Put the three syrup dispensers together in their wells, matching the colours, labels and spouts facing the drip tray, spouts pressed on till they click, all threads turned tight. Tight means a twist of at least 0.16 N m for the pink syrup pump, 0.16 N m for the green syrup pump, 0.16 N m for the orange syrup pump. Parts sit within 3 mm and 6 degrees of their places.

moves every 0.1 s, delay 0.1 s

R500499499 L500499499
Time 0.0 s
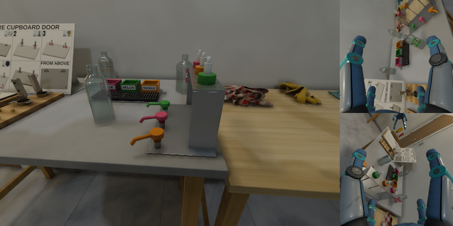C529 R552476299406522527521473594126t500427623i572500623m500572623r428500623e627512237 L391485309578533553545530416126t500573623i573500623m500427623r427500623e364521234 E510528

Li502500499r498500499
Li508500496r492500496
Li514500492r486500492
Li519500488r481500488
Li514500491r486500491
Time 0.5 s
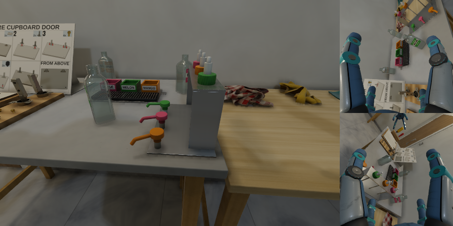C529 R552476299406522527521473594126t500427623i572500623m500572623r428500623e627512237 L391485309578533553545530416126t500573623i582500618m500427623r418500618e364521234 E510528

Li510500493r490500493
Li505500496r495500496
hold
Lt500499500m500501500
L506501502t500491500i501500499m500509500r499500499
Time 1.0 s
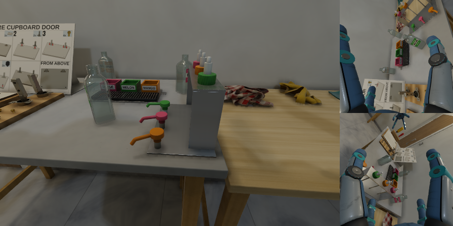C529 R552476299406522527521473594126t500427623i572500623m500572623r428500623e627512237 L391485309578533553545530416126t500573623i595500609m500427623r405500609e364521234 E510528

L515504505499499501500t500488500m500512500
L526509510496495502500t500489500m500511500
L537514514492492503500t500492500m500511500
L544517516489489504500t500494500m500511500
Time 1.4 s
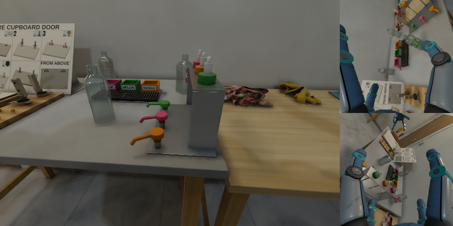C529 R552476299406522527521473594126t500427623i572500623m500572623r428500623e627512237 L397487312576535555547529417109t500561623i596500608m500439623r404500608e365522235 E510528

L547517517488488504500t500495500m500511500
L547517517488488503500t500495500m500511500
L547517517487488502500t500494500m500511500
L547517517487488502500t500492500m500511500e502486536
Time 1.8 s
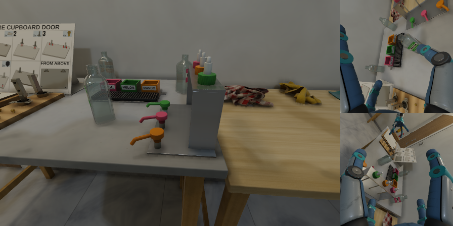C529 R552476299406522527521473594126t500427623i572500623m500572623r428500623e627512237 L420496321562551559561515422086t500553624i596500608m500453624r404500608e363517242 E510528

L547518517487488502500t500492500m500505500e508488543
L543519518488489501500t500492500m500505500e513492543
L536520519490490500500t500493500m500504500e518499538
L527519518493493500500t500500499m500503499
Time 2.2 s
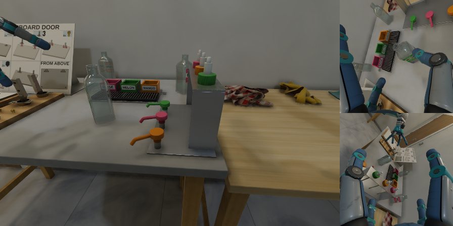C529 R552476299406522527521473594126t500427623i572500623m500572623r428500623e627512237 L438505329551563558573503432068t500543624i596500608m500461624r404500608e368514260 E510528

L517516514t500489497i498500502m500518495r502500502
L509510509t500495500i501500500m500501500r499500500
L503504503500500500500
Lt500500501
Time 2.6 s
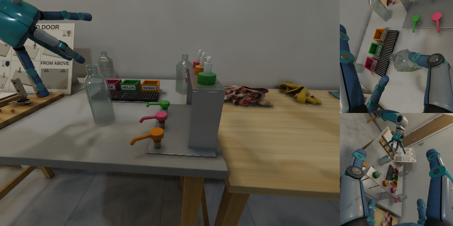C529 R552476299406523527521473594126t500427623i572500623m500572623r428500623e627512237 L445512334548566558576500435051t500535622i596500609m500471621r404500609e372515265 E510528

hold
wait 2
L500498499
L499497499
hold
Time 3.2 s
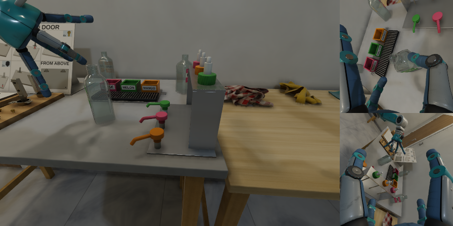C529 R552476299406522527521473594126t500427623i572500623m500572623r428500623e627512237 L445512334548566558576500436058t500536623i595500610m500464623r405500610e372516265 E510528

hold
L501499500t500499500i501500499m500501500r499500499
L504505503t500495500m500505500
L507510507
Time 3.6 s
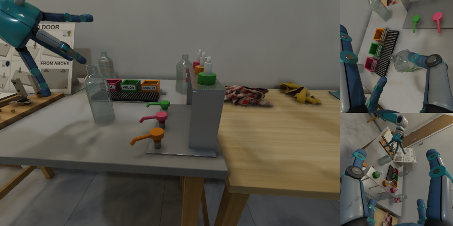C529 R552476299406522527521473594126t500427623i572500623m500572623r428500623e627512237 L446512335548566558576500435055t500534623i595500610m500466623r405500610e373516265 E510528

L509512510500500499500t500495500m500505500
L509512510t500495500m500505500
L508510509t500495500m500505500
L507508506t500495500m500505500
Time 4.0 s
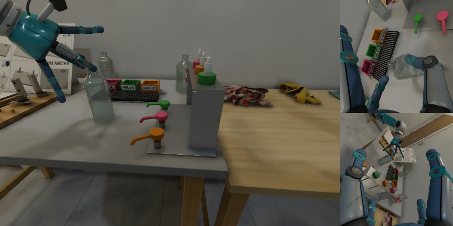C529 R552476299406522527521473594126t500427623i572500623m500572623r428500623e627512237 L449518339549566557576500435042t500527623i595500610m500472623r405500610e376519267 E510528

L503503503t500495500m500505500
L501500500t500495500m500505500
Lt500495500m500505500
Lt500495500m500505500
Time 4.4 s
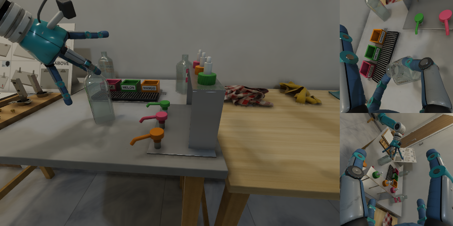C529 R552476299406522527521473594126t500427623i572500623m500572623r428500623e627512237 L450519340549566558576500435030t500521623i595500610m500477623r405500610e377519267 E510528

Lt500495500m500506500
Lt500495500m500506500
Lt500495500m500501500
Lt500495498m500509496
Lt500486491i499500501m500524486r501500501
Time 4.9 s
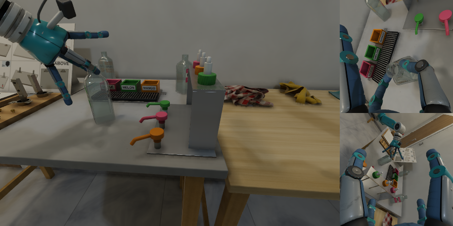C529 R552476299406522527521473594126t500427623i572500623m500572623r428500623e627512237 L450519340549565558576500435022t500516624i595500610m500480624r405500610e377519267 E510528

Lt500477484i497500503m500535474r503500503
Lt500475482i494500505m500537471r506500505
Li493500505m500536472r507500505
Li494500504m500536473r506500504
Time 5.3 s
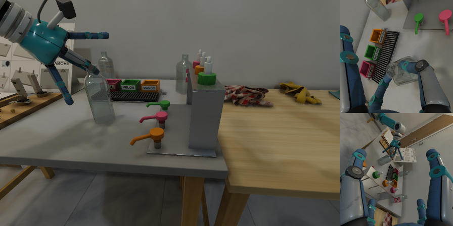C529 R552476299406522527521473594126t500427623i572500623m500572623r428500623e627512237 L450519340549566558576500435019t500514622i591500613m500483623r409500613e377519267 E510528

Li496500503r504500503
L500497500i494500504r506500504
L500494500
L500490501500499500500i498500501r502500501
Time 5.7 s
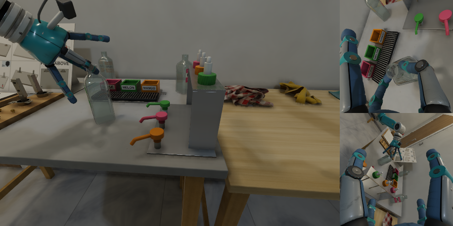C529 R552476299406522527521473594126t500427623i572500623m500572623r428500623e627512237 L450519340549566558576500435018t500514622i584500618m500483623r416500618e377519268 E510528

L500484506500496500500i499500500r501500500
L502479512500493500500
L504477522500488500500t500477484i497500501r503500501
L506477531500484500500i496500502r504500502e524490531
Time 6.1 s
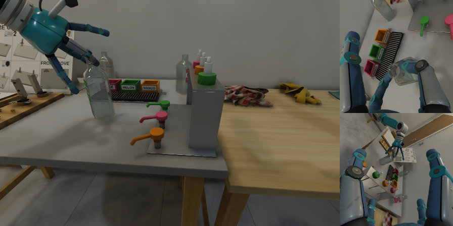C529 R552476299406522527521473594126t500427623i572500623m500572623r428500623e627512237 L451514343546566560580500440018t500514622i582500619m500482623r418500619e379516272 E510528

L507479539500481500500i495500502r505500502e531489534
L508482544500479501500e535487535
L509484546500478501500e538484534
L509485548501477500500e540481531
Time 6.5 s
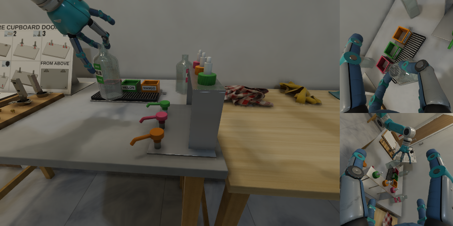C529 R552476299406523527521473594126t500427623i572500623m500572623r428500623e627512237 L453506360527566570593500464018t500514622i577500621m500482623r423500621e391511287 E510528

R500498499 L509485548501477500500e538473529
L509487547500478501500e533462528
L508490544500480501500e530459524
L506494539501482500500e529464518
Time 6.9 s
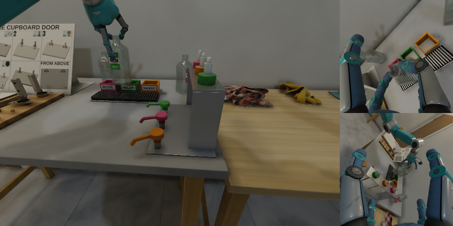C529 R552476299406523527521473594126t500427623i572500623m500572623r428500623e627512237 L456500381503567575600500496018t500514622i576500621m500483623r424500621e407499300 E510528

L505500529501486500500e526473512
L503504519501491500500e518482507
L501506511501495500500e509490503
L500505505e502495501
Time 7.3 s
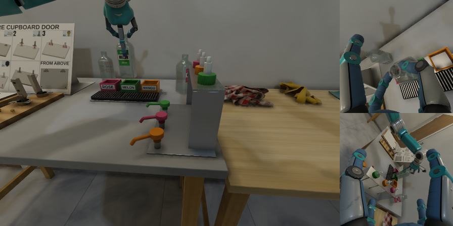C529 R552476299406522527521473594126t500427623i572500623m500572623r428500623e627512237 L458501395486566574598500518018t500514622i576500621m500483623r424500621e418487305 E510528

L500502501500499500500
hold
hold
L500498498
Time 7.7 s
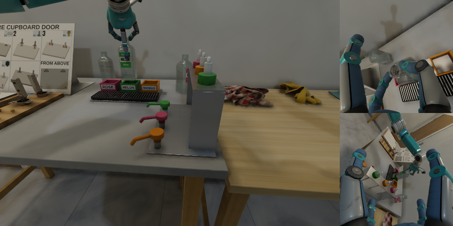C529 R552476299406522527521473594126t500427623i572500623m500572623r428500623e627512237 L458502397484566574598500520018t500514622i576500621m500483623r424500621e419485306 E510528

hold
L499500498500501500500
L499502498e496499500
L499503498e496498500
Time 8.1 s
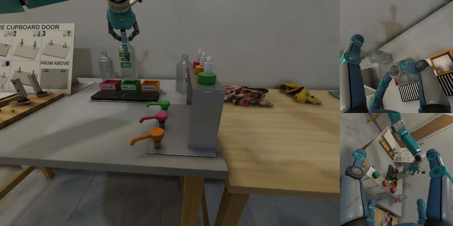C529 R552476299406522527521473594126t500427623i572500623m500572623r428500623e627512237 L458503397485566574598500520018t500514622i576500621m500483623r424500621e419486306 E510528

L500503498e497498500
L500503498500501501500e497498500
L500503499e498498500
L500504499500500500500e498498500
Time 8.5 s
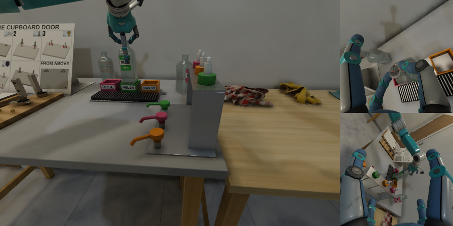C529 R552476299406522527521473594126t500427623i572500623m500572623r428500623e627512237 L458505396485566574598501519018t500514622i576500621m500483623r424500621e417485306 E510528

L500505499e498498500
L499507499e498499500
L500498499500500500500e500500500
L500498498499500500500e501502500
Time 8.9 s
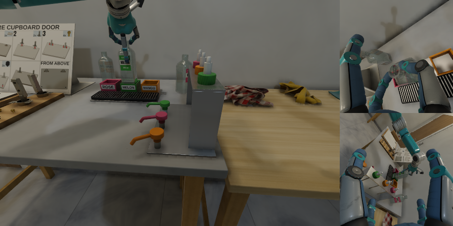C529 R552476299406522527521473594126t500427623i572500623m500572623r428500623e627512237 L458506397485565574598501519018t500514622i576500621m500483623r424500621e416483306 E510528

hold
L499499499
hold
hold
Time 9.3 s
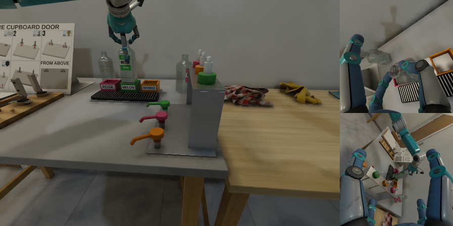C529 R552476299406522527521473594126t500427623i572500623m500572623r428500623e627512237 L458505396485566574598501519018t500514622i576500621m500483623r424500621e417483306 E510528

L500497499
L499495498
L499493499
L500492499
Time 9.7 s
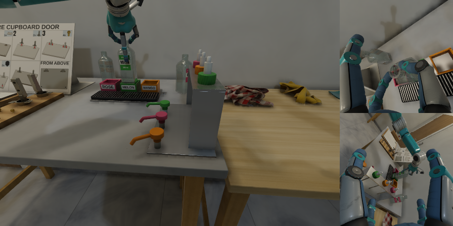C529 R552476299406522527521473594126t500427623i572500623m500572623r428500623e627512237 L458505396485566574598501519018t500514622i576500621m500482623r424500621e417483306 E510528

L501492499
L500492499
hold
hold
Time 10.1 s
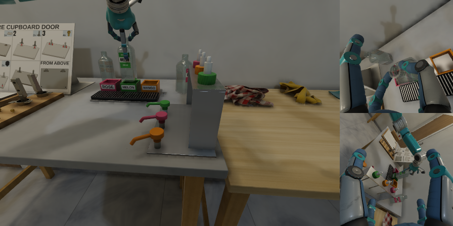C529 R552476299406522527521473594126t500427623i572500623m500572623r428500623e627512237 L458503396485566574598501519018t500514622i576500621m500482623r424500621e417482306 E510528

hold
hold
hold
hold
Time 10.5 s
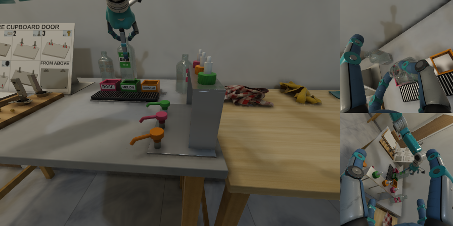C529 R552476299406522527521473594126t500427623i572500623m500572623r428500623e627512237 L458502396485566574598501519018t500514622i576500621m500482623r424500621e417482306 E510528

hold
hold
hold
hold
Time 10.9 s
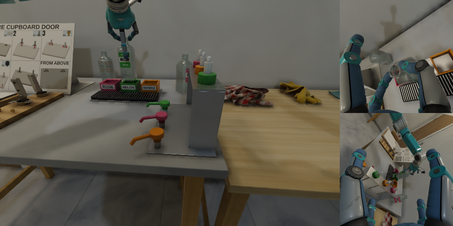C529 R552476299406522527521473594126t500427623i572500623m500572623r428500623e627512237 L458502396485566574598501519018t500514622i576500621m500482623r424500621e417482306 E510528

hold
hold
hold
hold
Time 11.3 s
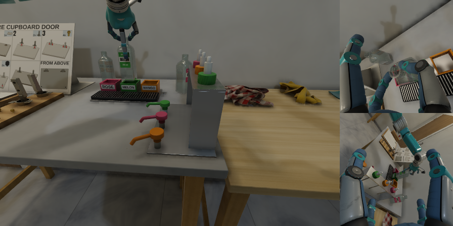C529 R552476299406522527521473594126t500427623i572500623m500572623r428500623e627512237 L458502396485566574598501519018t500514622i576500621m500482623r424500621e417482306 E510528

hold
hold
L501501498500499500500
L501503498
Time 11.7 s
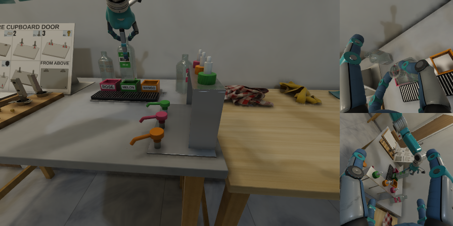C529 R552476299406522527521473594126t500427623i572500623m500572623r428500623e627512237 L458503396485566574598501519018t500514622i576500621m500482623r424500621e417482306 E510528

L501504499
L500503499500500499500
L500504499
L500503499
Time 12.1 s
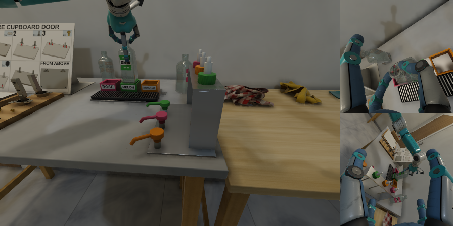C529 R552476299406522527521473594126t500427623i572500623m500572623r428500623e627512237 L458505396485566574598500520018t500514622i576500621m500482623r424500621e417483306 E510528

L500504499
L500504499
L499504499
L499503499
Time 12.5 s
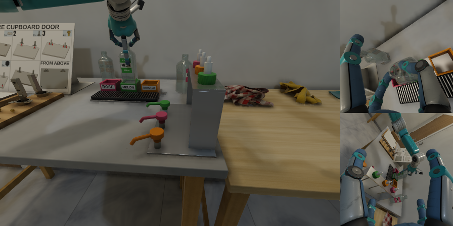C529 R552476299406522527521473594126t500427623i572500623m500572623r428500623e627512237 L458508397485566573598500520018t500514622i576500621m500482623r424500621e417484306 E510528

L500503499
L500503499
L500503499
L500503499
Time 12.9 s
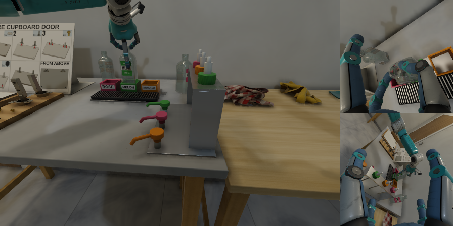C529 R552476299406522527521473594126t500427623i572500623m500572623r428500623e627512237 L458510397485566573598500520018t500514622i576500621m500482623r424500621e417485305 E510528

L500503499
L500503499e498499499
L500504498e497496500
L499503498
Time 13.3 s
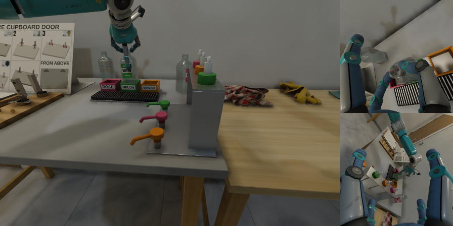C529 R552476299406522527521473594126t500427623i572500623m500572623r428500623e627512237 L458513397485566573598500520018t500514622i576500621m500482623r424500621e417486305 E510528

L500503499
L501503499i499500501m500536472r501500501
L501504499
L500502499
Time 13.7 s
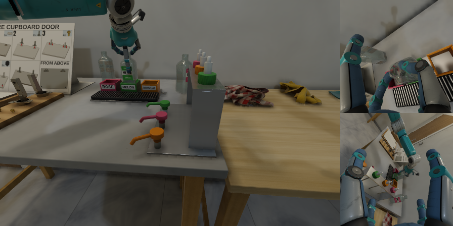C529 R552476299406522527521473594126t500427623i572500623m500572623r428500623e627512237 L459515397485566573598500520018t500514622i576500622m500482623r424500622e417486305 E510528

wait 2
Lt500488493m500521488
Lt500501500m500501500
Lt500501500m500499500
L500498499t500502500m500497500
Lt500503500m500497500
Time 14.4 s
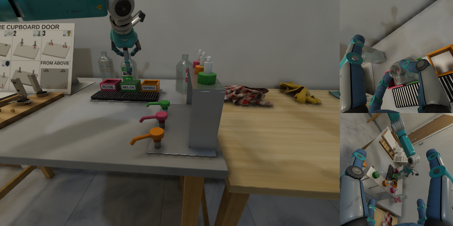C529 R552475299406522527521473594126t500427623i572500623m500572623r428500623e627512237 L459516397485566574598500520022t500517623i575500622m500481623r425500622e417486305 E510528

Lt500508500i506500497m500493500r494500497
Lt500511501i512500494m500490500r488500494
Li516500490m500492500r484500490
Lt500506500i513500491r487500491
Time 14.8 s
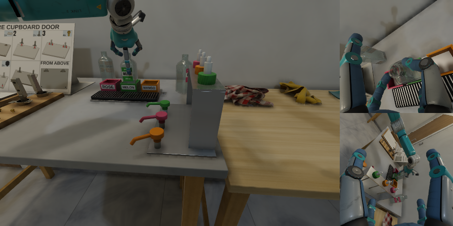C529 R552476299406522527521473594126t500427623i572500623m500572623r428500623e627512237 L459516397485566573598500520037t500524623i581500620m500474623r419500620e417486305 E510528

Lt500501500m500500499
L500494496t500508500i506500495m500493500r494500495
L501488491
L501480485498501499500i506500495r494500495
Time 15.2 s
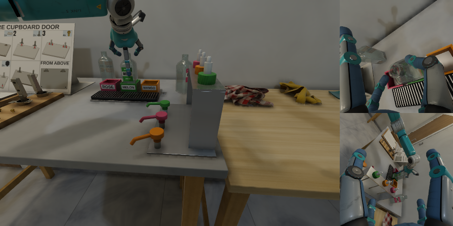C529 R552476299406522527521473594126t500427623i572500623m500572623r428500623e627512237 L459515396485566573598500520048t500531623i591500613m500470623r409500613e416486305 E510528

L501474480495503496500i503500497r497500497
L498468477491505493500i503500497r497500497
L494464474487506491500
L492462473485507490500
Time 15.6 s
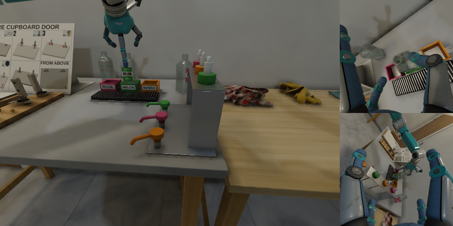C529 R552475299406522527521473594126t500427623i572500623m500572623r428500623e627512237 L459505389492572569599496516059t500537623i595500610m500464623r405500610e410482305 E510528

L491461472484508490500
L490462473484508491500
L491464474484507491500
L493471479488505493500
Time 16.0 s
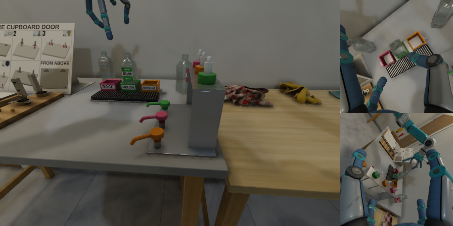C529 R552475299406522527521473594126t500427623i572500623m500572623r428500623e627512237 L456489377510586551599484507060t500537623i596500608m500464623r404500608e403473303 E510528

L495479485493503497500
L497488491497501499500
hold
hold
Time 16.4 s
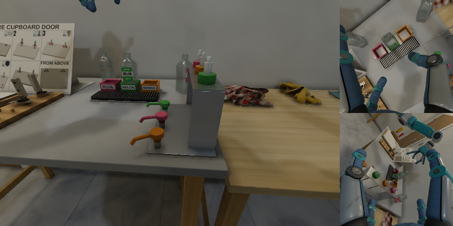C529 R552476299406522527521473594126t500427623i572500623m500572623r428500623e627512237 L454480369518590539598478504060t500537623i596500608m500464623r404500608e401468302 E510528

L500499499
hold
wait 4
B500500497
B500500491
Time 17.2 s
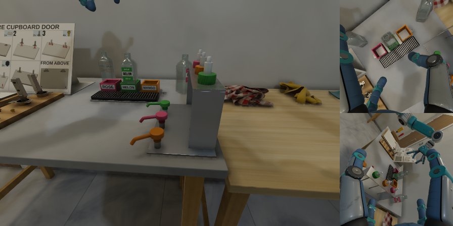C529 R552475299406522527521473594126t500427623i572500623m500572623r428500623e627512237 L454480369518590539598478504060t500537623i596500608m500464623r404500608e401468302 E510528

B500500483
B500500477
L501498498 B500499472
B500498467
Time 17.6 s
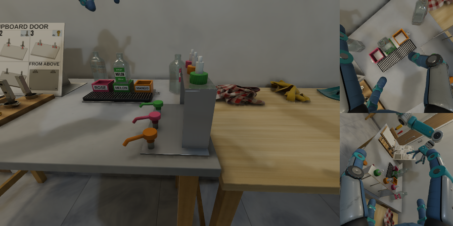C529 R552475299406522527521473594126t500427623i572500623m500572623r428500623e627512237 L454480369518590539598478504060t500537623i596500608m500464623r404500608e401468302 E510528

R501499499 L501499500 B500497461
B500495457
B500494452
B500492447
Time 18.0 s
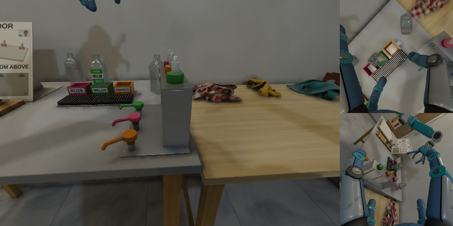C529 R552475299406522527521473594126t500427623i572500623m500572623r428500623e627512239 L454480369518590539598478504060t500537623i596500608m500464623r404500608e400468301 E510528

L501499500 B500491443
B500489439
L501499500500501500500 B501487434
B502485430
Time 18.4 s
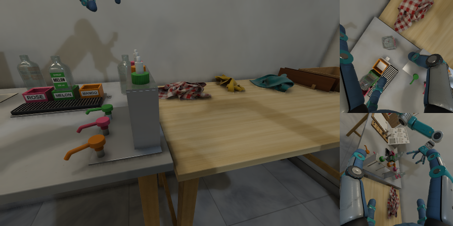C529 R552475299406523527521473594126t500427623i572500623m500572623r428500623e627512237 L454480370519590539598478503060t500537623i596500608m500464623r404500608e402468303 E510528

R501499500 B503482427
R501499500 B503480426
B504477428
B504475429
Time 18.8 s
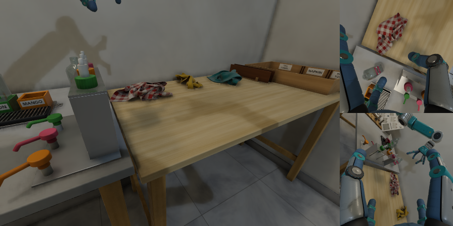C529 R552475299406522527521473594126t500427623i572500623m500572623r428500623e627512237 L454480370519590539598478503060t500537623i596500608m500464623r404500608e402468303 E510528

B503472428
B503469429
L500498499 B503467425
B503464430
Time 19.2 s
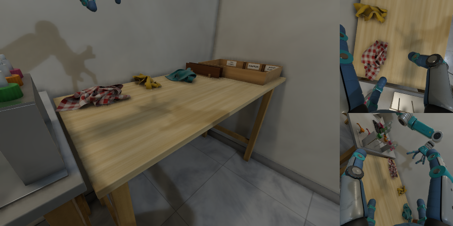C529 R552475299406523527521473594126t500427623i572500623m500572623r428500623e627512241 L454480369519590539598478503060t500537623i596500608m500464623r404500608e399468299 E510528

L500499500 B502461432
B502458435
R501499500 B502454439
B501452439
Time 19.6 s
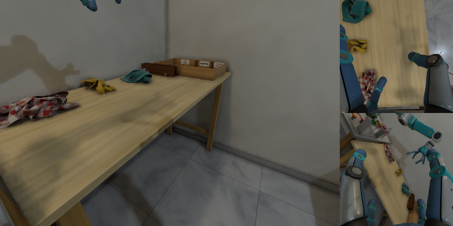C529 R552475299406522527521473594126t500427623i572500623m500572623r428500623e627512241 L454480369519590539598479503060t500537623i596500608m500464623r404500608e400468299 E510528

B501449441
B501446444
B500443447
B499441449
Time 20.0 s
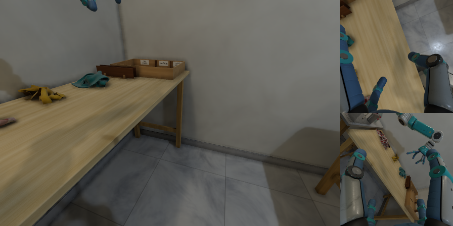C529 R552475299406522527521473594126t500427623i572500623m500572623r428500623e627512237 L455480369519590539598479503060t500537623i596500608m500464623r404500608e402468303 E510528

B499438453
B499435457
B499433461
B499431464
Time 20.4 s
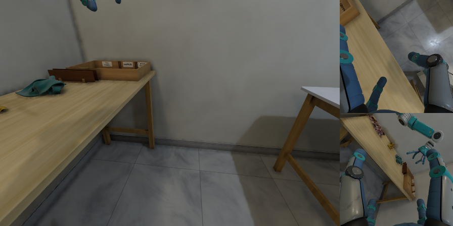C529 R552475299406522527521473594126t500427623i572500623m500572623r428500623e627512239 L455480369519590539598479503060t500537623i596500608m500464623r404500608e400468300 E510528

B499428470
L499499499 B500426475
B500426464
L500497496 B501427442
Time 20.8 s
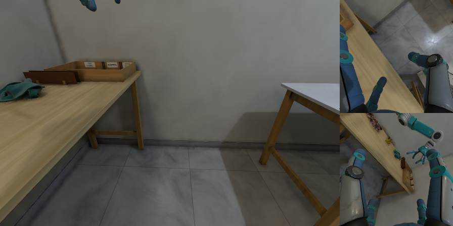C529 R552476299406523527521473594126t500427623i572500623m500572623r428500623e627512237 L454481369518590539598479503060t500537623i596500608m500464623r404500608e402468302 E510528

B504425441
B508425470
L496500501500499500500 B509425499
L492498497 B508424512
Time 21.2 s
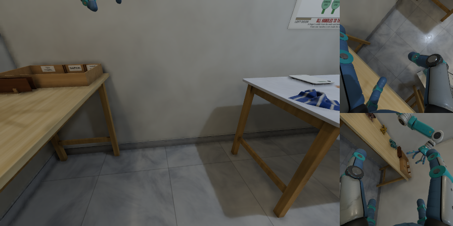C529 R552476299406522527521473594126t500427623i572500623m500572623r428500623e627512237 L455481369518590539598479503060t500537623i596500608m500464623r404500608e401468301 E510528

R500498497 B506423515
L502498499500500500500 B503423515
B494424506
B482427480
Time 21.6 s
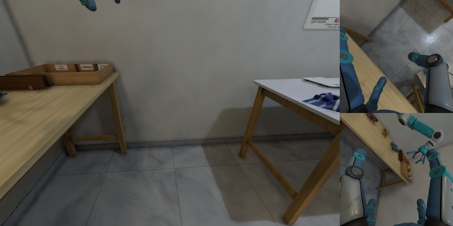C529 R552476299406522527521473594126t500427623i572500623m500572623r428500623e628512236 L454481369518590539598479504060t500537623i596500608m500464623r404500608e403468303 E510528

B473429474
L502496496 B464430474
R498498498 B456431475
B449432475
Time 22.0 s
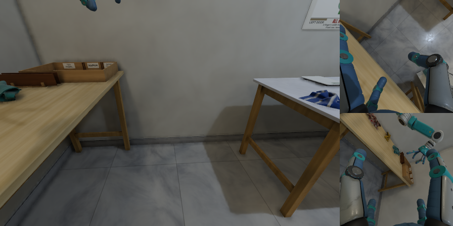C529 R552476299406523527521473594126t500427623i572500623m500572623r428500623e628512239 L454481369518590539598478504060t500537623i596500608m500464623r404500608e402468305 E510528

B443433475
B439434475
B437436475
B436437476
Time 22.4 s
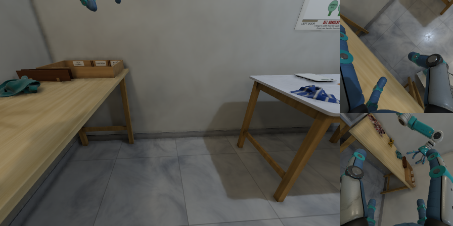C529 R552475299406522527521473594126t500427623i572500623m500572623r428500623e628512240 L454480369518590539598478504060t500537623i596500608m500464623r404500608e403468306 E510528

B437438476
B441439476
B447440476
B453441476
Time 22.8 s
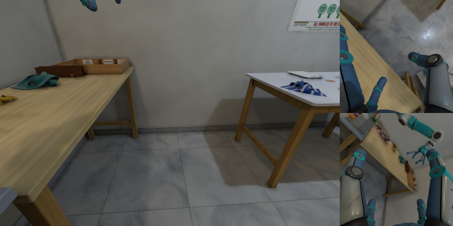C529 R552475299406522527521473594126t500427623i572500623m500572623r428500623e628512240 L454480369518590539598478504060t500537623i596500608m500464623r404500608e403468306 E510528

B461441476
B471442476
B482442476
B493442477
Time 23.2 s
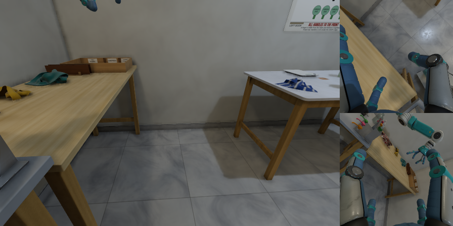C529 R552475299406522527521473594126t500427623i572500623m500572623r428500623e627512237 L454480369518590539598478504060t500537623i596500608m500464623r404500608e402468303 E510528

L500500502 B500442481
B503442491
R500499499 L500498498 B504441516
B505440542
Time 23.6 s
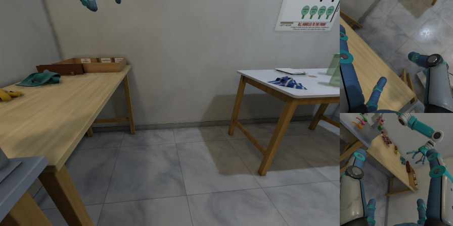C529 R552476299406522527521473594126t500427623i572500623m500572623r428500623e627512235 L455480369518590539598479504060t500537623i596500608m500464623r404500608e402468303 E510528

B503442543
R500499500 B501445538
L502498500 B502447543
L498499499 B502449547
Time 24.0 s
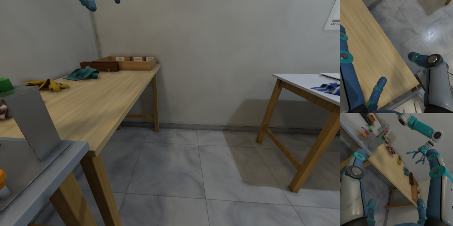C529 R552476299406522527521473594126t500427623i572500623m500572623r428500623e627512235 L454480369518590539598479504060t500537623i596500608m500464623r404500608e403468305 E510528

R499499501 B502451556
L498499500 B502453560
B502456557
R501499500 B503458563
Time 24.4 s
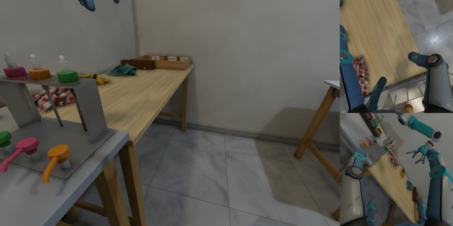C529 R552475299406522527521473594126t500427623i572500623m500572623r428500623e627512238 L454480369519590539598478504060t500537623i596500608m500464623r404500608e401468303 E510528

B502459573
B500460582
R497499500 L496498499 B498463574
R499499499 B496468552
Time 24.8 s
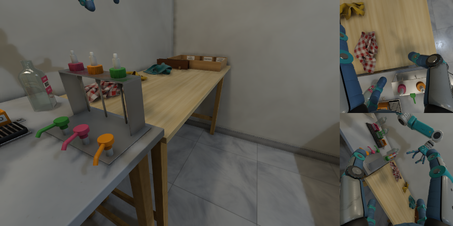C529 R551475299406523527521473594126t500427623i572500623m500572623r428500623e628512238 L453480369519590539598478504060t500537623i596500608m500464623r404500608e401468302 E510528

L504499500 B496470546
B496472540
B495474531
L500499500 B495475520
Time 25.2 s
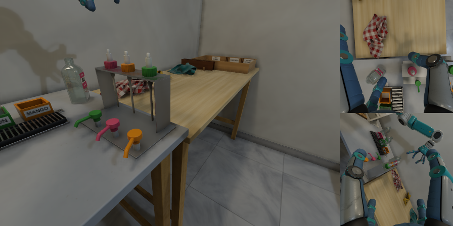C529 R552476299406523527521473594126t500427623i572500623m500572623r428500623e627512235 L454481369518590539598478504060t500537623i596500608m500464623r404500608e403468304 E510528

L501498499 B496477505
R502499498 L502498499
hold
hold
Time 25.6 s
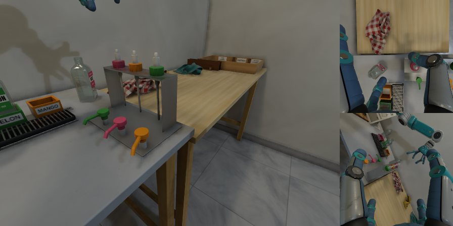C529 R552476299406522527521473594126t500427623i572500623m500572623r428500623e627512237 L454480369518590539598478504060t500537623i596500608m500464623r404500608e401468302 E510528

hold
hold
B500500500 E505498
E525490
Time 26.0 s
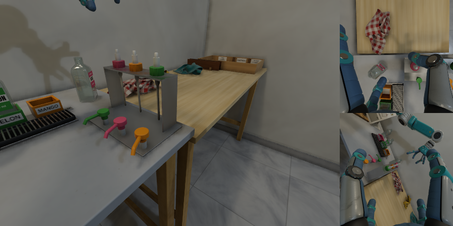C529 R552476299406522527521473594126t500427623i572500623m500572623r428500623e627512237 L454480369518590539598478504060t500537623i596500608m500464623r404500608e402468302 E510528

E556476
E590462
E616451
E629445
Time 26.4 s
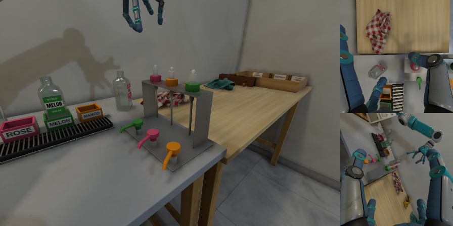C521 R573479278420522556550473582126t500427623i572500623m500572623r428500623e625516195 L502484376530590531594478472060t500537623i596500608m500464623r404500608e431472329 E529520

E626447
E607455
E575469
hold
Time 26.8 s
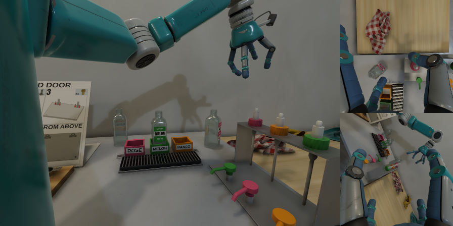C510 R589484241452522585581473552126t500427623i572500623m500572623r428500623e599520144 L568489360540590515572478434060t500537623i596500608m500464623r404500608e484476349 E554509

hold
hold
hold
hold
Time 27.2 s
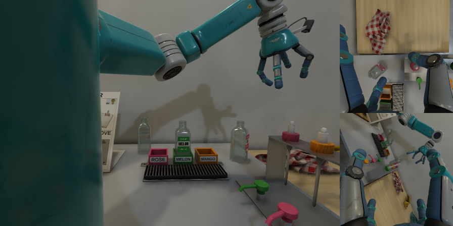C508 R590485232461522589585473544126t500427623i572500623m500572623r428500623e591521135 L581490353542590511566478428060t500537623i596500608m500464623r404500608e496477350 E560507

hold
hold
L494504504501499500500t500499500m500501500
L488510509502498500500
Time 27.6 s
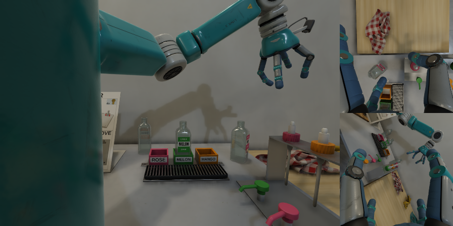C508 R590485232461522589585473544126t500427623i572500623m500572623r428500623e591521135 L581490353542590511566479428060t500537623i596500608m500464623r404500608e496477350 E560507

L481516515506496499500
L476521519509493498500
L473525522511491499500
L472527524512490500500
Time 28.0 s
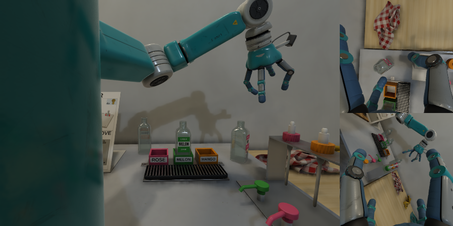C508 R590485232461522589585473544126t500427623i572500623m500572623r428500623e591521135 L572498360542588523571485431058t500536623i596500608m500464623r404500608e487482354 E560507

L473527523512491500500
L476528523511491500500
L485528522510492500500
L495527519508494500500
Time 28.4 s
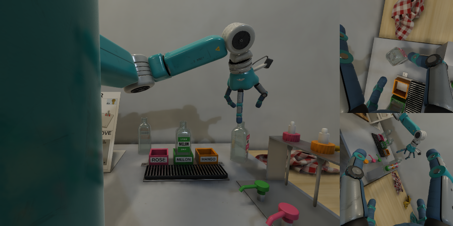C508 R590485232461522589585473544126t500427623i572500623m500572623r428500623e591521135 L562511371537582543580496440058t500536623i596500608m500464623r404500608e474487358 E560507

L502522514505496501500
L505514510
L503506505
L500501501
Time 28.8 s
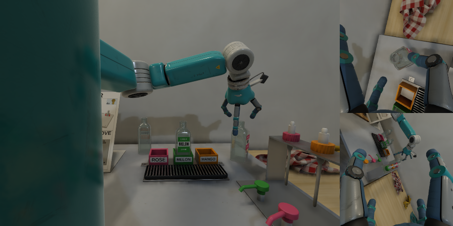C508 R590485232461522589585473544126t500427623i572500623m500572623r428500623e591521135 L563519377534580550583500444058t500536623i596500608m500464623r404500608e474491358 E560507

hold
hold
L502505503t500496500m500504500
L505511508t500495500m500505500
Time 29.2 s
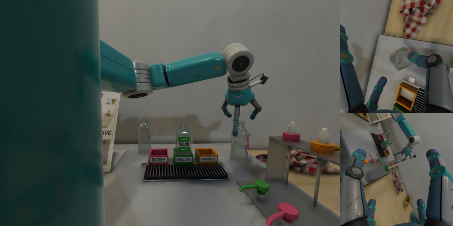C508 R590485232461522589585473544126t500427623i572500623m500572623r428500623e591521135 L563520377534580550583500444058t500536623i596500608m500465623r404500608e474491358 E560507

L506514509t500495500m500505500
L506513508500500499500t500495500m500505500
L504511507t500495500m500505500
L503509506t500495500m500505500
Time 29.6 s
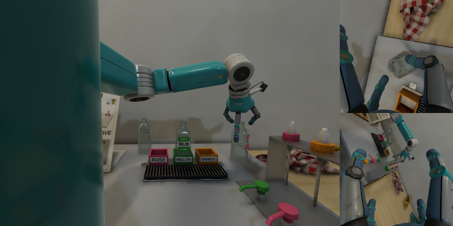C508 R590485232461522589585473544126t500427623i572500623m500572623r428500623e591521135 L566526381534580550583499444045t500529623i596500608m500471623r404500608e475494357 E560507

L502505503t500495500m500505500
L500501501t500495500m500505500
Lt500495500m500505500
Lt500495500m500505500
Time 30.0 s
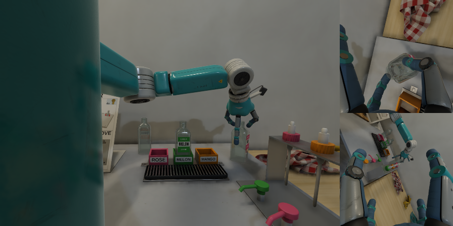C508 R590485232461522589585473544126t500427623i572500623m500572623r428500623e591521135 L566529382535579550583499444033t500523623i596500608m500476623r404500608e476495357 E560507

Lt500495500m500505500
Lt500495500m500505500
Lt500495500m500505500
Lt500499499m500502499
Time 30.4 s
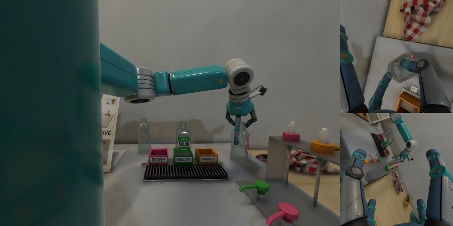C508 R590485232461522589585473544126t500427623i572500623m500572623r428500623e591521135 L566528382535579550583499444023t500517624i596500608m500481624r404500608e476495357 E560507

Lt500489494i498500502m500517491r502500502
Lt500479487i495500504m500529480r505500504
Lt500474482i495500504m500536472r505500504
Li495500504m500534473r505500504
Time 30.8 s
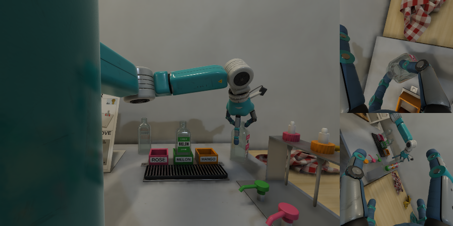C508 R590485232461522589585473544126t500427623i572500623m500572623r428500623e591521135 L566529382534579550583499444019t500516623i593500611m500483622r407500611e476495357 E560507

Li495500504m500534474r505500504
Li495500504r505500504
Li494500504m500535474r506500504
Li494500504r506500504
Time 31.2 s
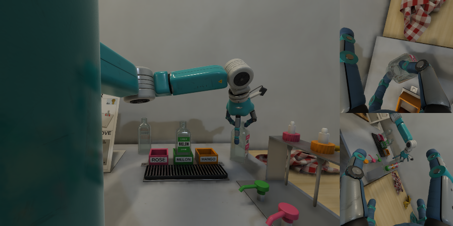C508 R590485232461522589585473544126t500427623i572500623m500572623r428500623e591521135 L566529383534579550583499444019t500515622i587500616m500483622r413500616e476495357 E560507

L499497500i494500503r506500503
Li494500503r506500503
Li494500503r506500503
L500497499i494500503r506500503
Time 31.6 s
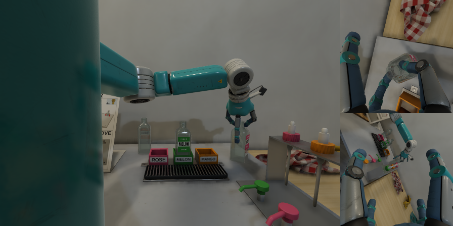C508 R590485232461522589585473544126t500427623i572500623m500572623r428500623e591521135 L566529383535579550583499444019t500515622i580500620m500483622r420500620e476495357 E560507

hold
L499497499
L498495499
L498491499
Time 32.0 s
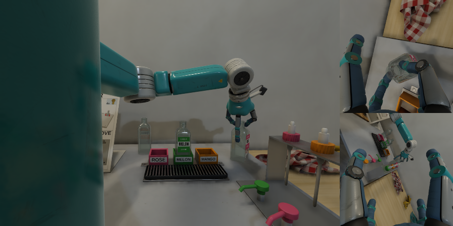C508 R590485232461522589585473544126t500427623i572500623m500572623r428500623e591521135 L566528383535579550583499444019t500515622i576500622m500483622r424500622e476495357 E560507

L496485500
L491478500
L483471501
L475466502500501500500
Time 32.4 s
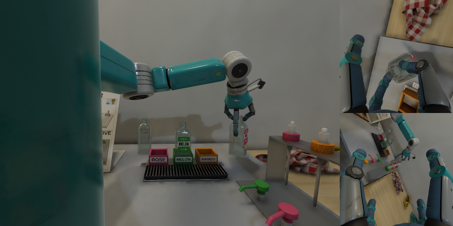C508 R590485232461522589585473544126t500427623i572500623m500572623r428500623e590521135 L564522383535579550583499444019t500515622i575500622m500483622r425500622e475492357 E560507

L468465502500503500500
L461465503500505500500
L457466504500507500500
L455466504500510500500
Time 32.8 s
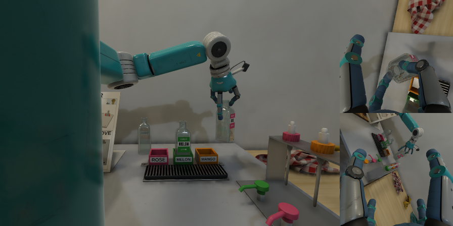C508 R590485232461522589585473544126t500427623i572500623m500572623r428500623e591521135 L547506384538579548579499438019t500515622i575500622m500483622r425500622e457482360 E560507

L455467504500512500500
L454468504500513501500
L453469503500513501500
L453471502500513500500
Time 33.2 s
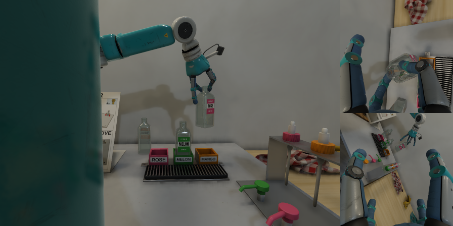C508 R590485232461522589585473544126t500427623i572500623m500572623r428500623e591521135 L528493386546579540566500424019t500515622i575500622m500483622r425500622e434468354 E560507

L453475499500514500500
L452480496500514500500e459440450
L452489493500513500500e466456452
L454500491500513500500
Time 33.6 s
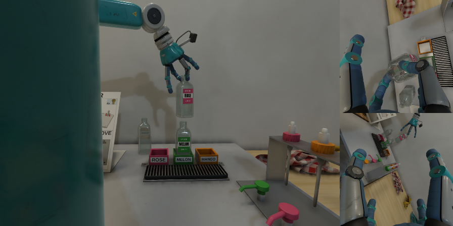C508 R590485232461522589585473544126t500427623i572500623m500572623r428500623e591521135 L508485385553579530549501413019t500515622i575500622m500483622r425500622e415445335 E560507

L460514487500514500500
L467526483500514500500
L475534482500512500500
L481538483500511501500
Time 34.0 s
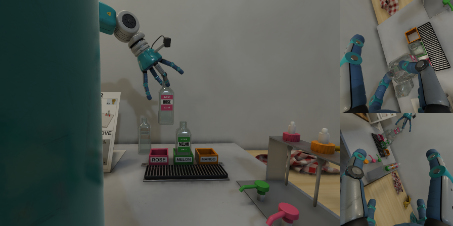C508 R590485232461522589585473544126t500427623i572500623m500572623r428500623e591521135 L493496378558579520532501405019t500515622i575500622m500483622r425500622e406443324 E560507

L487536486500509501500
L491529490500506500500
L494522494500504500500
L497513497
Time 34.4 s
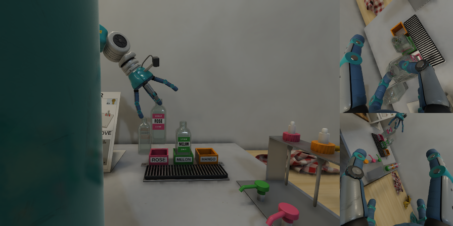C508 R590485232461522589585473544126t500427623i572500623m500572623r428500623e591521135 L489509374559579515523501403019t500515622i575500622m500483622r425500622e404444323 E560507

L499507498
hold
hold
hold
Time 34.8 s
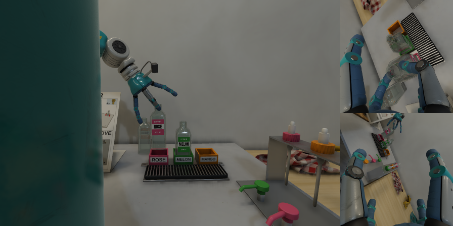C508 R590485232461522589585473544126t500427623i572500623m500572623r428500623e591521135 L489512373559579514522501402019t500515622i575500622m500483622r425500622e404445324 E560507

L500499500
L500502500
L500503501
L499504501499500500500
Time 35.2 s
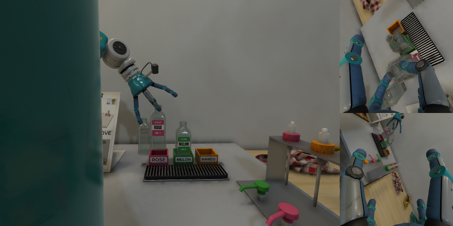C508 R590485232461522589585473544126t500427623i572500623m500572623r428500623e591521135 L489513373559579514522501402019t500515622i575500622m500483622r425500622e404445324 E560507

L499504500
L500504500
L500504500
L500504500
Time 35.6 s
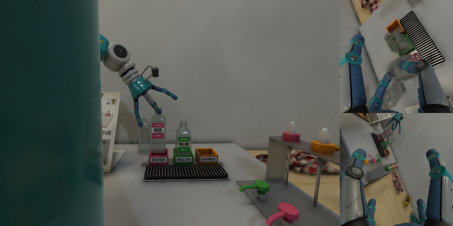C508 R590485232461522589585473544126t500427623i572500623m500572623r428500623e591521135 L489516374559579513522500402019t500515622i575500622m500483622r425500622e405446326 E560507

L499504499
L499504499
L500504499
L500504500
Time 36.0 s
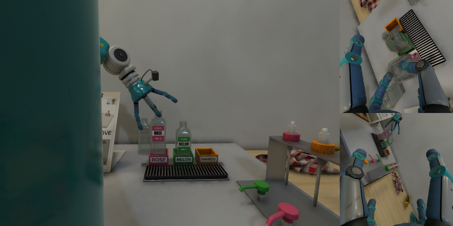C508 R590485232461522589585473544126t500427623i572500623m500572623r428500623e591521135 L489518373559579513522500402019t500515622i575500622m500483622r425500622e405446326 E560507

L500504500
L499504500t500476485m500535473
L499504499
L500504499
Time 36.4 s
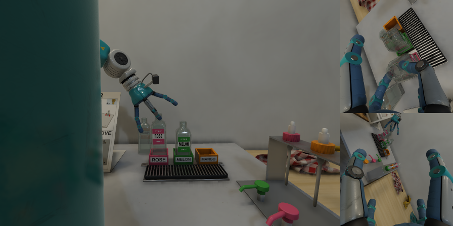C508 R590485232461522589585473544126t500427623i572500623m500572623r428500623e591521135 L489521374559579513522500402019t500515622i575500622m500483622r425500622e406447327 E560507

L500504499
L500504500
L500503500
L499504500
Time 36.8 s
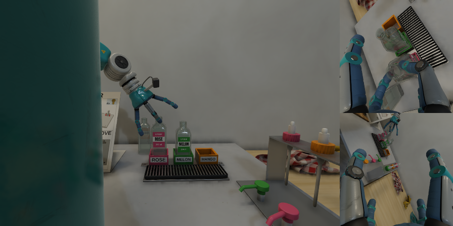C508 R590485232461522589585473544126t500427623i572500623m500572623r428500623e591521135 L490523374559579513522500402019t500515622i575500622m500483622r425500622e406447329 E560507

L499504499
L500504499
L500504500
L499504500
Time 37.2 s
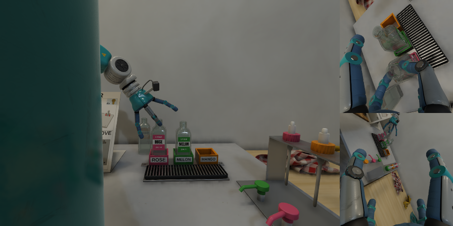C508 R590485232461522589585473544126t500427623i572500623m500572623r428500623e591521135 L490526374559579513522500402019t500515622i575500622m500483622r425500622e407448330 E560507

L499504500
L499503499
hold
L499500499
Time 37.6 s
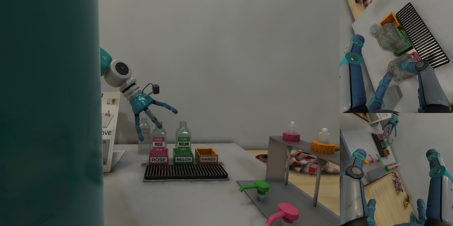C508 R590485232461522589585473544126t500427623i572500623m500572623r428500623e591521135 L490527374559579514522500402019t500515622i575500622m500483622r425500622e407448330 E560507

hold
hold
Lt500482489m500527483
L500499500t500495497m500509496
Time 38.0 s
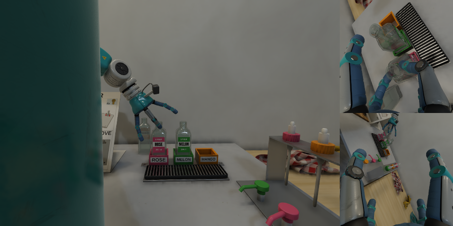C508 R590485232461522589585473544126t500427623i572500623m500572623r428500623e591521135 L490527374559579514522500402019t500515622i575500622m500483622r425500622e407448330 E560507

Lt500501500m500499500
Lt500502500m500498500
Lt500503500m500497500
Lt500505500i501500499m500496500r499500499
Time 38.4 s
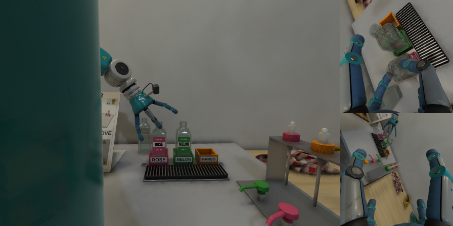C508 R590485232461522589585473544126t500427623i572500623m500572623r428500623e591521135 L490527374559579513522500402025t500518623i575500622m500480623r425500622e407448330 E560507

Lt500512500i511500494m500489500r490500494
Li514500492m500491500r486500492
Li512500493r487500492
L500500500i510500493r491500494
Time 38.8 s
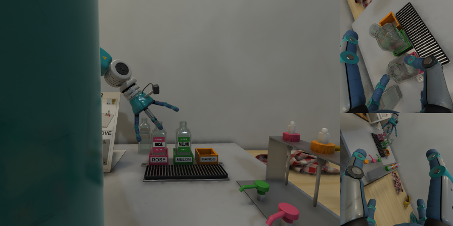C508 R590485232461522589585473544126t500427623i572500623m500572623r428500623e591521135 L490527374559579513522500402045t500529623i587500615m500471623r413500615e407448330 E560507

Li508500494r493500495
L499499500i506500495
Li504500497r496500497
Lr497500498
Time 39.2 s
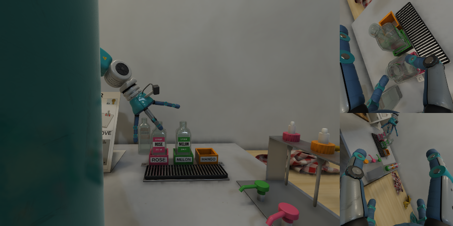C508 R590485232461522589585473544126t500427623i572500623m500572623r428500623e591521135 L490528374559579513522500402046t500530623i595500609m500470623r406500610e407448331 E560507

L497494499500499500500t500506500m500494500
L493486498r499500499
L490480498500494501500
L489479500499483503500
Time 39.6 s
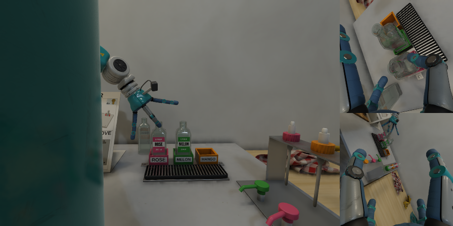C508 R590485232461522589585473544126t500427623i572500623m500572623r428500623e591521135 L488524373559580514523500403056t500535623i596500609m500466623r404500609e406447328 E560507

L490481503499475504500r498500498
L493485506498472504500
L496489509497471503500e533466491
L498492512497470503500e533474496
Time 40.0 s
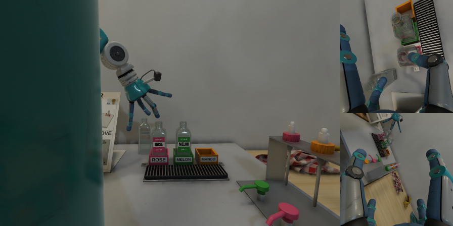C508 R590485232461522589585473544126t500427623i572500623m500572623r428500623e591521135 L484517376545583532557501418058t500536623i596500609m500464623r406500610e412434321 E560507

L498493513497469503500e526485502
L497493514496467502500e514497508
L496493515495466502500e503509515
L496494515495467502500e496519522
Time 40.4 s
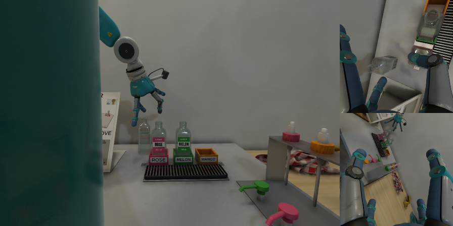C508 R590485232461522589585473544126t500427623i572500623m500572623r428500623e591521135 L482515382524587543588500452058t500536623i596500609m500464623r406500610e422427322 E560507

L496493516496467501500e499520523
L496494516496467500500
L496494515495467500500
L495494515494467500500
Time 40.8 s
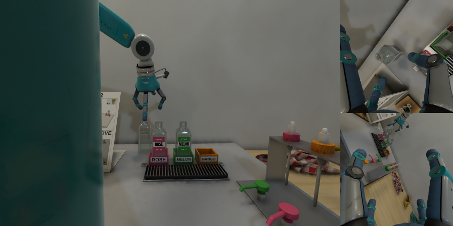C508 R590485232461522589585473544126t500427623i572500623m500572623r428500623e591521135 L481513389501590543600500499058t500536623i596500609m500464623r405500610e422434331 E560507

L495495515495468499500
L495495515495468498500e511517519
L494496515495468498500e513515516
L494497515496468497500e517509512
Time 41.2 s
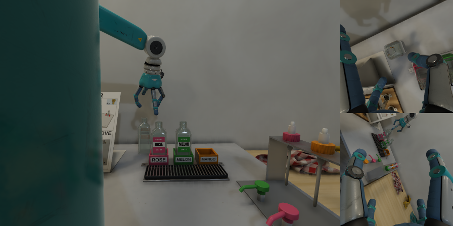C508 R590485232461523589585473544126t500427623i572500623m500572623r428500623e591521135 L478511395485594531589500546058t500536623i596500609m500464623r405500610e427442340 E560507

L494500515497468497500
L494504513497469497500
L494509510497473497500
L494514507499483497500
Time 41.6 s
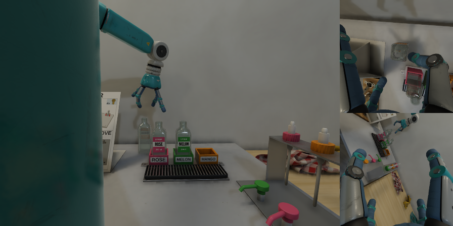C508 R590485232461522589585473544126t500427623i572500623m500572623r428500623e591521135 L475513401477596515554500584058t500536623i596500609m500464623r405500610e438444344 E560507

L495515503500492498500
L497509500
L499501500500499500500
hold
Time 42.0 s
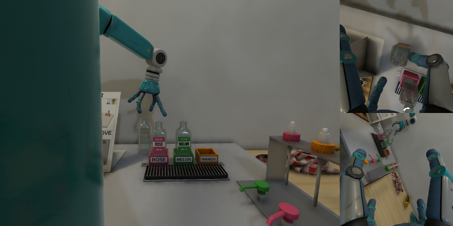C508 R590485232461522589585473544126t500427623i572500623m500572623r428500623e591521135 L474517402478597513548499588058t500536623i596500609m500464623r405500610e439445345 E560507

hold
L498507500500501500500t500496500m500504500r498500498
L497516501
L496519502500501500500t500496500m500504500
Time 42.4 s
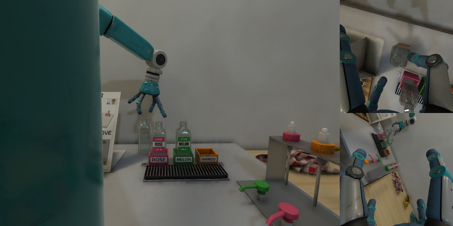C508 R590485232461522589585473544126t500427623i572500623m500572623r428500623e591521135 L474520402478597513548499588055t500534623i596500609m500466623r406500610e439445345 E560507

L497517502t500496500m500504500
L496515501t500496500m500504500
L496512501t500496500m500504500
L498506501t500496500m500504500
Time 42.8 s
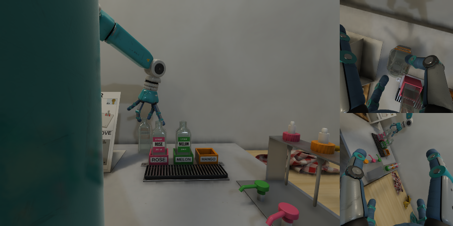C508 R590485232461522589585473544126t500427623i572500623m500572623r428500623e591521135 L473527403478597513549500587045t500529623i596500609m500471623r406500610e440447346 E560507

L499501500t500496500m500504500
Lt500496500m500504500
Lt500496500m500504500
Lt500496500m500504500
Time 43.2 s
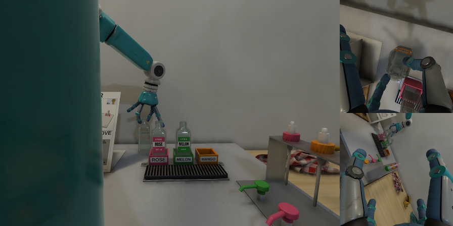C508 R590485232461522589585473544126t500427623i572500623m500572623r428500623e591521135 L472528403478597513549499587036t500524623i596500609m500475623r406500610e441447346 E560507

Lt500496500m500504500
Lt500496500m500504500
Lt500496500m500504500
Lt500496500m500504500
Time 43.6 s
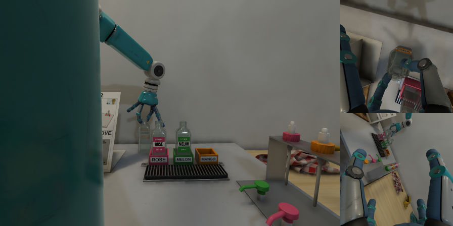C508 R590485232461522589585473544126t500427623i572500623m500572623r428500623e591521135 L472528403478597513549499587025t500519623i596500609m500480623r406500610e441447346 E560507

Lt500501500m500504500
Lt500499500m500501500
Lt500489495i499500501m500515493r499500499
Lt500479488i496500503m500528482r502500501
Lt500474482i494500505m500535473r504500504
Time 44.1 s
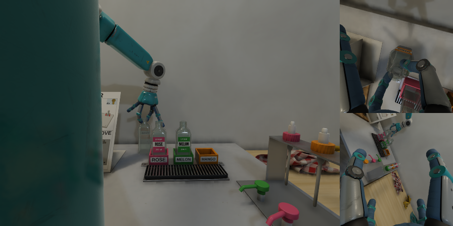C508 R590485232461522589585473544126t500427623i572500623m500572623r428500623e591521135 L472528403478597513549500587021t500517623i596500609m500483622r406500611e441447346 E560507

L500498500i495500504m500533475r505500504
L500495500500501500500i495500504r504500503
L501490499500503500500t500476484i495500504r504500503
L504485498500507500500i494500504m500533475
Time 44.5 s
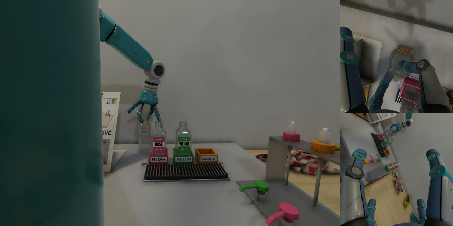C508 R590485232461523589585473544126t500427623i572500623m500572623r428500623e591521135 L473527403478597513550500587018t500515621i589500614m500484622r412500615e440447346 E560507

L507481498500511500500t500481489i495500504m500527482r503500502
L511480498500515500500t500486493m500521488
L514481497500520500500t500483490i497500502m500524485
L517485497500524500500t500480488i498500501m500527482
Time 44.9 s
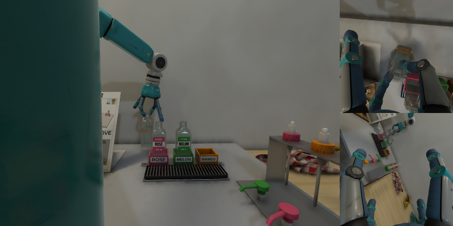C508 R590485232461522589585473544126t500427623i572500623m500572623r428500623e591521135 L477520403481597518568500573019t500516622i584500618m500484622r416500618e438446345 E560507

L519489496500526500500t500477486i499500500m500530479r501500501
L519491496500526500500t500475483m500533475
L519492496500526500500i498500501
L519493496500526500500i496500502r499500500
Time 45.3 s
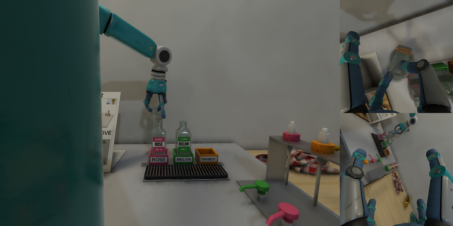C508 R590485232461522589585473544126t500427623i572500623m500572623r428500623e591521135 L485516401488597523589500546018t500515622i582500619m500484622r416500618e437445344 E560507

L519493497500526500500
L519493497500526500500
L519493496500527499500t500476484i497500501r501500500
L519493496500527499500
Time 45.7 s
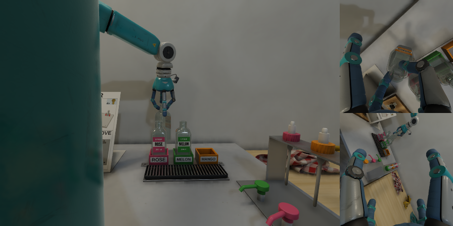C508 R590485232461522589585473544126t500427623i572500623m500572623r428500623e591521135 L494514400498597526600500508018t500515622i578500621m500484622r416500618e438445344 E560507

L519493497500526500500i497500501r503500502
L519492496500526500500r505500502
L519493495500526500500
L518493496500526500500
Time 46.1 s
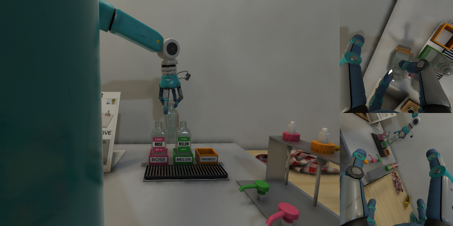C508 R590485232461522589585473544126t500427623i572500623m500572623r428500623e591521135 L502512399508597525595500469018t500515622i575500622m500484622r421500620e440445345 E560507

L518493496500527500500r503500501
L519493494500527500500
L519493494500527500500
L518493493500526500500
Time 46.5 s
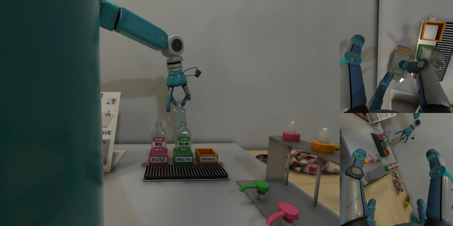C508 R590485232461523589585473544126t500427623i572500623m500572623r428500623e591521135 L511510396517597520575501434018t500515622i575500622m500484622r424500621e443444345 E560507

L517493492500526500500
L517493491500527500500
L517494490500527500500
L516494489500527500500
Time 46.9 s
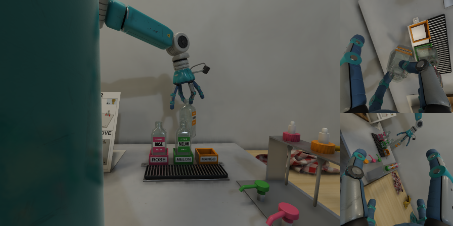C508 R590485232461522589585473544126t500427623i572500623m500572623r428500623e591521135 L519508393523597512544501410018t500515622i575500622m500484622r424500621e448445345 E560507

L515494487500526500500
L513495486500526500500
L511496484500527500500
L510496483500527500500
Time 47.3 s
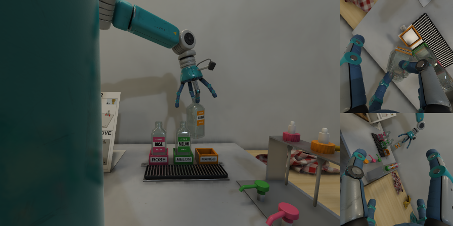C508 R590485232461522589585473544126t500427623i572500623m500572623r428500623e591521135 L526506387525597502505501400018t500515622i575500622m500484622r424500621e452445346 E560507

L510497482500526500500
L509500482500524500500e506505502
L508504482499522500500
L506507486499518500500
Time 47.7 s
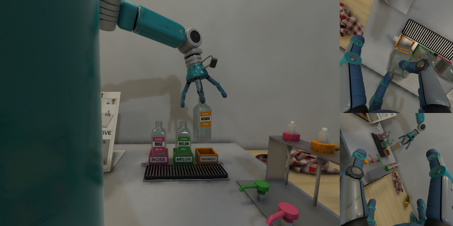C508 R590485232461522589585473544126t500427623i572500623m500572623r428500623e591521135 L531507378524597491464500407018t500515622i575500622m500484622r424500621e456447346 E560507

L505508489500514500500
L502507493500508500500
L500505496500504499500
L500503498
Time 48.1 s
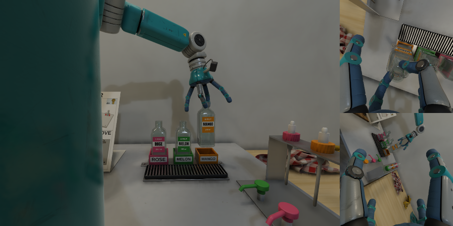C508 R590485232461522589585473544126t500427623i572500623m500572623r428500623e591521135 L532511375522597488452500412018t500515622i575500622m500484622r424500621e457447346 E560507

hold
hold
L499497499
hold
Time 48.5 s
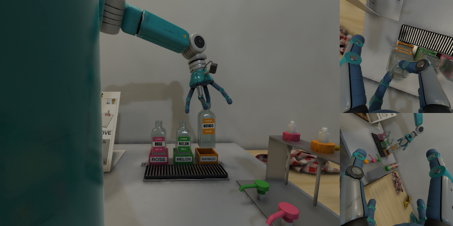C508 R590485232461522589585473544126t500427623i572500623m500572623r428500623e591521135 L532512375523597488451501413018t500515622i575500622m500484622r424500621e457448347 E560507

hold
L499500500
L499503500
L499504499
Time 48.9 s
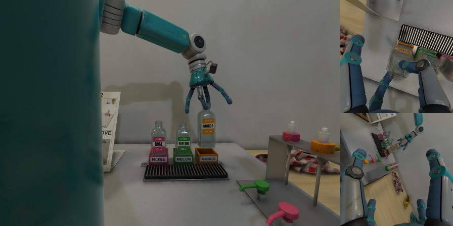C508 R590485232461522589585473544126t500427623i572500623m500572623r428500623e591521135 L532512375523597488451501413018t500515622i575500622m500484622r424500621e457448347 E560507

L499504499
L499504499
L499504499
L499504499
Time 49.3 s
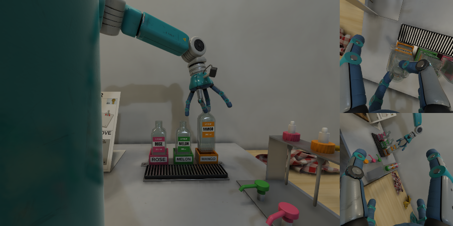C508 R590485232461522589585473544126t500427623i572500623m500572623r428500623e591521135 L532515375523597488451501413018t500515622i575500622m500484622r424500621e457448347 E560507

L499504500
L499504500
L500503499
L500503499
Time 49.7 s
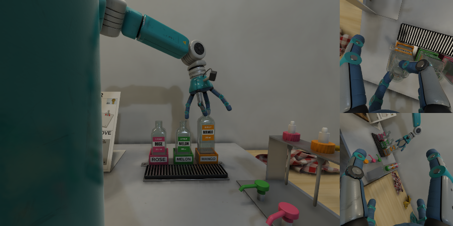C508 R590485232461522589585473544126t500427623i572500623m500572623r428500623e591521135 L532517375523597488451501413018t500515622i575500622m500484622r424500621e458449347 E560507

L500503499
L500504499
L500504499
L500504499
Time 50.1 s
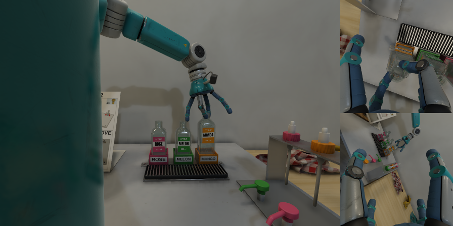C508 R590485232461522589585473544126t500427623i572500623m500572623r428500623e591521135 L533520374523597488451501413018t500515622i575500622m500484622r424500621e459450347 E560507

L500503499
L500503499
L500503499
L500504499
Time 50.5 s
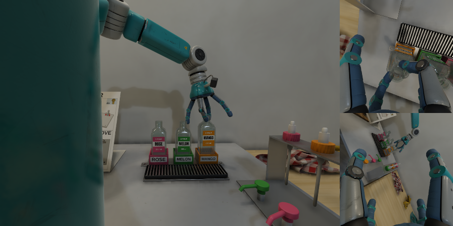C508 R590485232461522589585473544126t500427623i572500623m500572623r428500623e591521135 L533522374523597488451501413018t500515622i575500622m500484622r424500621e459450348 E560507

L500504499
L499504499
L499503500e504498499
L499503500
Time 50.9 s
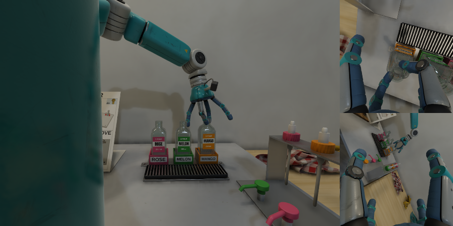C508 R590485232461523589585473544126t500427623i572500623m500572623r428500623e591521135 L533525374523597488451500413018t500515622i575500622m500484622r424500621e460451348 E560507

L500503500501501500500
L499504499
L499502499500500500500
hold
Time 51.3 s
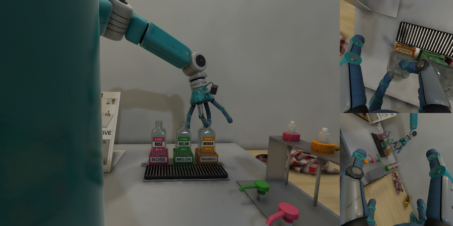C508 R590485232461522589585473544126t500427623i572500623m500572623r428500623e591521135 L533527374523597488451501413018t500515622i575500622m500484622r424500621e461451348 E560507

L499500500
hold
Lt500478485m500530479
Lt500489495m500515493
L499499500t500501500m500500501
Lt500502500m500499500
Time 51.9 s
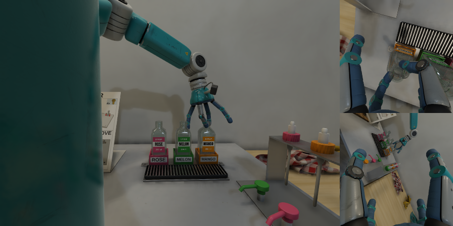C508 R590485232461522589585473544126t500427623i572500623m500572623r428500623e591521135 L533527374523597488451501413019t500516622i575500622m500484622r424500621e461451348 E560507

Lt500502500m500497500
Lt500502499m500496499
Lt500509500i508500496m500489500r492500496
Lt500512500i514500492m500489501r489500494
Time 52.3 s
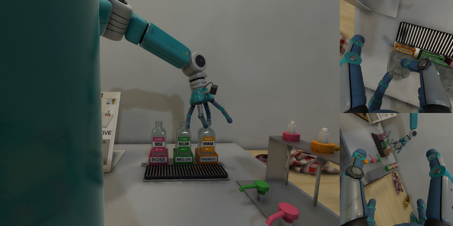C508 R590485232461522589585473544126t500427623i572500623m500572623r428500623e591521135 L533527374523597488451501413025t500519622i575500622m500481622r424500621e461451348 E560507

Lt500509501i514500492m500491501r486500491
Li513500491r488500492
L500498499r490500493
R499494499e499495499 L500494499i506500495e502493498
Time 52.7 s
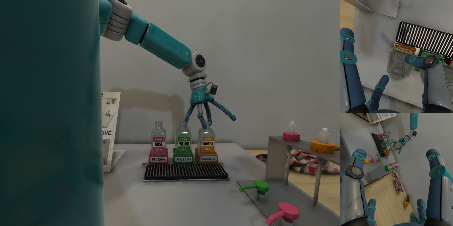C508 R590485232461522589585473544126t500427623i572500623m500572623r428500623e591521135 L533527374523597488451501413046t500530623i590500614m500471623r411500613e461451348 E560507

R499487499e499488499 L500487499r497500497e503485497
R499480499e499482500 L499480500e503479497
R499476500e500478500 L498475500r499500499e502476497
R499472500e501475501 L499472500e501475497
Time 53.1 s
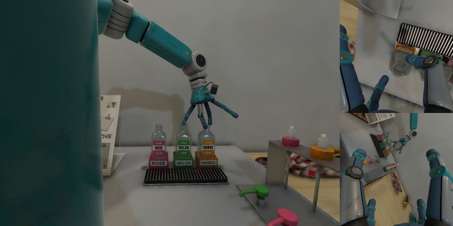C508 R590484232461522589585473544126t500427623i572500623m500572623r428500623e591521135 L533527374523597488451501413048t500531623i595500609m500470623r405500609e462450347 E560507

R499474499e501476500 L499474499e501476498
R500477499e500478500 L500477499e502478498
R500480500e499481500 L500480500e502480499
R499480500e499481500 L499480500e501480499
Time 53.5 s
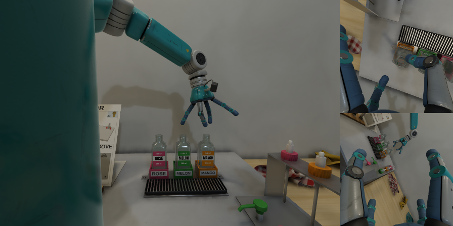C508 R590483232461522589585473544126t500427623i572500623m500572623r428500623e591520135 L533525374523597488451501413048t500531623i596500609m500470623r404500608e462449346 E560507

R499479500e499480500 L499479500e501479499
R499479499e499480499 L499479499e501479499
R499479499e499480500 L500479499e501480499
R499480500e499480500 L500479500e501480499
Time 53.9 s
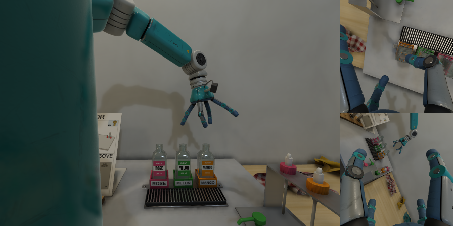C508 R590483232461522589585473544126t500427623i572500623m500572623r428500623e591519135 L533526374523597488451501413048t500531623i596500609m500470623r404500608e463447345 E560507

R499482500e498482499 L499481500e502480500
R499487500e497486499 L499487499e502483500
Re498493499 L499494499e502491500
hold
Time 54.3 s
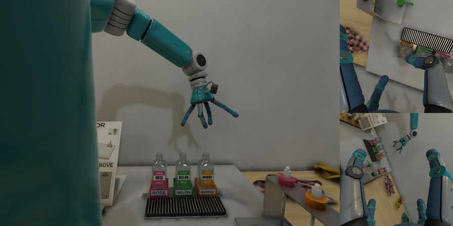C508 R590485232461522589585473544126t500427623i572500623m500572623r428500623e590521135 L533527374523597488451501413048t500531623i596500609m500470623r404500608e464449345 E560507

hold
hold
R499497499
E498502
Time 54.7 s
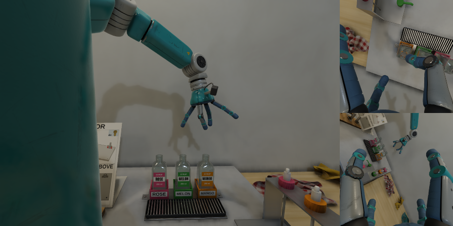C508 R590485232461522589585473544126t500427623i572500623m500572623r428500623e590521134 L533528374522597488451501413048t500531623i596500609m500470623r404500608e464449345 E560507

E482519
E456547
E429576
E416591
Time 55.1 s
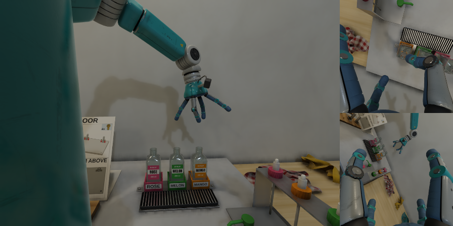C512 R589483238455522586582473550126t500427623i572500623m500572623r428500623e596519140 L523526376523597490457501410048t500531623i596500609m500470623r404500608e456447342 E556511

E423583
E449555
hold
hold
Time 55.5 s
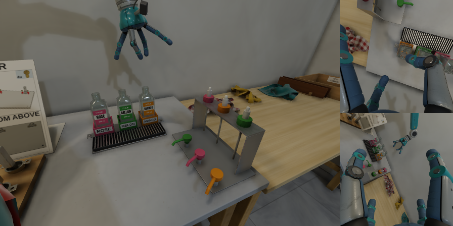C532 R580475266430522568562473574126t500427623i572500623m500572623r428500623e618510176 L474517376525597498488501401048t500531623i596500609m500470623r404500608e421438323 E538531

hold
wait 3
Lt500501500m500499501
Lt500506502i497500502m500493502r503500503
Lt500520504i490500508m500480504r510500508
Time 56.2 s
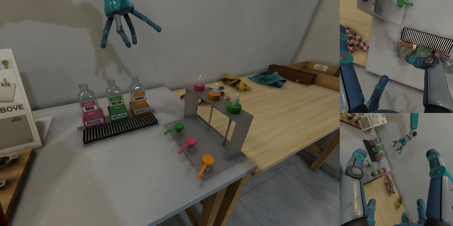C534 R579474269427522565560473576126t500427623i572500623m500572623r428500623e620509180 L469516375525597499491501400049t500531623i596500609m500469623r404500608e418437320 E536533

Lt500530502i483500512m500467502r518500512
Lt500533498i481500512m500466498r520500512
Lt500523496i485500508
Lm500488497
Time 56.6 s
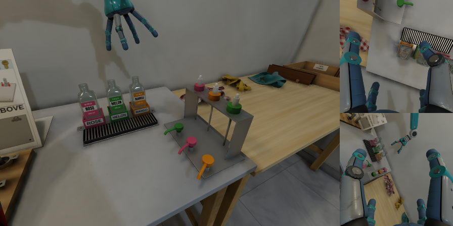C534 R579474269427522565560473576126t500427623i572500623m500572623r428500623e620509180 L469516375525597499491501400117t500566625i578500621m500435626r422500621e418437320 E536533

Lm500495498
hold
hold
L499498500
L497496500500499500500
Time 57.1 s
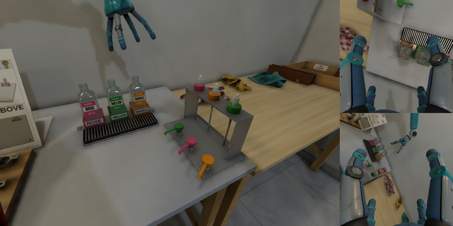C534 R579474269427522565560473576126t500427623i572500623m500572623r428500623e620509180 L469516375525597499491501400126t500573623i573500623m500427623r427500623e418437320 E536533

L495494501500497500500
L493491502501495500500
L491489503501494499500
L488487504501492499500
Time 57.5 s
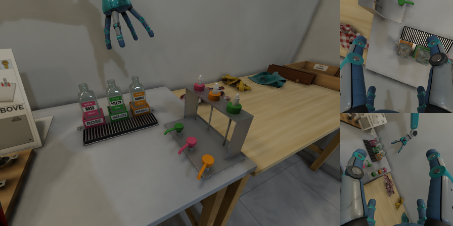C534 R579474269427522565560473576126t500427623i572500623m500572623r428500623e620509180 L467514376526597501496502400126t500573623i573500623m500427623r427500623e415436319 E536533

L485485505500490499500
L484483504500489498500e490492493
L482482504500488498500e488491491
L481482504500487497500e485493491
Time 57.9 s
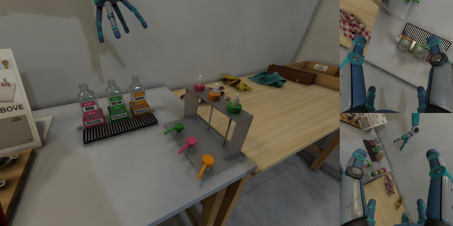C534 R579474269427522565560473576126t500427623i572500623m500572623r428500623e620509180 L461508378527596504509502400126t500573623i573500623m500427623r427500623e412434317 E536533

L479482503500486496500e482495490
L477482502499484496500e481496489
L476483501498483495500e480497489
L477485500497482494500e479499489
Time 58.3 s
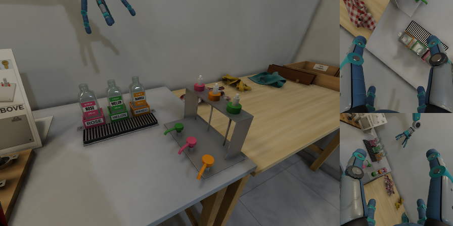C534 R579474269427522565560473576126t500427623i572500623m500572623r428500623e620509180 L451500380531594511534499406126t500573623i573500623m500427623r427500623e402431311 E536533

L478487499496482493500e478502489
L478489498495481492500e478504489
L480492496494481490500e477506489
L483495495493481489500
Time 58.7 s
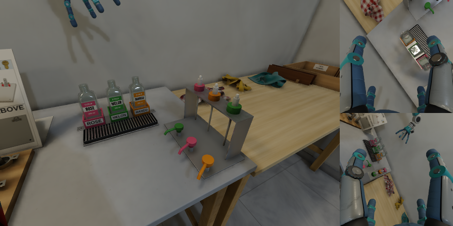C534 R579474269427522565560473576126t500427623i572500623m500572623r428500623e620510180 L442495380539591515558488419126t500573623i573500623m500427623r427500623e392433306 E536533

L487499494491482489500
L491503493489483489500
L496505492488484488500
L501508491487484487500e483521498
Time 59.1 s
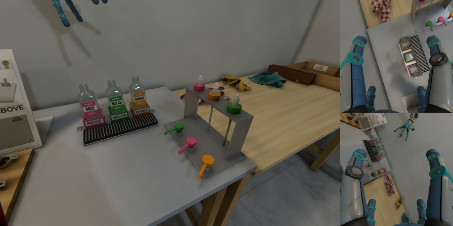C534 R579474269427522565560473576126t500427623i572500623m500572623r428500623e620510180 L437495378549586514572470438126t500573623i573500623m500427623r427500623e385438304 E536533

L506510491486486488500e485525501
L510512492485488489500e489527505
L514514493485490489500e492529508
L518516495485492491500e496532511
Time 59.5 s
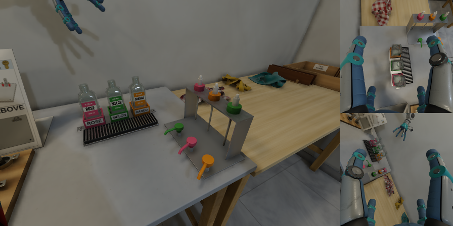C534 R579474269427522565560473576126t500427623i572500623m500572623r428500623e620510180 L440500375561579509575446463126t500573623i573500623m500427623r427500623e379448304 E536533

L521517497486495493500e502532515
L524518499486498495500e508530518
L528518500487500497500e513531521
L533518500489502499500e518528522
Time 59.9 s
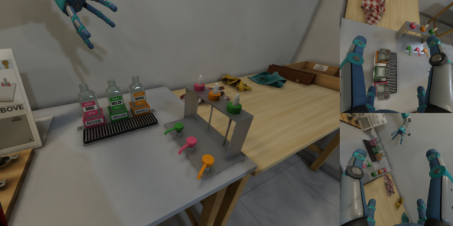C534 R579474269428522565560473576126t500427623i572500623m500572623r428500623e620509180 L450508373570572496570431484126t500573623i573500623m500427623r427500623e381464313 E536533

L536518498490503501500e523524523
L540514497491504503500e529520525
L543511496492506505500e533515525
L545508495494507507500e538510525
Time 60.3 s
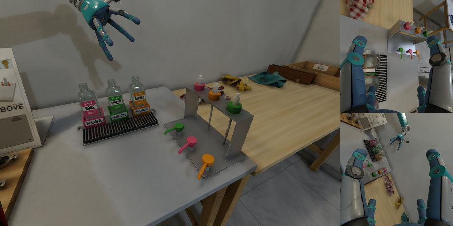C534 R579474269428523565560473576126t500427623i572500623m500572623r428500623e620509180 L464515372568571483571430491126t500573623i573500623m500427623r427500623e389472320 E536533

L546506493495507509500e540507522
L545501492497507510500e540500519
L544498490499507510500e542494518
L542495490501506511500e542493515
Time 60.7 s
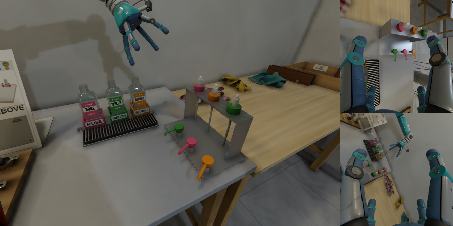C534 R579474269428522565560473576126t500427623i572500623m500572623r428500623e620509180 L486519369554578469579440488126t500573623i573500623m500427623r427500623e411473332 E536533

L540491491503506512500e542488512
L536489491504505513500e543486509
L533487491505505512500e540484506
L530485492507504512500e538480503
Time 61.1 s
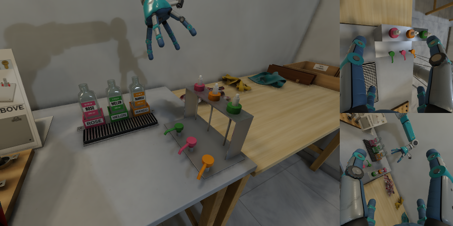C534 R579474269428522565560473576126t500427623i572500623m500572623r428500623e619509180 L503516365536588468587456478126t500573623i573500623m500427623r427500623e429468336 E536533

L527484493508503512500e536478500
L524483494508503511500
L521481494509502510500
L518482495509501509500
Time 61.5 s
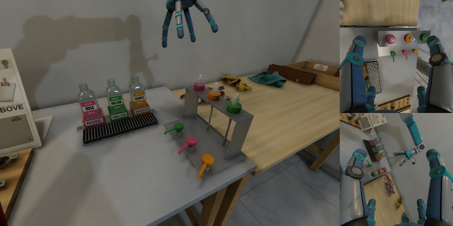C534 R579473269427522565560473576126t500427623i572500623m500572623r428500623e620509180 L514509363519596477592475470126t500573623i573500623m500427623r427500623e444459336 E536533

L516482496509501508500e524481494
L514483496509500507500e522480494
L512483497508500506500e518483493
L509485497507500505500
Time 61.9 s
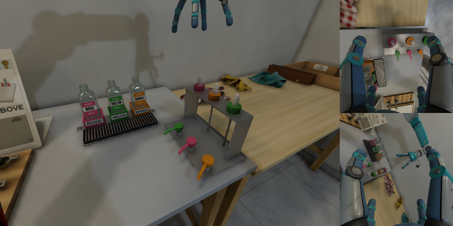C534 R579474269428522565560473576126t500427623i572500623m500572623r428500623e619510180 L520503362509599489594488467126t500573623i573500623m500427623r427500623e451453334 E536533

L507487498506500505500
L505489498505500504500
L503492498504499502500
L502494498
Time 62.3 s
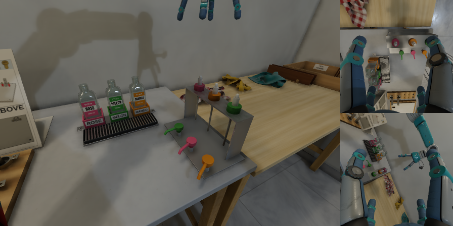C534 R579474269427522565560473576126t500427623i572500623m500572623r428500623e619510180 L523498362501600498594498467126t500573623i573500623m500427623r427500623e457449332 E536533

L501496499501500501500
L500498499
hold
hold
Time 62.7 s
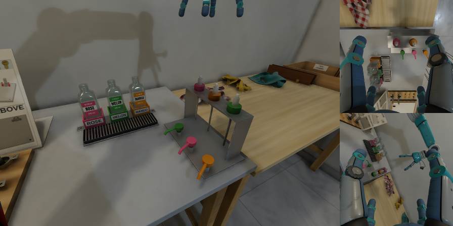C534 R579474269427522565560473576126t500427623i572500623m500572623r428500623e619509180 L524497361500600500594500467126t500573623i573500623m500427623r427500623e459448331 E536533

hold
hold
L499509499t500495500i495500500m500505500r506500500
L499522499t500488500i488500500m500512500r513500500
L499534500t500488500i489500500m500512500
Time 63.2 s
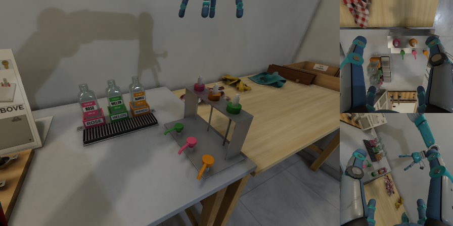C534 R579474269427522565560473576126t500427623i572500623m500572623r428500623e619510180 L524498361500600500594500467126t500571623i571500624m500429623r429500623e458449331 E536533

L499539500500500499500t500490500i490500500m500511500r510500500
L499543499t500494500i490500500m500511500r511500500
L499544499t500495500i490500500m500512500r511500500
L500544499t500495500i490500500m500511500r511500500e504519502
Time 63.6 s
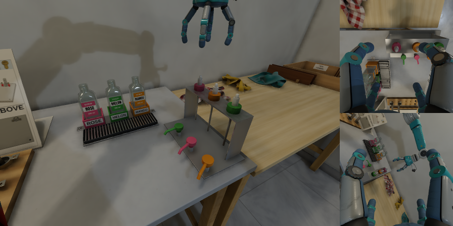C534 R579474269427522565560473576126t500427623i572500623m500572623r428500623e619509180 L524515361500600500595500467100t500557624i557500624m500444623r443500624e457457333 E536533

L500542499t500494500i490500500m500511500r511500500
L499534499t500493500i489500500m500510500r511500500
L499524500t500492500i491500500m500505500r505500500
L499512499t500491500i495500500m500504500r505500500
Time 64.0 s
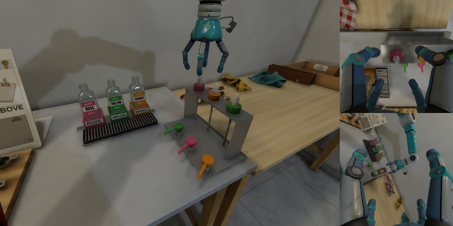C534 R579474269427522565560473576126t500427623i572500623m500572623r428500623e619509180 L524533361500600500595500467080t500550624i545500624m500457623r457500624e458465334 E536533

Lt500492500i497500500
Lt500499500i493500499m500507499r507500499
Lt500490498i481500495m500519495r518500495
Lt500496499i496500499m500504499r504500499
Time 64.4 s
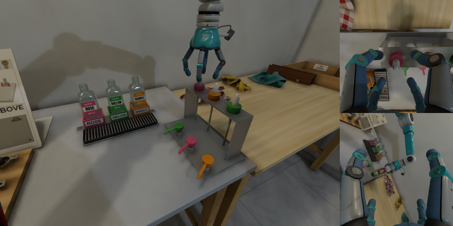C534 R579474269427522565560473576126t500427623i572500623m500572623r428500623e620509180 L524537361500600500595500467065t500542624i536500623m500464623r464500623e459467334 E536533

Lt500499500i506500501m500494501r494500501
L499502499t500496501i499500502m500501502r501500502
L499509499t500496500i497500501m500503501r503500501
L499515499t500495500
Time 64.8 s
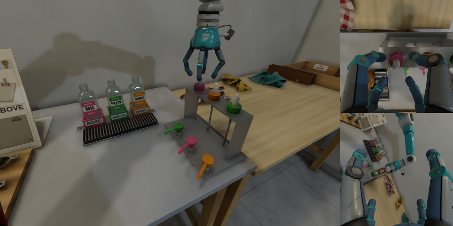C534 R579474269427522565560473576126t500427623i572500623m500572623r428500623e620509180 L524537361500600500595500467058t500537623i534500623m500466623r466500623e459467334 E536533

L499515500t500495500i495500500m500505500r505500500
L499514499t500495500i495500500m500505500r505500500
L499512499t500495500i495500500r505500500
L499508499t500495500i495500500m500505500r505500500
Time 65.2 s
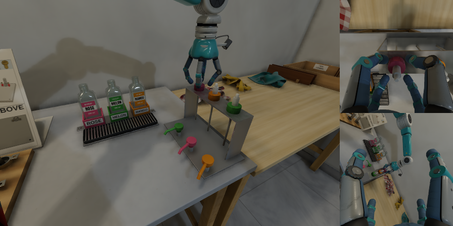C534 R579474269427522565560473576126t500427623i572500623m500572623r428500623e620509180 L524544361500600500594500467044t500530623i527500623m500473623r473500623e459471334 E536533

Lt500495500i495500500m500505500r505500500
Lt500495500i495500500m500505500r505500500
Lt500495500i494500500m500505500r505500500
Lt500495500i499500500m500501500r501500500
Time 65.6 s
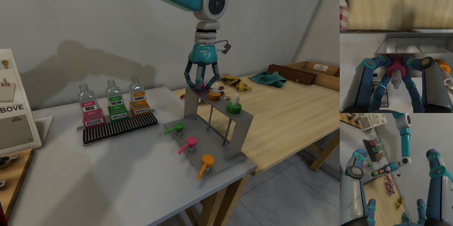C534 R579474269427522565560473576126t500427623i572500623m500572623r428500623e620509180 L524547361500600500594500467033t500524623i522500624m500477623r478500623e460472334 E536533

Lt500499500i497500499m500502499r502500499
Lt500488494i480500489m500519490r520500490
Lt500477486i465500476m500535477r535500477
Lt500470478i458500464m500541466r542500465
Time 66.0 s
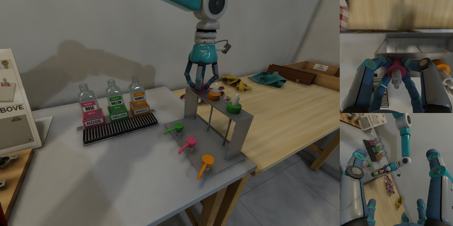C534 R579474269427522565560473576126t500427623i572500623m500572623r428500623e620509180 L524547361500600500594500467027t500520623i520500623m500480622r480500623e459472334 E536533

Lt500471480i459500466r541500466
Lm500540467
Lm500540468
hold
L500493499
L500483499
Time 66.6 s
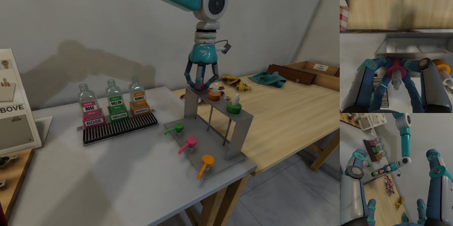C534 R579474269427522565560473576126t500427623i572500623m500572623r428500623e620509180 L523547361500600500594500467026t500519622i519500622m500480622r480500623e460472334 E536533

L499469500
L499455500
L499448499
L500445498
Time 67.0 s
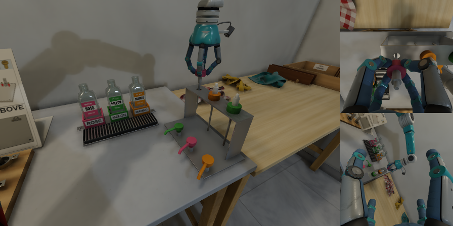C534 R579474269427522565560473576126t500427623i572500623m500572623r428500623e620509180 L523532361501600500595499467026t500519622i519500622m500480622r480500623e458466334 E536533

L495447499500496500500
L488449499500491500500
L475461498500478500500
L463479497500462500500
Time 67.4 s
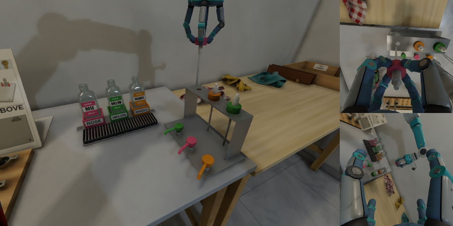C534 R579474269427522565560473576126t500427623i572500623m500572623r428500623e619509180 L520510361501600500597499477026t500519622i519500622m500480622r480500623e454454334 E536533

L455492498500451500500e458486501
L454496498500447500500e457487498
L455496497500446500500e458489496
L455496497500446500500e459491494
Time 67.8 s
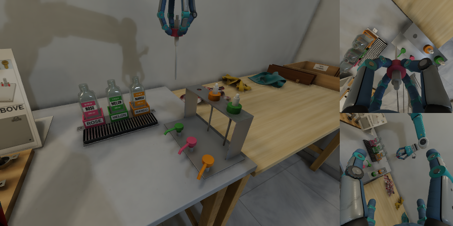C534 R579474269427522565560473576126t500427623i572500623m500572623r428500623e619510180 L499507360501600501583499556026t500519622i519500622m500480622r480500623e432447333 E536533

L455496497499446500500e460492491
L456496498499446500500
L455496498500446500500
L455496497500446500500
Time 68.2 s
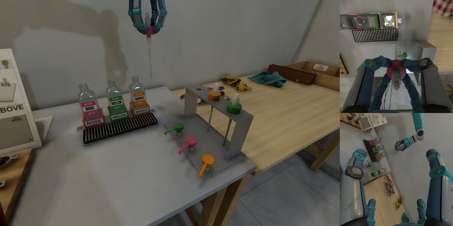C534 R579474269427522565560473576126t500427623i572500623m500572623r428500623e620510180 L482506359501600500527500596026t500519622i519500622m500480622r480500623e419444330 E536533

L455496497500447500500
L455496497500446501500
L455496498500446501500i460499467r541499466
L456495498500446500500
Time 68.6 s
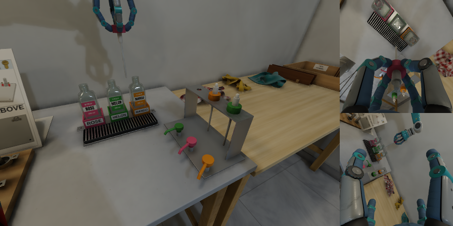C534 R579474269427522565560473576126t500427623i572500623m500572623r428500623e620509180 L460505358500600501441500581026t500519622i519500622m500480622r480500623e398444321 E536533

L456495498500447500500
L455496497500447500500
L455496497500449500500
L453496497500452500500i460499467r541499466
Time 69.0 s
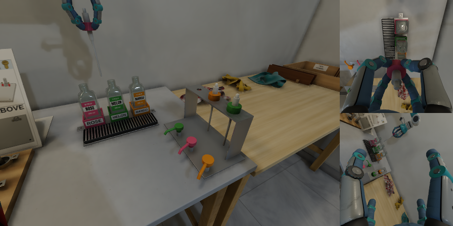C534 R579474269427522565560473576126t500427623i572500623m500572623r428500623e620509180 L441503357501600501401500515026t500519622i519500622m500480622r480500622e385445311 E536533

L461500498500464500500i460499467r541499466
L475508499500480500500i460499468r541499466
L489509499i460499468r541499466
Li460499468r541499466
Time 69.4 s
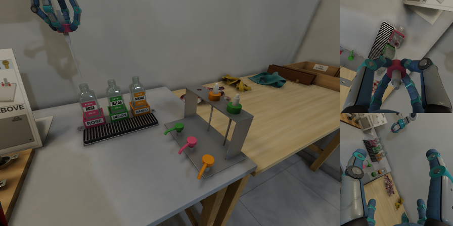C534 R579474269427522565560473576126t500427623i572500623m500572623r428500623e620510180 L429505357501600501402501480026t500519622i519500622m500480622r480500622e379447305 E536533

L499500500500500500500i460499468r541499466
Li460499468r541499466
L500499499i460498468r541499466
L501501500i460498468r541498466
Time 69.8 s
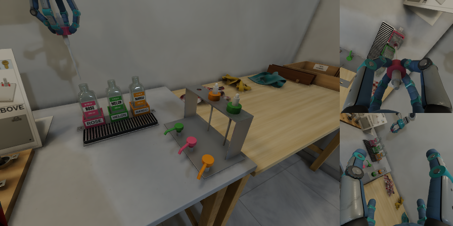C534 R579474269427522565560473576126t500427623i572500623m500572623r428500623e620509180 L429506357501600501402501480026t500519622i520500622m500480622r480500622e379447304 E536533

L501505500i460498468r541498466
L500509501499500500500i460498468r541498466
L500511500i460498468r541498466
L500516500500499500500i460498468r541498466
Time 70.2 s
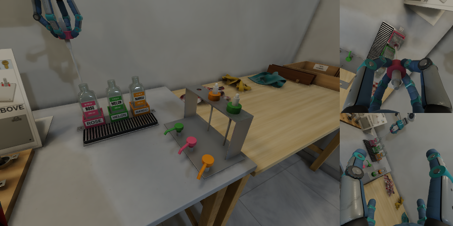C534 R579474269427522565560473576126t500427623i572500623m500572623r428500623e620509180 L429509357500600500402500480026t500519622i520500622m500480622r480500622e379447305 E536533

L500522499500498500500i460498468r541498466
L500529499500497500500i460498468r541498466
L500535499500495500500i460498468r541498466
L500537499500494500500i460498468r541498466
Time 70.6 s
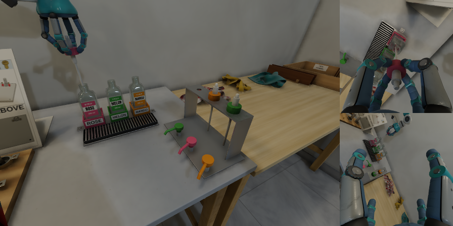C534 R579474269427522565560473576126t500427623i572500623m500572623r428500623e620509180 L430520357500600500403500476026t500519622i520500622m500480622r480500622e380448307 E536533

L500538498500493500500i460498468r541498466e508502510
L499532499501494500500i460498468r541498466
L500523500501496500500i460498468r541498466
L500515499i460498468r541498466
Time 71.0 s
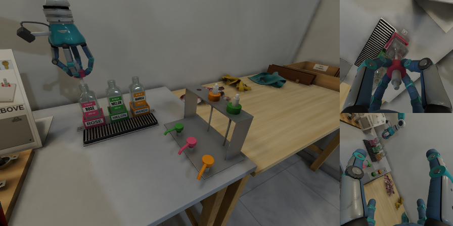C534 R579474269428522565560473576126t500427623i572500623m500572623r428500623e619510180 L430536357500600500405500468026t500519622i520500622m500480622r480500622e383449311 E536533

L500505499500499500500i460498468r541498466
L499500499i460498468r541498466
Li460498468r541498466
Li460498468r541498466
L500501500t500476484i464497474m499536474r537497472
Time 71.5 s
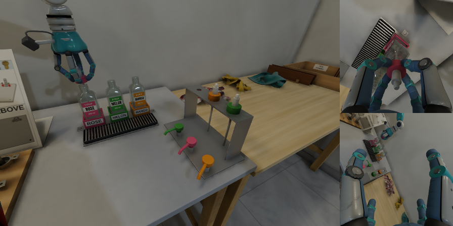C534 R579474269427522565560473576126t500427623i572500623m500572623r428500623e620510180 L430539357500600500406500466026t500519622i520500622m500480622r480500622e385450312 E536533

L500504500t500478487i467497479m499532479r533497477
L500508499t500481489i470497482m499530482r531497480
L499510499t500482490i472497484m499528484r529497482
L499508499500512500500t500483491i474497485m499526485r527497483
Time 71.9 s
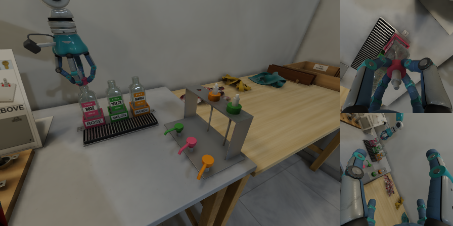C534 R579474269427522565560473576126t500427623i572500623m500572623r428500623e619510180 L430542357500600500406500466027t500520622i520500623m500480622r480500623e386451314 E536533

L500503500500534499500t500484492i475497486m499525486r526497485
L500500500500550499500i475497487m499524487r525497485
L500500499500555500500t500485492i476496487r525497486
L500500499500547500500t500485493i476496488m499523488r524497487
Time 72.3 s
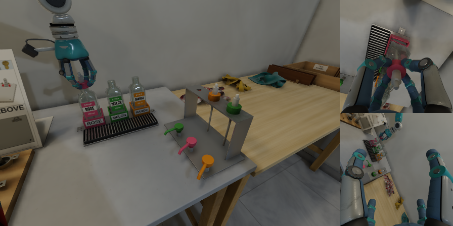C534 R579474269427522565560473576126t500427623i572500623m500572623r428500623e620510180 L430543357501600500402501518027t500520622i520500623m500480622r480500623e386452314 E536533

L500500499500533500500i477496488m499523488r524497487
L500500499500522500500i477496488r524497487
L500500499500519500500t500485493i477496488r524497487e502498501
L500500499500519500500i477496488r524497487
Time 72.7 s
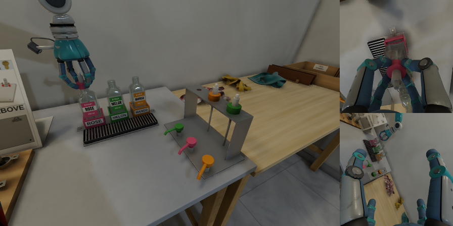C534 R579474269427522565560473576126t500427623i572500623m500572623r428500623e620510180 L430543357500600500418500558027t500521622i520500623m500480622r480500623e385452314 E536533

L500500499500518500500i477496488r523497487
L500500499500526500500i477496488r523497487
L500500499500541500500t500486493i477496488r523497487
L500500499500543500500i477496488m499522488r523497487
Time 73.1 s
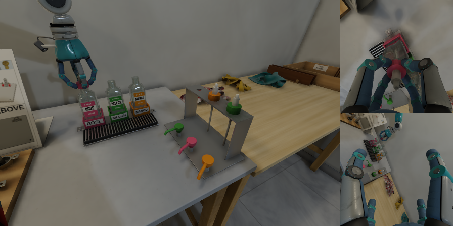C534 R579474269427522565560473576126t500427623i572500623m500572623r428500623e620510180 L430543357500600500447500585027t500521622i520500623m500480622r480500623e386452314 E536533

L500499500500491500500i477496488r523497487
Li477496488r523497487
Li477496488r523497487
Li477496488r523496487
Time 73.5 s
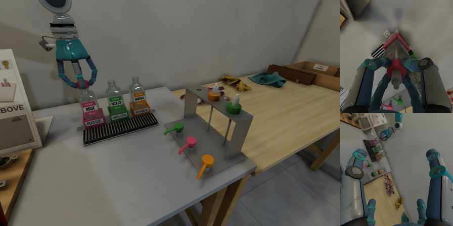C534 R579474269427522565560473576126t500427623i572500623m500572623r428500623e620510180 L430543357500600500448500586027t500521622i520500623m500480622r480500623e386452314 E536533

Li477496488r523496487
L500499500500502500500i477496488r523496487
L500499500500508500500i477496488r523496487
L500499499500516500500i477496488r523496487
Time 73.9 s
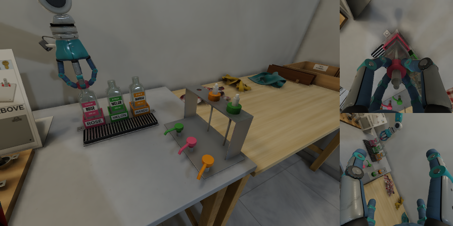C534 R579474269427522565560473576126t500427623i572500623m500572623r428500623e620510180 L430543357500600500451500587027t500521622i520500623m500480622r480500623e386452314 E536533

L499499499500526500500i477496488r523496487
L499499499500535500500i477496488r523496487
L500499500500543500500i477496488r523496487
L500499499500549500500i477496488r523496487
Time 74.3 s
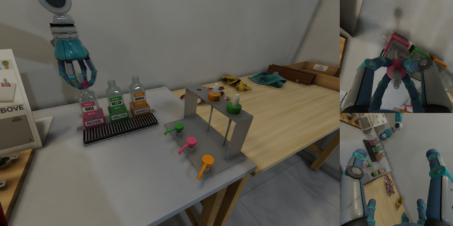C534 R579474269427522565560473576126t500427623i572500623m500572623r428500623e620510180 L430543357500600500491500600027t500521622i520500623m500480622r480500623e385452314 E536533

L500499499500552500500i477496488r523496487
L500500499500553500500i477496488r523496487e502498501
L500500499500553500500i477496488r523496487
L500499499499553500500i477496488r523496487
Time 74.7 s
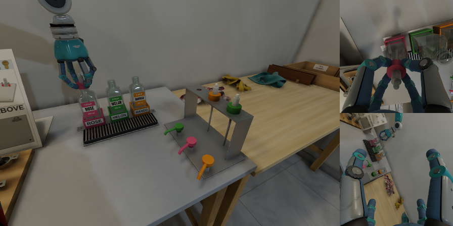C534 R579474269427522565560473576126t500427623i572500623m500572623r428500623e620510180 L430544357500600501570499571027t500521622i520500623m500480622r480500623e386452314 E536533

L500500499499554500500i477496488r523496487
L500500500500554500500i477496488r523496487
L500500499500553500500i477496488m500522489r523496488
L500500499500554500500i477496488r523496488
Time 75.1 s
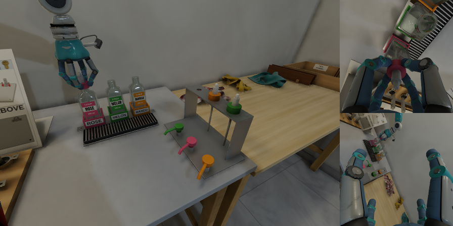C534 R579474269427522565560473576126t500427623i572500623m500572623r428500623e620510180 L430544357500600501600500510027t500520622i520500623m500480622r480500623e385452314 E536533

L500500499499554500500i477496488r523496488
L499500499499553500500i477496488r523496487
L499500499500553500500i477496488m500523488r523496487e502498501
L500500499500554500500i477496488r523496487
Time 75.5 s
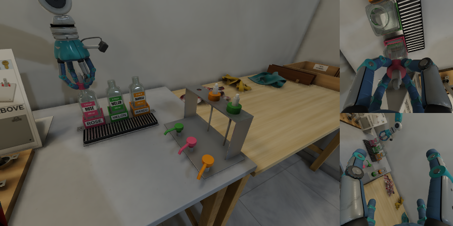C534 R579474269427522565560473576126t500427623i572500623m500572623r428500623e620510180 L430544357500600500577500436027t500520622i520500623m500480623r480500623e385453314 E536533

L500500499499554500500i477496488r523496487
L499500499499553500500i477496488m500522489r523496488
L499500499500553500500i477496488r523496487
L499500500500554500500i477496488r523496487
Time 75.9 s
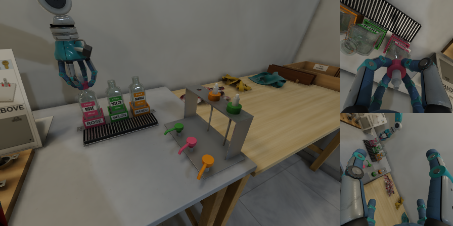C534 R579474269427522565560473576126t500427623i572500623m500572623r428500623e620510180 L430544357500600501498501400027t500520622i520500623m500480623r480500623e385452314 E536533

L499500500500553500500i477496488m500523488r523496487
L499500499500550500500i477496488r523496487
L500500499500532500500i477496488r523496487
Li477496488m500522488r523496487
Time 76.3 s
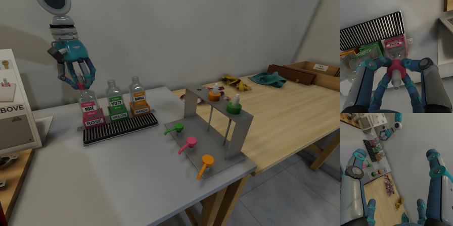C534 R579474269427522565560473576126t500427623i572500623m500572623r428500623e620510180 L430544357500600501437501422027t500520622i520500623m500480622r480500623e385453314 E536533

Li477496488m500523488r523496487
Li477496488r523496487
Lt500489496i482498492m500518492r518498492
L500499499500498500500t500496499i494499498m500506498r506499498
L500499499500494500500t500501500i501500500m500499500r499500500
L499500499500485500500t500502500i502500500m500498500r498500500
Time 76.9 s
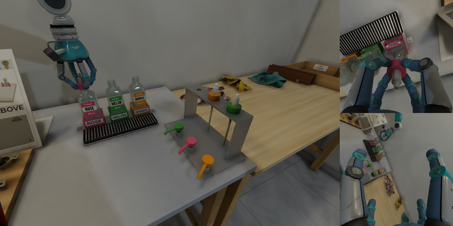C534 R579474269427522565560473576126t500427623i572500623m500572623r428500623e620510180 L430544357500600501437501422029t500521623i521500623m500479623r479500623e385453314 E536533

L499500500500475500500t500503500i503500500m500497500r498500500
L500500500500462500500t500504500i504500500m500496500r497500500e503498502
L500499500500452500500t500504500i506500500m500495500r495500500
L500498500500448500500t500503500
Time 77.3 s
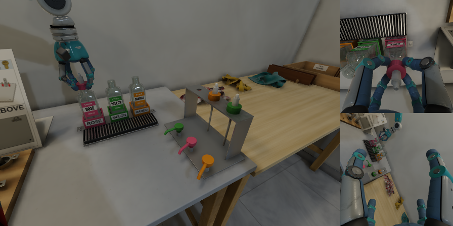C534 R579474269427522565560473576126t500427623i572500623m500572623r428500623e620510180 L430544357500600500468500405035t500524623i524500623m500476623r476500623e385453314 E536533

L499498499500447500500t500502500i503500500
L500498499501447500500
L500499499501447500500
L500499500500446500500
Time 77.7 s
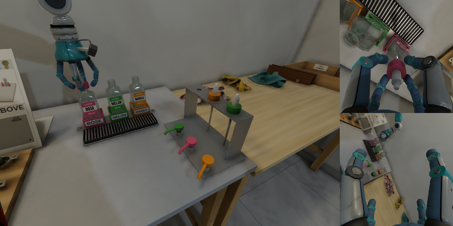C534 R579474269427522565560473576126t500427623i572500623m500572623r428500623e620510180 L430544357500600500544500410042t500528623i528500624m500472623r472500623e385453314 E536533

L500499500500446500500
L500499500500447500500e502497501
L499499499500447500500
L500498500501447500500
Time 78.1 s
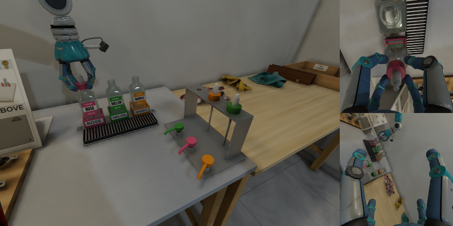C534 R579474269427522565560473576126t500427623i572500623m500572623r428500623e620510180 L430544357500600500598500478042t500528623i528500624m500472623r472500623e386452314 E536533

L500499499501447500500
L500499499500447500500
L499499500500446500500
L499499500500447500500
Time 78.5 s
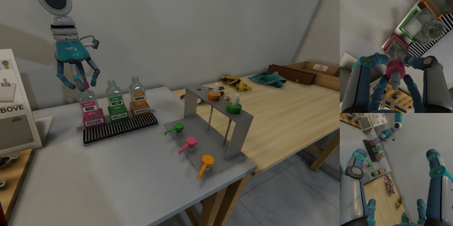C534 R579474269427522565560473576126t500427623i572500623m500572623r428500623e620510180 L430544357500600500584500554042t500528623i528500624m500472623r472500623e386452314 E536533

L500498500501447500500
L500498499501447500500e501497500
L499499499500446500500
L500499500500446500500
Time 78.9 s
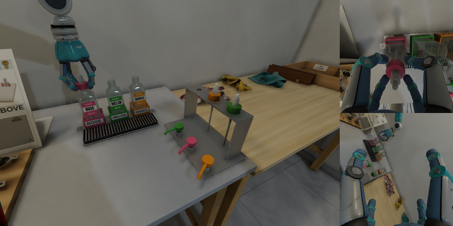C534 R579474269427522565560473576126t500427623i572500623m500572623r428500623e620510180 L430544357500600501530499595042t500528623i528500624m500472623r472500623e386452314 E536533

L499499500500447500500
L499499500500447500500
L500499499500447500500
L500499499501447500500
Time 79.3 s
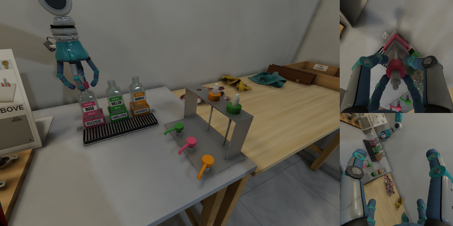C534 R579474269427522565560473576126t500427623i572500623m500572623r428500623e620510180 L430544357500600500445500583042t500528623i528500624m500472623r472500623e386452314 E536533

L499499499501446500500
L499498499500446500500e502497501
L500498499500447500500
L500498500500447500500
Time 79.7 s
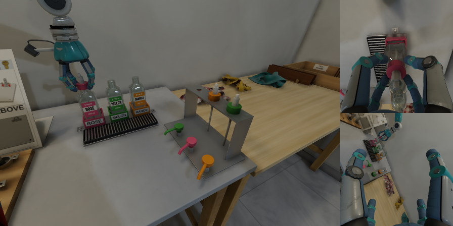C534 R579474269427522565560473576126t500427623i572500623m500572623r428500623e620510180 L429544357500600500404500528042t500528623i528500624m500472623r472500623e386452314 E536533

L499500500500450500500
L499499500500468500500
hold
hold
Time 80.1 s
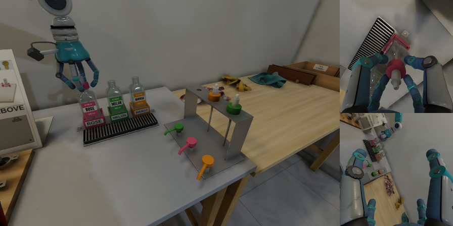C534 R579474269427522565560473576126t500427623i572500623m500572623r428500623e619510180 L430545357500600500407500464042t500528623i528500624m500472623r472500623e386452314 E536533

L500499499
Lt500496500i495500500m500504500r505500500
Li494500500m500505500
Lt500496500i494500500m500505500r505500500
Lt500496500i494500500m500505500r506500500
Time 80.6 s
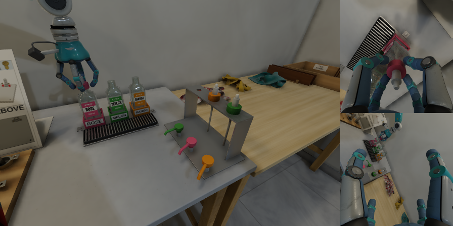C534 R579474269427522565560473576126t500427623i572500623m500572623r428500623e619510180 L430545357500600500407500462037t500525623i525500624m500475623r475500623e386452314 E536533

Lt500496500i494500500m500505500r506500500
Lt500499500i498500499m500505500r506500500
Lt500497499i493500497m500506498r506500497
Lt500490495i484500492m500514493r515500492
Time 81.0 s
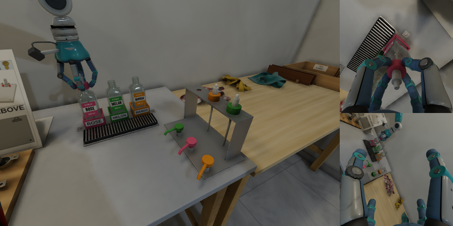C534 R579474269427522565560473576126t500427623i572500623m500572623r428500623e619510180 L430544357500600500407500462031t500523623i522500624m500478624r479500624e386452314 E536533

Lt500484492i476500487m500522488r522500487
Li476500487m500522488r523500487
L500498500500503500500r522500488
L500498500500522500500
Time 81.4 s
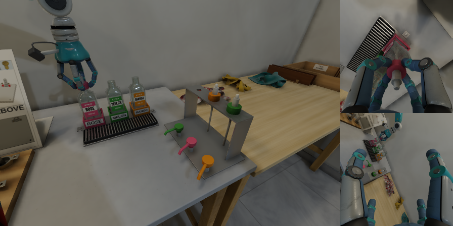C534 R579474269427522565560473576126t500427623i572500623m500572623r428500623e619510180 L430545357500600500407500463028t500521622i520500623m500480623r480500623e386452314 E536533

L500498500500543500500
L499498499500553500500
L499498499500556499500
L500499499500556499500
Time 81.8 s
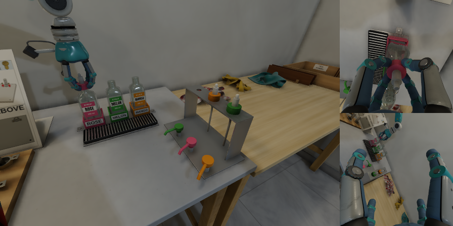C534 R579474269427522565560473576126t500427623i572500623m500572623r428500623e619510180 L430545357500600500403500524028t500521622i520500623m500480623r480500623e386452314 E536533

L500499500500556500500e502498501
L500498500500556500500
L500498500500556500500
L500499499500556500500
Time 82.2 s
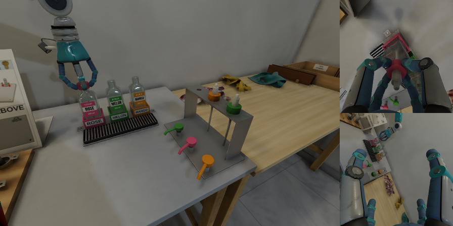C534 R579474269427522565560473576126t500427623i572500623m500572623r428500623e619510180 L430545357500600500453500588028t500521622i520500623m500480623r480500623e386452314 E536533

L500499499500555500500
L500499499500556500500
L500499499500556500500
L500498499500555500500
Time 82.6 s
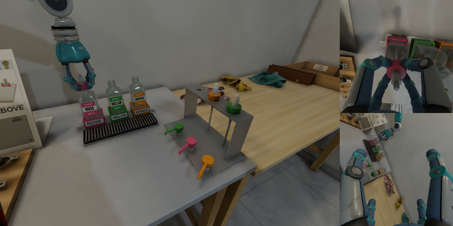C534 R579474269427522565560473576126t500427623i572500623m500572623r428500623e620510180 L430545357500600500533500595028t500521622i520500623m500480623r480500623e386453314 E536533

L499499499500556500500e501498500
L500499499500556499500
L501498499499556499500
L499499499500556500500
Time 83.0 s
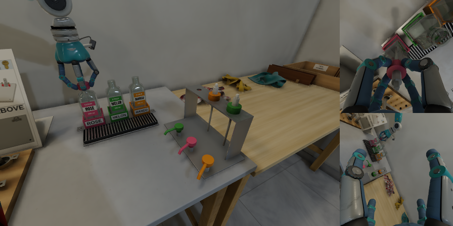C534 R579474269427522565560473576126t500427623i572500623m500572623r428500623e620510180 L430545357500600500595500530028t500521622i520500623m500480623r480500623e386452314 E536533

L499499500500555500500
L500499499500555500500
L500499499500556500500
L499499499500556500500
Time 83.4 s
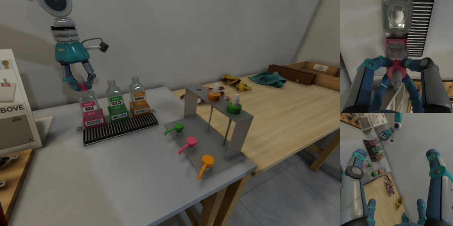C534 R579474269427522565560473576126t500427623i572500623m500572623r428500623e620510180 L430545357500600501587500451028t500521622i520500623m500480623r480500623e385453314 E536533

L499499499500556500500e502498501
L500499499500556500500
L500499499500556500500
L499499499500556500500
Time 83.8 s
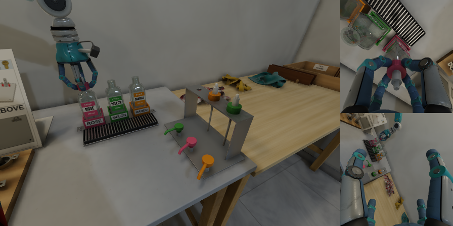C534 R579474269427522565560473576126t500427623i572500623m500572623r428500623e619510180 L430545357501600501522501403028t500521622i520500623m500480623r480500623e386453314 E536533

L499499500500556500500
L500499500500555501500
L500499499500552501500
L500499499500533500500
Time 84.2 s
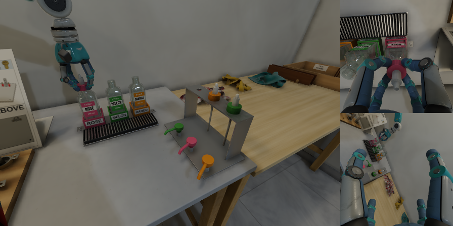C534 R579474269427522565560473576126t500427623i572500623m500572623r428500623e620510180 L430545357500600501453501412028t500521622i520500623m500480623r480500623e385453314 E536533

L499499499500512500500i477501488m501521488r522501488
hold
hold
L500499500500498500500t500489495i482501492m501517492r517501492
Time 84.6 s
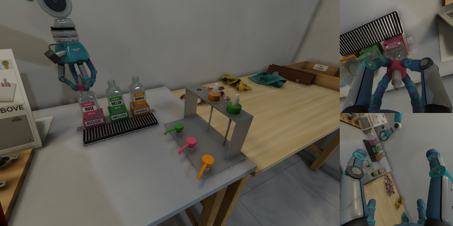C534 R579474269427522565560473576126t500427623i572500623m500572623r428500623e619510180 L430545357500600501437501423028t500521622i520500623m500480622r480500623e385453314 E536533

L500498500500495500500t500496499i494500498m500506498r506500498
L500498499500486500500t500501500i501500500m500499500r499500500
L500499499500475500500t500502500i502500500m500498500r498500500
L499499499500465500500t500503500i503500500m500497500r497500500
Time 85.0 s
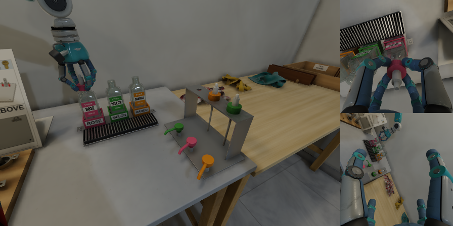C534 R579474269427522565560473576126t500427623i572500623m500572623r428500623e620510180 L430545357500600500454500411032t500523623i522500623m500478623r477500623e385453314 E536533

L499499499500457500500t500504500i504500500m500497500r497500500e502497501
L499499499500453500500i505500500m500495500r495500500
L500498500501453500500t500503500
L500499500501453500500i503500500
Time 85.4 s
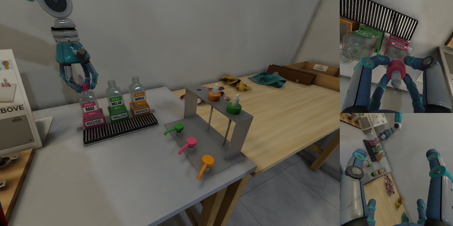C534 R579474269427522565560473576126t500427623i572500623m500572623r428500623e619510180 L430546357500600500510500400039t500527623i526500623m500474623r474500623e386453314 E536533

L500499500500453500500
L500499499500454500500
L500499499500453500500
L500498499501453500500
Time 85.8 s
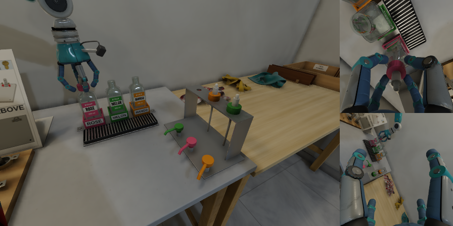C534 R579474269427522565560473576126t500427623i572500623m500572623r428500623e619510180 L430546357500600500571500430042t500528623i528500623m500472623r472500623e386453315 E536533

L500498500501453500500
L499499500500453500500e501497500
L499499499500456499500
L500498500501472500500
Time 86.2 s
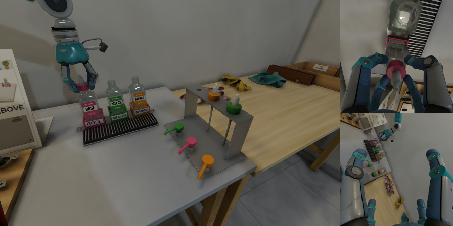C534 R579474269427522565560473576126t500427623i572500623m500572623r428500623e620510180 L430545357500600500600500492042t500528623i528500623m500472623r472500623e386453315 E536533

L499499499500490500500
hold
L500499500500500500500
hold
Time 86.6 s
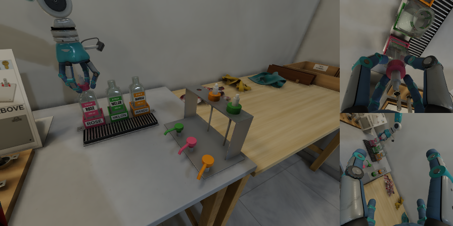C534 R579474269427522565560473576126t500427623i572500623m500572623r428500623e620510180 L430545357500600500600500509042t500528623i528500623m500472623r472500623e386453314 E536533

hold
Lt500496500i495500500m500504500r505500500
Li494500500m500505500r506500500
Lt500496500i494500500r506500500
Lt500496500i494500500m500505500r506500500
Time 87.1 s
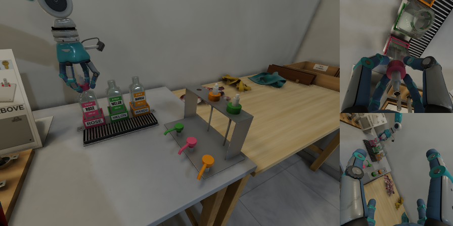C534 R579474269427522565560473576126t500427623i572500623m500572623r428500623e620510180 L430545357500600500600500509037t500525623i525500624m500475623r475500623e386453315 E536533

Lt500496500i494500500m500505500r506500500
Lt500496500i499500499m500500499r501500499
Lt500499500i497500499m500502499r503500499
Lt500494498i488500495m500511496r512500495
Lt500489494i479500490m500520491r521500490
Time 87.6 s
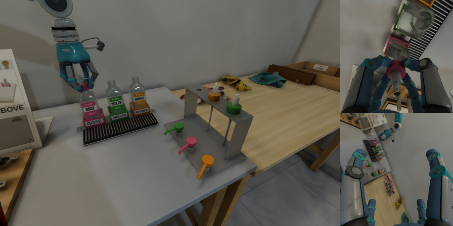C534 R579474269427522565560473576126t500427623i572500623m500572623r428500623e620510180 L430545357500600500600500509030t500521623i521500624m500477623r479500624e386453315 E536533

Lt500485492i475500487m500524488r525500487
L500499499500503500500
L500499499500519500500i476500487
L499498499500536500500
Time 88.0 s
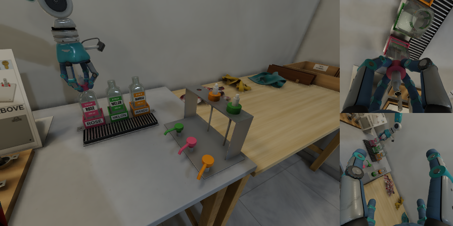C534 R579474269427522565560473576126t500427623i572500623m500572623r428500623e619510180 L430545357500600500600500497028t500520622i520500623m500479623r480500623e386453315 E536533

L499499499500545500500
L500499499500545500500
L500499499500537500500
L499498499500530500500
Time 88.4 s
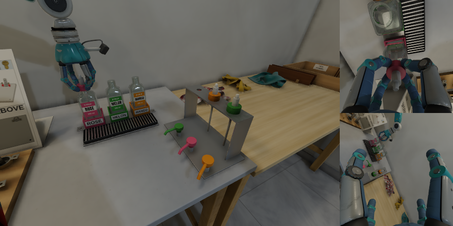C534 R579474269427522565560473576126t500427623i572500623m500572623r428500623e620510180 L430546357500600501583500444028t500520622i520500623m500479623r480500623e386453314 E536533

L499498499500526500500
L500499500500525500500
L500499500499525500500
L500498499499525500500
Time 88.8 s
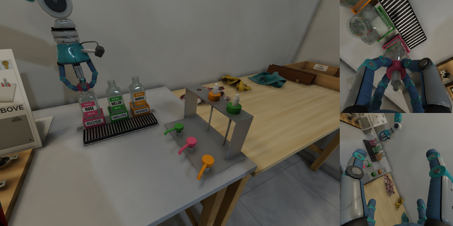C534 R579474269427522565560473576126t500427623i572500623m500572623r428500623e620510180 L430546357500600501555501417028t500520622i520500623m500479623r480500623e385453314 E536533

L500498499500525500500e501497500
L500498499500524500500
L500498499500519500500
L500498499500513500500
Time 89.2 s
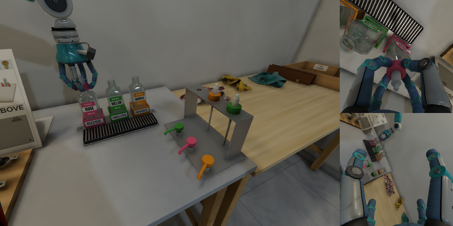C534 R579474269427522565560473576126t500427623i572500623m500572623r428500623e620510180 L430546357500600500522500402027t500520622i520500623m500479623r480500623e386453315 E536533

L500499499500499500500
hold
hold
hold
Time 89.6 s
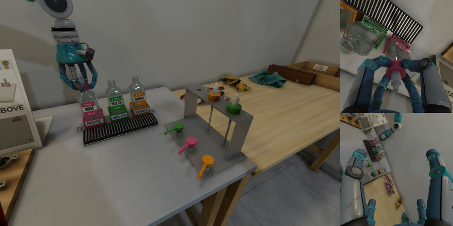C534 R579474269427522565560473576126t500427623i572500623m500572623r428500623e620510180 L430546357500600500523500403028t500520622i521500623m500478623r479500623e386453315 E536533

hold
Lt500489495i479499490m500519491r521499490
L500500500t500495498i491500496m500509497r509500496
Lt500501500i501500500m500499500r499500500
Lt500502500i502500500m500498500r498500500
Lt500503500i503500500m500497500r498500500
Lt500504500i504500500m500497500r497500500
L499499499t500511500i511500500m500490500r489500499
hold
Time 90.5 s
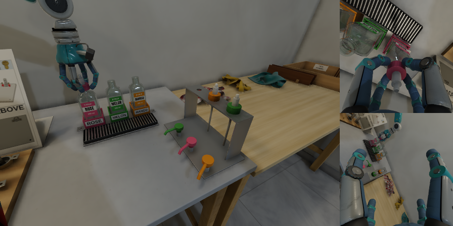C534 R579474269427522565560473576126t500427623i572500623m500572623r428500623e620510180 L430546357500600500523500403035t500523622i524500623m500475623r476500624e386453315 E536533

Lt500507501
hold
L499493500t500506500i506500499m500494500r494500500
L500483500i506500500
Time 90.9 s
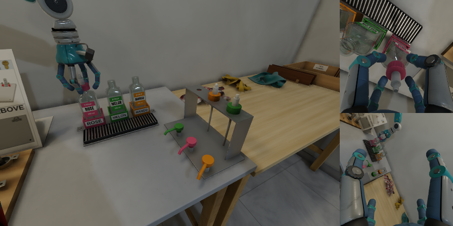C534 R579474269427522565560473576126t500427623i572500623m500572623r428500623e620510180 L430546357500600500522500403054t500533623i533500623m500466623r466500623e386453314 E536533

L502472498
L506463497500499500500t500502500i502500500
L518467492500496500500
L534479486500492500500
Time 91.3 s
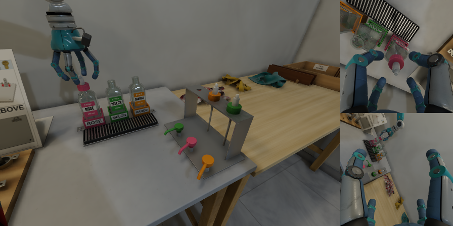C534 R579474269427522565560473576126t500427623i572500623m500572623r428500623e620510180 L431535356500600500523500403063t500538623i538500623m500462623r462500623e384451311 E536533

L546490482500490500500
L550495481500487500500
L551496482500486500500e530498523
L551497483500485500500
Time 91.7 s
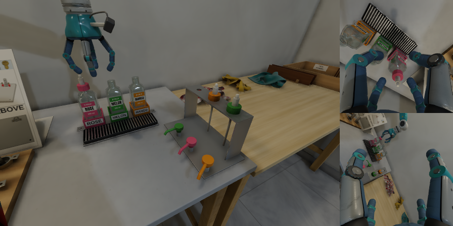C534 R579474269427522565560473576126t500427623i572500623m500572623r428500623e619510180 L449530350500600500537500407064t500539623i538500623m500462623r462500623e390450317 E536533

L552497484500485500500
L552497485500485500500
L552497486500485499500
L551497486500486499500e546500517
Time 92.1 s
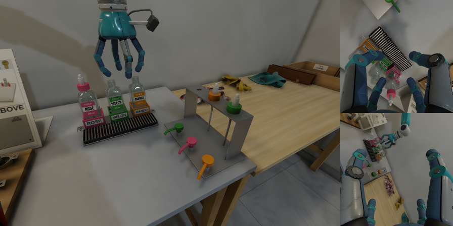C534 R579474269428522565560473576126t500427623i572500623m500572623r428500623e620510180 L474529342499600500559500419064t500539623i538500623m500462623r462500623e410450329 E536533

L551497487501486499500e548499514
L552498487501485500500e549500511
L552498487500485500500e550503508
L552497488500486499500e550502504
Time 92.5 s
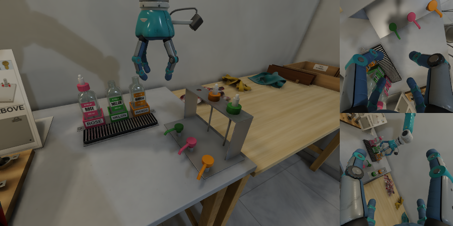C534 R579474269428523565560473576126t500427623i572500623m500572623r428500623e620510180 L494528337500600500573501432064t500539623i538500623m500462623r462500623e426450333 E536533

L552497488500486499500
L551497487500485500500
L552498487500485500500
L552497488501486499500
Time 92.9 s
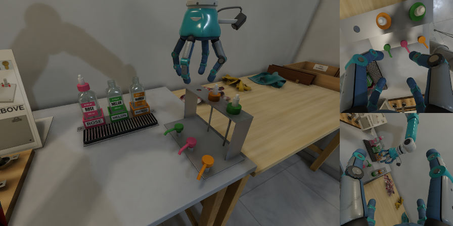C534 R579474269428523565560473576126t500427623i572500623m500572623r428500623e619510180 L520528332499600500587500452064t500539623i538500623m500462623r462500623e454452333 E536533

L547503489501488499500
L538512490500491500500
L525520493500494500500
L510521497
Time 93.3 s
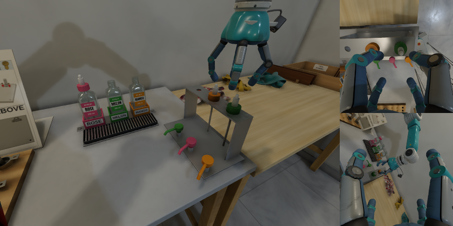C534 R579474269428522565560473576126t500427623i572500623m500572623r428500623e619510180 L539532327499600500594501466064t500539623i538500623m500462623r462500623e471458329 E536533

L501516499
hold
L499500499
hold
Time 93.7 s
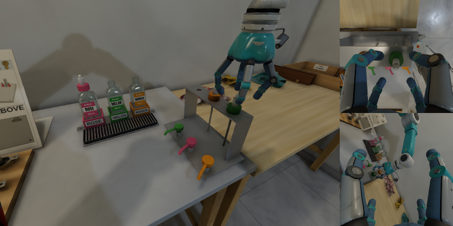C534 R579474269427523565560473576126t500427623i572500623m500572623r428500623e619510180 L540537327500600500595500467064t500539623i538500623m500462623r462500623e472460329 E536533

L499499500
L499503500t500495500i495500500m500505500r505500500
L499510500500500499500
L499515499i495500500m500505500
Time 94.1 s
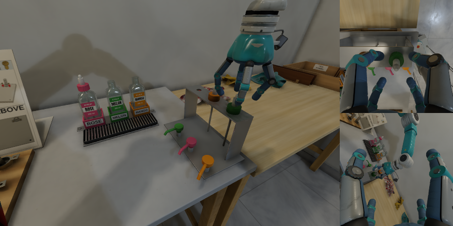C534 R579474269427522565560473576126t500427623i572500623m500572623r428500623e619510180 L540539327500600500595500467057t500535623i535500623m500465623r465500623e472462329 E536533

L499516499t500496500i495500500m500505500r504500500
L499514500t500496500i495500500m500505500r504500500
L499513499t500496500i495500500m500505500r504500500
L499508499t500496500i495500500m500505500r504500500e502503499
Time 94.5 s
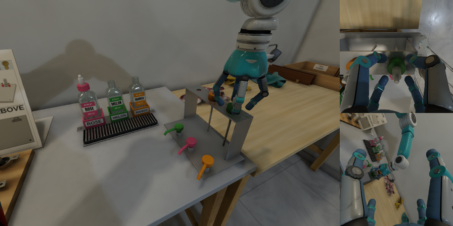C534 R579474269427522565560473576126t500427623i572500623m500572623r428500623e619510180 L540546327501600500595499467048t500531623i531500623m500469623r468500623e472465329 E536533

L499503499t500496500i495500500m500505500r504500500e502499499
L500499499t500496500i495500500m500505500r504500500
Lt500496500i495500500m500505500r504500500
Lt500496500i495500500m500505500r504500500
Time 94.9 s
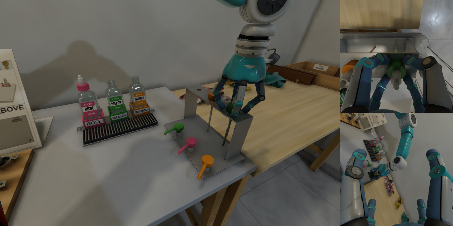C534 R579474269427522565560473576126t500427623i572500623m500572623r428500623e619510180 L540547327501600500595499467036t500526623i524500623m500476623r473500623e473465328 E536533

Lt500496500i495500500m500505500r504500500
Lt500496500i495500500m500505500r504500500
Lt500498500i499500500m500501500r504500500
Lt500501500r502500500
Lt500488495i481500491m500519491r517500493
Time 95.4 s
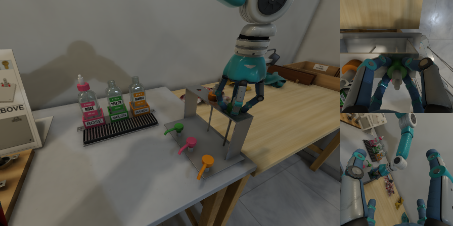C534 R579474269427522565560473576126t500427623i572500623m500572623r428500623e619510180 L540547327501600500595499467029t500522623i521500623m500480623r478500623e473465328 E536533

Lt500477487i466500478m500534478r531500481
Lt500477487i467500478m500533478r531500480
Lm500532479
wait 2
L499488499
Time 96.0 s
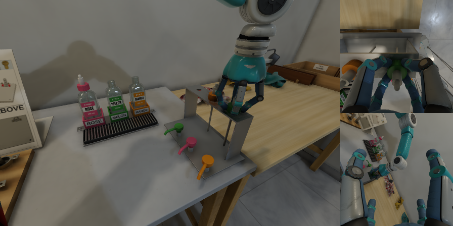C534 R579474269427522565560473576126t500427623i572500623m500572623r428500623e619510180 L540547327501600500595499467027t500521622i519500623m500481623r479500622e473465328 E536533

L499475499
L499462500
L499453500
L499447499
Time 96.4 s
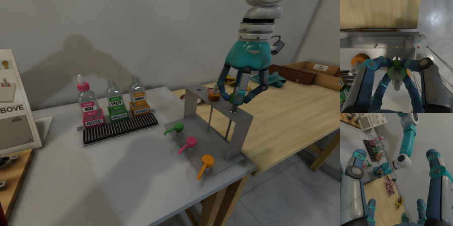C534 R579474269427522565560473576126t500427623i572500623m500572623r428500623e619510180 L540538327501600500595499467027t500521622i519500623m500481623r479500622e471460329 E536533

L498445500500499500500
L493448502500495500500
L485454505500488500500
L471470511500473500500
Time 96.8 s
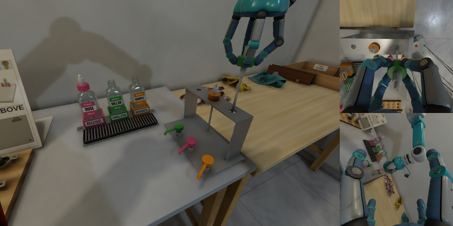C534 R579474269427522565560473576126t500427623i572500623m500572623r428500623e619510180 L538513328501600500596499473027t500521622i519500623m500481623r479500622e465446328 E536533

L459486517500458500500e462482505
L455495519499450500500
L455496518499447500500
L456496518500446500500t500476485i465500475m501535475r533500477
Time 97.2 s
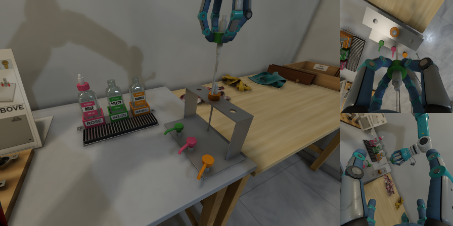C534 R579474269427522565560473576126t500427623i572500623m500572623r428500623e620510180 L523508334501600500597499525027t500521622i519500623m500481623r479500622e452440330 E536533

L456496518500446500500t500473482i462500470m501538470r536500473
L456496518500447500500t500471480i459500466m500541466r539500469e463491496
L457496518499447500500e464491494
L457496517499447500500
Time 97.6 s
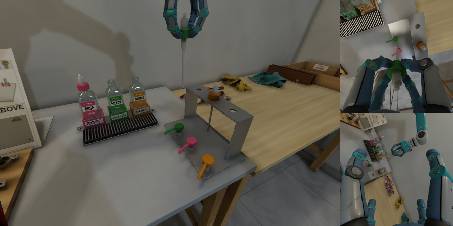C534 R579474269427522565560473576126t500427623i572500623m500572623r428500623e620510180 L504507342502600500550499587026t500520622i519500623m500481623r479500622e434436329 E536533

L456497517500447501500i460500466
L456496518500447501500
L457496518499447500500
L456496518499447500500
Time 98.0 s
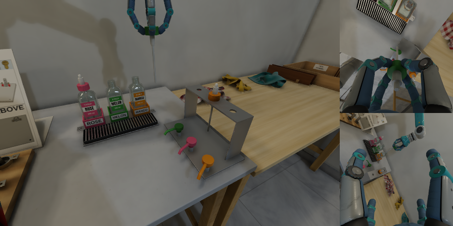C534 R579474269427522565560473576126t500427623i572500623m500572623r428500623e620510180 L486506350501600500473500596026t500520622i519500623m500481623r479500622e419435326 E536533

L456496518500447501500e472500489
L456496518500447501500e474500488
L457496518500448500500e475502488
L456496518500452500500t500473483i462500470m501538470r536500473
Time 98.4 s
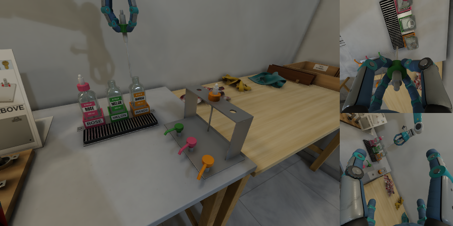C534 R579474269427522565560473576126t500427623i572500623m500572623r428500623e619510180 L467505358501600500412501548026t500520622i519500623m500481623r479500622e406436321 E536533

L458497517500459500500t500479488i468500478m501532478r530500480
L469504512500474500500i469500479m501532479r529500481
L484510506500489501500m501532479
L494508503m501532479
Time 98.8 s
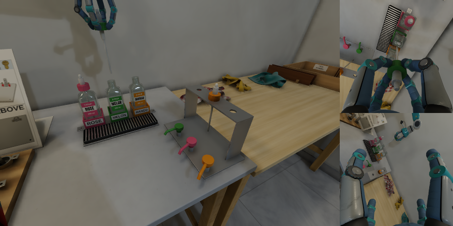C534 R579474269427522565560473576126t500427623i572500623m500572623r428500623e620510180 L450505365502600500400502492026t500520622i519500623m500481623r479500622e397438317 E536533

hold
hold
hold
hold
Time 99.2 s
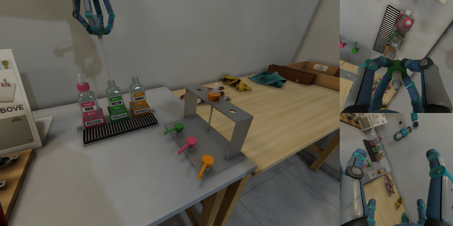C534 R579474269427522565560473576126t500427623i572500623m500572623r428500623e619510180 L448507366501600500401501489026t500520622i519500623m500481623r479500622e396439317 E536533

L501502498
L502507498
L502510498
L501513499500499500500
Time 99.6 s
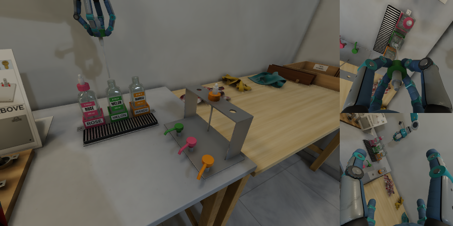C534 R579474269427522565560473576126t500427623i572500623m500572623r428500623e620510180 L449510366501600500401501489026t500520622i519500623m500481623r479500622e397439318 E536533

L500520499500498500500
L499527500500496500500
L500532500500494500500
L500536499500493500500
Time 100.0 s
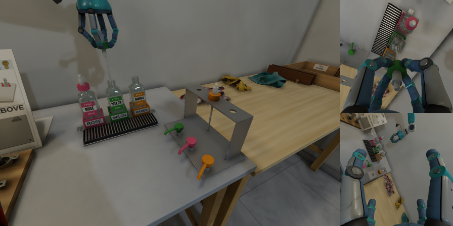C534 R579474269427522565560473576126t500427623i572500623m500572623r428500623e620510180 L449518366501600500401501485026t500520622i519500623m500481623r479500622e398441320 E536533

L500536499500492500500
L499534500500493500500t500479489m501532479r530500481
L499527500500494499500m501532479
L500519499500496499500m501532479
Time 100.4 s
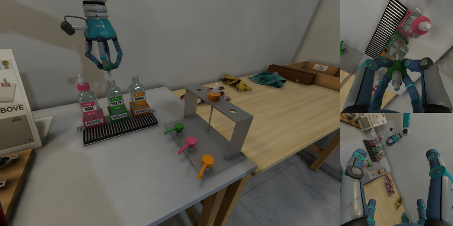C534 R579474269428522565560473576126t500427623i572500623m500572623r428500623e619510180 L449536366500600500403500474027t500521622i519500623m500481623r479500622e403446324 E536533

L500508499m501532479
Lm501532479
Lm501532479
Lm501532479
L499499500t500480489i470500481m502530481r528500483
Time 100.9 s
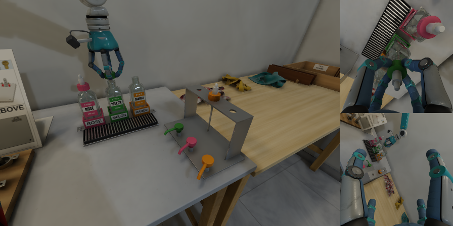C534 R579474269427522565560473576126t500427623i572500623m500572623r428500623e619510180 L450539366501600500404501471027t500521622i519500623m500481623r479500622e403447325 E536533

L499503500t500483492i474500485m502526485r524500487
L498507500500500501500t500485493i477500487m502524487r522500489
L498509500t500486494i478500489m502522489r520500490
L499510500501503500500t500487495i480500490m502520490r518500491
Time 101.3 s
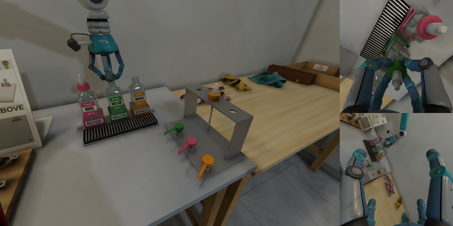C534 R579474269427522565560473576126t500427623i572500623m500572623r428500623e620510180 L449542366500600500404500471027t500521623i519500623m500481623r479500622e404448326 E536533

L499506500501522500500t500488494i481500490m502519490r517500491
L499501499500543500500t500488495m502518491r516500492
L499501499499553500500t500487494i479500490m502520490r518500491
L498501499500555500500t500485493i478500488m502522488r520500489
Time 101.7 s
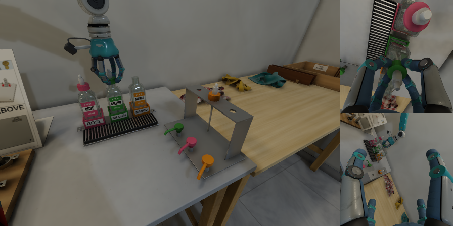C534 R579474269427522565560473576126t500427623i572500623m500572623r428500623e620510180 L449544366500600500401500513028t500521623i519500623m500480623r479500622e404450326 E536533

L498500499500555500500t500484492i476500487m502524487r522500488
L498500499500555500500m502523487
L498501500500556500500i477500487m502523487r521500489
L498501500500556500500t500487494i479500489m502521489r519500491e500501500
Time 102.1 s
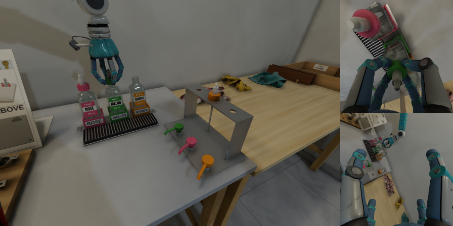C534 R579474269427522565560473576126t500427623i572500623m500572623r428500623e619510180 L449544366500600500450500587027t500521623i519500623m500480623r479500622e402452326 E536533

L498500500500555500500t500485493i477500487m502523487r521500489
L498500501500555500500m502523487
L498501501500555500500m502523488
L499501501500555500500i477500488m502523488
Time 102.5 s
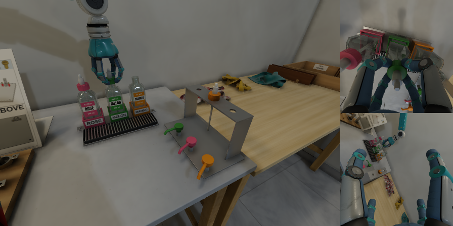C534 R579474269427522565560473576126t500427623i572500623m500572623r428500623e620509180 L448544366500600500530500595027t500521623i519500623m500480623r479500622e402453326 E536533

L499501501500555500500m502523488e501501501
L499501501500555500500m502523488
L499501501500555500500m502523488
L500501501500555500500m502523488
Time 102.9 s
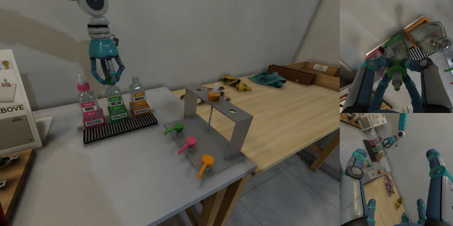C534 R579474269427522565560473576126t500427623i572500623m500572623r428500623e619510180 L448544367500600500590500544027t500521623i519500623m500480623r479500622e401454326 E536533

L500501501499555500500m502523488
L500501501499555500500m502523488
L500501501500554500500m502523488e501502501
L500501500500555500500m502523488
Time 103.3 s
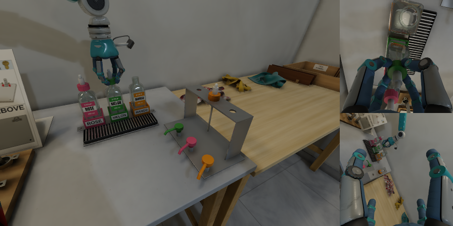C534 R579474269427522565560473576126t500427623i572500623m500572623r428500623e619510180 L448544367500600500594500465027t500521623i519500623m500481623r479500622e401455326 E536533

L501501500500556500500m502523488
L501501500500556500500m502523488
L500501500500555500500m502523488e500500500
L500501500499555500500m502523488
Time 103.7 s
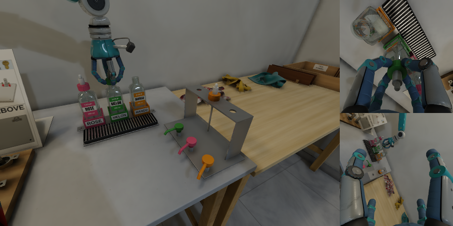C534 R579474269427522565560473576126t500427623i572500623m500572623r428500623e620510180 L449544367500600500547500412027t500521623i519500623m500481623r479500622e401456326 E536533

L501501500499555500500m502523488
L500501499500553500500m502522488
L500501499500540500500m502522488
L500501500500526500500m502523488
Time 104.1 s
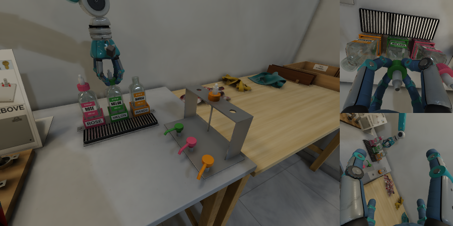C534 R579474269427522565560473576126t500427623i572500623m500572623r428500623e620510180 L449545367500600500467500406027t500521623i519500623m500481623r479500622e400457326 E536533

L500501500500520500500m502523488
L500501500500518500500m502522488e501498500
L500501500500518500500m502522488
L500501500500517500500m502522488
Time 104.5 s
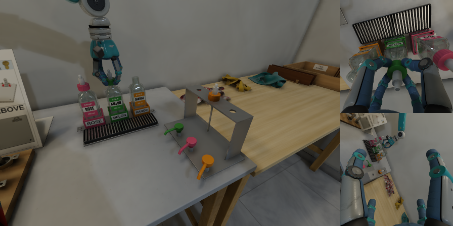C534 R579474269427522565560473576126t500427623i572500623m500572623r428500623e620510180 L449545367500600500445500417027t500521623i519500623m500481623r479500622e400456326 E536533

L500501500500510500500m502522488
Lm502522488
L500501500500501500500m502522488
Lm502522488
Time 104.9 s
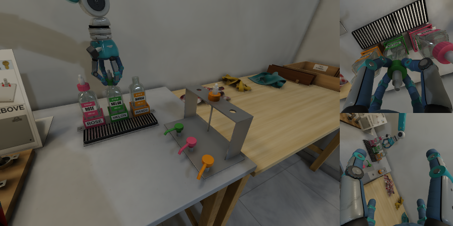C534 R579474269427522565560473576126t500427623i572500623m500572623r428500623e619510180 L449545367500600500434500425027t500521623i519500623m500481623r479500622e400456326 E536533

Lm502522488
L500499500500500500500m502522488
Lm502522488
Lm502522488
Lm503522488
Lm503522488
Lm503522488
Lm503522488r521501490
Li477501488m503522488r521501490
Li478501489m502521489r520501490
L500500500500499500500t500493497i489500496m501511496r510500496
L500501500500496500500t500501500i500500501m500500501r501500500
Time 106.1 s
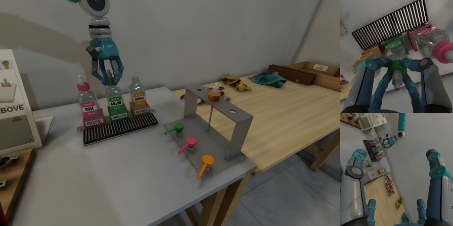C534 R579474269427522565560473576126t500427623i572500623m500572623r428500623e620510180 L449545367500600500434500425027t500521623i519500623m500481623r479500622e400456326 E536533

L500501500500489500500t500502500i501500500m500499500r499500500
L499501500500479500500t500502500i502500500m500497500r498500500
L499501500500467500500t500503500i503500499m500496499r497500500
L499500500500456500500t500505500i507500499m500493500r494500500
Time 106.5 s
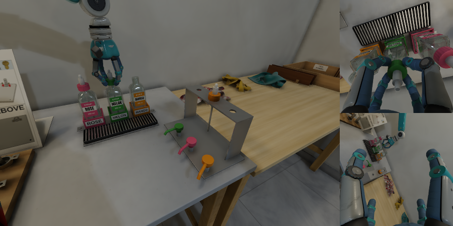C534 R579474269427522565560473576126t500427623i572500623m500572623r428500623e619510180 L449545367500600500447500415032t500524623i522500624m500479624r477500623e400457326 E536533

L499498500500449500500r496500500
L499498500500447500500t500502500i504500500m500496500e503497501
L499499500501447500500
L499499500501447500500
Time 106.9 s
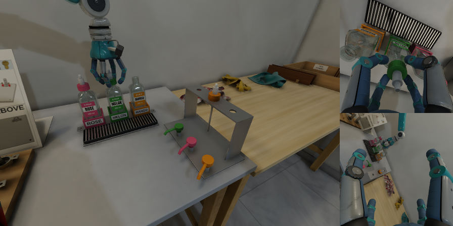C534 R579474269427522565560473576126t500427623i572500623m500572623r428500623e620510180 L449545367500600500525500403043t500528623i528500623m500472623r472500623e401456326 E536533

L499498500500447500500
L499498500500447500500
L499499500500447500500e503497501
L498499499500447500500
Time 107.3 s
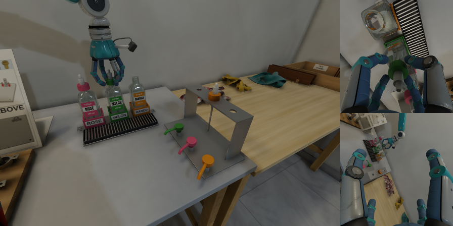C534 R579474269427522565560473576126t500427623i572500623m500572623r428500623e620510180 L449545367500600500586500449043t500528623i528500623m500472623r472500623e401455326 E536533

L499498499500447500500
L499499498500447501500
L499499499500448501500
L499499499501448500500e501497500
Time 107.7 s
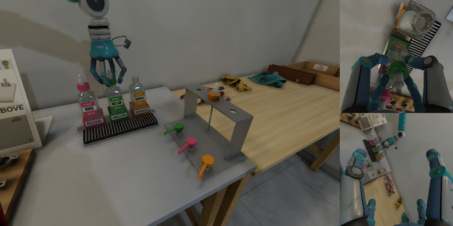C534 R579474269427522565560473576126t500427623i572500623m500572623r428500623e620510180 L448545367500600500599500516043t500528623i528500623m500472623r472500623e401455326 E536533

L499499498501447500500
L499498498500447500500
L499498498500447500500
L500498499500447500500e504496501
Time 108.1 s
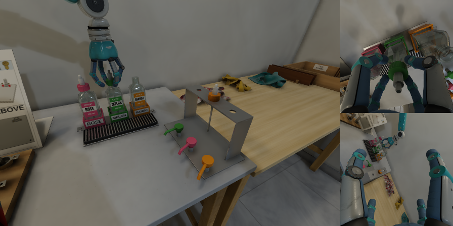C534 R579474269427522565560473576126t500427623i572500623m500572623r428500623e619510180 L448545367500600500550500587043t500528623i528500623m500472623r472500623e401454326 E536533

L500499499500447500500
L501499499501448500500
L500499498501447500500
L500498499500447500500
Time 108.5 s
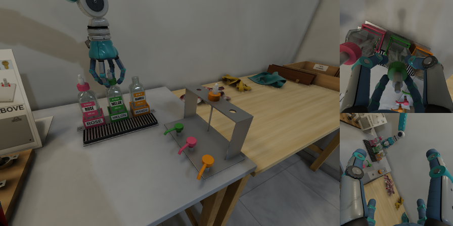C534 R579474269427522565560473576126t500427623i572500623m500572623r428500623e619510180 L448545366500600500474500597043t500528623i528500623m500472623r472500623e402452326 E536533

L500499499500447500500
L501499499500447500500e504496501
L501499499500447500500
L501498500500448500500
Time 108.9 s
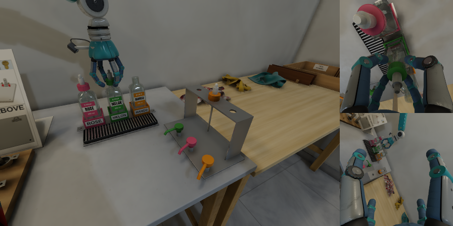C534 R579474269427522565560473576126t500427623i572500623m500572623r428500623e620510180 L449545366500600500413500550043t500528623i528500623m500472623r472500623e403451326 E536533

L500499500500447500500
L500499500500447500500
L500499500500461500500
L500498500500482500500
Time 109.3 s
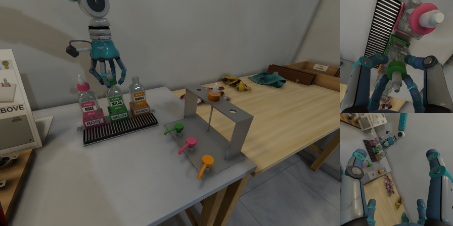C534 R579474269427522565560473576126t500427623i572500623m500572623r428500623e620510180 L449545366500600500401500483043t500528623i528500623m500472623r472500623e404451326 E536533

hold
L499499499
L499499499i499500500m500501500
Lt500495500i495500500m500505500r504500500
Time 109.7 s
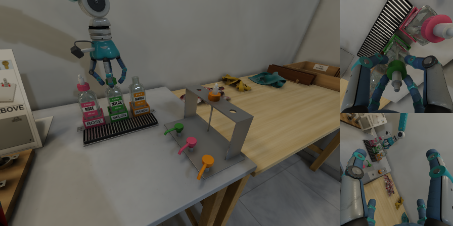C534 R579474269427522565560473576126t500427623i572500623m500572623r428500623e619510180 L449545366500600500405500468043t500528623i528500623m500472623r472500623e404451327 E536533

hold
Lt500495500i495500500m500505500r504500500
Lt500495500i495500500m500505500r504500500
Lt500495500i495500500m500505500r504500500
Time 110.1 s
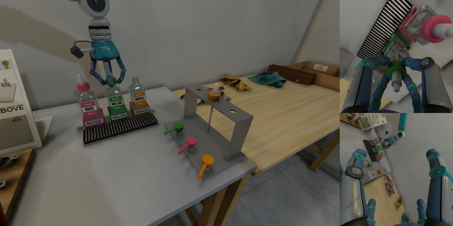C534 R579474269427522565560473576126t500427623i572500623m500572623r428500623e619510180 L449545366500600500405500468032t500523623i522500623m500477623r477500623e404451326 E536533

Lt500501500i495500500m500501500r504500500
Lt500498499i497500499m500503499r501500500
Lt500491496i489500495m500512495r510500496
Lt500485493i481500490m500520490r518500491
Lt500483492i477500487m500524487r523500488
L500498499500514500500i479500489m500523488e503498501
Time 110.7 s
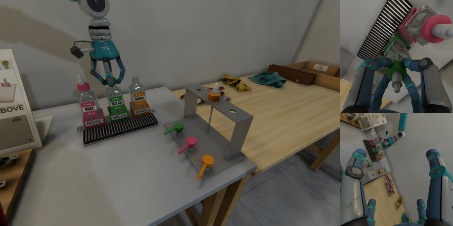C534 R579474269427522565560473576126t500427623i572500623m500572623r428500623e619510180 L449545366500600500405500468028t500521623i519500623m500479623r478500623e404451326 E536533

L499498499500536500500
L499499499500551500500
L499499499500555500500
L499499499500556500500
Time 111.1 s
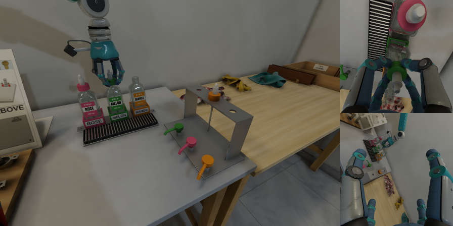C534 R579474269427522565560473576126t500427623i572500623m500572623r428500623e619510180 L449545366500600500403500522028t500520623i519500622m500480623r478500623e404451326 E536533

L499499499500556500500
L499499499500556500500e499502500
L499499500500556500500
L499498500499555500500
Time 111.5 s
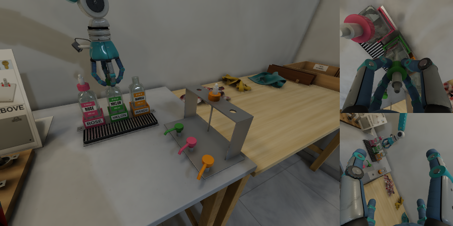C534 R579474269427522565560473576126t500427623i572500623m500572623r428500623e620510180 L448545366500600500451500587027t500520623i519500622m500480623r478500623e403452326 E536533

L498499500499555500500
L499499500500555500500e500500500
L499499500500556500500
L499499500500556500500
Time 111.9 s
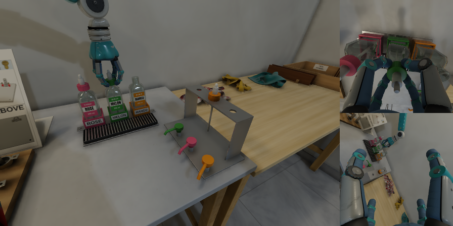C534 R579474269427522565560473576126t500427623i572500623m500572623r428500623e619510180 L448546366500600500530500595027t500520623i519500622m500480623r478500623e402453326 E536533

L499499501500556500500
L499499500500556500500
L500499500499556500500
L500499500499555500500m499522488e502500501
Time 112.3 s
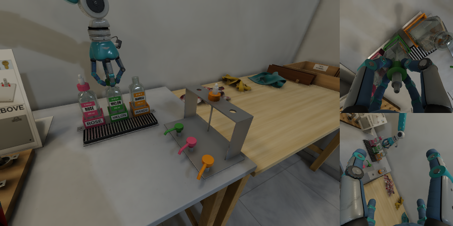C534 R579474269427522565560473576126t500427623i572500623m500572623r428500623e619510180 L448546367500600500591500542027t500520623i519500622m500480623r478500623e401455326 E536533

L500499501500555500500m499522488
L500499500500556500500m499522489
L500499499500556500500m498522489r523500488
L500499500500555499500m498522489
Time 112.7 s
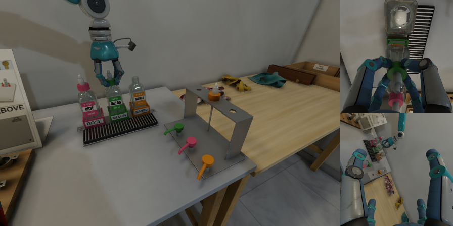C534 R579474269427522565560473576126t500427623i572500623m500572623r428500623e619510180 L449546367500600500593500462027t500520623i519500622m500480623r478500623e401455326 E536533

L500499500500556500500m498522489e500500500
L501499500500555500500m498522489
L501499499500555500500m498522489
L500499499500556500500m498522489
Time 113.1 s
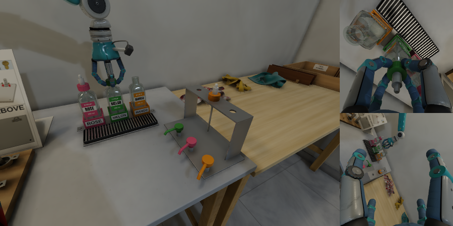C534 R579474269427522565560473576126t500427623i572500623m500572623r428500623e619510180 L449546367500600500535500406027t500520623i519500622m500480623r478500623e401456326 E536533

L500499499500556500500m498522489
L500499499500556500500m498522489e500500500
L500499499500555500500i480500490m498522489
L500499499500542500500m498522489
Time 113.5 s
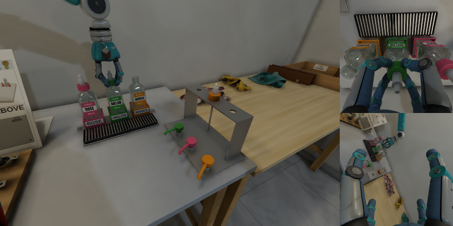C534 R579474269427522565560473576126t500427623i572500623m500572623r428500623e619510180 L449546367500600500455500411027t500520623i519500622m500480623r478500623e401457326 E536533

L500499499500520500500m498522489
Lm498522489
Lm497522489
Lt500485493i481500490m498521489r522500488
L500499500500499500500t500493497i491500496m499511495r511500495
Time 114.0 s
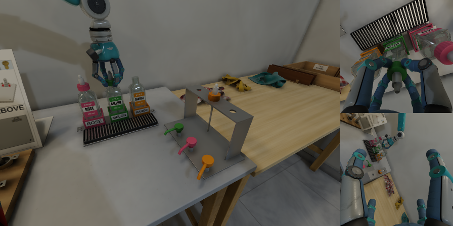C534 R579474269427522565560473576126t500427623i572500623m500572623r428500623e619510180 L449546367500600500433500426027t500520623i519500622m500480623r478500623e400457326 E536533

L500499500500497500500t500501500i500500501m500500501r500500501
L500499500500489500500t500502500i501500500m500498500r498500500
L499499500500479500500t500502500i502500500m500497500r497500500
L499499500500469500500t500503499i503500499m500497499r497500499
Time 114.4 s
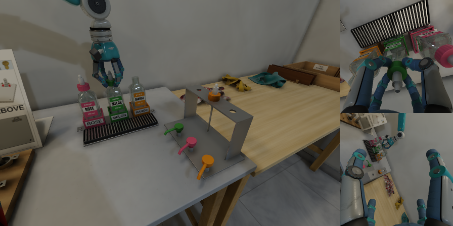C534 R579474269427522565560473576126t500427623i572500623m500572623r428500623e619510180 L449546367500600500442500419032t500523623i521500623m500478623r476500623e400457326 E536533

L499499500500459500500t500505500i507500500m500495500r495500500
L499499500500453500500t500504500r497500500e503497501
L499499500501451500500
L500498500501451500500m500498500
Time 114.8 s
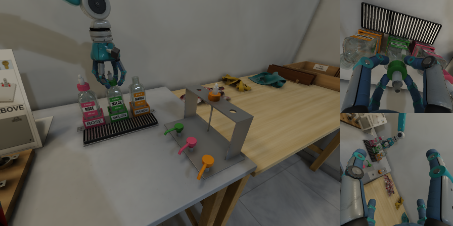C534 R579474269427522565560473576126t500427623i572500623m500572623r428500623e619510180 L449546367500600500508500400041t500528623i527500623m500473623r472500623e401456326 E536533

L499499499500451500500
L498499500500451500500
L498499500500451500500e503497501
L499499499500451500500
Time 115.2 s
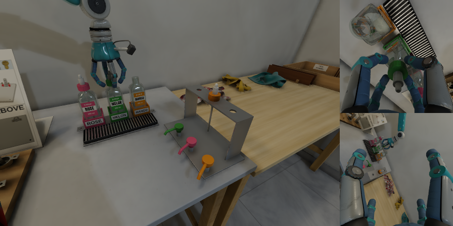C534 R579474269427522565560473576126t500427623i572500623m500572623r428500623e620510180 L449546367500600500573500431043t500528623i528500623m500472623r472500623e401456326 E536533

L500498499501451500500
L499499499501451500500
L498498499500451500500
L498498499500464500500
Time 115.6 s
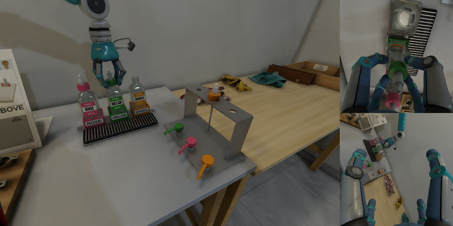C534 R579474269427522565560473576126t500427623i572500623m500572623r428500623e620510180 L449546367500600500599500488043t500528623i528500623m500472623r472500623e401455326 E536533

L499499500500483500500
L500499500
L500499499
Li499500500m500501500
Lt500496500i495500500m500505500r504500500
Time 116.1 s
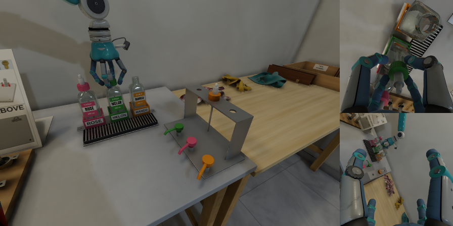C534 R579474269427522565560473576126t500427623i572500623m500572623r428500623e620510180 L448546367500600500599500512043t500528623i528500623m500472623r472500623e401455326 E536533

hold
Lt500496500i495500500m500505500r504500500
Lt500496500i495500500m500505500r504500500
Lt500496500i495500500m500505500r504500500
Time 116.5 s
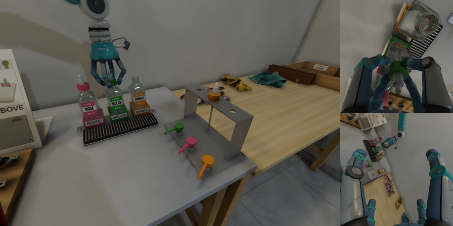C534 R579474269427522565560473576126t500427623i572500623m500572623r428500623e620510180 L448546367500600500599500512034t500524623i523500623m500477623r476500623e401455326 E536533

Lt500501500i495500500m500505500r499500500
Lt500499500i499500500m500501500r501500500
Lt500493497i490500496m500510496r510500496
Lt500487495i484500492m500516492r518500493
Li484500492m500516492r517500493
L500498500500513500500
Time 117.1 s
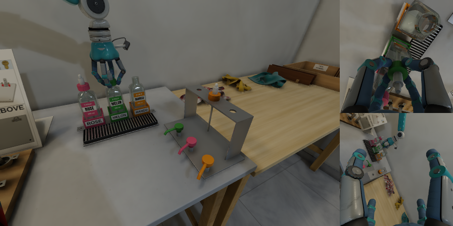C534 R579474269427522565560473576126t500427623i572500623m500572623r428500623e619510180 L448546367500600500599500512028t500522623i519500623m500481623r478500623e401455326 E536533

L500498500500534500500e502499501
L501499500500548500500
L501499500500551500500
L500499499500545500500
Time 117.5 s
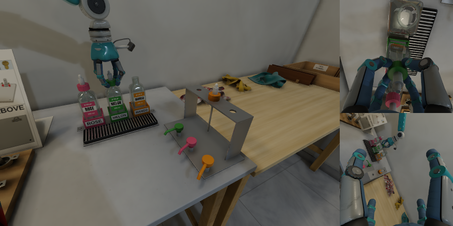C534 R579474269427522565560473576126t500427623i572500623m500572623r428500623e619510180 L449546367500600500592500461028t500522623i519500623m500481623r478500623e402456327 E536533

L500499499500535499500
L500498500500527499500
L500498500500525500500t500488495i484501492m500516492r517501492
L500498500500525500500t500486494i482501491m499518491r520501491
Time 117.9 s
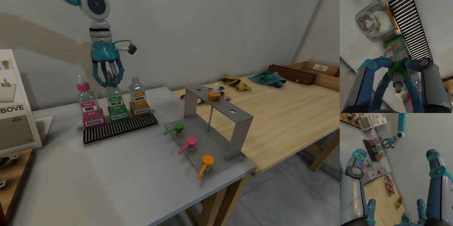C534 R579474269427522565560473576126t500427623i572500623m500572623r428500623e620510180 L449546367500600500566499425028t500522623i519500623m500481623r478500623e401457326 E536533

L500498499500526500500t500485492i480501489m499520489r522501489e501498500
L500498499500521500500t500484492i480501489m499521488r523501488
L500498500500515500500i480501489m499521488r523501488
L499498500500511500500i480501489m499521488r523501488
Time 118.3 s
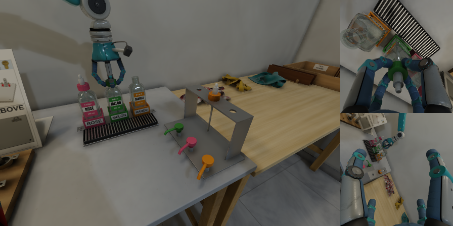C534 R579474269427522565560473576126t500427623i572500623m500572623r428500623e619510180 L449546367500600500536500407027t500521623i518500623m500481623r478500623e401456326 E536533

L499499499500500500500
L499499499500496500500
hold
Li480501490m499521489r523501489
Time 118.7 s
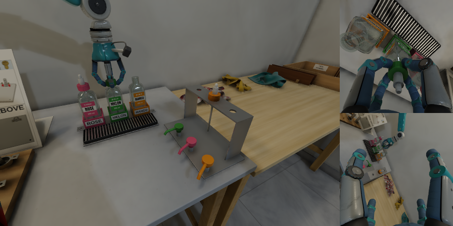C534 R579474269427522565560473576126t500427623i572500623m500572623r428500623e619510180 L449546367500600499533499406027t500521623i518500622m500481622r478500623e401457327 E536533

Li480501490m499521489r523501489
Lt500486494i482501491m499519491r521501490
Lt500494497i492501496m499509496r510501496
L499500499t500501500i501500500m500499500r499500500
Lt500502500i502500500m500499500r498500500
Lt500503500i503500500m500498500r498500500
Lt500503500i503500500m500497500r497500500
Lt500509500i512500500m500488500r491500500
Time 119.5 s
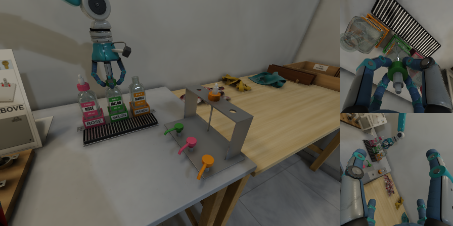C534 R579474269427522565560473576126t500427623i572500623m500572623r428500623e619510180 L449547367500600499533499406034t500525623i522500623m500478623r475500623e401457327 E536533

Lt500509500i512500500m500488500
Li510500500
Lr497500500
L500494500t500505500i507500500m500493500r494500500
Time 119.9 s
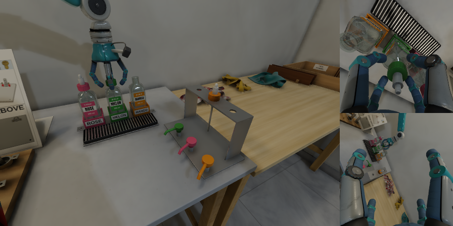C534 R579474269427522565560473576126t500427623i572500623m500572623r428500623e619510180 L449547367500600499533499405053t500534623i533500623m500467623r467500623e401457327 E536533

L500485500t500505500
L501474499m500496500
L504464498
L513464494
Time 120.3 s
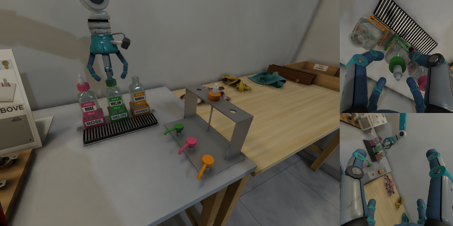C534 R579474269427522565560473576126t500427623i572500623m500572623r428500623e619510180 L449539367500600499533499405063t500538623i538500623m500462623r462500623e400455325 E536533

L530475487
L542485482500498500500
L547490481500495500500e528494512
L548492481500491500500
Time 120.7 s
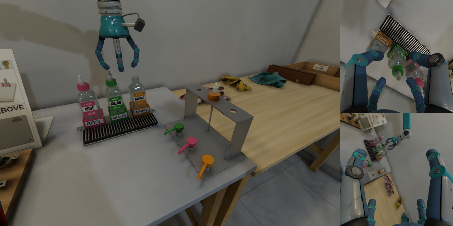C534 R579474269427522565560473576126t500427623i572500623m500572623r428500623e619510180 L466529360500600499536499407064t500539623i539500623m500462623r462500623e406451327 E536533

L548493481500486500500
L548493481500482500500
L549494483501480500500
L550496486501479500500
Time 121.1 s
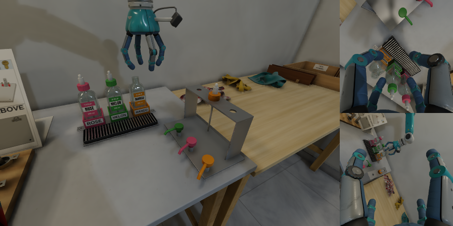C534 R579474269428522565560473576126t500427623i572500623m500572623r428500623e620510180 L484527353500600499554500416064t500539623i539500623m500462623r462500623e418450331 E536533

L550497487500480499500e545498506
L550497488500480499500
L550498490501480500500
L551499491501480500500
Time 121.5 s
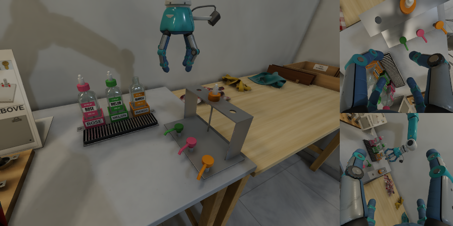C534 R579474269428523565560473576126t500427623i572500623m500572623r428500623e619510180 L506527348500600500577500436064t500539623i539500623m500462623r462500623e437449334 E536533

L551500491500480499500
L546505492500481499500
L537515494500484500500
L524521496501489500500
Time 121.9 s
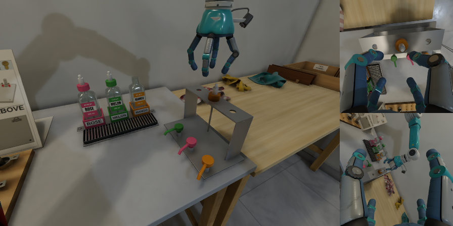C534 R579474269428522565560473576126t500427623i572500623m500572623r428500623e619510180 L527529345500600500592500461064t500539623i539500623m500462623r462500623e457453333 E536533

L510521498
L501516499
L499507499500500499500
hold
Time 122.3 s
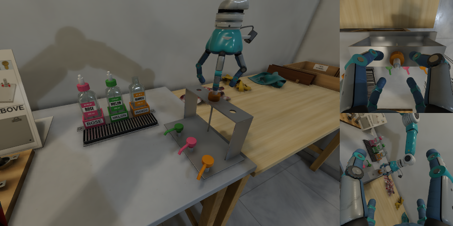C534 R579474269427523565560473576126t500427623i572500623m500572623r428500623e619510180 L532537344500600500594500467064t500539623i539500623m500462623r462500623e465459331 E536533

L499498500500500500500
hold
L499499499
hold
hold
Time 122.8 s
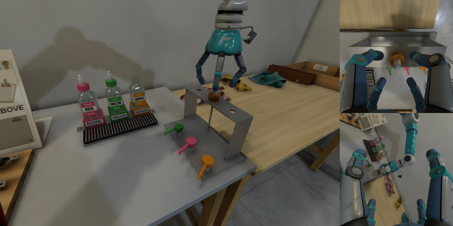C534 R579474269427522565560473576126t500427623i572500623m500572623r428500623e619510180 L532537345500600500595500467064t500539623i539500623m500462623r462500623e465459331 E536533

hold
hold
L499506498t500495500i495500500m500505500r505500500
L499513497
L500516498t500495500i495500500m500505500r505500500
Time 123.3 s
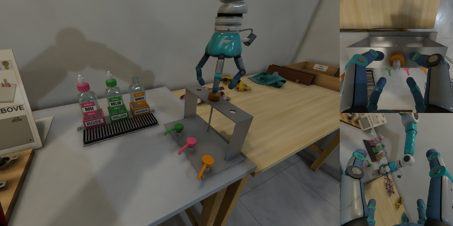C534 R579474269427522565560473576126t500427623i572500623m500572623r428500623e619510180 L532540344500600500594500467059t500536623i537500623m500464623r464500623e465460331 E536533

L500515499t500495500i495500500m500505500r505500500
L499513499t500495500i495500500m500505500r505500500
L499511499t500495500i495500500m500505500r505500500
L500505499t500496500i495500500m500505500r505500500
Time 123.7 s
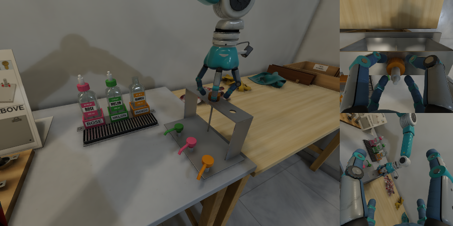C534 R579474269427522565560473576126t500427623i572500623m500572623r428500623e619510180 L532547344500600500595500467046t500529623i530500623m500470623r470500623e466464331 E536533

Lt500496500i495500500m500505500r505500500
Lt500496500i495500500m500505500r505500500
Lt500496500i495500500m500505500r505500500
Lt500496500i495500500m500505500r505500500
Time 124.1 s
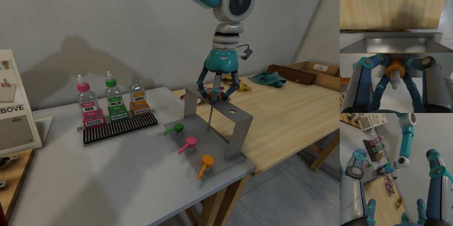C534 R579474269427522565560473576126t500427623i572500623m500572623r428500623e619510180 L532547344500600500594500467035t500524623i524500623m500476623r476500623e467465331 E536533

Lt500496500i495500500m500505500r505500500
Lt500496500i495500500m500505500r505500500
Lt500499500i498500499m500502499r502500499
Lt500488494i481500490m500519490r519500490
Lt500476486i466500477m500534477r534500477
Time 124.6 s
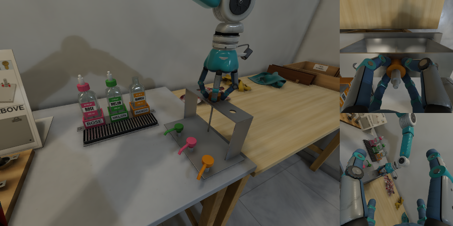C534 R579474269427522565560473576126t500427623i572500623m500572623r428500623e619510180 L532547344500600500594500467030t500522623i522500624m500478624r479500624e467465331 E536533

Lt500470479i459500466m500541466r541500466
Li460500467m500540467r540500467
Li460500468m500540468
hold
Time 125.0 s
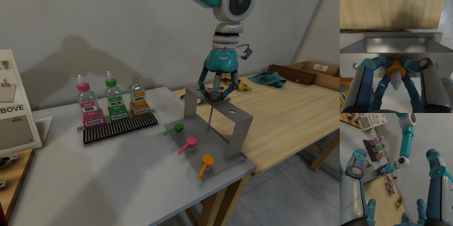C534 R579474269427522565560473576126t500427623i572500623m500572623r428500623e619510180 L532547344500600500594500467026t500519622i520500622m500480622r481500622e467465331 E536533

Lt500472481
hold
hold
L499498500
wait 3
L500489500
L499477500e497483499
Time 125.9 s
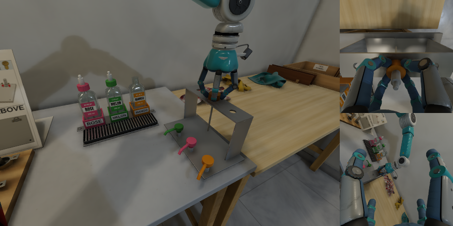C534 R579474269427522565560473576126t500427623i572500623m500572623r428500623e619510180 L532547344500600500594500467026t500519622i520500622m500480622r481500622e466465331 E536533

L499463499e495476499
L500454498
L500448499
L498448499500499500500
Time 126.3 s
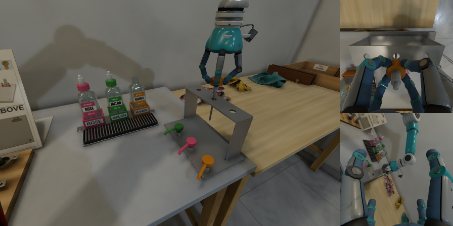C534 R579474269427522565560473576126t500427623i572500623m500572623r428500623e619510180 L532533344500600500595500467026t500519622i520500622m500480622r481500622e464456331 E536533

L494449501500493500500
L490452504500485500500
L481467508500471500500
L472484513500457500500
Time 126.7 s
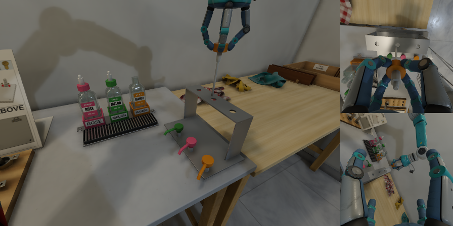C534 R579474269427522565560473576126t500427623i572500623m500572623r428500623e619510180 L529510345501600501599499483026t500519622i520500622m500480622r481500622e457443330 E536533

L468494515499450500500e475488501
L468496515499449500500e476487499
L469495514500448500500e477489499
L470495513500448501500
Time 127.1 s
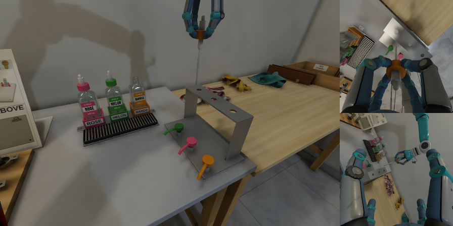C534 R579474269427522565560473576126t500427623i572500623m500572623r428500623e619510180 L517508351501600500589500545026t500519622i520500622m500480622r481500622e449439330 E536533

L469496514500449500500
L469496514501449500500
L469496514500449500500
L469496514500448500500
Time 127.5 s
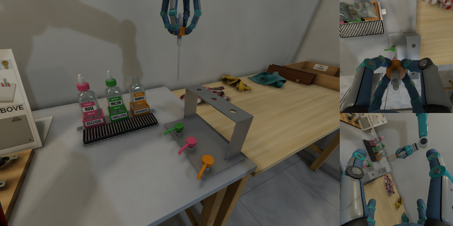C534 R579474269427522565560473576126t500427623i572500623m500572623r428500623e620510180 L504506357501600500533500594026t500519622i520500622m500480622r481500622e439436329 E536533

L469496514500448501500e482492495
L469496514500449501500e484492495
L470495514500449500500e483494495
L470496514500449500500e483496495
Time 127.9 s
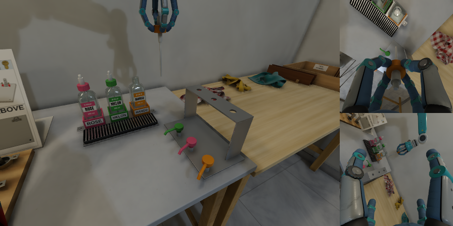C534 R579474269427522565560473576126t500427623i572500623m500572623r428500623e619510180 L491505364500600500457500590026t500519622i520500622m500480622r481500622e431433327 E536533

L469496514500448500500e481501497
L469496514500448500500e480503498
L468496514500451501500e481504498
L468497514500456501500e481507498
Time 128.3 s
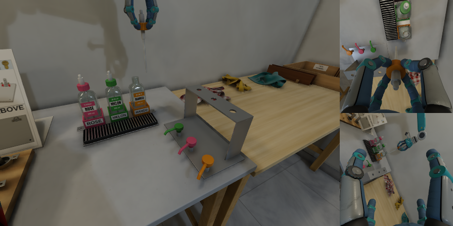C534 R579474269427522565560473576126t500427623i572500623m500572623r428500623e619510180 L476504371501600500404501527026t500519622i520500622m500480622r481500622e420433326 E536533

L476503510500470500500
L487509506500485500500
L495507502
hold
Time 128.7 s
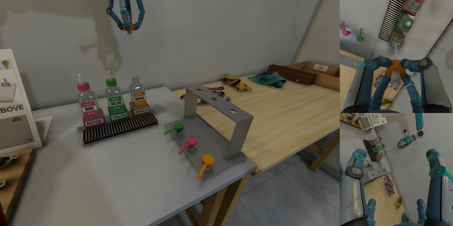C534 R579474269427522565560473576126t500427623i572500623m500572623r428500623e620510180 L467506375501600500401501489026t500519622i520500622m500480622r481500622e417435326 E536533

hold
hold
L500503500
L501507501
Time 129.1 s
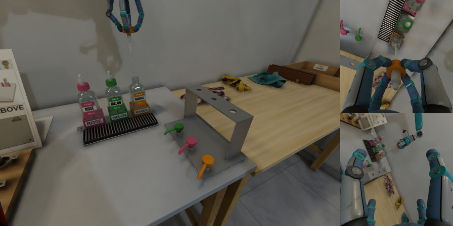C534 R579474269427522565560473576126t500427623i572500623m500572623r428500623e620510180 L467507375500600500401500490026t500519622i520500622m500480622r481500622e417436326 E536533

L500510501
L500512501i461499469r539499468
L500519500500498500500
L500526499501495500500
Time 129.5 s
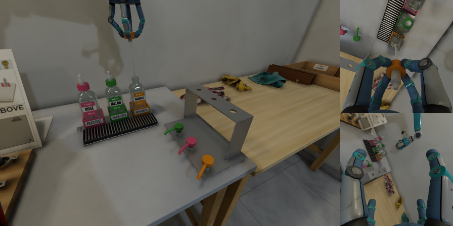C534 R579474269427522565560473576126t500427623i572500623m500572623r428500623e620510180 L467511376500600500401500490026t500519622i520500622m500480622r481500622e418437327 E536533

L500532499501493500500
L500536499500491500500
L500538499500491500500
L500535499500491499500
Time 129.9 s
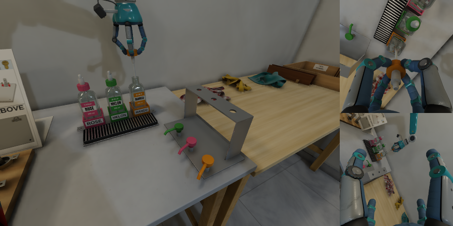C534 R579474269427522565560473576126t500427623i572500623m500572623r428500623e620510180 L468527376500600500402500478026t500519622i520500622m500480622r481500622e421444330 E536533

L499527499500493499500
L499519499500495500500
L499509499
hold
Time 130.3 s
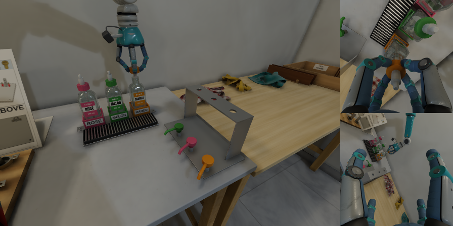C534 R579474269427523565560473576126t500427623i572500623m500572623r428500623e620510180 L468538375500600500405500469026t500519622i520500622m500480622r481500622e423448332 E536533

hold
L499503499t500474483i463499473m501538472r537499471
L499507499t500477486i467499478m501534477r533499476
L499510499t500480488i470499481m501531480r530499480
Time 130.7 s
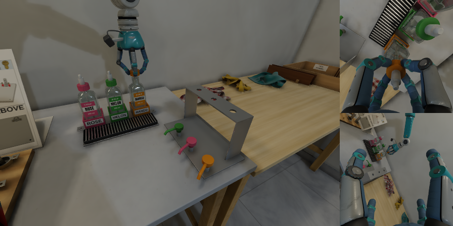C534 R579474269427522565560473576126t500427623i572500623m500572623r428500623e620510180 L468540375500600500405500469026t500519622i520500622m500480622r481500622e423448332 E536533

L499509500500504500500t500482490i472498484m501528483r528498483
L499506499500522500500t500483491i474498486m501527485r526498484
L500501499500543500500t500484492i475498487m501525486r525498486
L499501499500553500500i476498488m501524487r524498487e498505501
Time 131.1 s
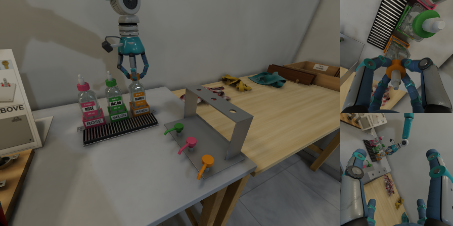C534 R579474269427522565560473576126t500427623i572500623m500572623r428500623e619510180 L468543376500600500400500491027t500520622i521500622m500480622r480500622e423451333 E536533

L499501499500555500500t500485492i477498488m501524487r523498487
L499501499500556500500i477498488m501523487r523498487
L499501499500556500500t500485493i478498489m501523488r522498488
L499501499500555500500i478498489m501522489r522498488
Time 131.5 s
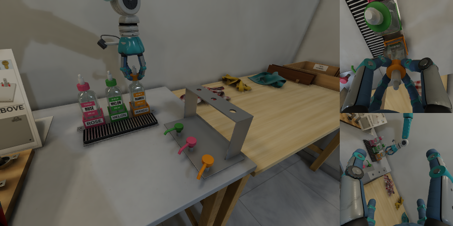C534 R579474269427522565560473576126t500427623i572500623m500572623r428500623e619510180 L468544376501600500425500566027t500520622i521500622m500480622r480500622e422453333 E536533

L499501499500555500500i478498489m501522489r522498488
L499501499500556500500i478498489m501522489r522498488
L499501499500556500500i478498489m501522489r522498489e499504501
L499501500500556500500t500486493i478498489m501522489r522498489
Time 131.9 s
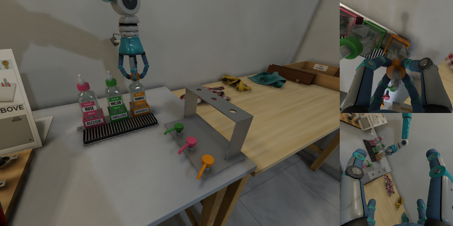C534 R579474269427522565560473576126t500427623i572500623m500572623r428500623e620510180 L468544376501600500496500600027t500520622i521500623m500480623r480500622e420455333 E536533

L499501500500556500500i479498489m501522489r522498488
L499501499500555500500i479498489m501522489r522498488
L499501499500555500500i479498489m501522489r522498488
L499501499500556500500i479498489m501522489r522498488
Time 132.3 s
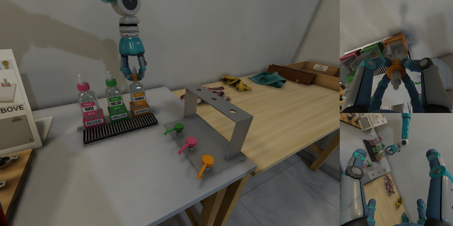C534 R579474269427522565560473576126t500427623i572500623m500572623r428500623e619510180 L468544376501600500570499571027t500520622i521500622m500480623r480500623e419457333 E536533

L499501499500555500500i479498489m501522489r521498488e499502500
L499501499500555500500i479498489m501522489r521498488
L499501499500553500500i479498489m501522489r521498489
L499501499500541500500i479498489m501522489r521498489
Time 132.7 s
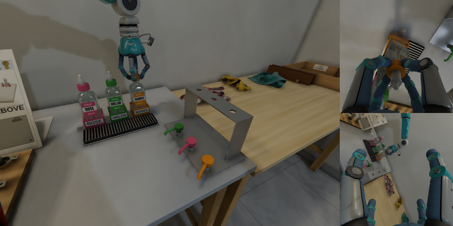C534 R579474269427522565560473576126t500427623i572500623m500572623r428500623e619510180 L468544376501600500600499499027t500520622i521500622m500480623r480500622e418458334 E536533

L499501499500527500500i479498489m501522489r521498489
L499501499500520500500i479498489m501522489r521498489
L500499500500494500500i479498489m501522489r521498489
Li479498489m501522489r521498489
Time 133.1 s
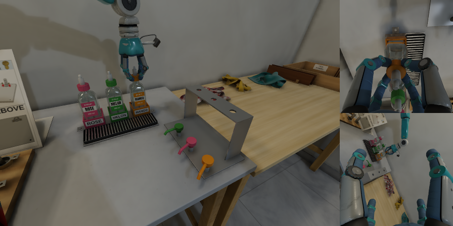C534 R579474269427522565560473576126t500427623i572500623m500572623r428500623e619510180 L468544376501600501593499463027t500520622i521500622m500480623r480500622e417460333 E536533

Li479498489m501522489r521498489
Li479498489m501522489r521498489
Li479498489m501522489r521498489
L499499499500503500500i479498489m501522489r521498489
L499499499500510500500i479498489m501522489r521498489
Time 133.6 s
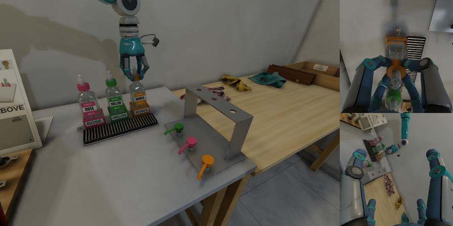C534 R579474269427522565560473576126t500427623i572500623m500572623r428500623e619510180 L468544376501600501596499474027t500520622i521500622m500480623r480500622e417460333 E536533

L499499499500521500500i478498489m501522489r521498489
L500499499500536500500i479498489m501522489r521498489
L500499499500547500500i479498489m501522489r521498489
L500499499500551500500i478498489m502522489r521498489e500501500
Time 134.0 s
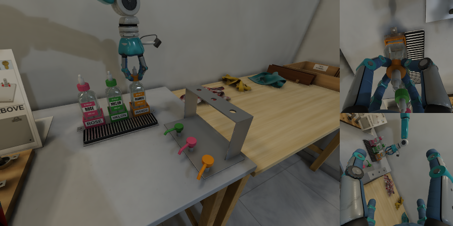C534 R579474269427522565560473576126t500427623i572500623m500572623r428500623e619510180 L468544376501600501584500445027t500520622i521500623m500480623r480500622e417460333 E536533

L500499499500552500500i479498489m502522489r521498489
L500499499500552500500i478498489m502522489r521498489
L499500500500552500500i479498489m502522489r521498489
L499500500500551500500i479498489m502522489r521498489
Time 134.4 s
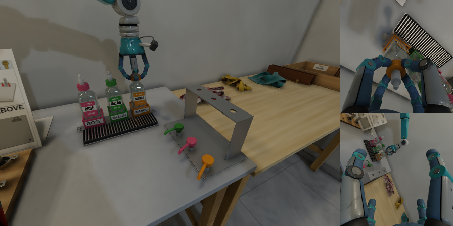C534 R579474269427522565560473576126t500427623i572500623m500572623r428500623e620510180 L468544376501600500513500401027t500520622i521500623m500480623r480500622e416462333 E536533

L500499499500552500500i479498489m502522489r521498489
L500499499500552500500i479498489m502522489r521498489e500500500
L500499499500544500500i479498489m502522489r521498489
L500499499500524500500i478498489m502522489r521498489
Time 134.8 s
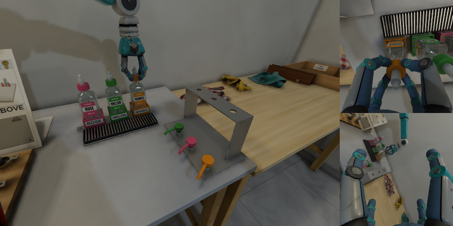C534 R579474269427522565560473576126t500427623i572500623m500572623r428500623e619510180 L468544376501600500448501414027t500520622i521500622m500480623r480500622e415463333 E536533

Li479498489m502522489r521498489
L500499499500501500500i479498489m502522489r521498489
Li479498489m502522489r521498489
Li479498489m502522489r521498489
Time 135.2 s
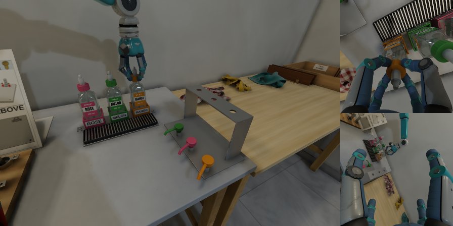C534 R579474269427522565560473576126t500427623i572500623m500572623r428500623e619510180 L468544376501600500431501427027t500520622i521500622m500480623r480500622e415463333 E536533

L499499499500499500500t500491496i486499494m501514494r513499494
L499499499500497500500t500498499i497500499m500503499r502500499
L500499499500492500500t500501500i501500500m500499500r499500500
L500499499500483500500t500502500i502500500m500498500r498500500
L500499500500472500500t500503500i503500500m500497500r497500500
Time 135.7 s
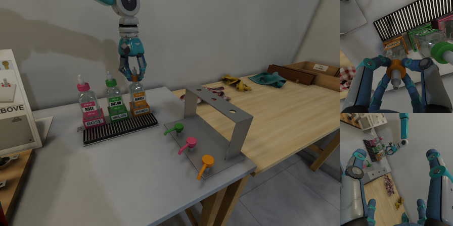C534 R579474269427522565560473576126t500427623i572500623m500572623r428500623e619510180 L468544375501600500436501424030t500522622i522500623m500478623r479500623e415463333 E536533

L500499500500459500500t500505500i505500500m500495500r495500500
L500499500500451500500t500505500m500495500r495500500
L499499499500448500500e502496500
L499498499500447500500
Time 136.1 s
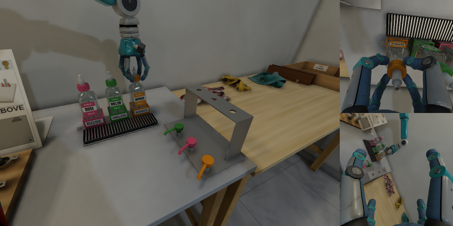C534 R579474269427522565560473576126t500427623i572500623m500572623r428500623e619510180 L468545376501600500486500401039t500527623i526500623m500474623r474500623e416463333 E536533

L500498499500446500500i501500500
L500498500500446500500
L499499500500447500500
L499499499500447500500e502496500
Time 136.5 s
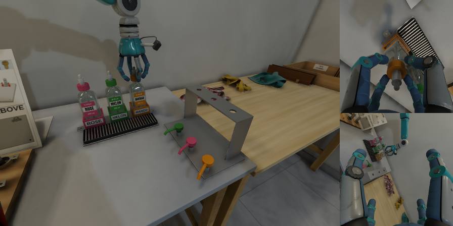C534 R579474269427522565560473576126t500427623i572500623m500572623r428500623e619510180 L468544376501600500561500421043t500528623i528500623m500472623r472500623e417461333 E536533

L499499499500447500500
L500498500501447500500
L499498500500447500500
L499499499500447500500e503495500
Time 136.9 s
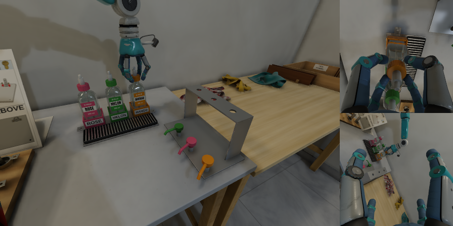C534 R579474269427522565560473576126t500427623i572500623m500572623r428500623e619510180 L468544376501600500599499487043t500528623i528500623m500472623r472500623e417460333 E536533

L499499499500447500500
L500498499500447500500
L500499499500447500500
L499499500500447500500
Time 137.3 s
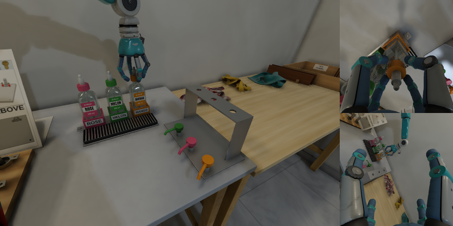C534 R579474269427522565560473576126t500427623i572500623m500572623r428500623e619510180 L468544376501600500579499562043t500528623i528500623m500472623r472500623e418458333 E536533

L499498500500447500500e504494500
L500498500500447500500
L500498499500447500500
L499499499500447500500
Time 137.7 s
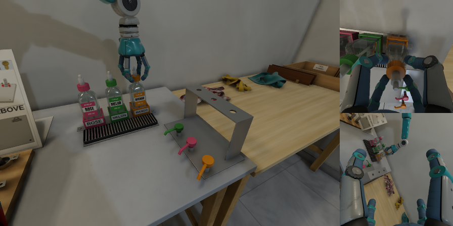C534 R579474269427522565560473576126t500427623i572500623m500572623r428500623e619510180 L468544376501600500511500599043t500528623i528500623m500472623r472500623e420456334 E536533

L499499499500447500500
L500499499500447500500
L500498499500447500500e505492499
L499498499500447500500
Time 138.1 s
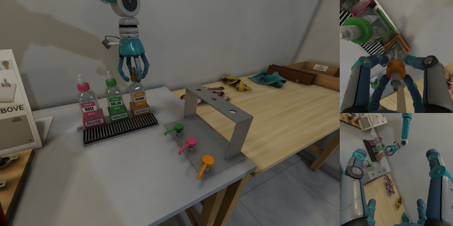C534 R579474269427522565560473576126t500427623i572500623m500572623r428500623e619510180 L468545376501600500438500578043t500528623i528500623m500472623r472500623e420455333 E536533

L499498499500447500500
L499499499500447500500
L500499500500447500500
L500499499500455500500
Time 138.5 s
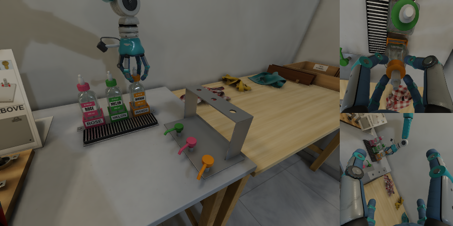C534 R579474269427522565560473576126t500427623i572500623m500572623r428500623e619510180 L467544376501600500401501511043t500528623i528500623m500472623r472500623e422452333 E536533

L500498499500475500500
hold
hold
Lt500499500i498500500m500502500r502500500
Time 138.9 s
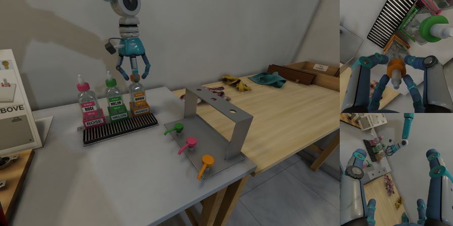C534 R579474269427522565560473576126t500427623i572500623m500572623r428500623e619510180 L468544376501600500405501469043t500528623i528500623m500472623r472500623e424451333 E536533

Lt500496500i495500500m500505500r505500500
hold
Lt500496501i495500500m500505500r505500500
Lt500497501i495500500m500505500r505500500
Lt500496500i495500500m500505500r505500500
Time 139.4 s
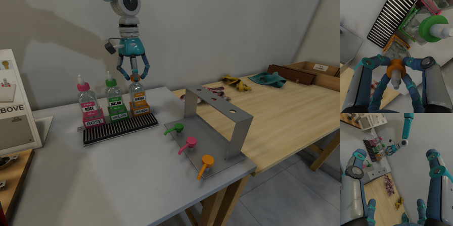C534 R579474269427522565560473576126t500427623i572500623m500572623r428500623e619510180 L468544376501600500405501469034t500524623i523500623m500477623r477500623e424451333 E536533

Lt500495500i501500500m500501500r505500500
Lt500495498i493500497m500507497r507500497
Lt500490495i484500492m500516492r515500492
Lt500489494i482500491m500518491r516500491
L500499499500501500500i483500492m500517492r515500493
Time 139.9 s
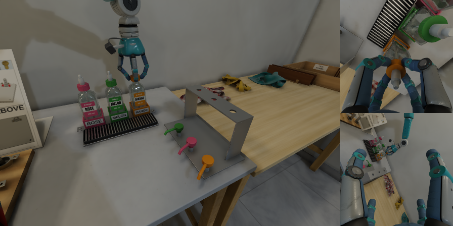C534 R579474269427522565560473576126t500427623i572500623m500572623r428500623e619510180 L468544376501600500405501469029t500521623i521500623m500479623r480500623e424451333 E536533

L499499499500518500500m500516493
L499498499500540500500
L499499500500552500500
L500499500500555500500
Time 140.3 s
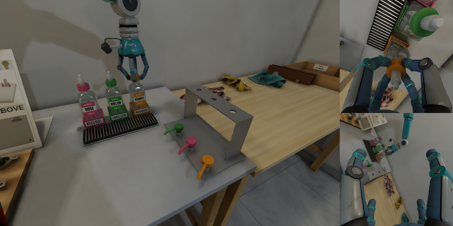C534 R579474269427522565560473576126t500427623i572500623m500572623r428500623e619510180 L468544376500600500400500497028t500521623i521500622m500479623r480500622e423452333 E536533

L499499499501554500500e497503500
L499499499501555500500
L499499499500555500500
L499499499500556500500
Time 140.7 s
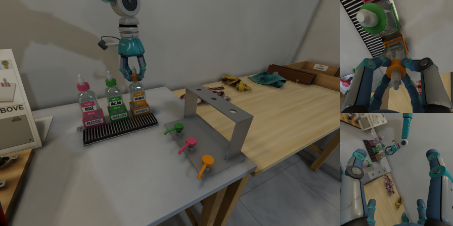C534 R579474269427522565560473576126t500427623i572500623m500572623r428500623e619510180 L468544376501600501437500578028t500521623i521500622m500479623r480500622e420455333 E536533

L499499500500555500500
L500499500500555500500
L500499499500555500500e498503500
L499499499501555500500
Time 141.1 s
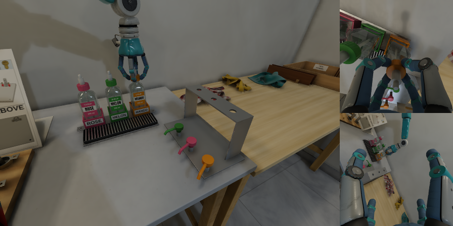C534 R579474269427522565560473576126t500427623i572500623m500572623r428500623e619509180 L468545376501600500514500599028t500521623i521500622m500479623r480500622e419457334 E536533

L499499500501555500500
L499499499500555500500
L500499500500555500500
L500499500500555500500e500501500
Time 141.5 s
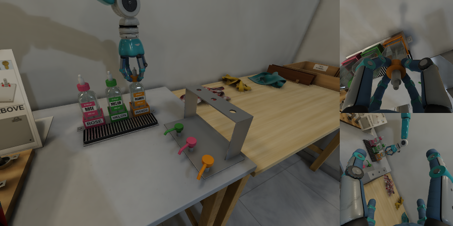C534 R579474269427522565560473576126t500427623i572500623m500572623r428500623e619510180 L468545376501600500575499566028t500521623i521500622m500479623r480500622e418459334 E536533

L500499499500555500500
L500499499500555500500
L499499499501555500500
L499499500501555500500
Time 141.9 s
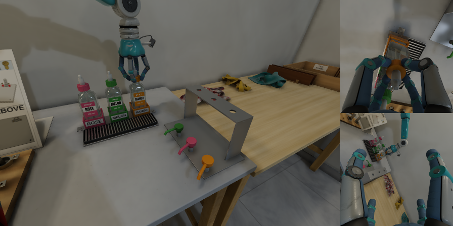C534 R579474269427522565560473576126t500427623i572500623m500572623r428500623e619510180 L468545376501600500598499480028t500521623i521500622m500479623r480500622e417460333 E536533

L500499499500555500500
L500499499500555500500t500490496i484499493m501516493r515499493
L500499499500555500500i484499493m501516493r515499493e500501500
L500499499500555500500i484499493m501516493r515499493
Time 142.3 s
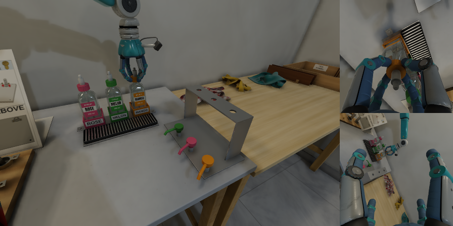C534 R579474269427522565560473576126t500427623i572500623m500572623r428500623e619510180 L468545376501600501561500421028t500521623i521500622m500479623r480500622e416462333 E536533

L500499499500555500500i484499493m501516493r515499493
L500499499500554500500i484499493m501516493r515499493
L500500499500555500500i484499493m502516493r515499493
L500499499500554500500i484499493m502516493r515499493e500501500
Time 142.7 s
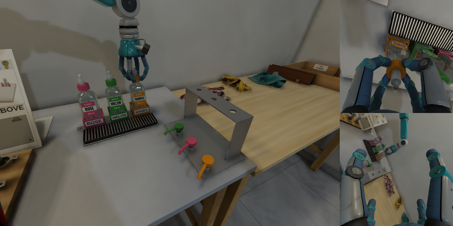C534 R579474269427522565560473576126t500427623i572500623m500572623r428500623e620510180 L468545376501600501475501403028t500521623i521500622m500479623r480500622e415463333 E536533

L499499499500537500500t500489495i483499492m502517492r516499492
L499499499500515500500i483499493m502517493r515499493
L499499499t500490496i484499493m502516493r515499493
Li484499493m502516493r515499493
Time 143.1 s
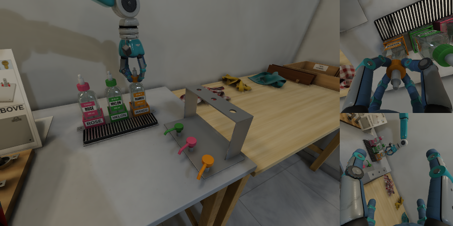C534 R579474269427522565560473576126t500427623i572500623m500572623r428500623e619510180 L468545376501600500436501423028t500521623i521500622m500479623r480500622e415463333 E536533

Lt500491496i486499494m502514494r513499494
L500499499500499500500t500496499i494500498m501506498r505500498
L500499499500496500500t500501500i501500500m500499500r499500500
L500499499500488500500t500502500i502500500m500498500r498500500
L500499499500478500500t500503500i503500500m500497500r497500500
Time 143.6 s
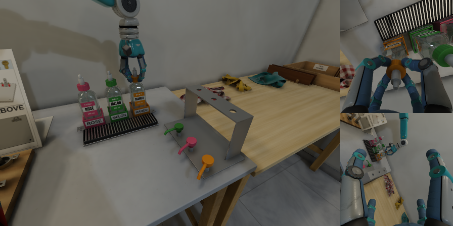C534 R579474269427522565560473576126t500427623i572500623m500572623r428500623e620510180 L468545376501600500438501421030t500522623i522500623m500478623r479500623e416463333 E536533

L500499500500465500500t500504500i504500500m500496500r497500500
L500499500500455500500t500504500i504500500m500495500r495500500
L499499499500450500500t500503500i503500500
L499498499500450500500i502500500e502495500
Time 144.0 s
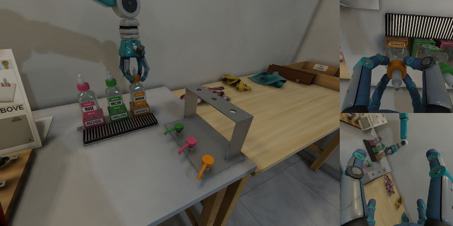C534 R579474269427522565560473576126t500427623i572500623m500572623r428500623e619510180 L468545376501600500482500402039t500526623i526500623m500474623r475500623e416463333 E536533

L499498500500450500500t500501500
L500498500500449500500r499500500
L500499500500449500500
L500498500500448500500
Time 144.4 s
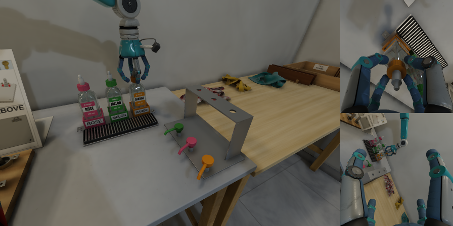C534 R579474269427522565560473576126t500427623i572500623m500572623r428500623e619510180 L468545376500600500562500421043t500528623i528500623m500472623r472500623e417462334 E536533

L499498499500448500500e503494500
L499499499501449500500
L500499499501449500500
L499499499500451500500
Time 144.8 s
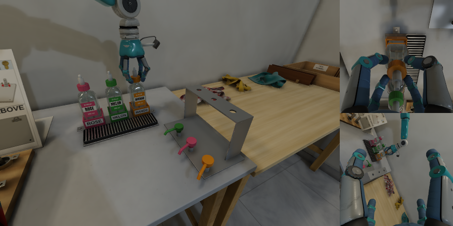C534 R579474269427522565560473576126t500427623i572500623m500572623r428500623e619510180 L468545376501600500597500477043t500528623i528500623m500472623r472500623e418460334 E536533

L499498500500466499500
L500498500500486500500
hold
L500499499500500500500
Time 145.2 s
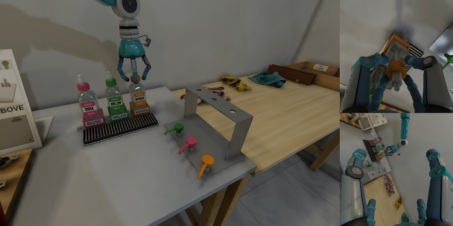C534 R579474269427522565560473576126t500427623i572500623m500572623r428500623e619510180 L468545376500600500597499526043t500528623i528500623m500472623r472500623e418460334 E536533

Lt500498500i498500500m500502500r502500500
Lt500495500i496500500m500505500r504500500
Lt500495500i496500500r504500500
Lt500495500i496500500m500505500r504500500
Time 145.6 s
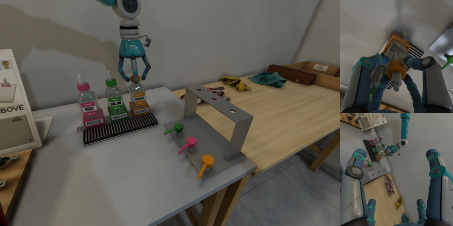C534 R579474269427522565560473576126t500427623i572500623m500572623r428500623e619510180 L468546376501600501597499526037t500525623i526500623m500475623r474500623e418460334 E536533

Lt500495500i496500500m500505500r504500500
Lt500495500i496500500m500505500r504500500
Lt500499500i495500500m500500499r499500500
Lt500499499i499500500m500502499r501500500
Lt500493497i492500497m500510496r509500497
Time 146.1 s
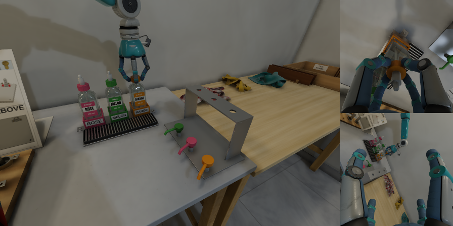C534 R579474269427522565560473576126t500427623i572500623m500572623r428500623e619510180 L468545376501600500597499526030t500520623i521500623m500478623r477500623e418460334 E536533

Lt500488495i485500493m500518493r517500493
L499498499500501500500t500487494i484500492m500518492r518500492
L499498499500513500500t500488495
L499498499500528500500m500518492r516500493
L500499499500537500500
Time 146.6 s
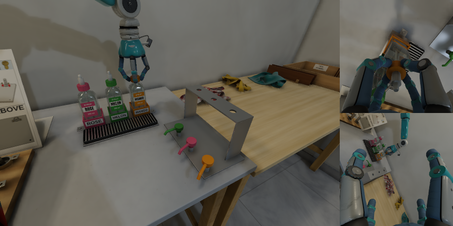C534 R579474269427522565560473576126t500427623i572500623m500572623r428500623e619510180 L468545376501600500600499506028t500519623i520500623m500478623r478500623e418460333 E536533

L499499499500539500500
L499499499500539500500
L499499499500538500500e500500500
L499499499500534500500
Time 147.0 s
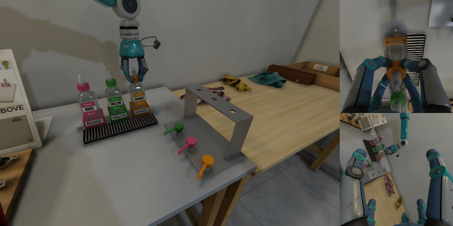C534 R579474269427522565560473576126t500427623i572500623m500572623r428500623e619510180 L468546376501600500590500457028t500519623i520500623m500478623r478500623e417461334 E536533

L500499499500529500500
L499499499500526500500t500487494i483500492m500520491r518500491
L499498499500525500500t500485493i481500491m499522490r521500490
L499498499500525500500t500484492i479500489m499524488r522500489
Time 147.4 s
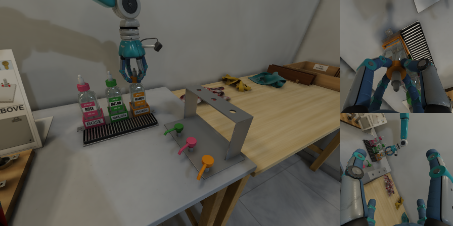C534 R579474269427522565560473576126t500427623i572500623m500572623r428500623e619510180 L468546375501600500561500421027t500519623i520500623m500479623r479500623e417462334 E536533

L499498499501525500500
L499498499501520500500
L499498499500514500500
L499498499500499500500
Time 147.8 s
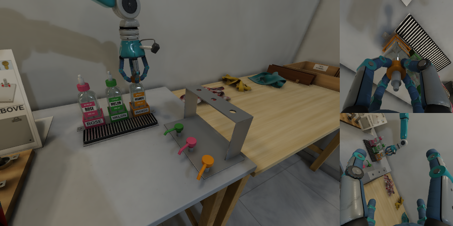C534 R579474269427522565560473576126t500427623i572500623m500572623r428500623e619510180 L468546376501600501538500408027t500519623i520500622m500479623r479500623e416462333 E536533

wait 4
L499499499t500486493i483500491m499520490r519500490
L499500499t500494498i492500497m500509497r508500497
Lt500501500i501500500m500499500r499500500
Lt500502500i502500500m500498500r498500500
Lt500503500i503500500m500497500r497500500
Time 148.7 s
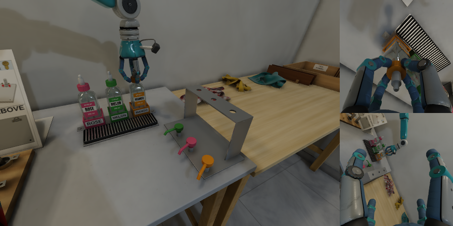C534 R579474269427522565560473576126t500427623i572500623m500572623r428500623e619510180 L468546376501600501541501409031t500521624i521500623m500477624r477500623e416463334 E536533

Lt500503500i503500500m500497500r496500500
Lt500511500i510500500m500491500r490500500
Li511500500r492500500
Li508500500
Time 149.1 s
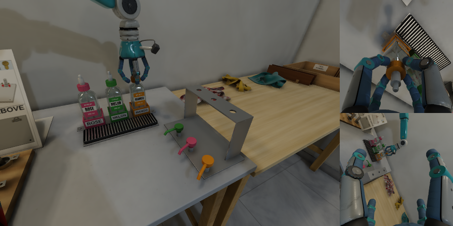C534 R579474269427522565560473576126t500427623i572500623m500572623r428500623e619510180 L468546375501600501541500409044t500529624i527500623m500471624r471500623e416463334 E536533

hold
L500493499t500504500i505500500m500495500r495500500
L500483499
L502471498
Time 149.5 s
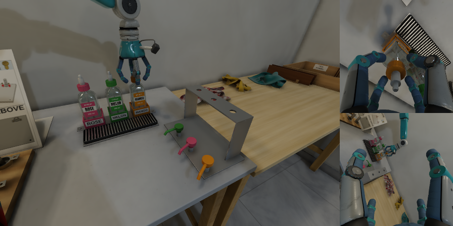C534 R579474269427522565560473576126t500427623i572500623m500572623r428500623e619510180 L468545375501600501541500409054t500534624i534500623m500467624r467500623e416462333 E536533

L504462496500501500500
L514465489500504500500
L528477477500508500500
L536492468500511500500
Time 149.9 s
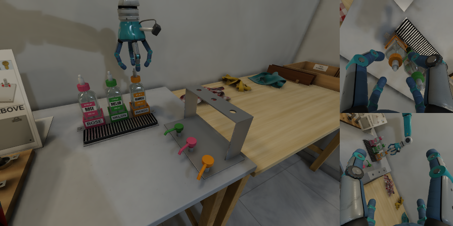C534 R579474269427522565560473576126t500427623i572500623m500572623r428500623e620510180 L471532373501600501538500408060t500536624i537500623m500463624r463500623e415457332 E536533

L536506464500512500500e520498505
L531517462500512500500
L527523461500513500500
L524527461500513500500
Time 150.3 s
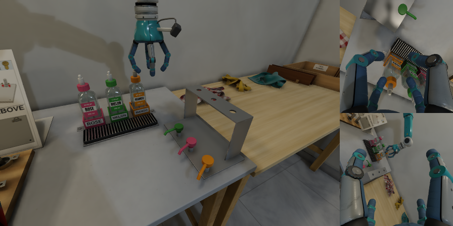C534 R579474269427522565560473576126t500427623i572500623m500572623r428500623e619510180 L486534359501600501522501402060t500536624i537500623m500463624r463500623e422456334 E536533

L523529461499512500500
L523530462499512500500
L523529463500512500500
L524528462500512500500
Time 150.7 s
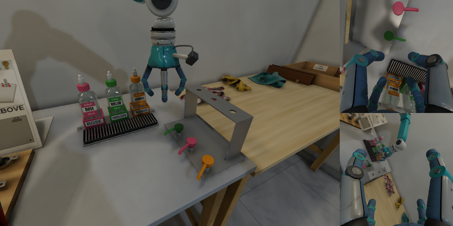C534 R579474269427522565560473576126t500427623i572500623m500572623r428500623e619510180 L496547342500600500503500400060t500536624i537500623m500463624r463500623e431462336 E536533

L527525463500510500500e537515500
L530521470500507500500e538514499
L532515481
L525513491
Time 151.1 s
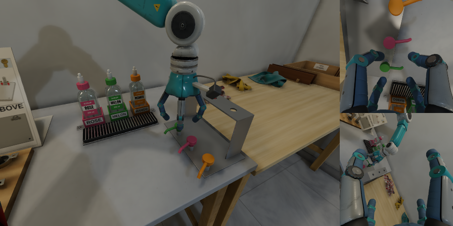C534 R579473269427522565560473576126t500427623i572500623m500572623r428500623e620509180 L508558327500600500488500401060t500536624i537500623m500463624r463500623e446468337 E536533

L510518496
L502514499
L499507500
L499500500
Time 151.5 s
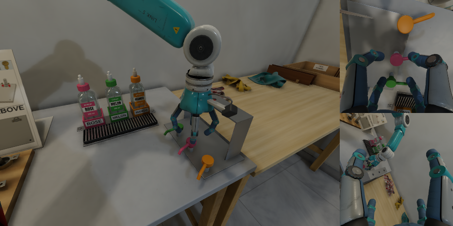C534 R579474269427522565560473576126t500427623i572500623m500572623r428500623e619510180 L515566325500600500488500401060t500536624i537500623m500463624r463500623e454475335 E536533

hold
hold
L499505499500501500500t500494499i495500500m500506499r505500500
L499511499
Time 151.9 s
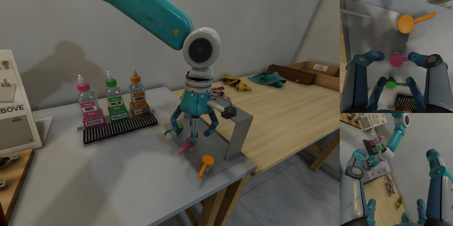C534 R579474269427522565560473576126t500427623i572500623m500572623r428500623e619510180 L515567325500600500487500401057t500535623i536500623m500464623r464500623e454476335 E536533

L499514499t500494500i495500500m500505500r505500500
L499513499500500499500t500496500i495500500m500505500r505500500
L500512499t500496500i495500500m500504500r505500500
L499509499t500495500i495500500m500505500r505500500
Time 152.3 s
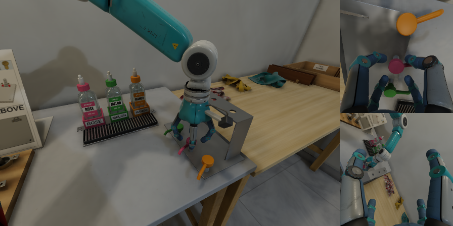C534 R579474269427522565560473576126t500427623i572500623m500572623r428500623e619510180 L515572325501600500487500401045t500529623i531500623m500470623r470500623e454479335 E536533

L499505499t500495500i495500500m500505500r505500500
Lt500495500i495500500m500505500r505500500
Lt500495500i495500500m500505500r505500500
Lt500495500i495500500m500505500r505500500
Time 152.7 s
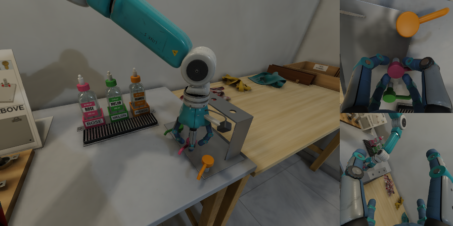C534 R579474269427522565560473576126t500427623i572500623m500572623r428500623e619510180 L515575325501600500487500401034t500523623i525500623m500476623r475500623e455481334 E536533

Lt500495500i495500500m500505500r505500500
Lt500495500i495500500m500505500r505500500
Lt500501500i495500500m500500499r505500500
Lt500498499i498500499m500503499r502500499
Lt500485492i480500489m500522489r520500489
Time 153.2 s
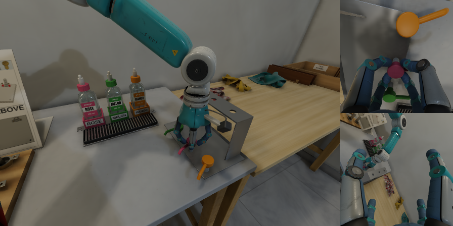C534 R579474269427522565560473576126t500427623i572500623m500572623r428500623e619510180 L515574325501600500487500401028t500520624i520500624m500478623r480500624e455481334 E536533

Lt500473483i465500474m500537474r535500474
Lt500467474i458500461m500544460r542500461
Lt500468476r541500463
L500497500t500469476m500543461r540500464
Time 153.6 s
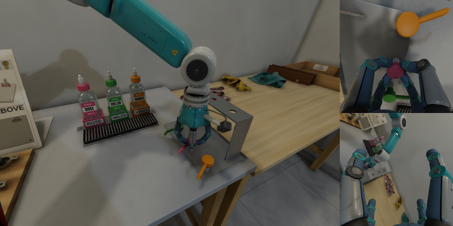C534 R579474269427522565560473576126t500427623i572500623m500572623r428500623e619510180 L515575325501600500487500401022t500516622i519500622m500480623r483500622e455481334 E536533

L500488500t500470477
L498478501
L492468503500497500500
L483463505500493500500
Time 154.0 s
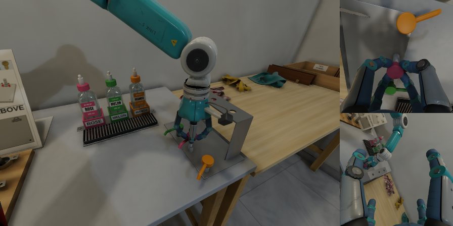C534 R579474269427522565560473576126t500427623i572500623m500572623r428500623e619510180 L514569325501600500487500401022t500516622i519500622m500480623r483500622e454478335 E536533

L470466511500488500500
L458473515500483500500
L453477517499480501500
L453478517499479501500e454479496
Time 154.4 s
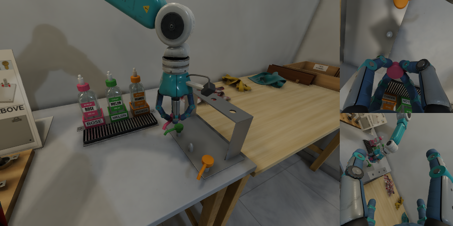C534 R579474269427522565560473576126t500427623i572500623m500572623r428500623e619510180 L497554331501600500512500401022t500516622i519500622m500480623r483500622e434466337 E536533

L454478517500479500500
L453478517500480500500
L453478517500480501500
L453479517500480501500
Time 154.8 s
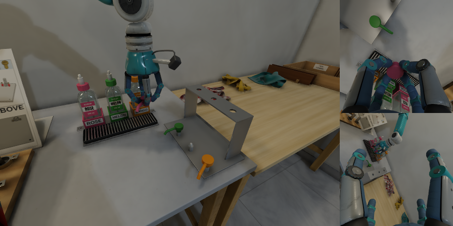C534 R579474269427522565560473576126t500427623i572500623m500572623r428500623e620510180 L480546338501600500538499408022t500516622i519500622m500480623r483500622e418459334 E536533

L454479517500480500500
L453478517500479500500
L453478517500479500500
L454478517500480501500
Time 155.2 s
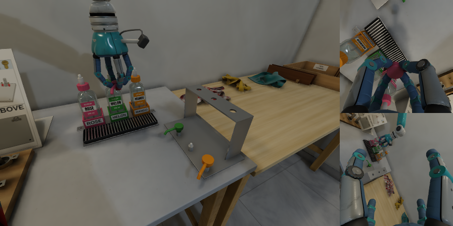C534 R579474269427522565560473576126t500427623i572500623m500572623r428500623e620509180 L459537346501600500565499424022t500516622i519500622m500480623r483500622e399454325 E536533

L454478517500480501500
L455478518500480500500
L454480517499482500500
L458484515499486500500i458499462m501543460r539499464
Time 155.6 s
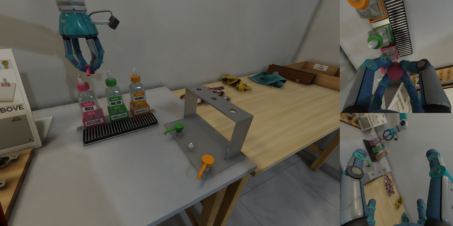C534 R579474269427522565560473576126t500427623i572500623m500572623r428500623e620510180 L440528353501600500584499446022t500516622i519500622m500480623r483500622e386450314 E536533

L473497510500492500500
L488509504501497501500
L496509501500499501500
Li458499462m501543461r539499465
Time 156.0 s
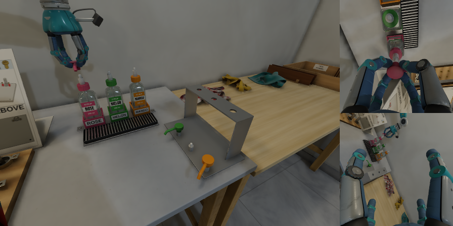C534 R579474269427522565560473576126t500427623i572500623m500572623r428500623e620510180 L430528357500600499590499456022t500516622i519500622m500480622r483500622e382450309 E536533

Li458499462m501543461r539499465
L500499499i458499462m501543461r539499465
Li458499462m501543460r539499465
Li458499462m501543460r539499465
Li458499462m501543460r539499465
L500499500i458499462m501543460r539499465
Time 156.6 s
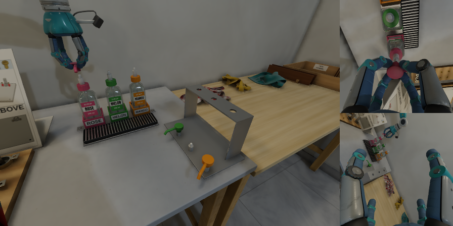C534 R579474269427522565560473576126t500427623i572500623m500572623r428500623e620510180 L430529357500600499590499456022t500516622i519500622m500480622r483500622e382450309 E536533

Li458499462m501543460r539499465
Li458499462m501543460r539499465
Li458499462m502543460r539499465
Li458499462m502543460r539498465
L500500499501500500500t501470478i458499462m502543460r539498465
L500503498i458499462m502543460r539498465
L499504498i458498462m502543460r539498465
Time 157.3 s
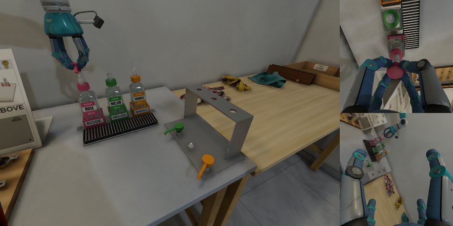C534 R579474269427522565560473576126t500427623i572500623m500572623r428500623e620509180 L430529357500600500590500456022t500516622i519500622m500480622r483500622e382450309 E536533

L500504498i458498461m502543460r539498465
L500504499i458498461m502543460r539498465
L500505499i458498461m502543460r539498465
L499505500i458498461m502543459r539498465
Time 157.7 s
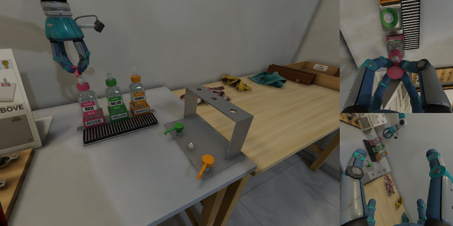C534 R579474269427522565560473576126t500427623i572500623m500572623r428500623e620509180 L430532357500600500590500456022t500516622i519500622m500480622r483500622e382450310 E536533

L499504500i458498461m502543459r539498465
L500504499i458498461m502543459r539498465
L500504499i458498461m502543459r539498465
L500503499i458498461m502543461r539498466
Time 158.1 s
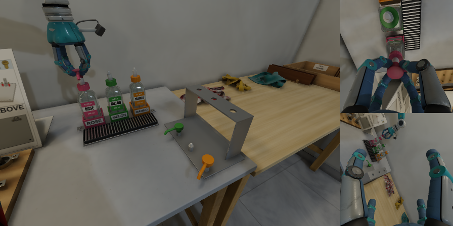C534 R579474269427522565560473576126t500427623i572500623m500572623r428500623e620510180 L430534357500600500590500456022t500516622i519500622m500481622r483500622e382451311 E536533

L500499500i458498461m502543461r539498466
Li458498461m502543461r539498466
Li458498461m502543460r539498465
L499499499i458498461m502543461r539498466
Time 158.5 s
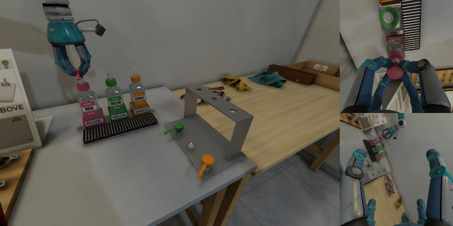C534 R579474269427522565560473576126t500427623i572500623m500572623r428500623e620510180 L430534357500600500590500456022t500516622i519500622m500481622r483500622e382451311 E536533

Lt501471478i458498461m502543460r539498466
Lt501471478i458498461m502543460r539498466
L500501499t501471478i458498461m502543460r539498466
L500503499i458498461m502543460r539498466
L500506499i458498461m502543461r539498466
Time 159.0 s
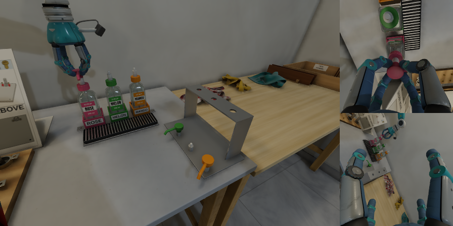C534 R579474269427522565560473576126t500427623i572500623m500572623r428500623e620510180 L430534357500600500590500456022t500516622i519500622m500481622r483500622e382451311 E536533

L499509500500500500500i458498461m502543461r539498466
L499511500t501471479i458498461m502543461r539498466
L499512500t500470476i459500463m500543462r540500463
L499513500
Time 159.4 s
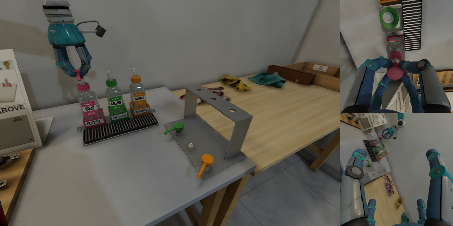C534 R579474269427522565560473576126t500427623i572500623m500572623r428500623e619510181 L430534357500600501590500456022t500516622i518500622m500480622r483500621e382451311 E536533

hold
hold
L499501501499500500500
L499501500
L500498500
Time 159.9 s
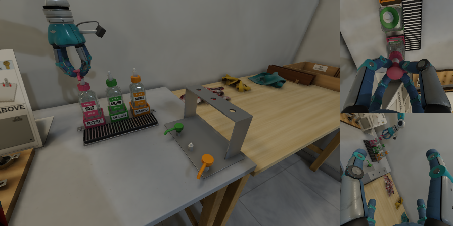C534 R579474269427522565560473576126t500427623i572500623m500572623r428500623e620510180 L430534357500600501590500456022t500516621i519500622m500480622r483500621e382451310 E536533

L500494498
L500494499
hold
hold
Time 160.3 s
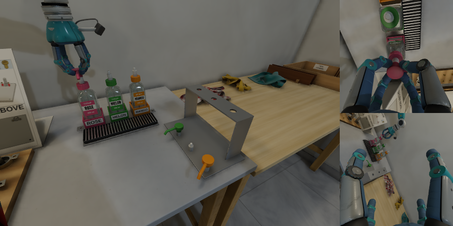C534 R579474269427522565560473576126t500427623i572500623m500572623r428500623e620509180 L430533357500600501590500456022t500516621i519500622m500480622r483500621e382451310 E536533

hold
L500499500t500483490i475500485m500526485r524500485
L500501500t500499500i499500500m500501500r501500500
Lt500501500i501500500m500499500r499500500
L499499499t500502500i502500500m500498500r498500500
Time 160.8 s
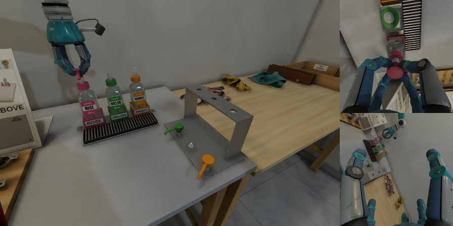C534 R579474269427522565560473576126t500427623i572500623m500572623r428500623e620509180 L430534357500600501590500456024t500517622i520500622m500479623r482500622e382451310 E536533

Lt500503499i502500499m500498499r498500499
Lt500508500i507500500m500493500r492500500
Lt500512500i511500500m500490500r488500500
Lt500510501i509500501r489500501
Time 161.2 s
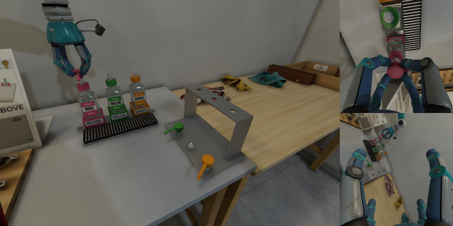C534 R579474269427522565560473576126t500427623i572500623m500572623r428500623e620509180 L430534357500600501590500456033t500522622i523500622m500476623r478500622e382451310 E536533

Lt500506501
hold
hold
L499488499t500505500i505500500m500496500r496500500
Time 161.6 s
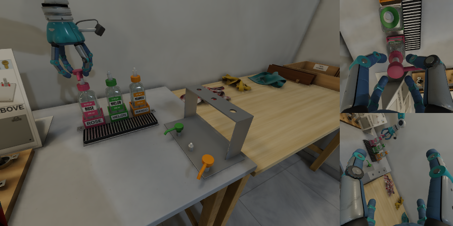C534 R579474269427522565560473576126t500427623i572500623m500572623r428500623e620509180 L430534357500600501590500456051t500532623i532500623m500468623r468500623e382451310 E536533

L501477499r495500500
L511473497r496500500
L524479494500501500500m500498500
L539494492500505500500
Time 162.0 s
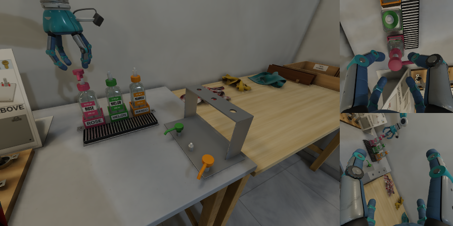C534 R579474269427522565560473576126t500427623i572500623m500572623r428500623e620510180 L433525356501600501590500456059t500536623i536500623m500464623r464500623e383449310 E536533

L547509491499512500500
L551517489499524500500
L551518489500534500500e533507528
L550518489500538499500
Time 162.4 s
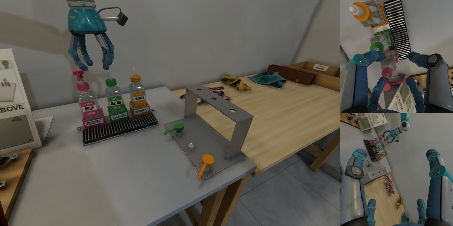C534 R579474269427522565560473576126t500427623i572500623m500572623r428500623e620509180 L450528353500600500579500439060t500537623i536500623m500463623r463500623e391452318 E536533

L550519489500540499500
L550522490500540499500
L549522491500540500500
L549523490500540500500
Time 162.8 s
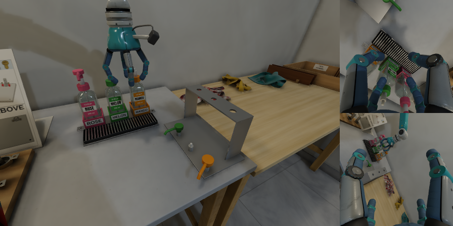C534 R579474269428522565560473576126t500427623i572500623m500572623r428500623e620510180 L472537348501600500532499405060t500537623i537500623m500463623r463500623e408457330 E536533

L548523489500537499500e546517514
L547524490501526499500
L546525491501515500500
L538528492500506500500
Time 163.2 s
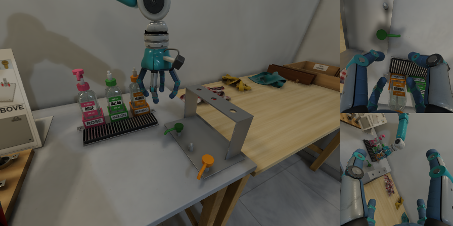C534 R579474269428523565560473576126t500427623i572500623m500572623r428500623e620509180 L494548344500600500481500402060t500537623i537500623m500463623r463500623e428465336 E536533

L528531494
L513529496500500499500
L503523498
L499512499
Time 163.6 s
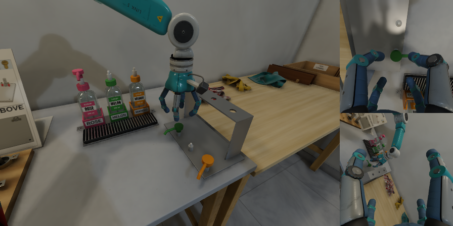C534 R579474269428522565560473576126t500427623i572500623m500572623r428500623e619509180 L506561342500600499476499403060t500537623i537500623m500463623r463500623e442475337 E536533

hold
hold
hold
hold
L500506499t500496500i496500500m500504500r504500500
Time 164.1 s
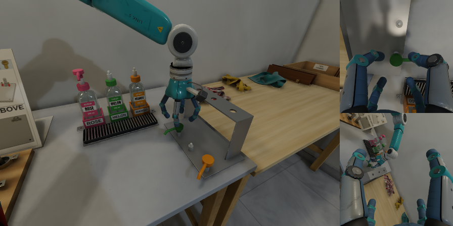C534 R579474269427522565560473576126t500427623i572500623m500572623r428500623e620509180 L506565342501600499476500403060t500537623i537500623m500463623r463500623e442477337 E536533

L500513499t500495500i495500500m500505500r505500500
L500515499i495500500
L500514499t500495500i495500500m500505500r505500500
L500512499501500500500t500496500i495500500m500505500r505500500
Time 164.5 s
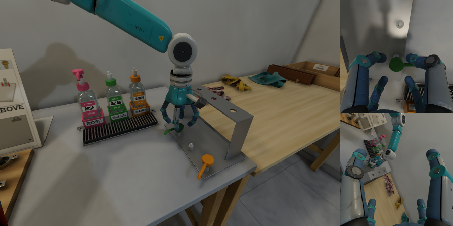C534 R579474269427522565560473576126t500427623i572500623m500572623r428500623e620509180 L507570342501600499476500403051t500532623i532500623m500468623r468500623e444480336 E536533

L500510499t500495500i495500500r505500500
L499505499t500496500i495500500m500504500r505500500
Lt500496500i495500500m500504500r505500500
Lt500496500i495500500m500504500r505500500
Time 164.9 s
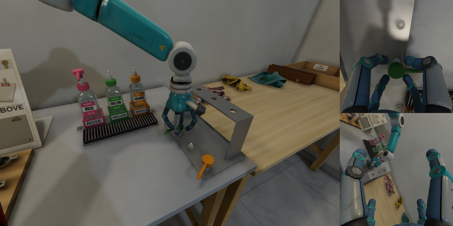C534 R579474269427522565560473576126t500427623i572500623m500572623r428500623e620509180 L507574342501600500476500403040t500526623i526500623m500473623r473500623e445483336 E536533

L500499499t500496500i495500500m500504500r505500500
Lt500496500i495500500m500504500r505500500
Lt500496500i495500500m500504500r505500500
Lt500496500i495500500m500505500r505500500
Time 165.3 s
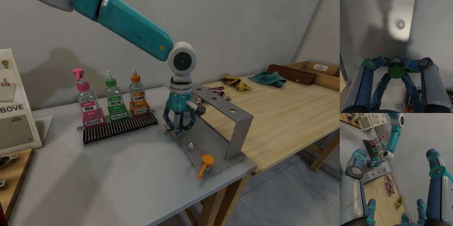C534 R579474269427522565560473576126t500427623i572500623m500572623r428500623e620509180 L507574342501600500476500403030t500521623i521500623m500477623r479500623e445483336 E536533

Lt500496500i499500500m500505500r501500500
Lt500499500i498500499m500501500r502500499
Lt500487493i479500489m500519490r521500489
Lt500475483i463500473m500535475r536500474
Lt500468475i457500459m500542461r543500460
Li457500460m500541463
Lt500470477i458500461r542500462
L499497500
L499488500
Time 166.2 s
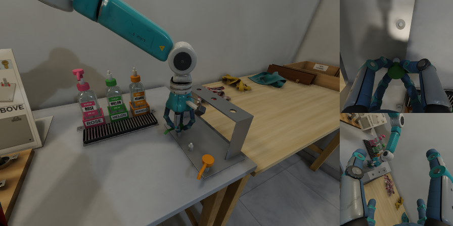C534 R579474269427522565560473576126t500427623i572500623m500572623r428500623e620509180 L507574342501600500476500403022t500517622i518500622m500481622r482500622e445483336 E536533

L499477500500499500500
L494467502500495500500
L486461506500489500500
L473463511500479501500e473472502
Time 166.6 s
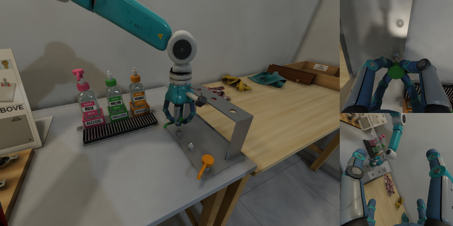C534 R579474269427522565560473576126t500427623i572500623m500572623r428500623e619509180 L506566342501600500479500402022t500517622i518500622m500481622r482500622e442478337 E536533

L464468514500472501500
L459471516499469500500
L458470518500469500500
L458471517500469500500
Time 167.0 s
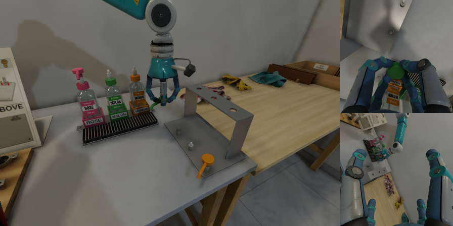C534 R579473269427522565560473576126t500427623i572500623m500572623r428500623e620509181 L492551348500600500516500401022t500517622i518500622m500481622r482500622e427466336 E536533

L458471517500469500500
L459472517500469500500
L458472518500469501500
L458471518499469500500
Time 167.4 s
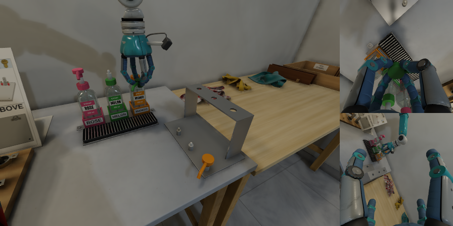C534 R579473269427522565560473576126t500427623i572500623m500572623r428500623e620509181 L471538357501600500564500423022t500517622i518500622m500481622r482500622e407457330 E536533

L458471517500469500500e473484484
L459473517500471501500
L463478516500476501500
L475493510500485500500
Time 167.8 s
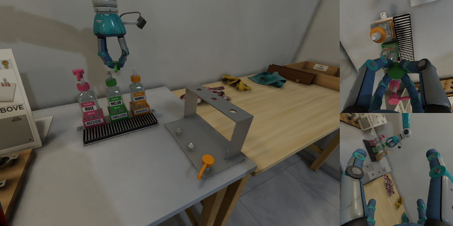C534 R579474269427522565560473576126t500427623i572500623m500572623r428500623e620510180 L454527365500600500591500458022t500517622i518500622m500481622r482500622e397453323 E536533

L488507504500494500500
L496508501
hold
hold
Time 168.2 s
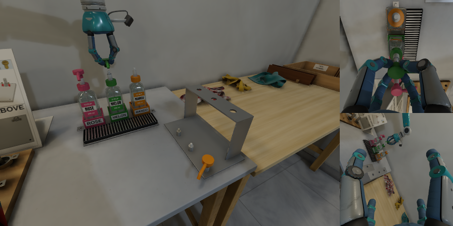C534 R579474269427522565560473576126t500427623i572500623m500572623r428500623e620510180 L449528366500600499594500467022t500517622i518500622m500481622r482500622e396453322 E536533

hold
L500501499
L500503499
L500504499501499500500
L500504499
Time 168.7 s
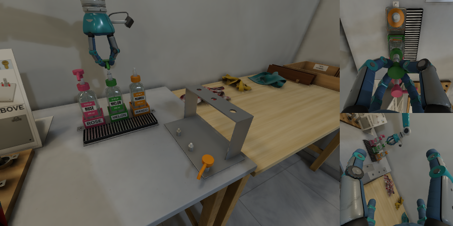C534 R579474269427522565560473576126t500427623i572500623m500572623r428500623e620510180 L449529366500600499594500467022t500517622i518500622m500481622r482500622e396454323 E536533

L500504499
L500504499500500499500
L500504499
L499504499
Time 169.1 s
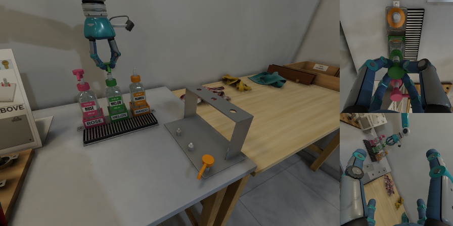C534 R579474269427522565560473576126t500427623i572500623m500572623r428500623e620510180 L449532366501600500595499467022t500517622i518500622m500481622r482500622e396454323 E536533

L499505499
L500505499
L500504499
L499499499
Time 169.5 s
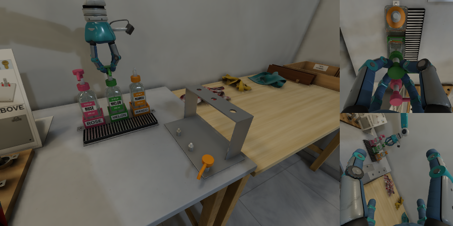C534 R579474269427522565560473576126t500427623i572500623m500572623r428500623e620510180 L449534366501600500595499467022t500517622i517500622m500481622r482500622e396455323 E536533

hold
L500499500
hold
hold
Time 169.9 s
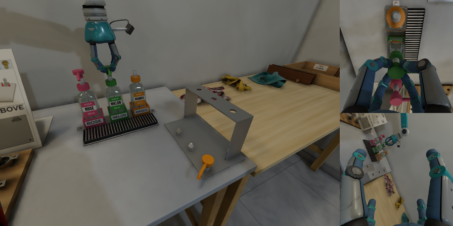C534 R579474269427522565560473576126t500427623i572500623m500572623r428500623e620510180 L449534366501600500595499467022t500517622i518500622m500481622r482500622e396455323 E536533

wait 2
L499502499
L499505499
L499508499
L499510499
L499513499
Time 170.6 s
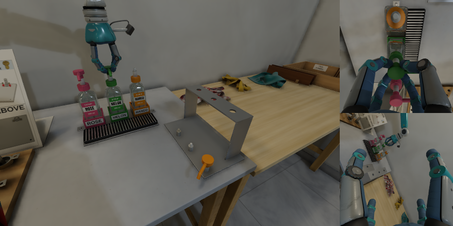C534 R579474269427522565560473576126t500427623i572500623m500572623r428500623e620510181 L449534367501600501595499468022t500517622i517500622m500481622r482500622e396455324 E536533

L499514499
hold
hold
hold
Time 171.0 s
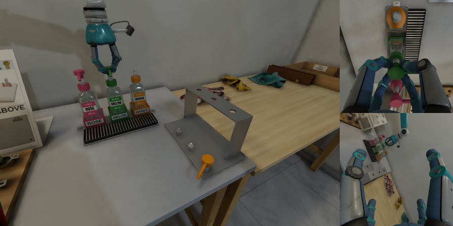C534 R579474269427522565560473576126t500427623i572500623m500572623r428500623e620510181 L449535367501600501595499468022t500517621i517500622m500481621r482500622e396456324 E536533

L500500501500500500500
L500502500499500500500
L500503500
L499500498499500501500
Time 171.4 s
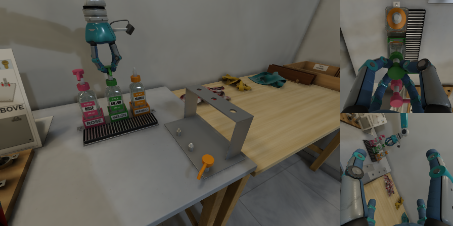C534 R579474269427522565560473576126t500427623i572500623m500572623r428500623e620510180 L449534367501600501595499468022t500517622i517500622m500481621r482500622e396455323 E536533

L499496499
hold
hold
L499496498
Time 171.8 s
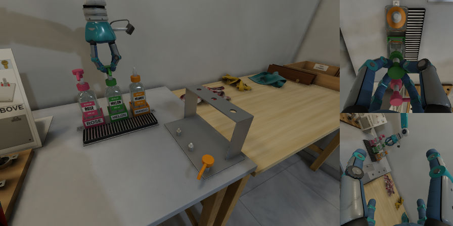C534 R579474269427523565560473576126t500427623i572500623m500572623r428500623e620509180 L449534366501600500595499468022t500517622i517500622m500481622r482500622e396455323 E536533

hold
hold
L500498500
Lt500476484i465500474m500534476r535500474
L500499499t500491496i486500494m500513494r514500494
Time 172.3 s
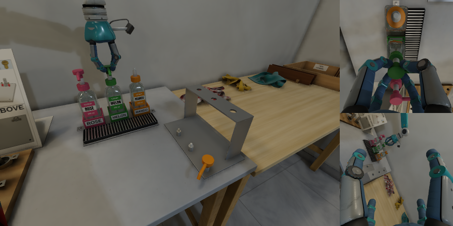C534 R579474269427522565560473576126t500427623i572500623m500572623r428500623e620509180 L449533366501600500595499468022t500517622i517500622m500481622r482500622e396455323 E536533

L500500499t500501500i501500500m500499500r499500500
Lt500502500i502500500m500498500r498500500
L499499499t500503499i502500499m500498499r498500499
Lt500503499i503500499m500497499r497500499
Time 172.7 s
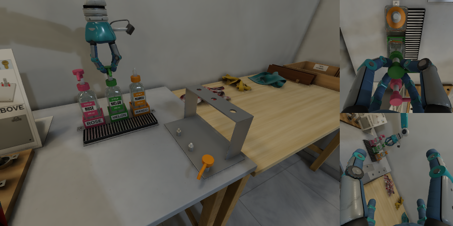C534 R579474269427522565560473576126t500427623i572500623m500572623r428500623e620510180 L449534366501600500595499468028t500520622i521500623m500478622r479500623e396455323 E536533

Lt500511501i513500500m500488500r488500500
Li512500500m500489501
Lt500508501i508500501m500493501r492500501
hold
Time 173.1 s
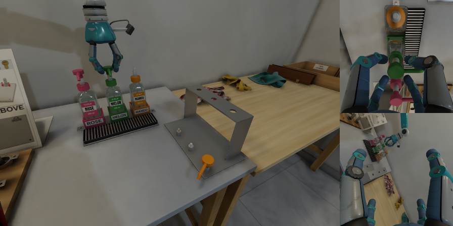C534 R579474269427522565560473576126t500427623i572500623m500572623r428500623e620510180 L449534366501600500595499468047t500530623i531500623m500469622r470500623e396455323 E536533

L500497500t500505500i504500500m500496500r496500500
L500488500t500505500i505500500m500495500r495500500
L501478498
L506473489t500502500
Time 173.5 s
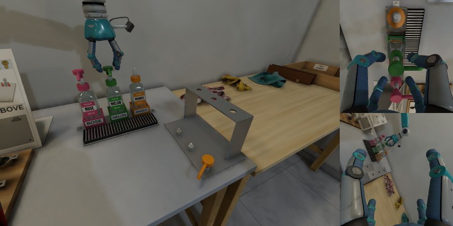C534 R579474269427522565560473576126t500427623i572500623m500572623r428500623e620510180 L449531366501600500595499468057t500535623i535500623m500465623r465500623e396455323 E536533

L513475478500501500500
L520489467500504500500
L526503459500510500500
L530510455500525500500
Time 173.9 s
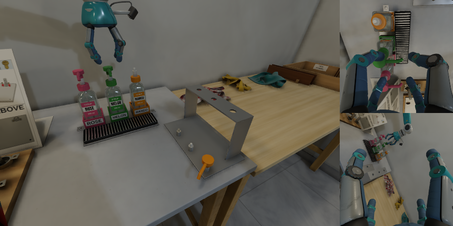C534 R579474269427522565560473576126t500427623i572500623m500572623r428500623e620510180 L456524356501600500593500464060t500536623i537500623m500463623r464500623e394452321 E536533

L530511454500540500500e513501509
L530511454500549500500e516502511
L530511454500552500500e522506514
L530512455500552500500e528509516
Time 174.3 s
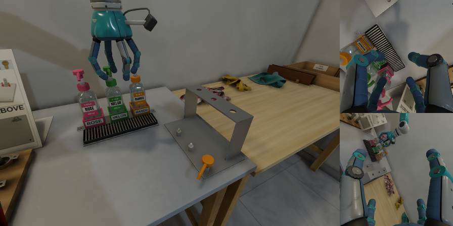C534 R579474269427522565560473576126t500427623i572500623m500572623r428500623e620510180 L469529336500600501556500417060t500536623i537500623m500463623r464500623e400453325 E536533

L532512457500552500500e534508517
L534513459500552500500
L536514462499552500500
L539517466499552500500
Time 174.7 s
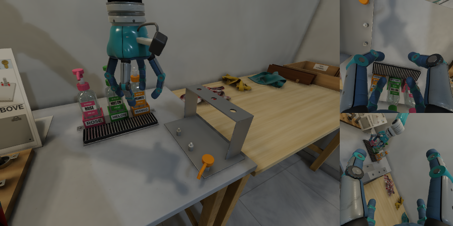C534 R579473269427522565560473576126t500427623i572500623m500572623r428500623e620509180 L483535318500600501480501402060t500536623i537500623m500463623r464500623e414456332 E536533

L541519471500552500500e558517510
L544521479500552500500e556516506
L547522488500552500500e556517500
L548524496500549500500e550519497
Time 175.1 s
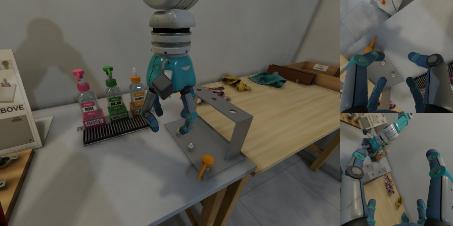C534 R579474269428522565560473576126t500427623i572500623m500572623r428500623e619510180 L505546307500600500412500453060t500536623i537500623m500463623r464500623e444466337 E536533

L546526502500543499500e545518493
L538529503500528499500e536520492
L527531502500512500500e527523492
L514529501500504500500e515523494
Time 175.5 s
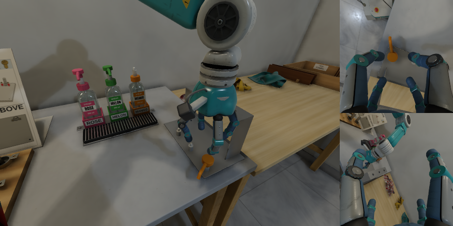C534 R579473269427522565560473576126t500427623i572500623m500572623r428500623e619509180 L520557308500600500400500494060t500536623i537500623m500463623r464500623e458472334 E536533

L504523500
L500512499
L499503500
hold
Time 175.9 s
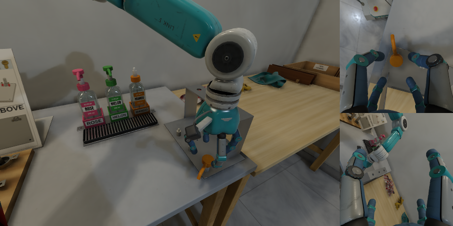C534 R579474269428523565560473576126t500427623i572500623m500572623r428500623e620509180 L523565308500600500400500496060t500536623i537500623m500463623r464500623e463480332 E536533

hold
L499504499t500496500i496500500m500504500r504500500
L500511499500499499500t500495500i495500500r505500500
L500514499i495500500m500504500
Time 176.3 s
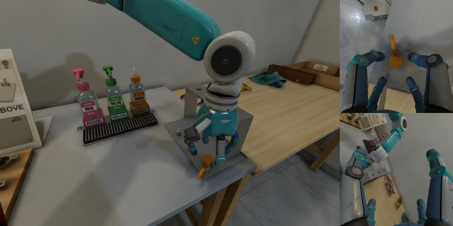C534 R579474269427522565560473576126t500427623i572500623m500572623r428500623e620509180 L523567308500600500400500495056t500534623i535500623m500465623r465500623e463480332 E536533

L500514500t500495500i495500500m500504500r505500500
L499512500t500496500i495500500m500504500r505500500
L499509499t500496500i495500500m500504500r505500500
L500505499t500496500i495500500m500504500r505500500
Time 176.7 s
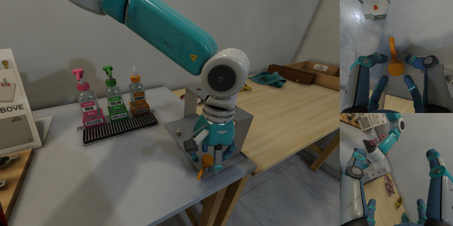C534 R579474269427522565560473576126t500427623i572500623m500572623r428500623e620510180 L523573308501600500400501495046t500529623i529500623m500470623r471500623e463485331 E536533

Lt500496500i495500500m500504500r505500500
Lt500496500i495500500m500504500r505500500
Lt500496500i495500500m500504500r505500500
Lt500496500i495500500m500504500r505500500
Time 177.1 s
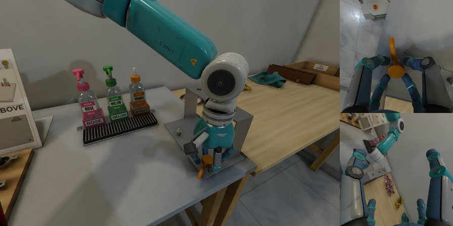C534 R579474269427522565560473576126t500427623i572500623m500572623r428500623e620509180 L523574308501600500400501495036t500524623i523500623m500474623r477500623e464486331 E536533

Lt500496500i495500500m500504500r505500500
Lt500496500i495500500m500504500r505500500
Lt500495500i499500500m500504500r500500499
Lt500501500i500500499m500504500r500500499
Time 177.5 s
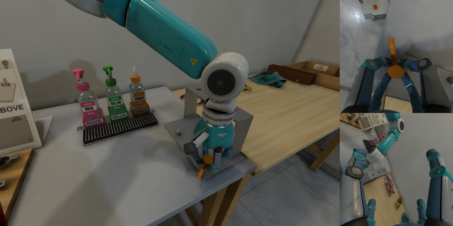C534 R579474269427522565560473576126t500427623i572500623m500572623r428500623e620509180 L523574308501600500400501495027t500519624i520500624m500479623r479500623e464486331 E536533

Lt500499499i497500499m500501500r503500499
Lt500486493i478500489m500519491r522500490
Lt500473483i463500474m500534476r537500474
Lt500467475i456500459m500542462r543500460
Li457500460m500541463
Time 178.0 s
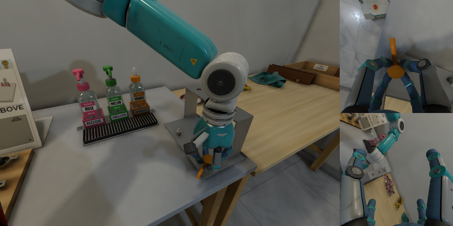C534 R579474269427522565560473576126t500427623i572500623m500572623r428500623e620509180 L523574308501600500400501495023t500518622i518500623m500481622r482500623e464486331 E536533

Lt500469476r542500462
Lm500540464
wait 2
L499488499
L497478500
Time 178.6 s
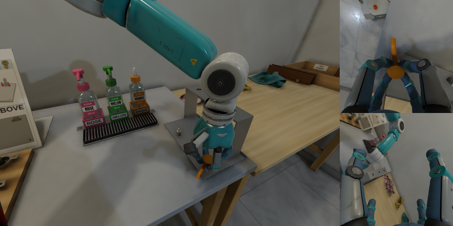C534 R579474269427522565560473576126t500427623i572500623m500572623r428500623e620510180 L523574308501600500400501495022t500517622i518500623m500482622r482500622e463485331 E536533

L489471501
L479470504500498501500
L469474515500493501500
L464479526500489500500
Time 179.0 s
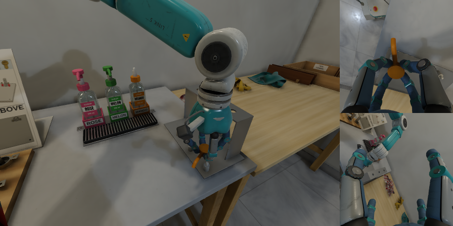C534 R579474269427522565560473576126t500427623i572500623m500572623r428500623e619509180 L517562309501600500400501493022t500517622i518500623m500482622r482500622e454476335 E536533

L465481533500485500500
L468479536500482500500
L471477537500480500500
L472476538500480501500
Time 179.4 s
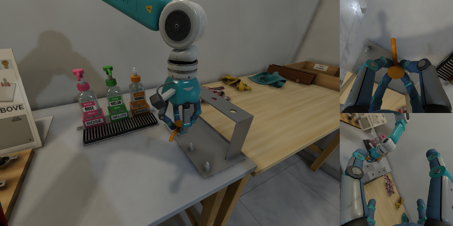C534 R579474269427522565560473576126t500427623i572500623m500572623r428500623e620510180 L504555322501600500404501473022t500517622i518500623m500482622r482500622e440470337 E536533

L472475539500481501500e468480496
L472475539500481500500e470482495
L473475538500480500500e471485494
L473475539500480500500
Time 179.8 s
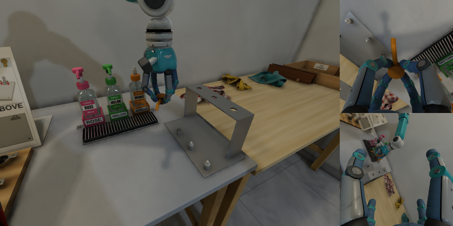C534 R579473269427522565560473576126t500427623i572500623m500572623r428500623e619509180 L490543341500600500418500443022t500517622i518500623m500482622r482500622e422461335 E536533

L473476538500481501500
L474474539500481501500
L474475539500480500500
L474476539501481500500
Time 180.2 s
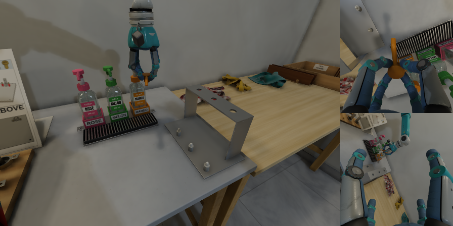C534 R579474269427522565560473576126t500427623i572500623m500572623r428500623e619510180 L479533358500600500438500421022t500517622i518500623m500482622r482500622e414457332 E536533

L474477538501483500500
L476481534500486500500
L484494523500491500500
L492508510
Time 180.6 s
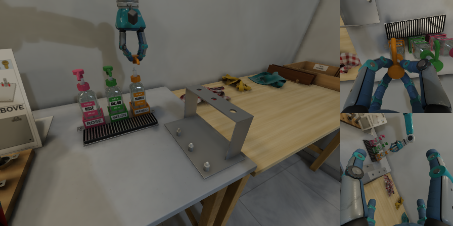C534 R579474269427522565560473576126t500427623i572500623m500572623r428500623e620510180 L469525372500600500457500410022t500517622i518500623m500482622r482500622e412456331 E536533

L498509502
hold
L500499499
hold
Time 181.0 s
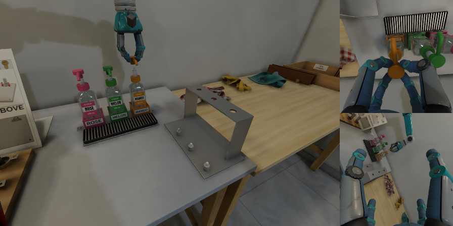C534 R579474269427522565560473576126t500427623i572500623m500572623r428500623e620510180 L467528375500600500460500408022t500517622i518500623m500482622r482500622e412457331 E536533

Lt500469477m500540463
L500501500
L501503500
L501504500
L500504499
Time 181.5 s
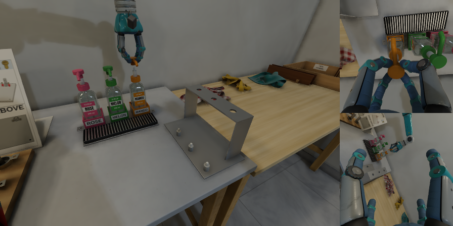C534 R579474269427522565560473576126t500427623i572500623m500572623r428500623e620510180 L467529375500600500460500409022t500517622i518500623m500482622r482500622e412458332 E536533

L500505499e503499501
L500505499
L500504500
L499504500
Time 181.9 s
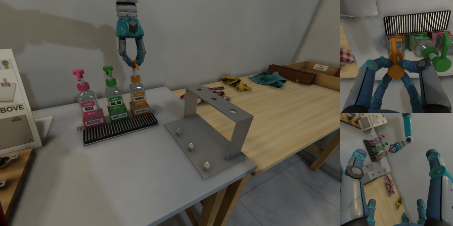C534 R579474269427522565560473576126t500427623i572500623m500572623r428500623e619510180 L468532376500600500460500409022t500517622i518500623m500482622r482500622e413458332 E536533

L499504499
L499504499
L499504499
L499503499
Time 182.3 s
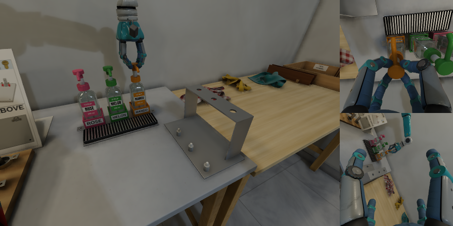C534 R579474269427522565560473576126t500427623i572500623m500572623r428500623e620510180 L468534376500600500460500409022t500517622i518500623m500482622r482500622e414459332 E536533

L499499500
hold
hold
hold
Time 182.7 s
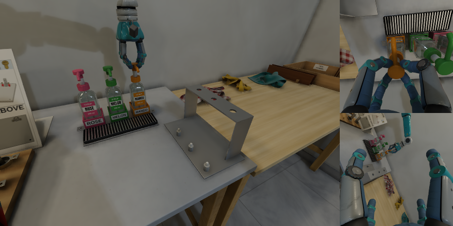C534 R579474269427522565560473576126t500427623i572500623m500572623r428500623e619510180 L468534376500600500460500409022t500517622i518500623m500482622r482500622e414459332 E536533

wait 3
L500502499
L500505499
L499508499
L499510499
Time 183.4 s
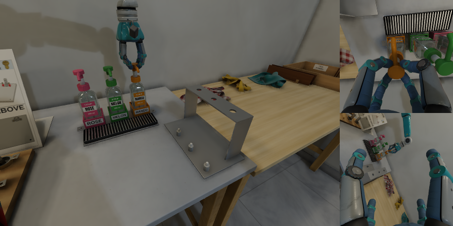C534 R579474269427522565560473576126t500427623i572500623m500572623r428500623e620510181 L468534376500600501460501408022t500517622i518500622m500482621r482500622e414459333 E536533

L499513499
L499515499t500469476m500540465r542500462
hold
hold
hold
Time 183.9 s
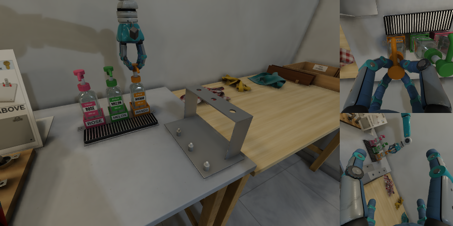C534 R579474269427522565560473576126t500427623i572500623m500572623r428500623e620510181 L468534376501600501460501408022t500517622i517500622m500482621r482500622e414460333 E536533

L500502501
L500502500
L500500500
L499496499
L499495499
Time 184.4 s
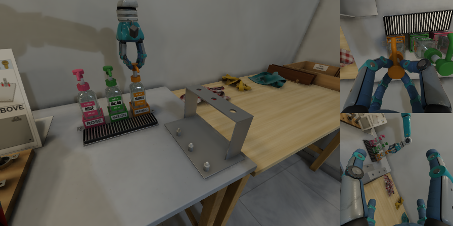C534 R579474269427522565560473576126t500427623i572500623m500572623r428500623e619510180 L468534376500600500460500408022t500517622i518500622m500482621r482500622e414459332 E536533

hold
hold
hold
hold
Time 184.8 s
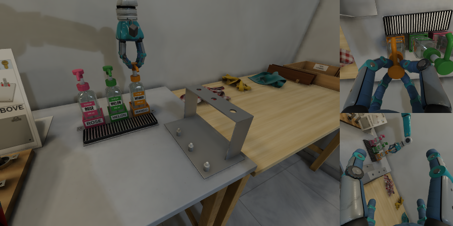C534 R579474269427522565560473576126t500427623i572500623m500572623r428500623e620509180 L468533375500600500460500409022t500517622i518500622m500482621r482500622e413459332 E536533

L500499500t500475484i465500474m500533476r535500474
L500500500t500491496i486500494m500513494r514500494
Lt500501500i501500500m500499500r499500500
Lt500502500i501500500m500499500r498500500
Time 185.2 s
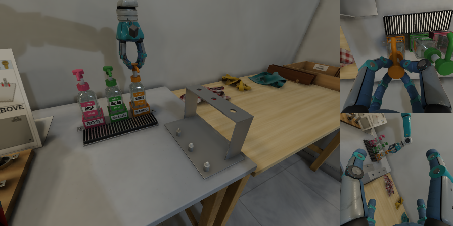C534 R579474269427522565560473576126t500427623i572500623m500572623r428500623e620509180 L468534376500600500460500409025t500519622i519500623m500480622r481500623e413459332 E536533

Lt500503499i502500499m500498499r498500499
Lt500503499i503500499m500497499r497500499
Lt500512500i513500500m500488500r488500500
Lt500510501i512500500m500489501
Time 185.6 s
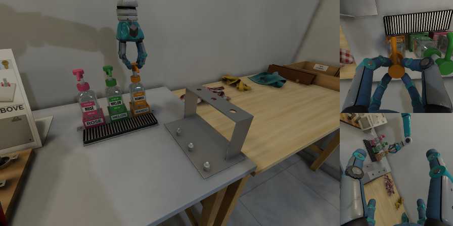C534 R579474269427522565560473576126t500427623i572500623m500572623r428500623e619510180 L468534376500600500460500409036t500525622i524500623m500476622r476500622e414459332 E536533

hold
L499497499t500504501i505500500m500495501r495500500
L500489499t500506501i505500501m500494501r495500501
L499479498t500505500r496500500
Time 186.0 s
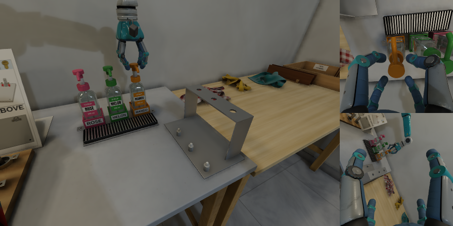C534 R579474269427522565560473576126t500427623i572500623m500572623r428500623e620510180 L468532376500600500460500409054t500534623i534500623m500466623r466500623e413459332 E536533

L498469492504500498500i503500500r497500500
L495464485508500495500
L490468472513500492500
L487476460516499490500
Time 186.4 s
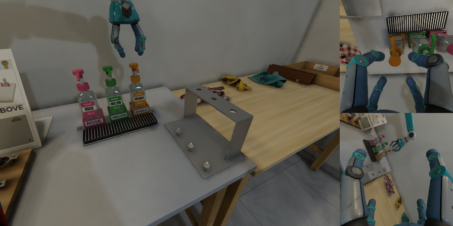C534 R579474269427522565560473576126t500427623i572500623m500572623r428500623e619510180 L467520371505599509460510409060t500537623i536500623m500463623r464500623e407454329 E536533

L486481454517500489500
L487482455517500490500
L490486464512500493500
L494491475506501496500
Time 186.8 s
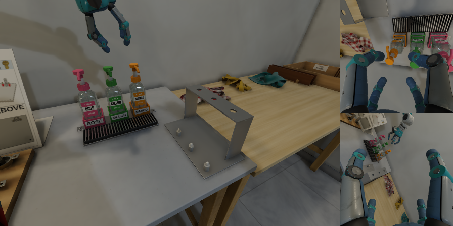C534 R579474269427522565559473576126t500427623i572500623m500572623r428500623e620510181 L461512352520592535465540415060t500537623i537500623m500463623r463500623e384448311 E536533

L498496487503501498500
L499498495
hold
L499499500499500500500
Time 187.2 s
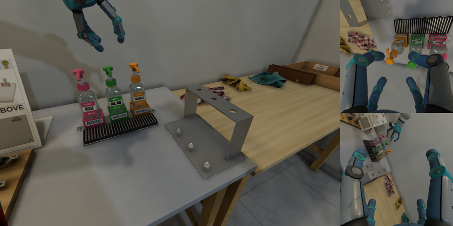C534 R579474269427522565560473576126t500427623i572500623m500572623r428500623e620510180 L460511349522590537465543417060t500537623i537500623m500463623r463500623e381447308 E536533

hold
hold
L500499499
hold
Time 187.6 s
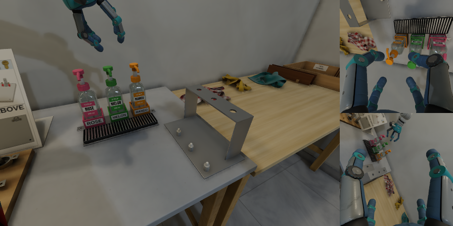C534 R579474269427522565560473576126t500427623i572500623m500572623r428500623e620510180 L460511349522590537465542416060t500537623i537500623m500463623r463500623e381447308 E536533

hold
hold
hold
hold
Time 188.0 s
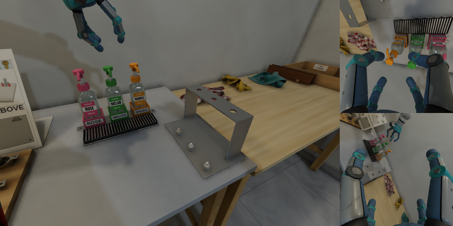C534 R579474269427522565560473576126t500427623i572500623m500572623r428500623e620510180 L460511349522591537465542416060t500537623i537500623m500463623r463500623e381447308 E536533

hold
hold
hold
hold
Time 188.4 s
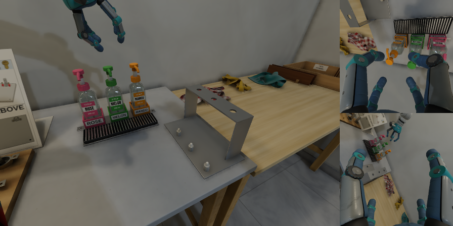C534 R579474269427522565560473576126t500427623i572500623m500572623r428500623e620510180 L460511349522591537465542416060t500537623i537500623m500463623r463500623e381447308 E536533

done
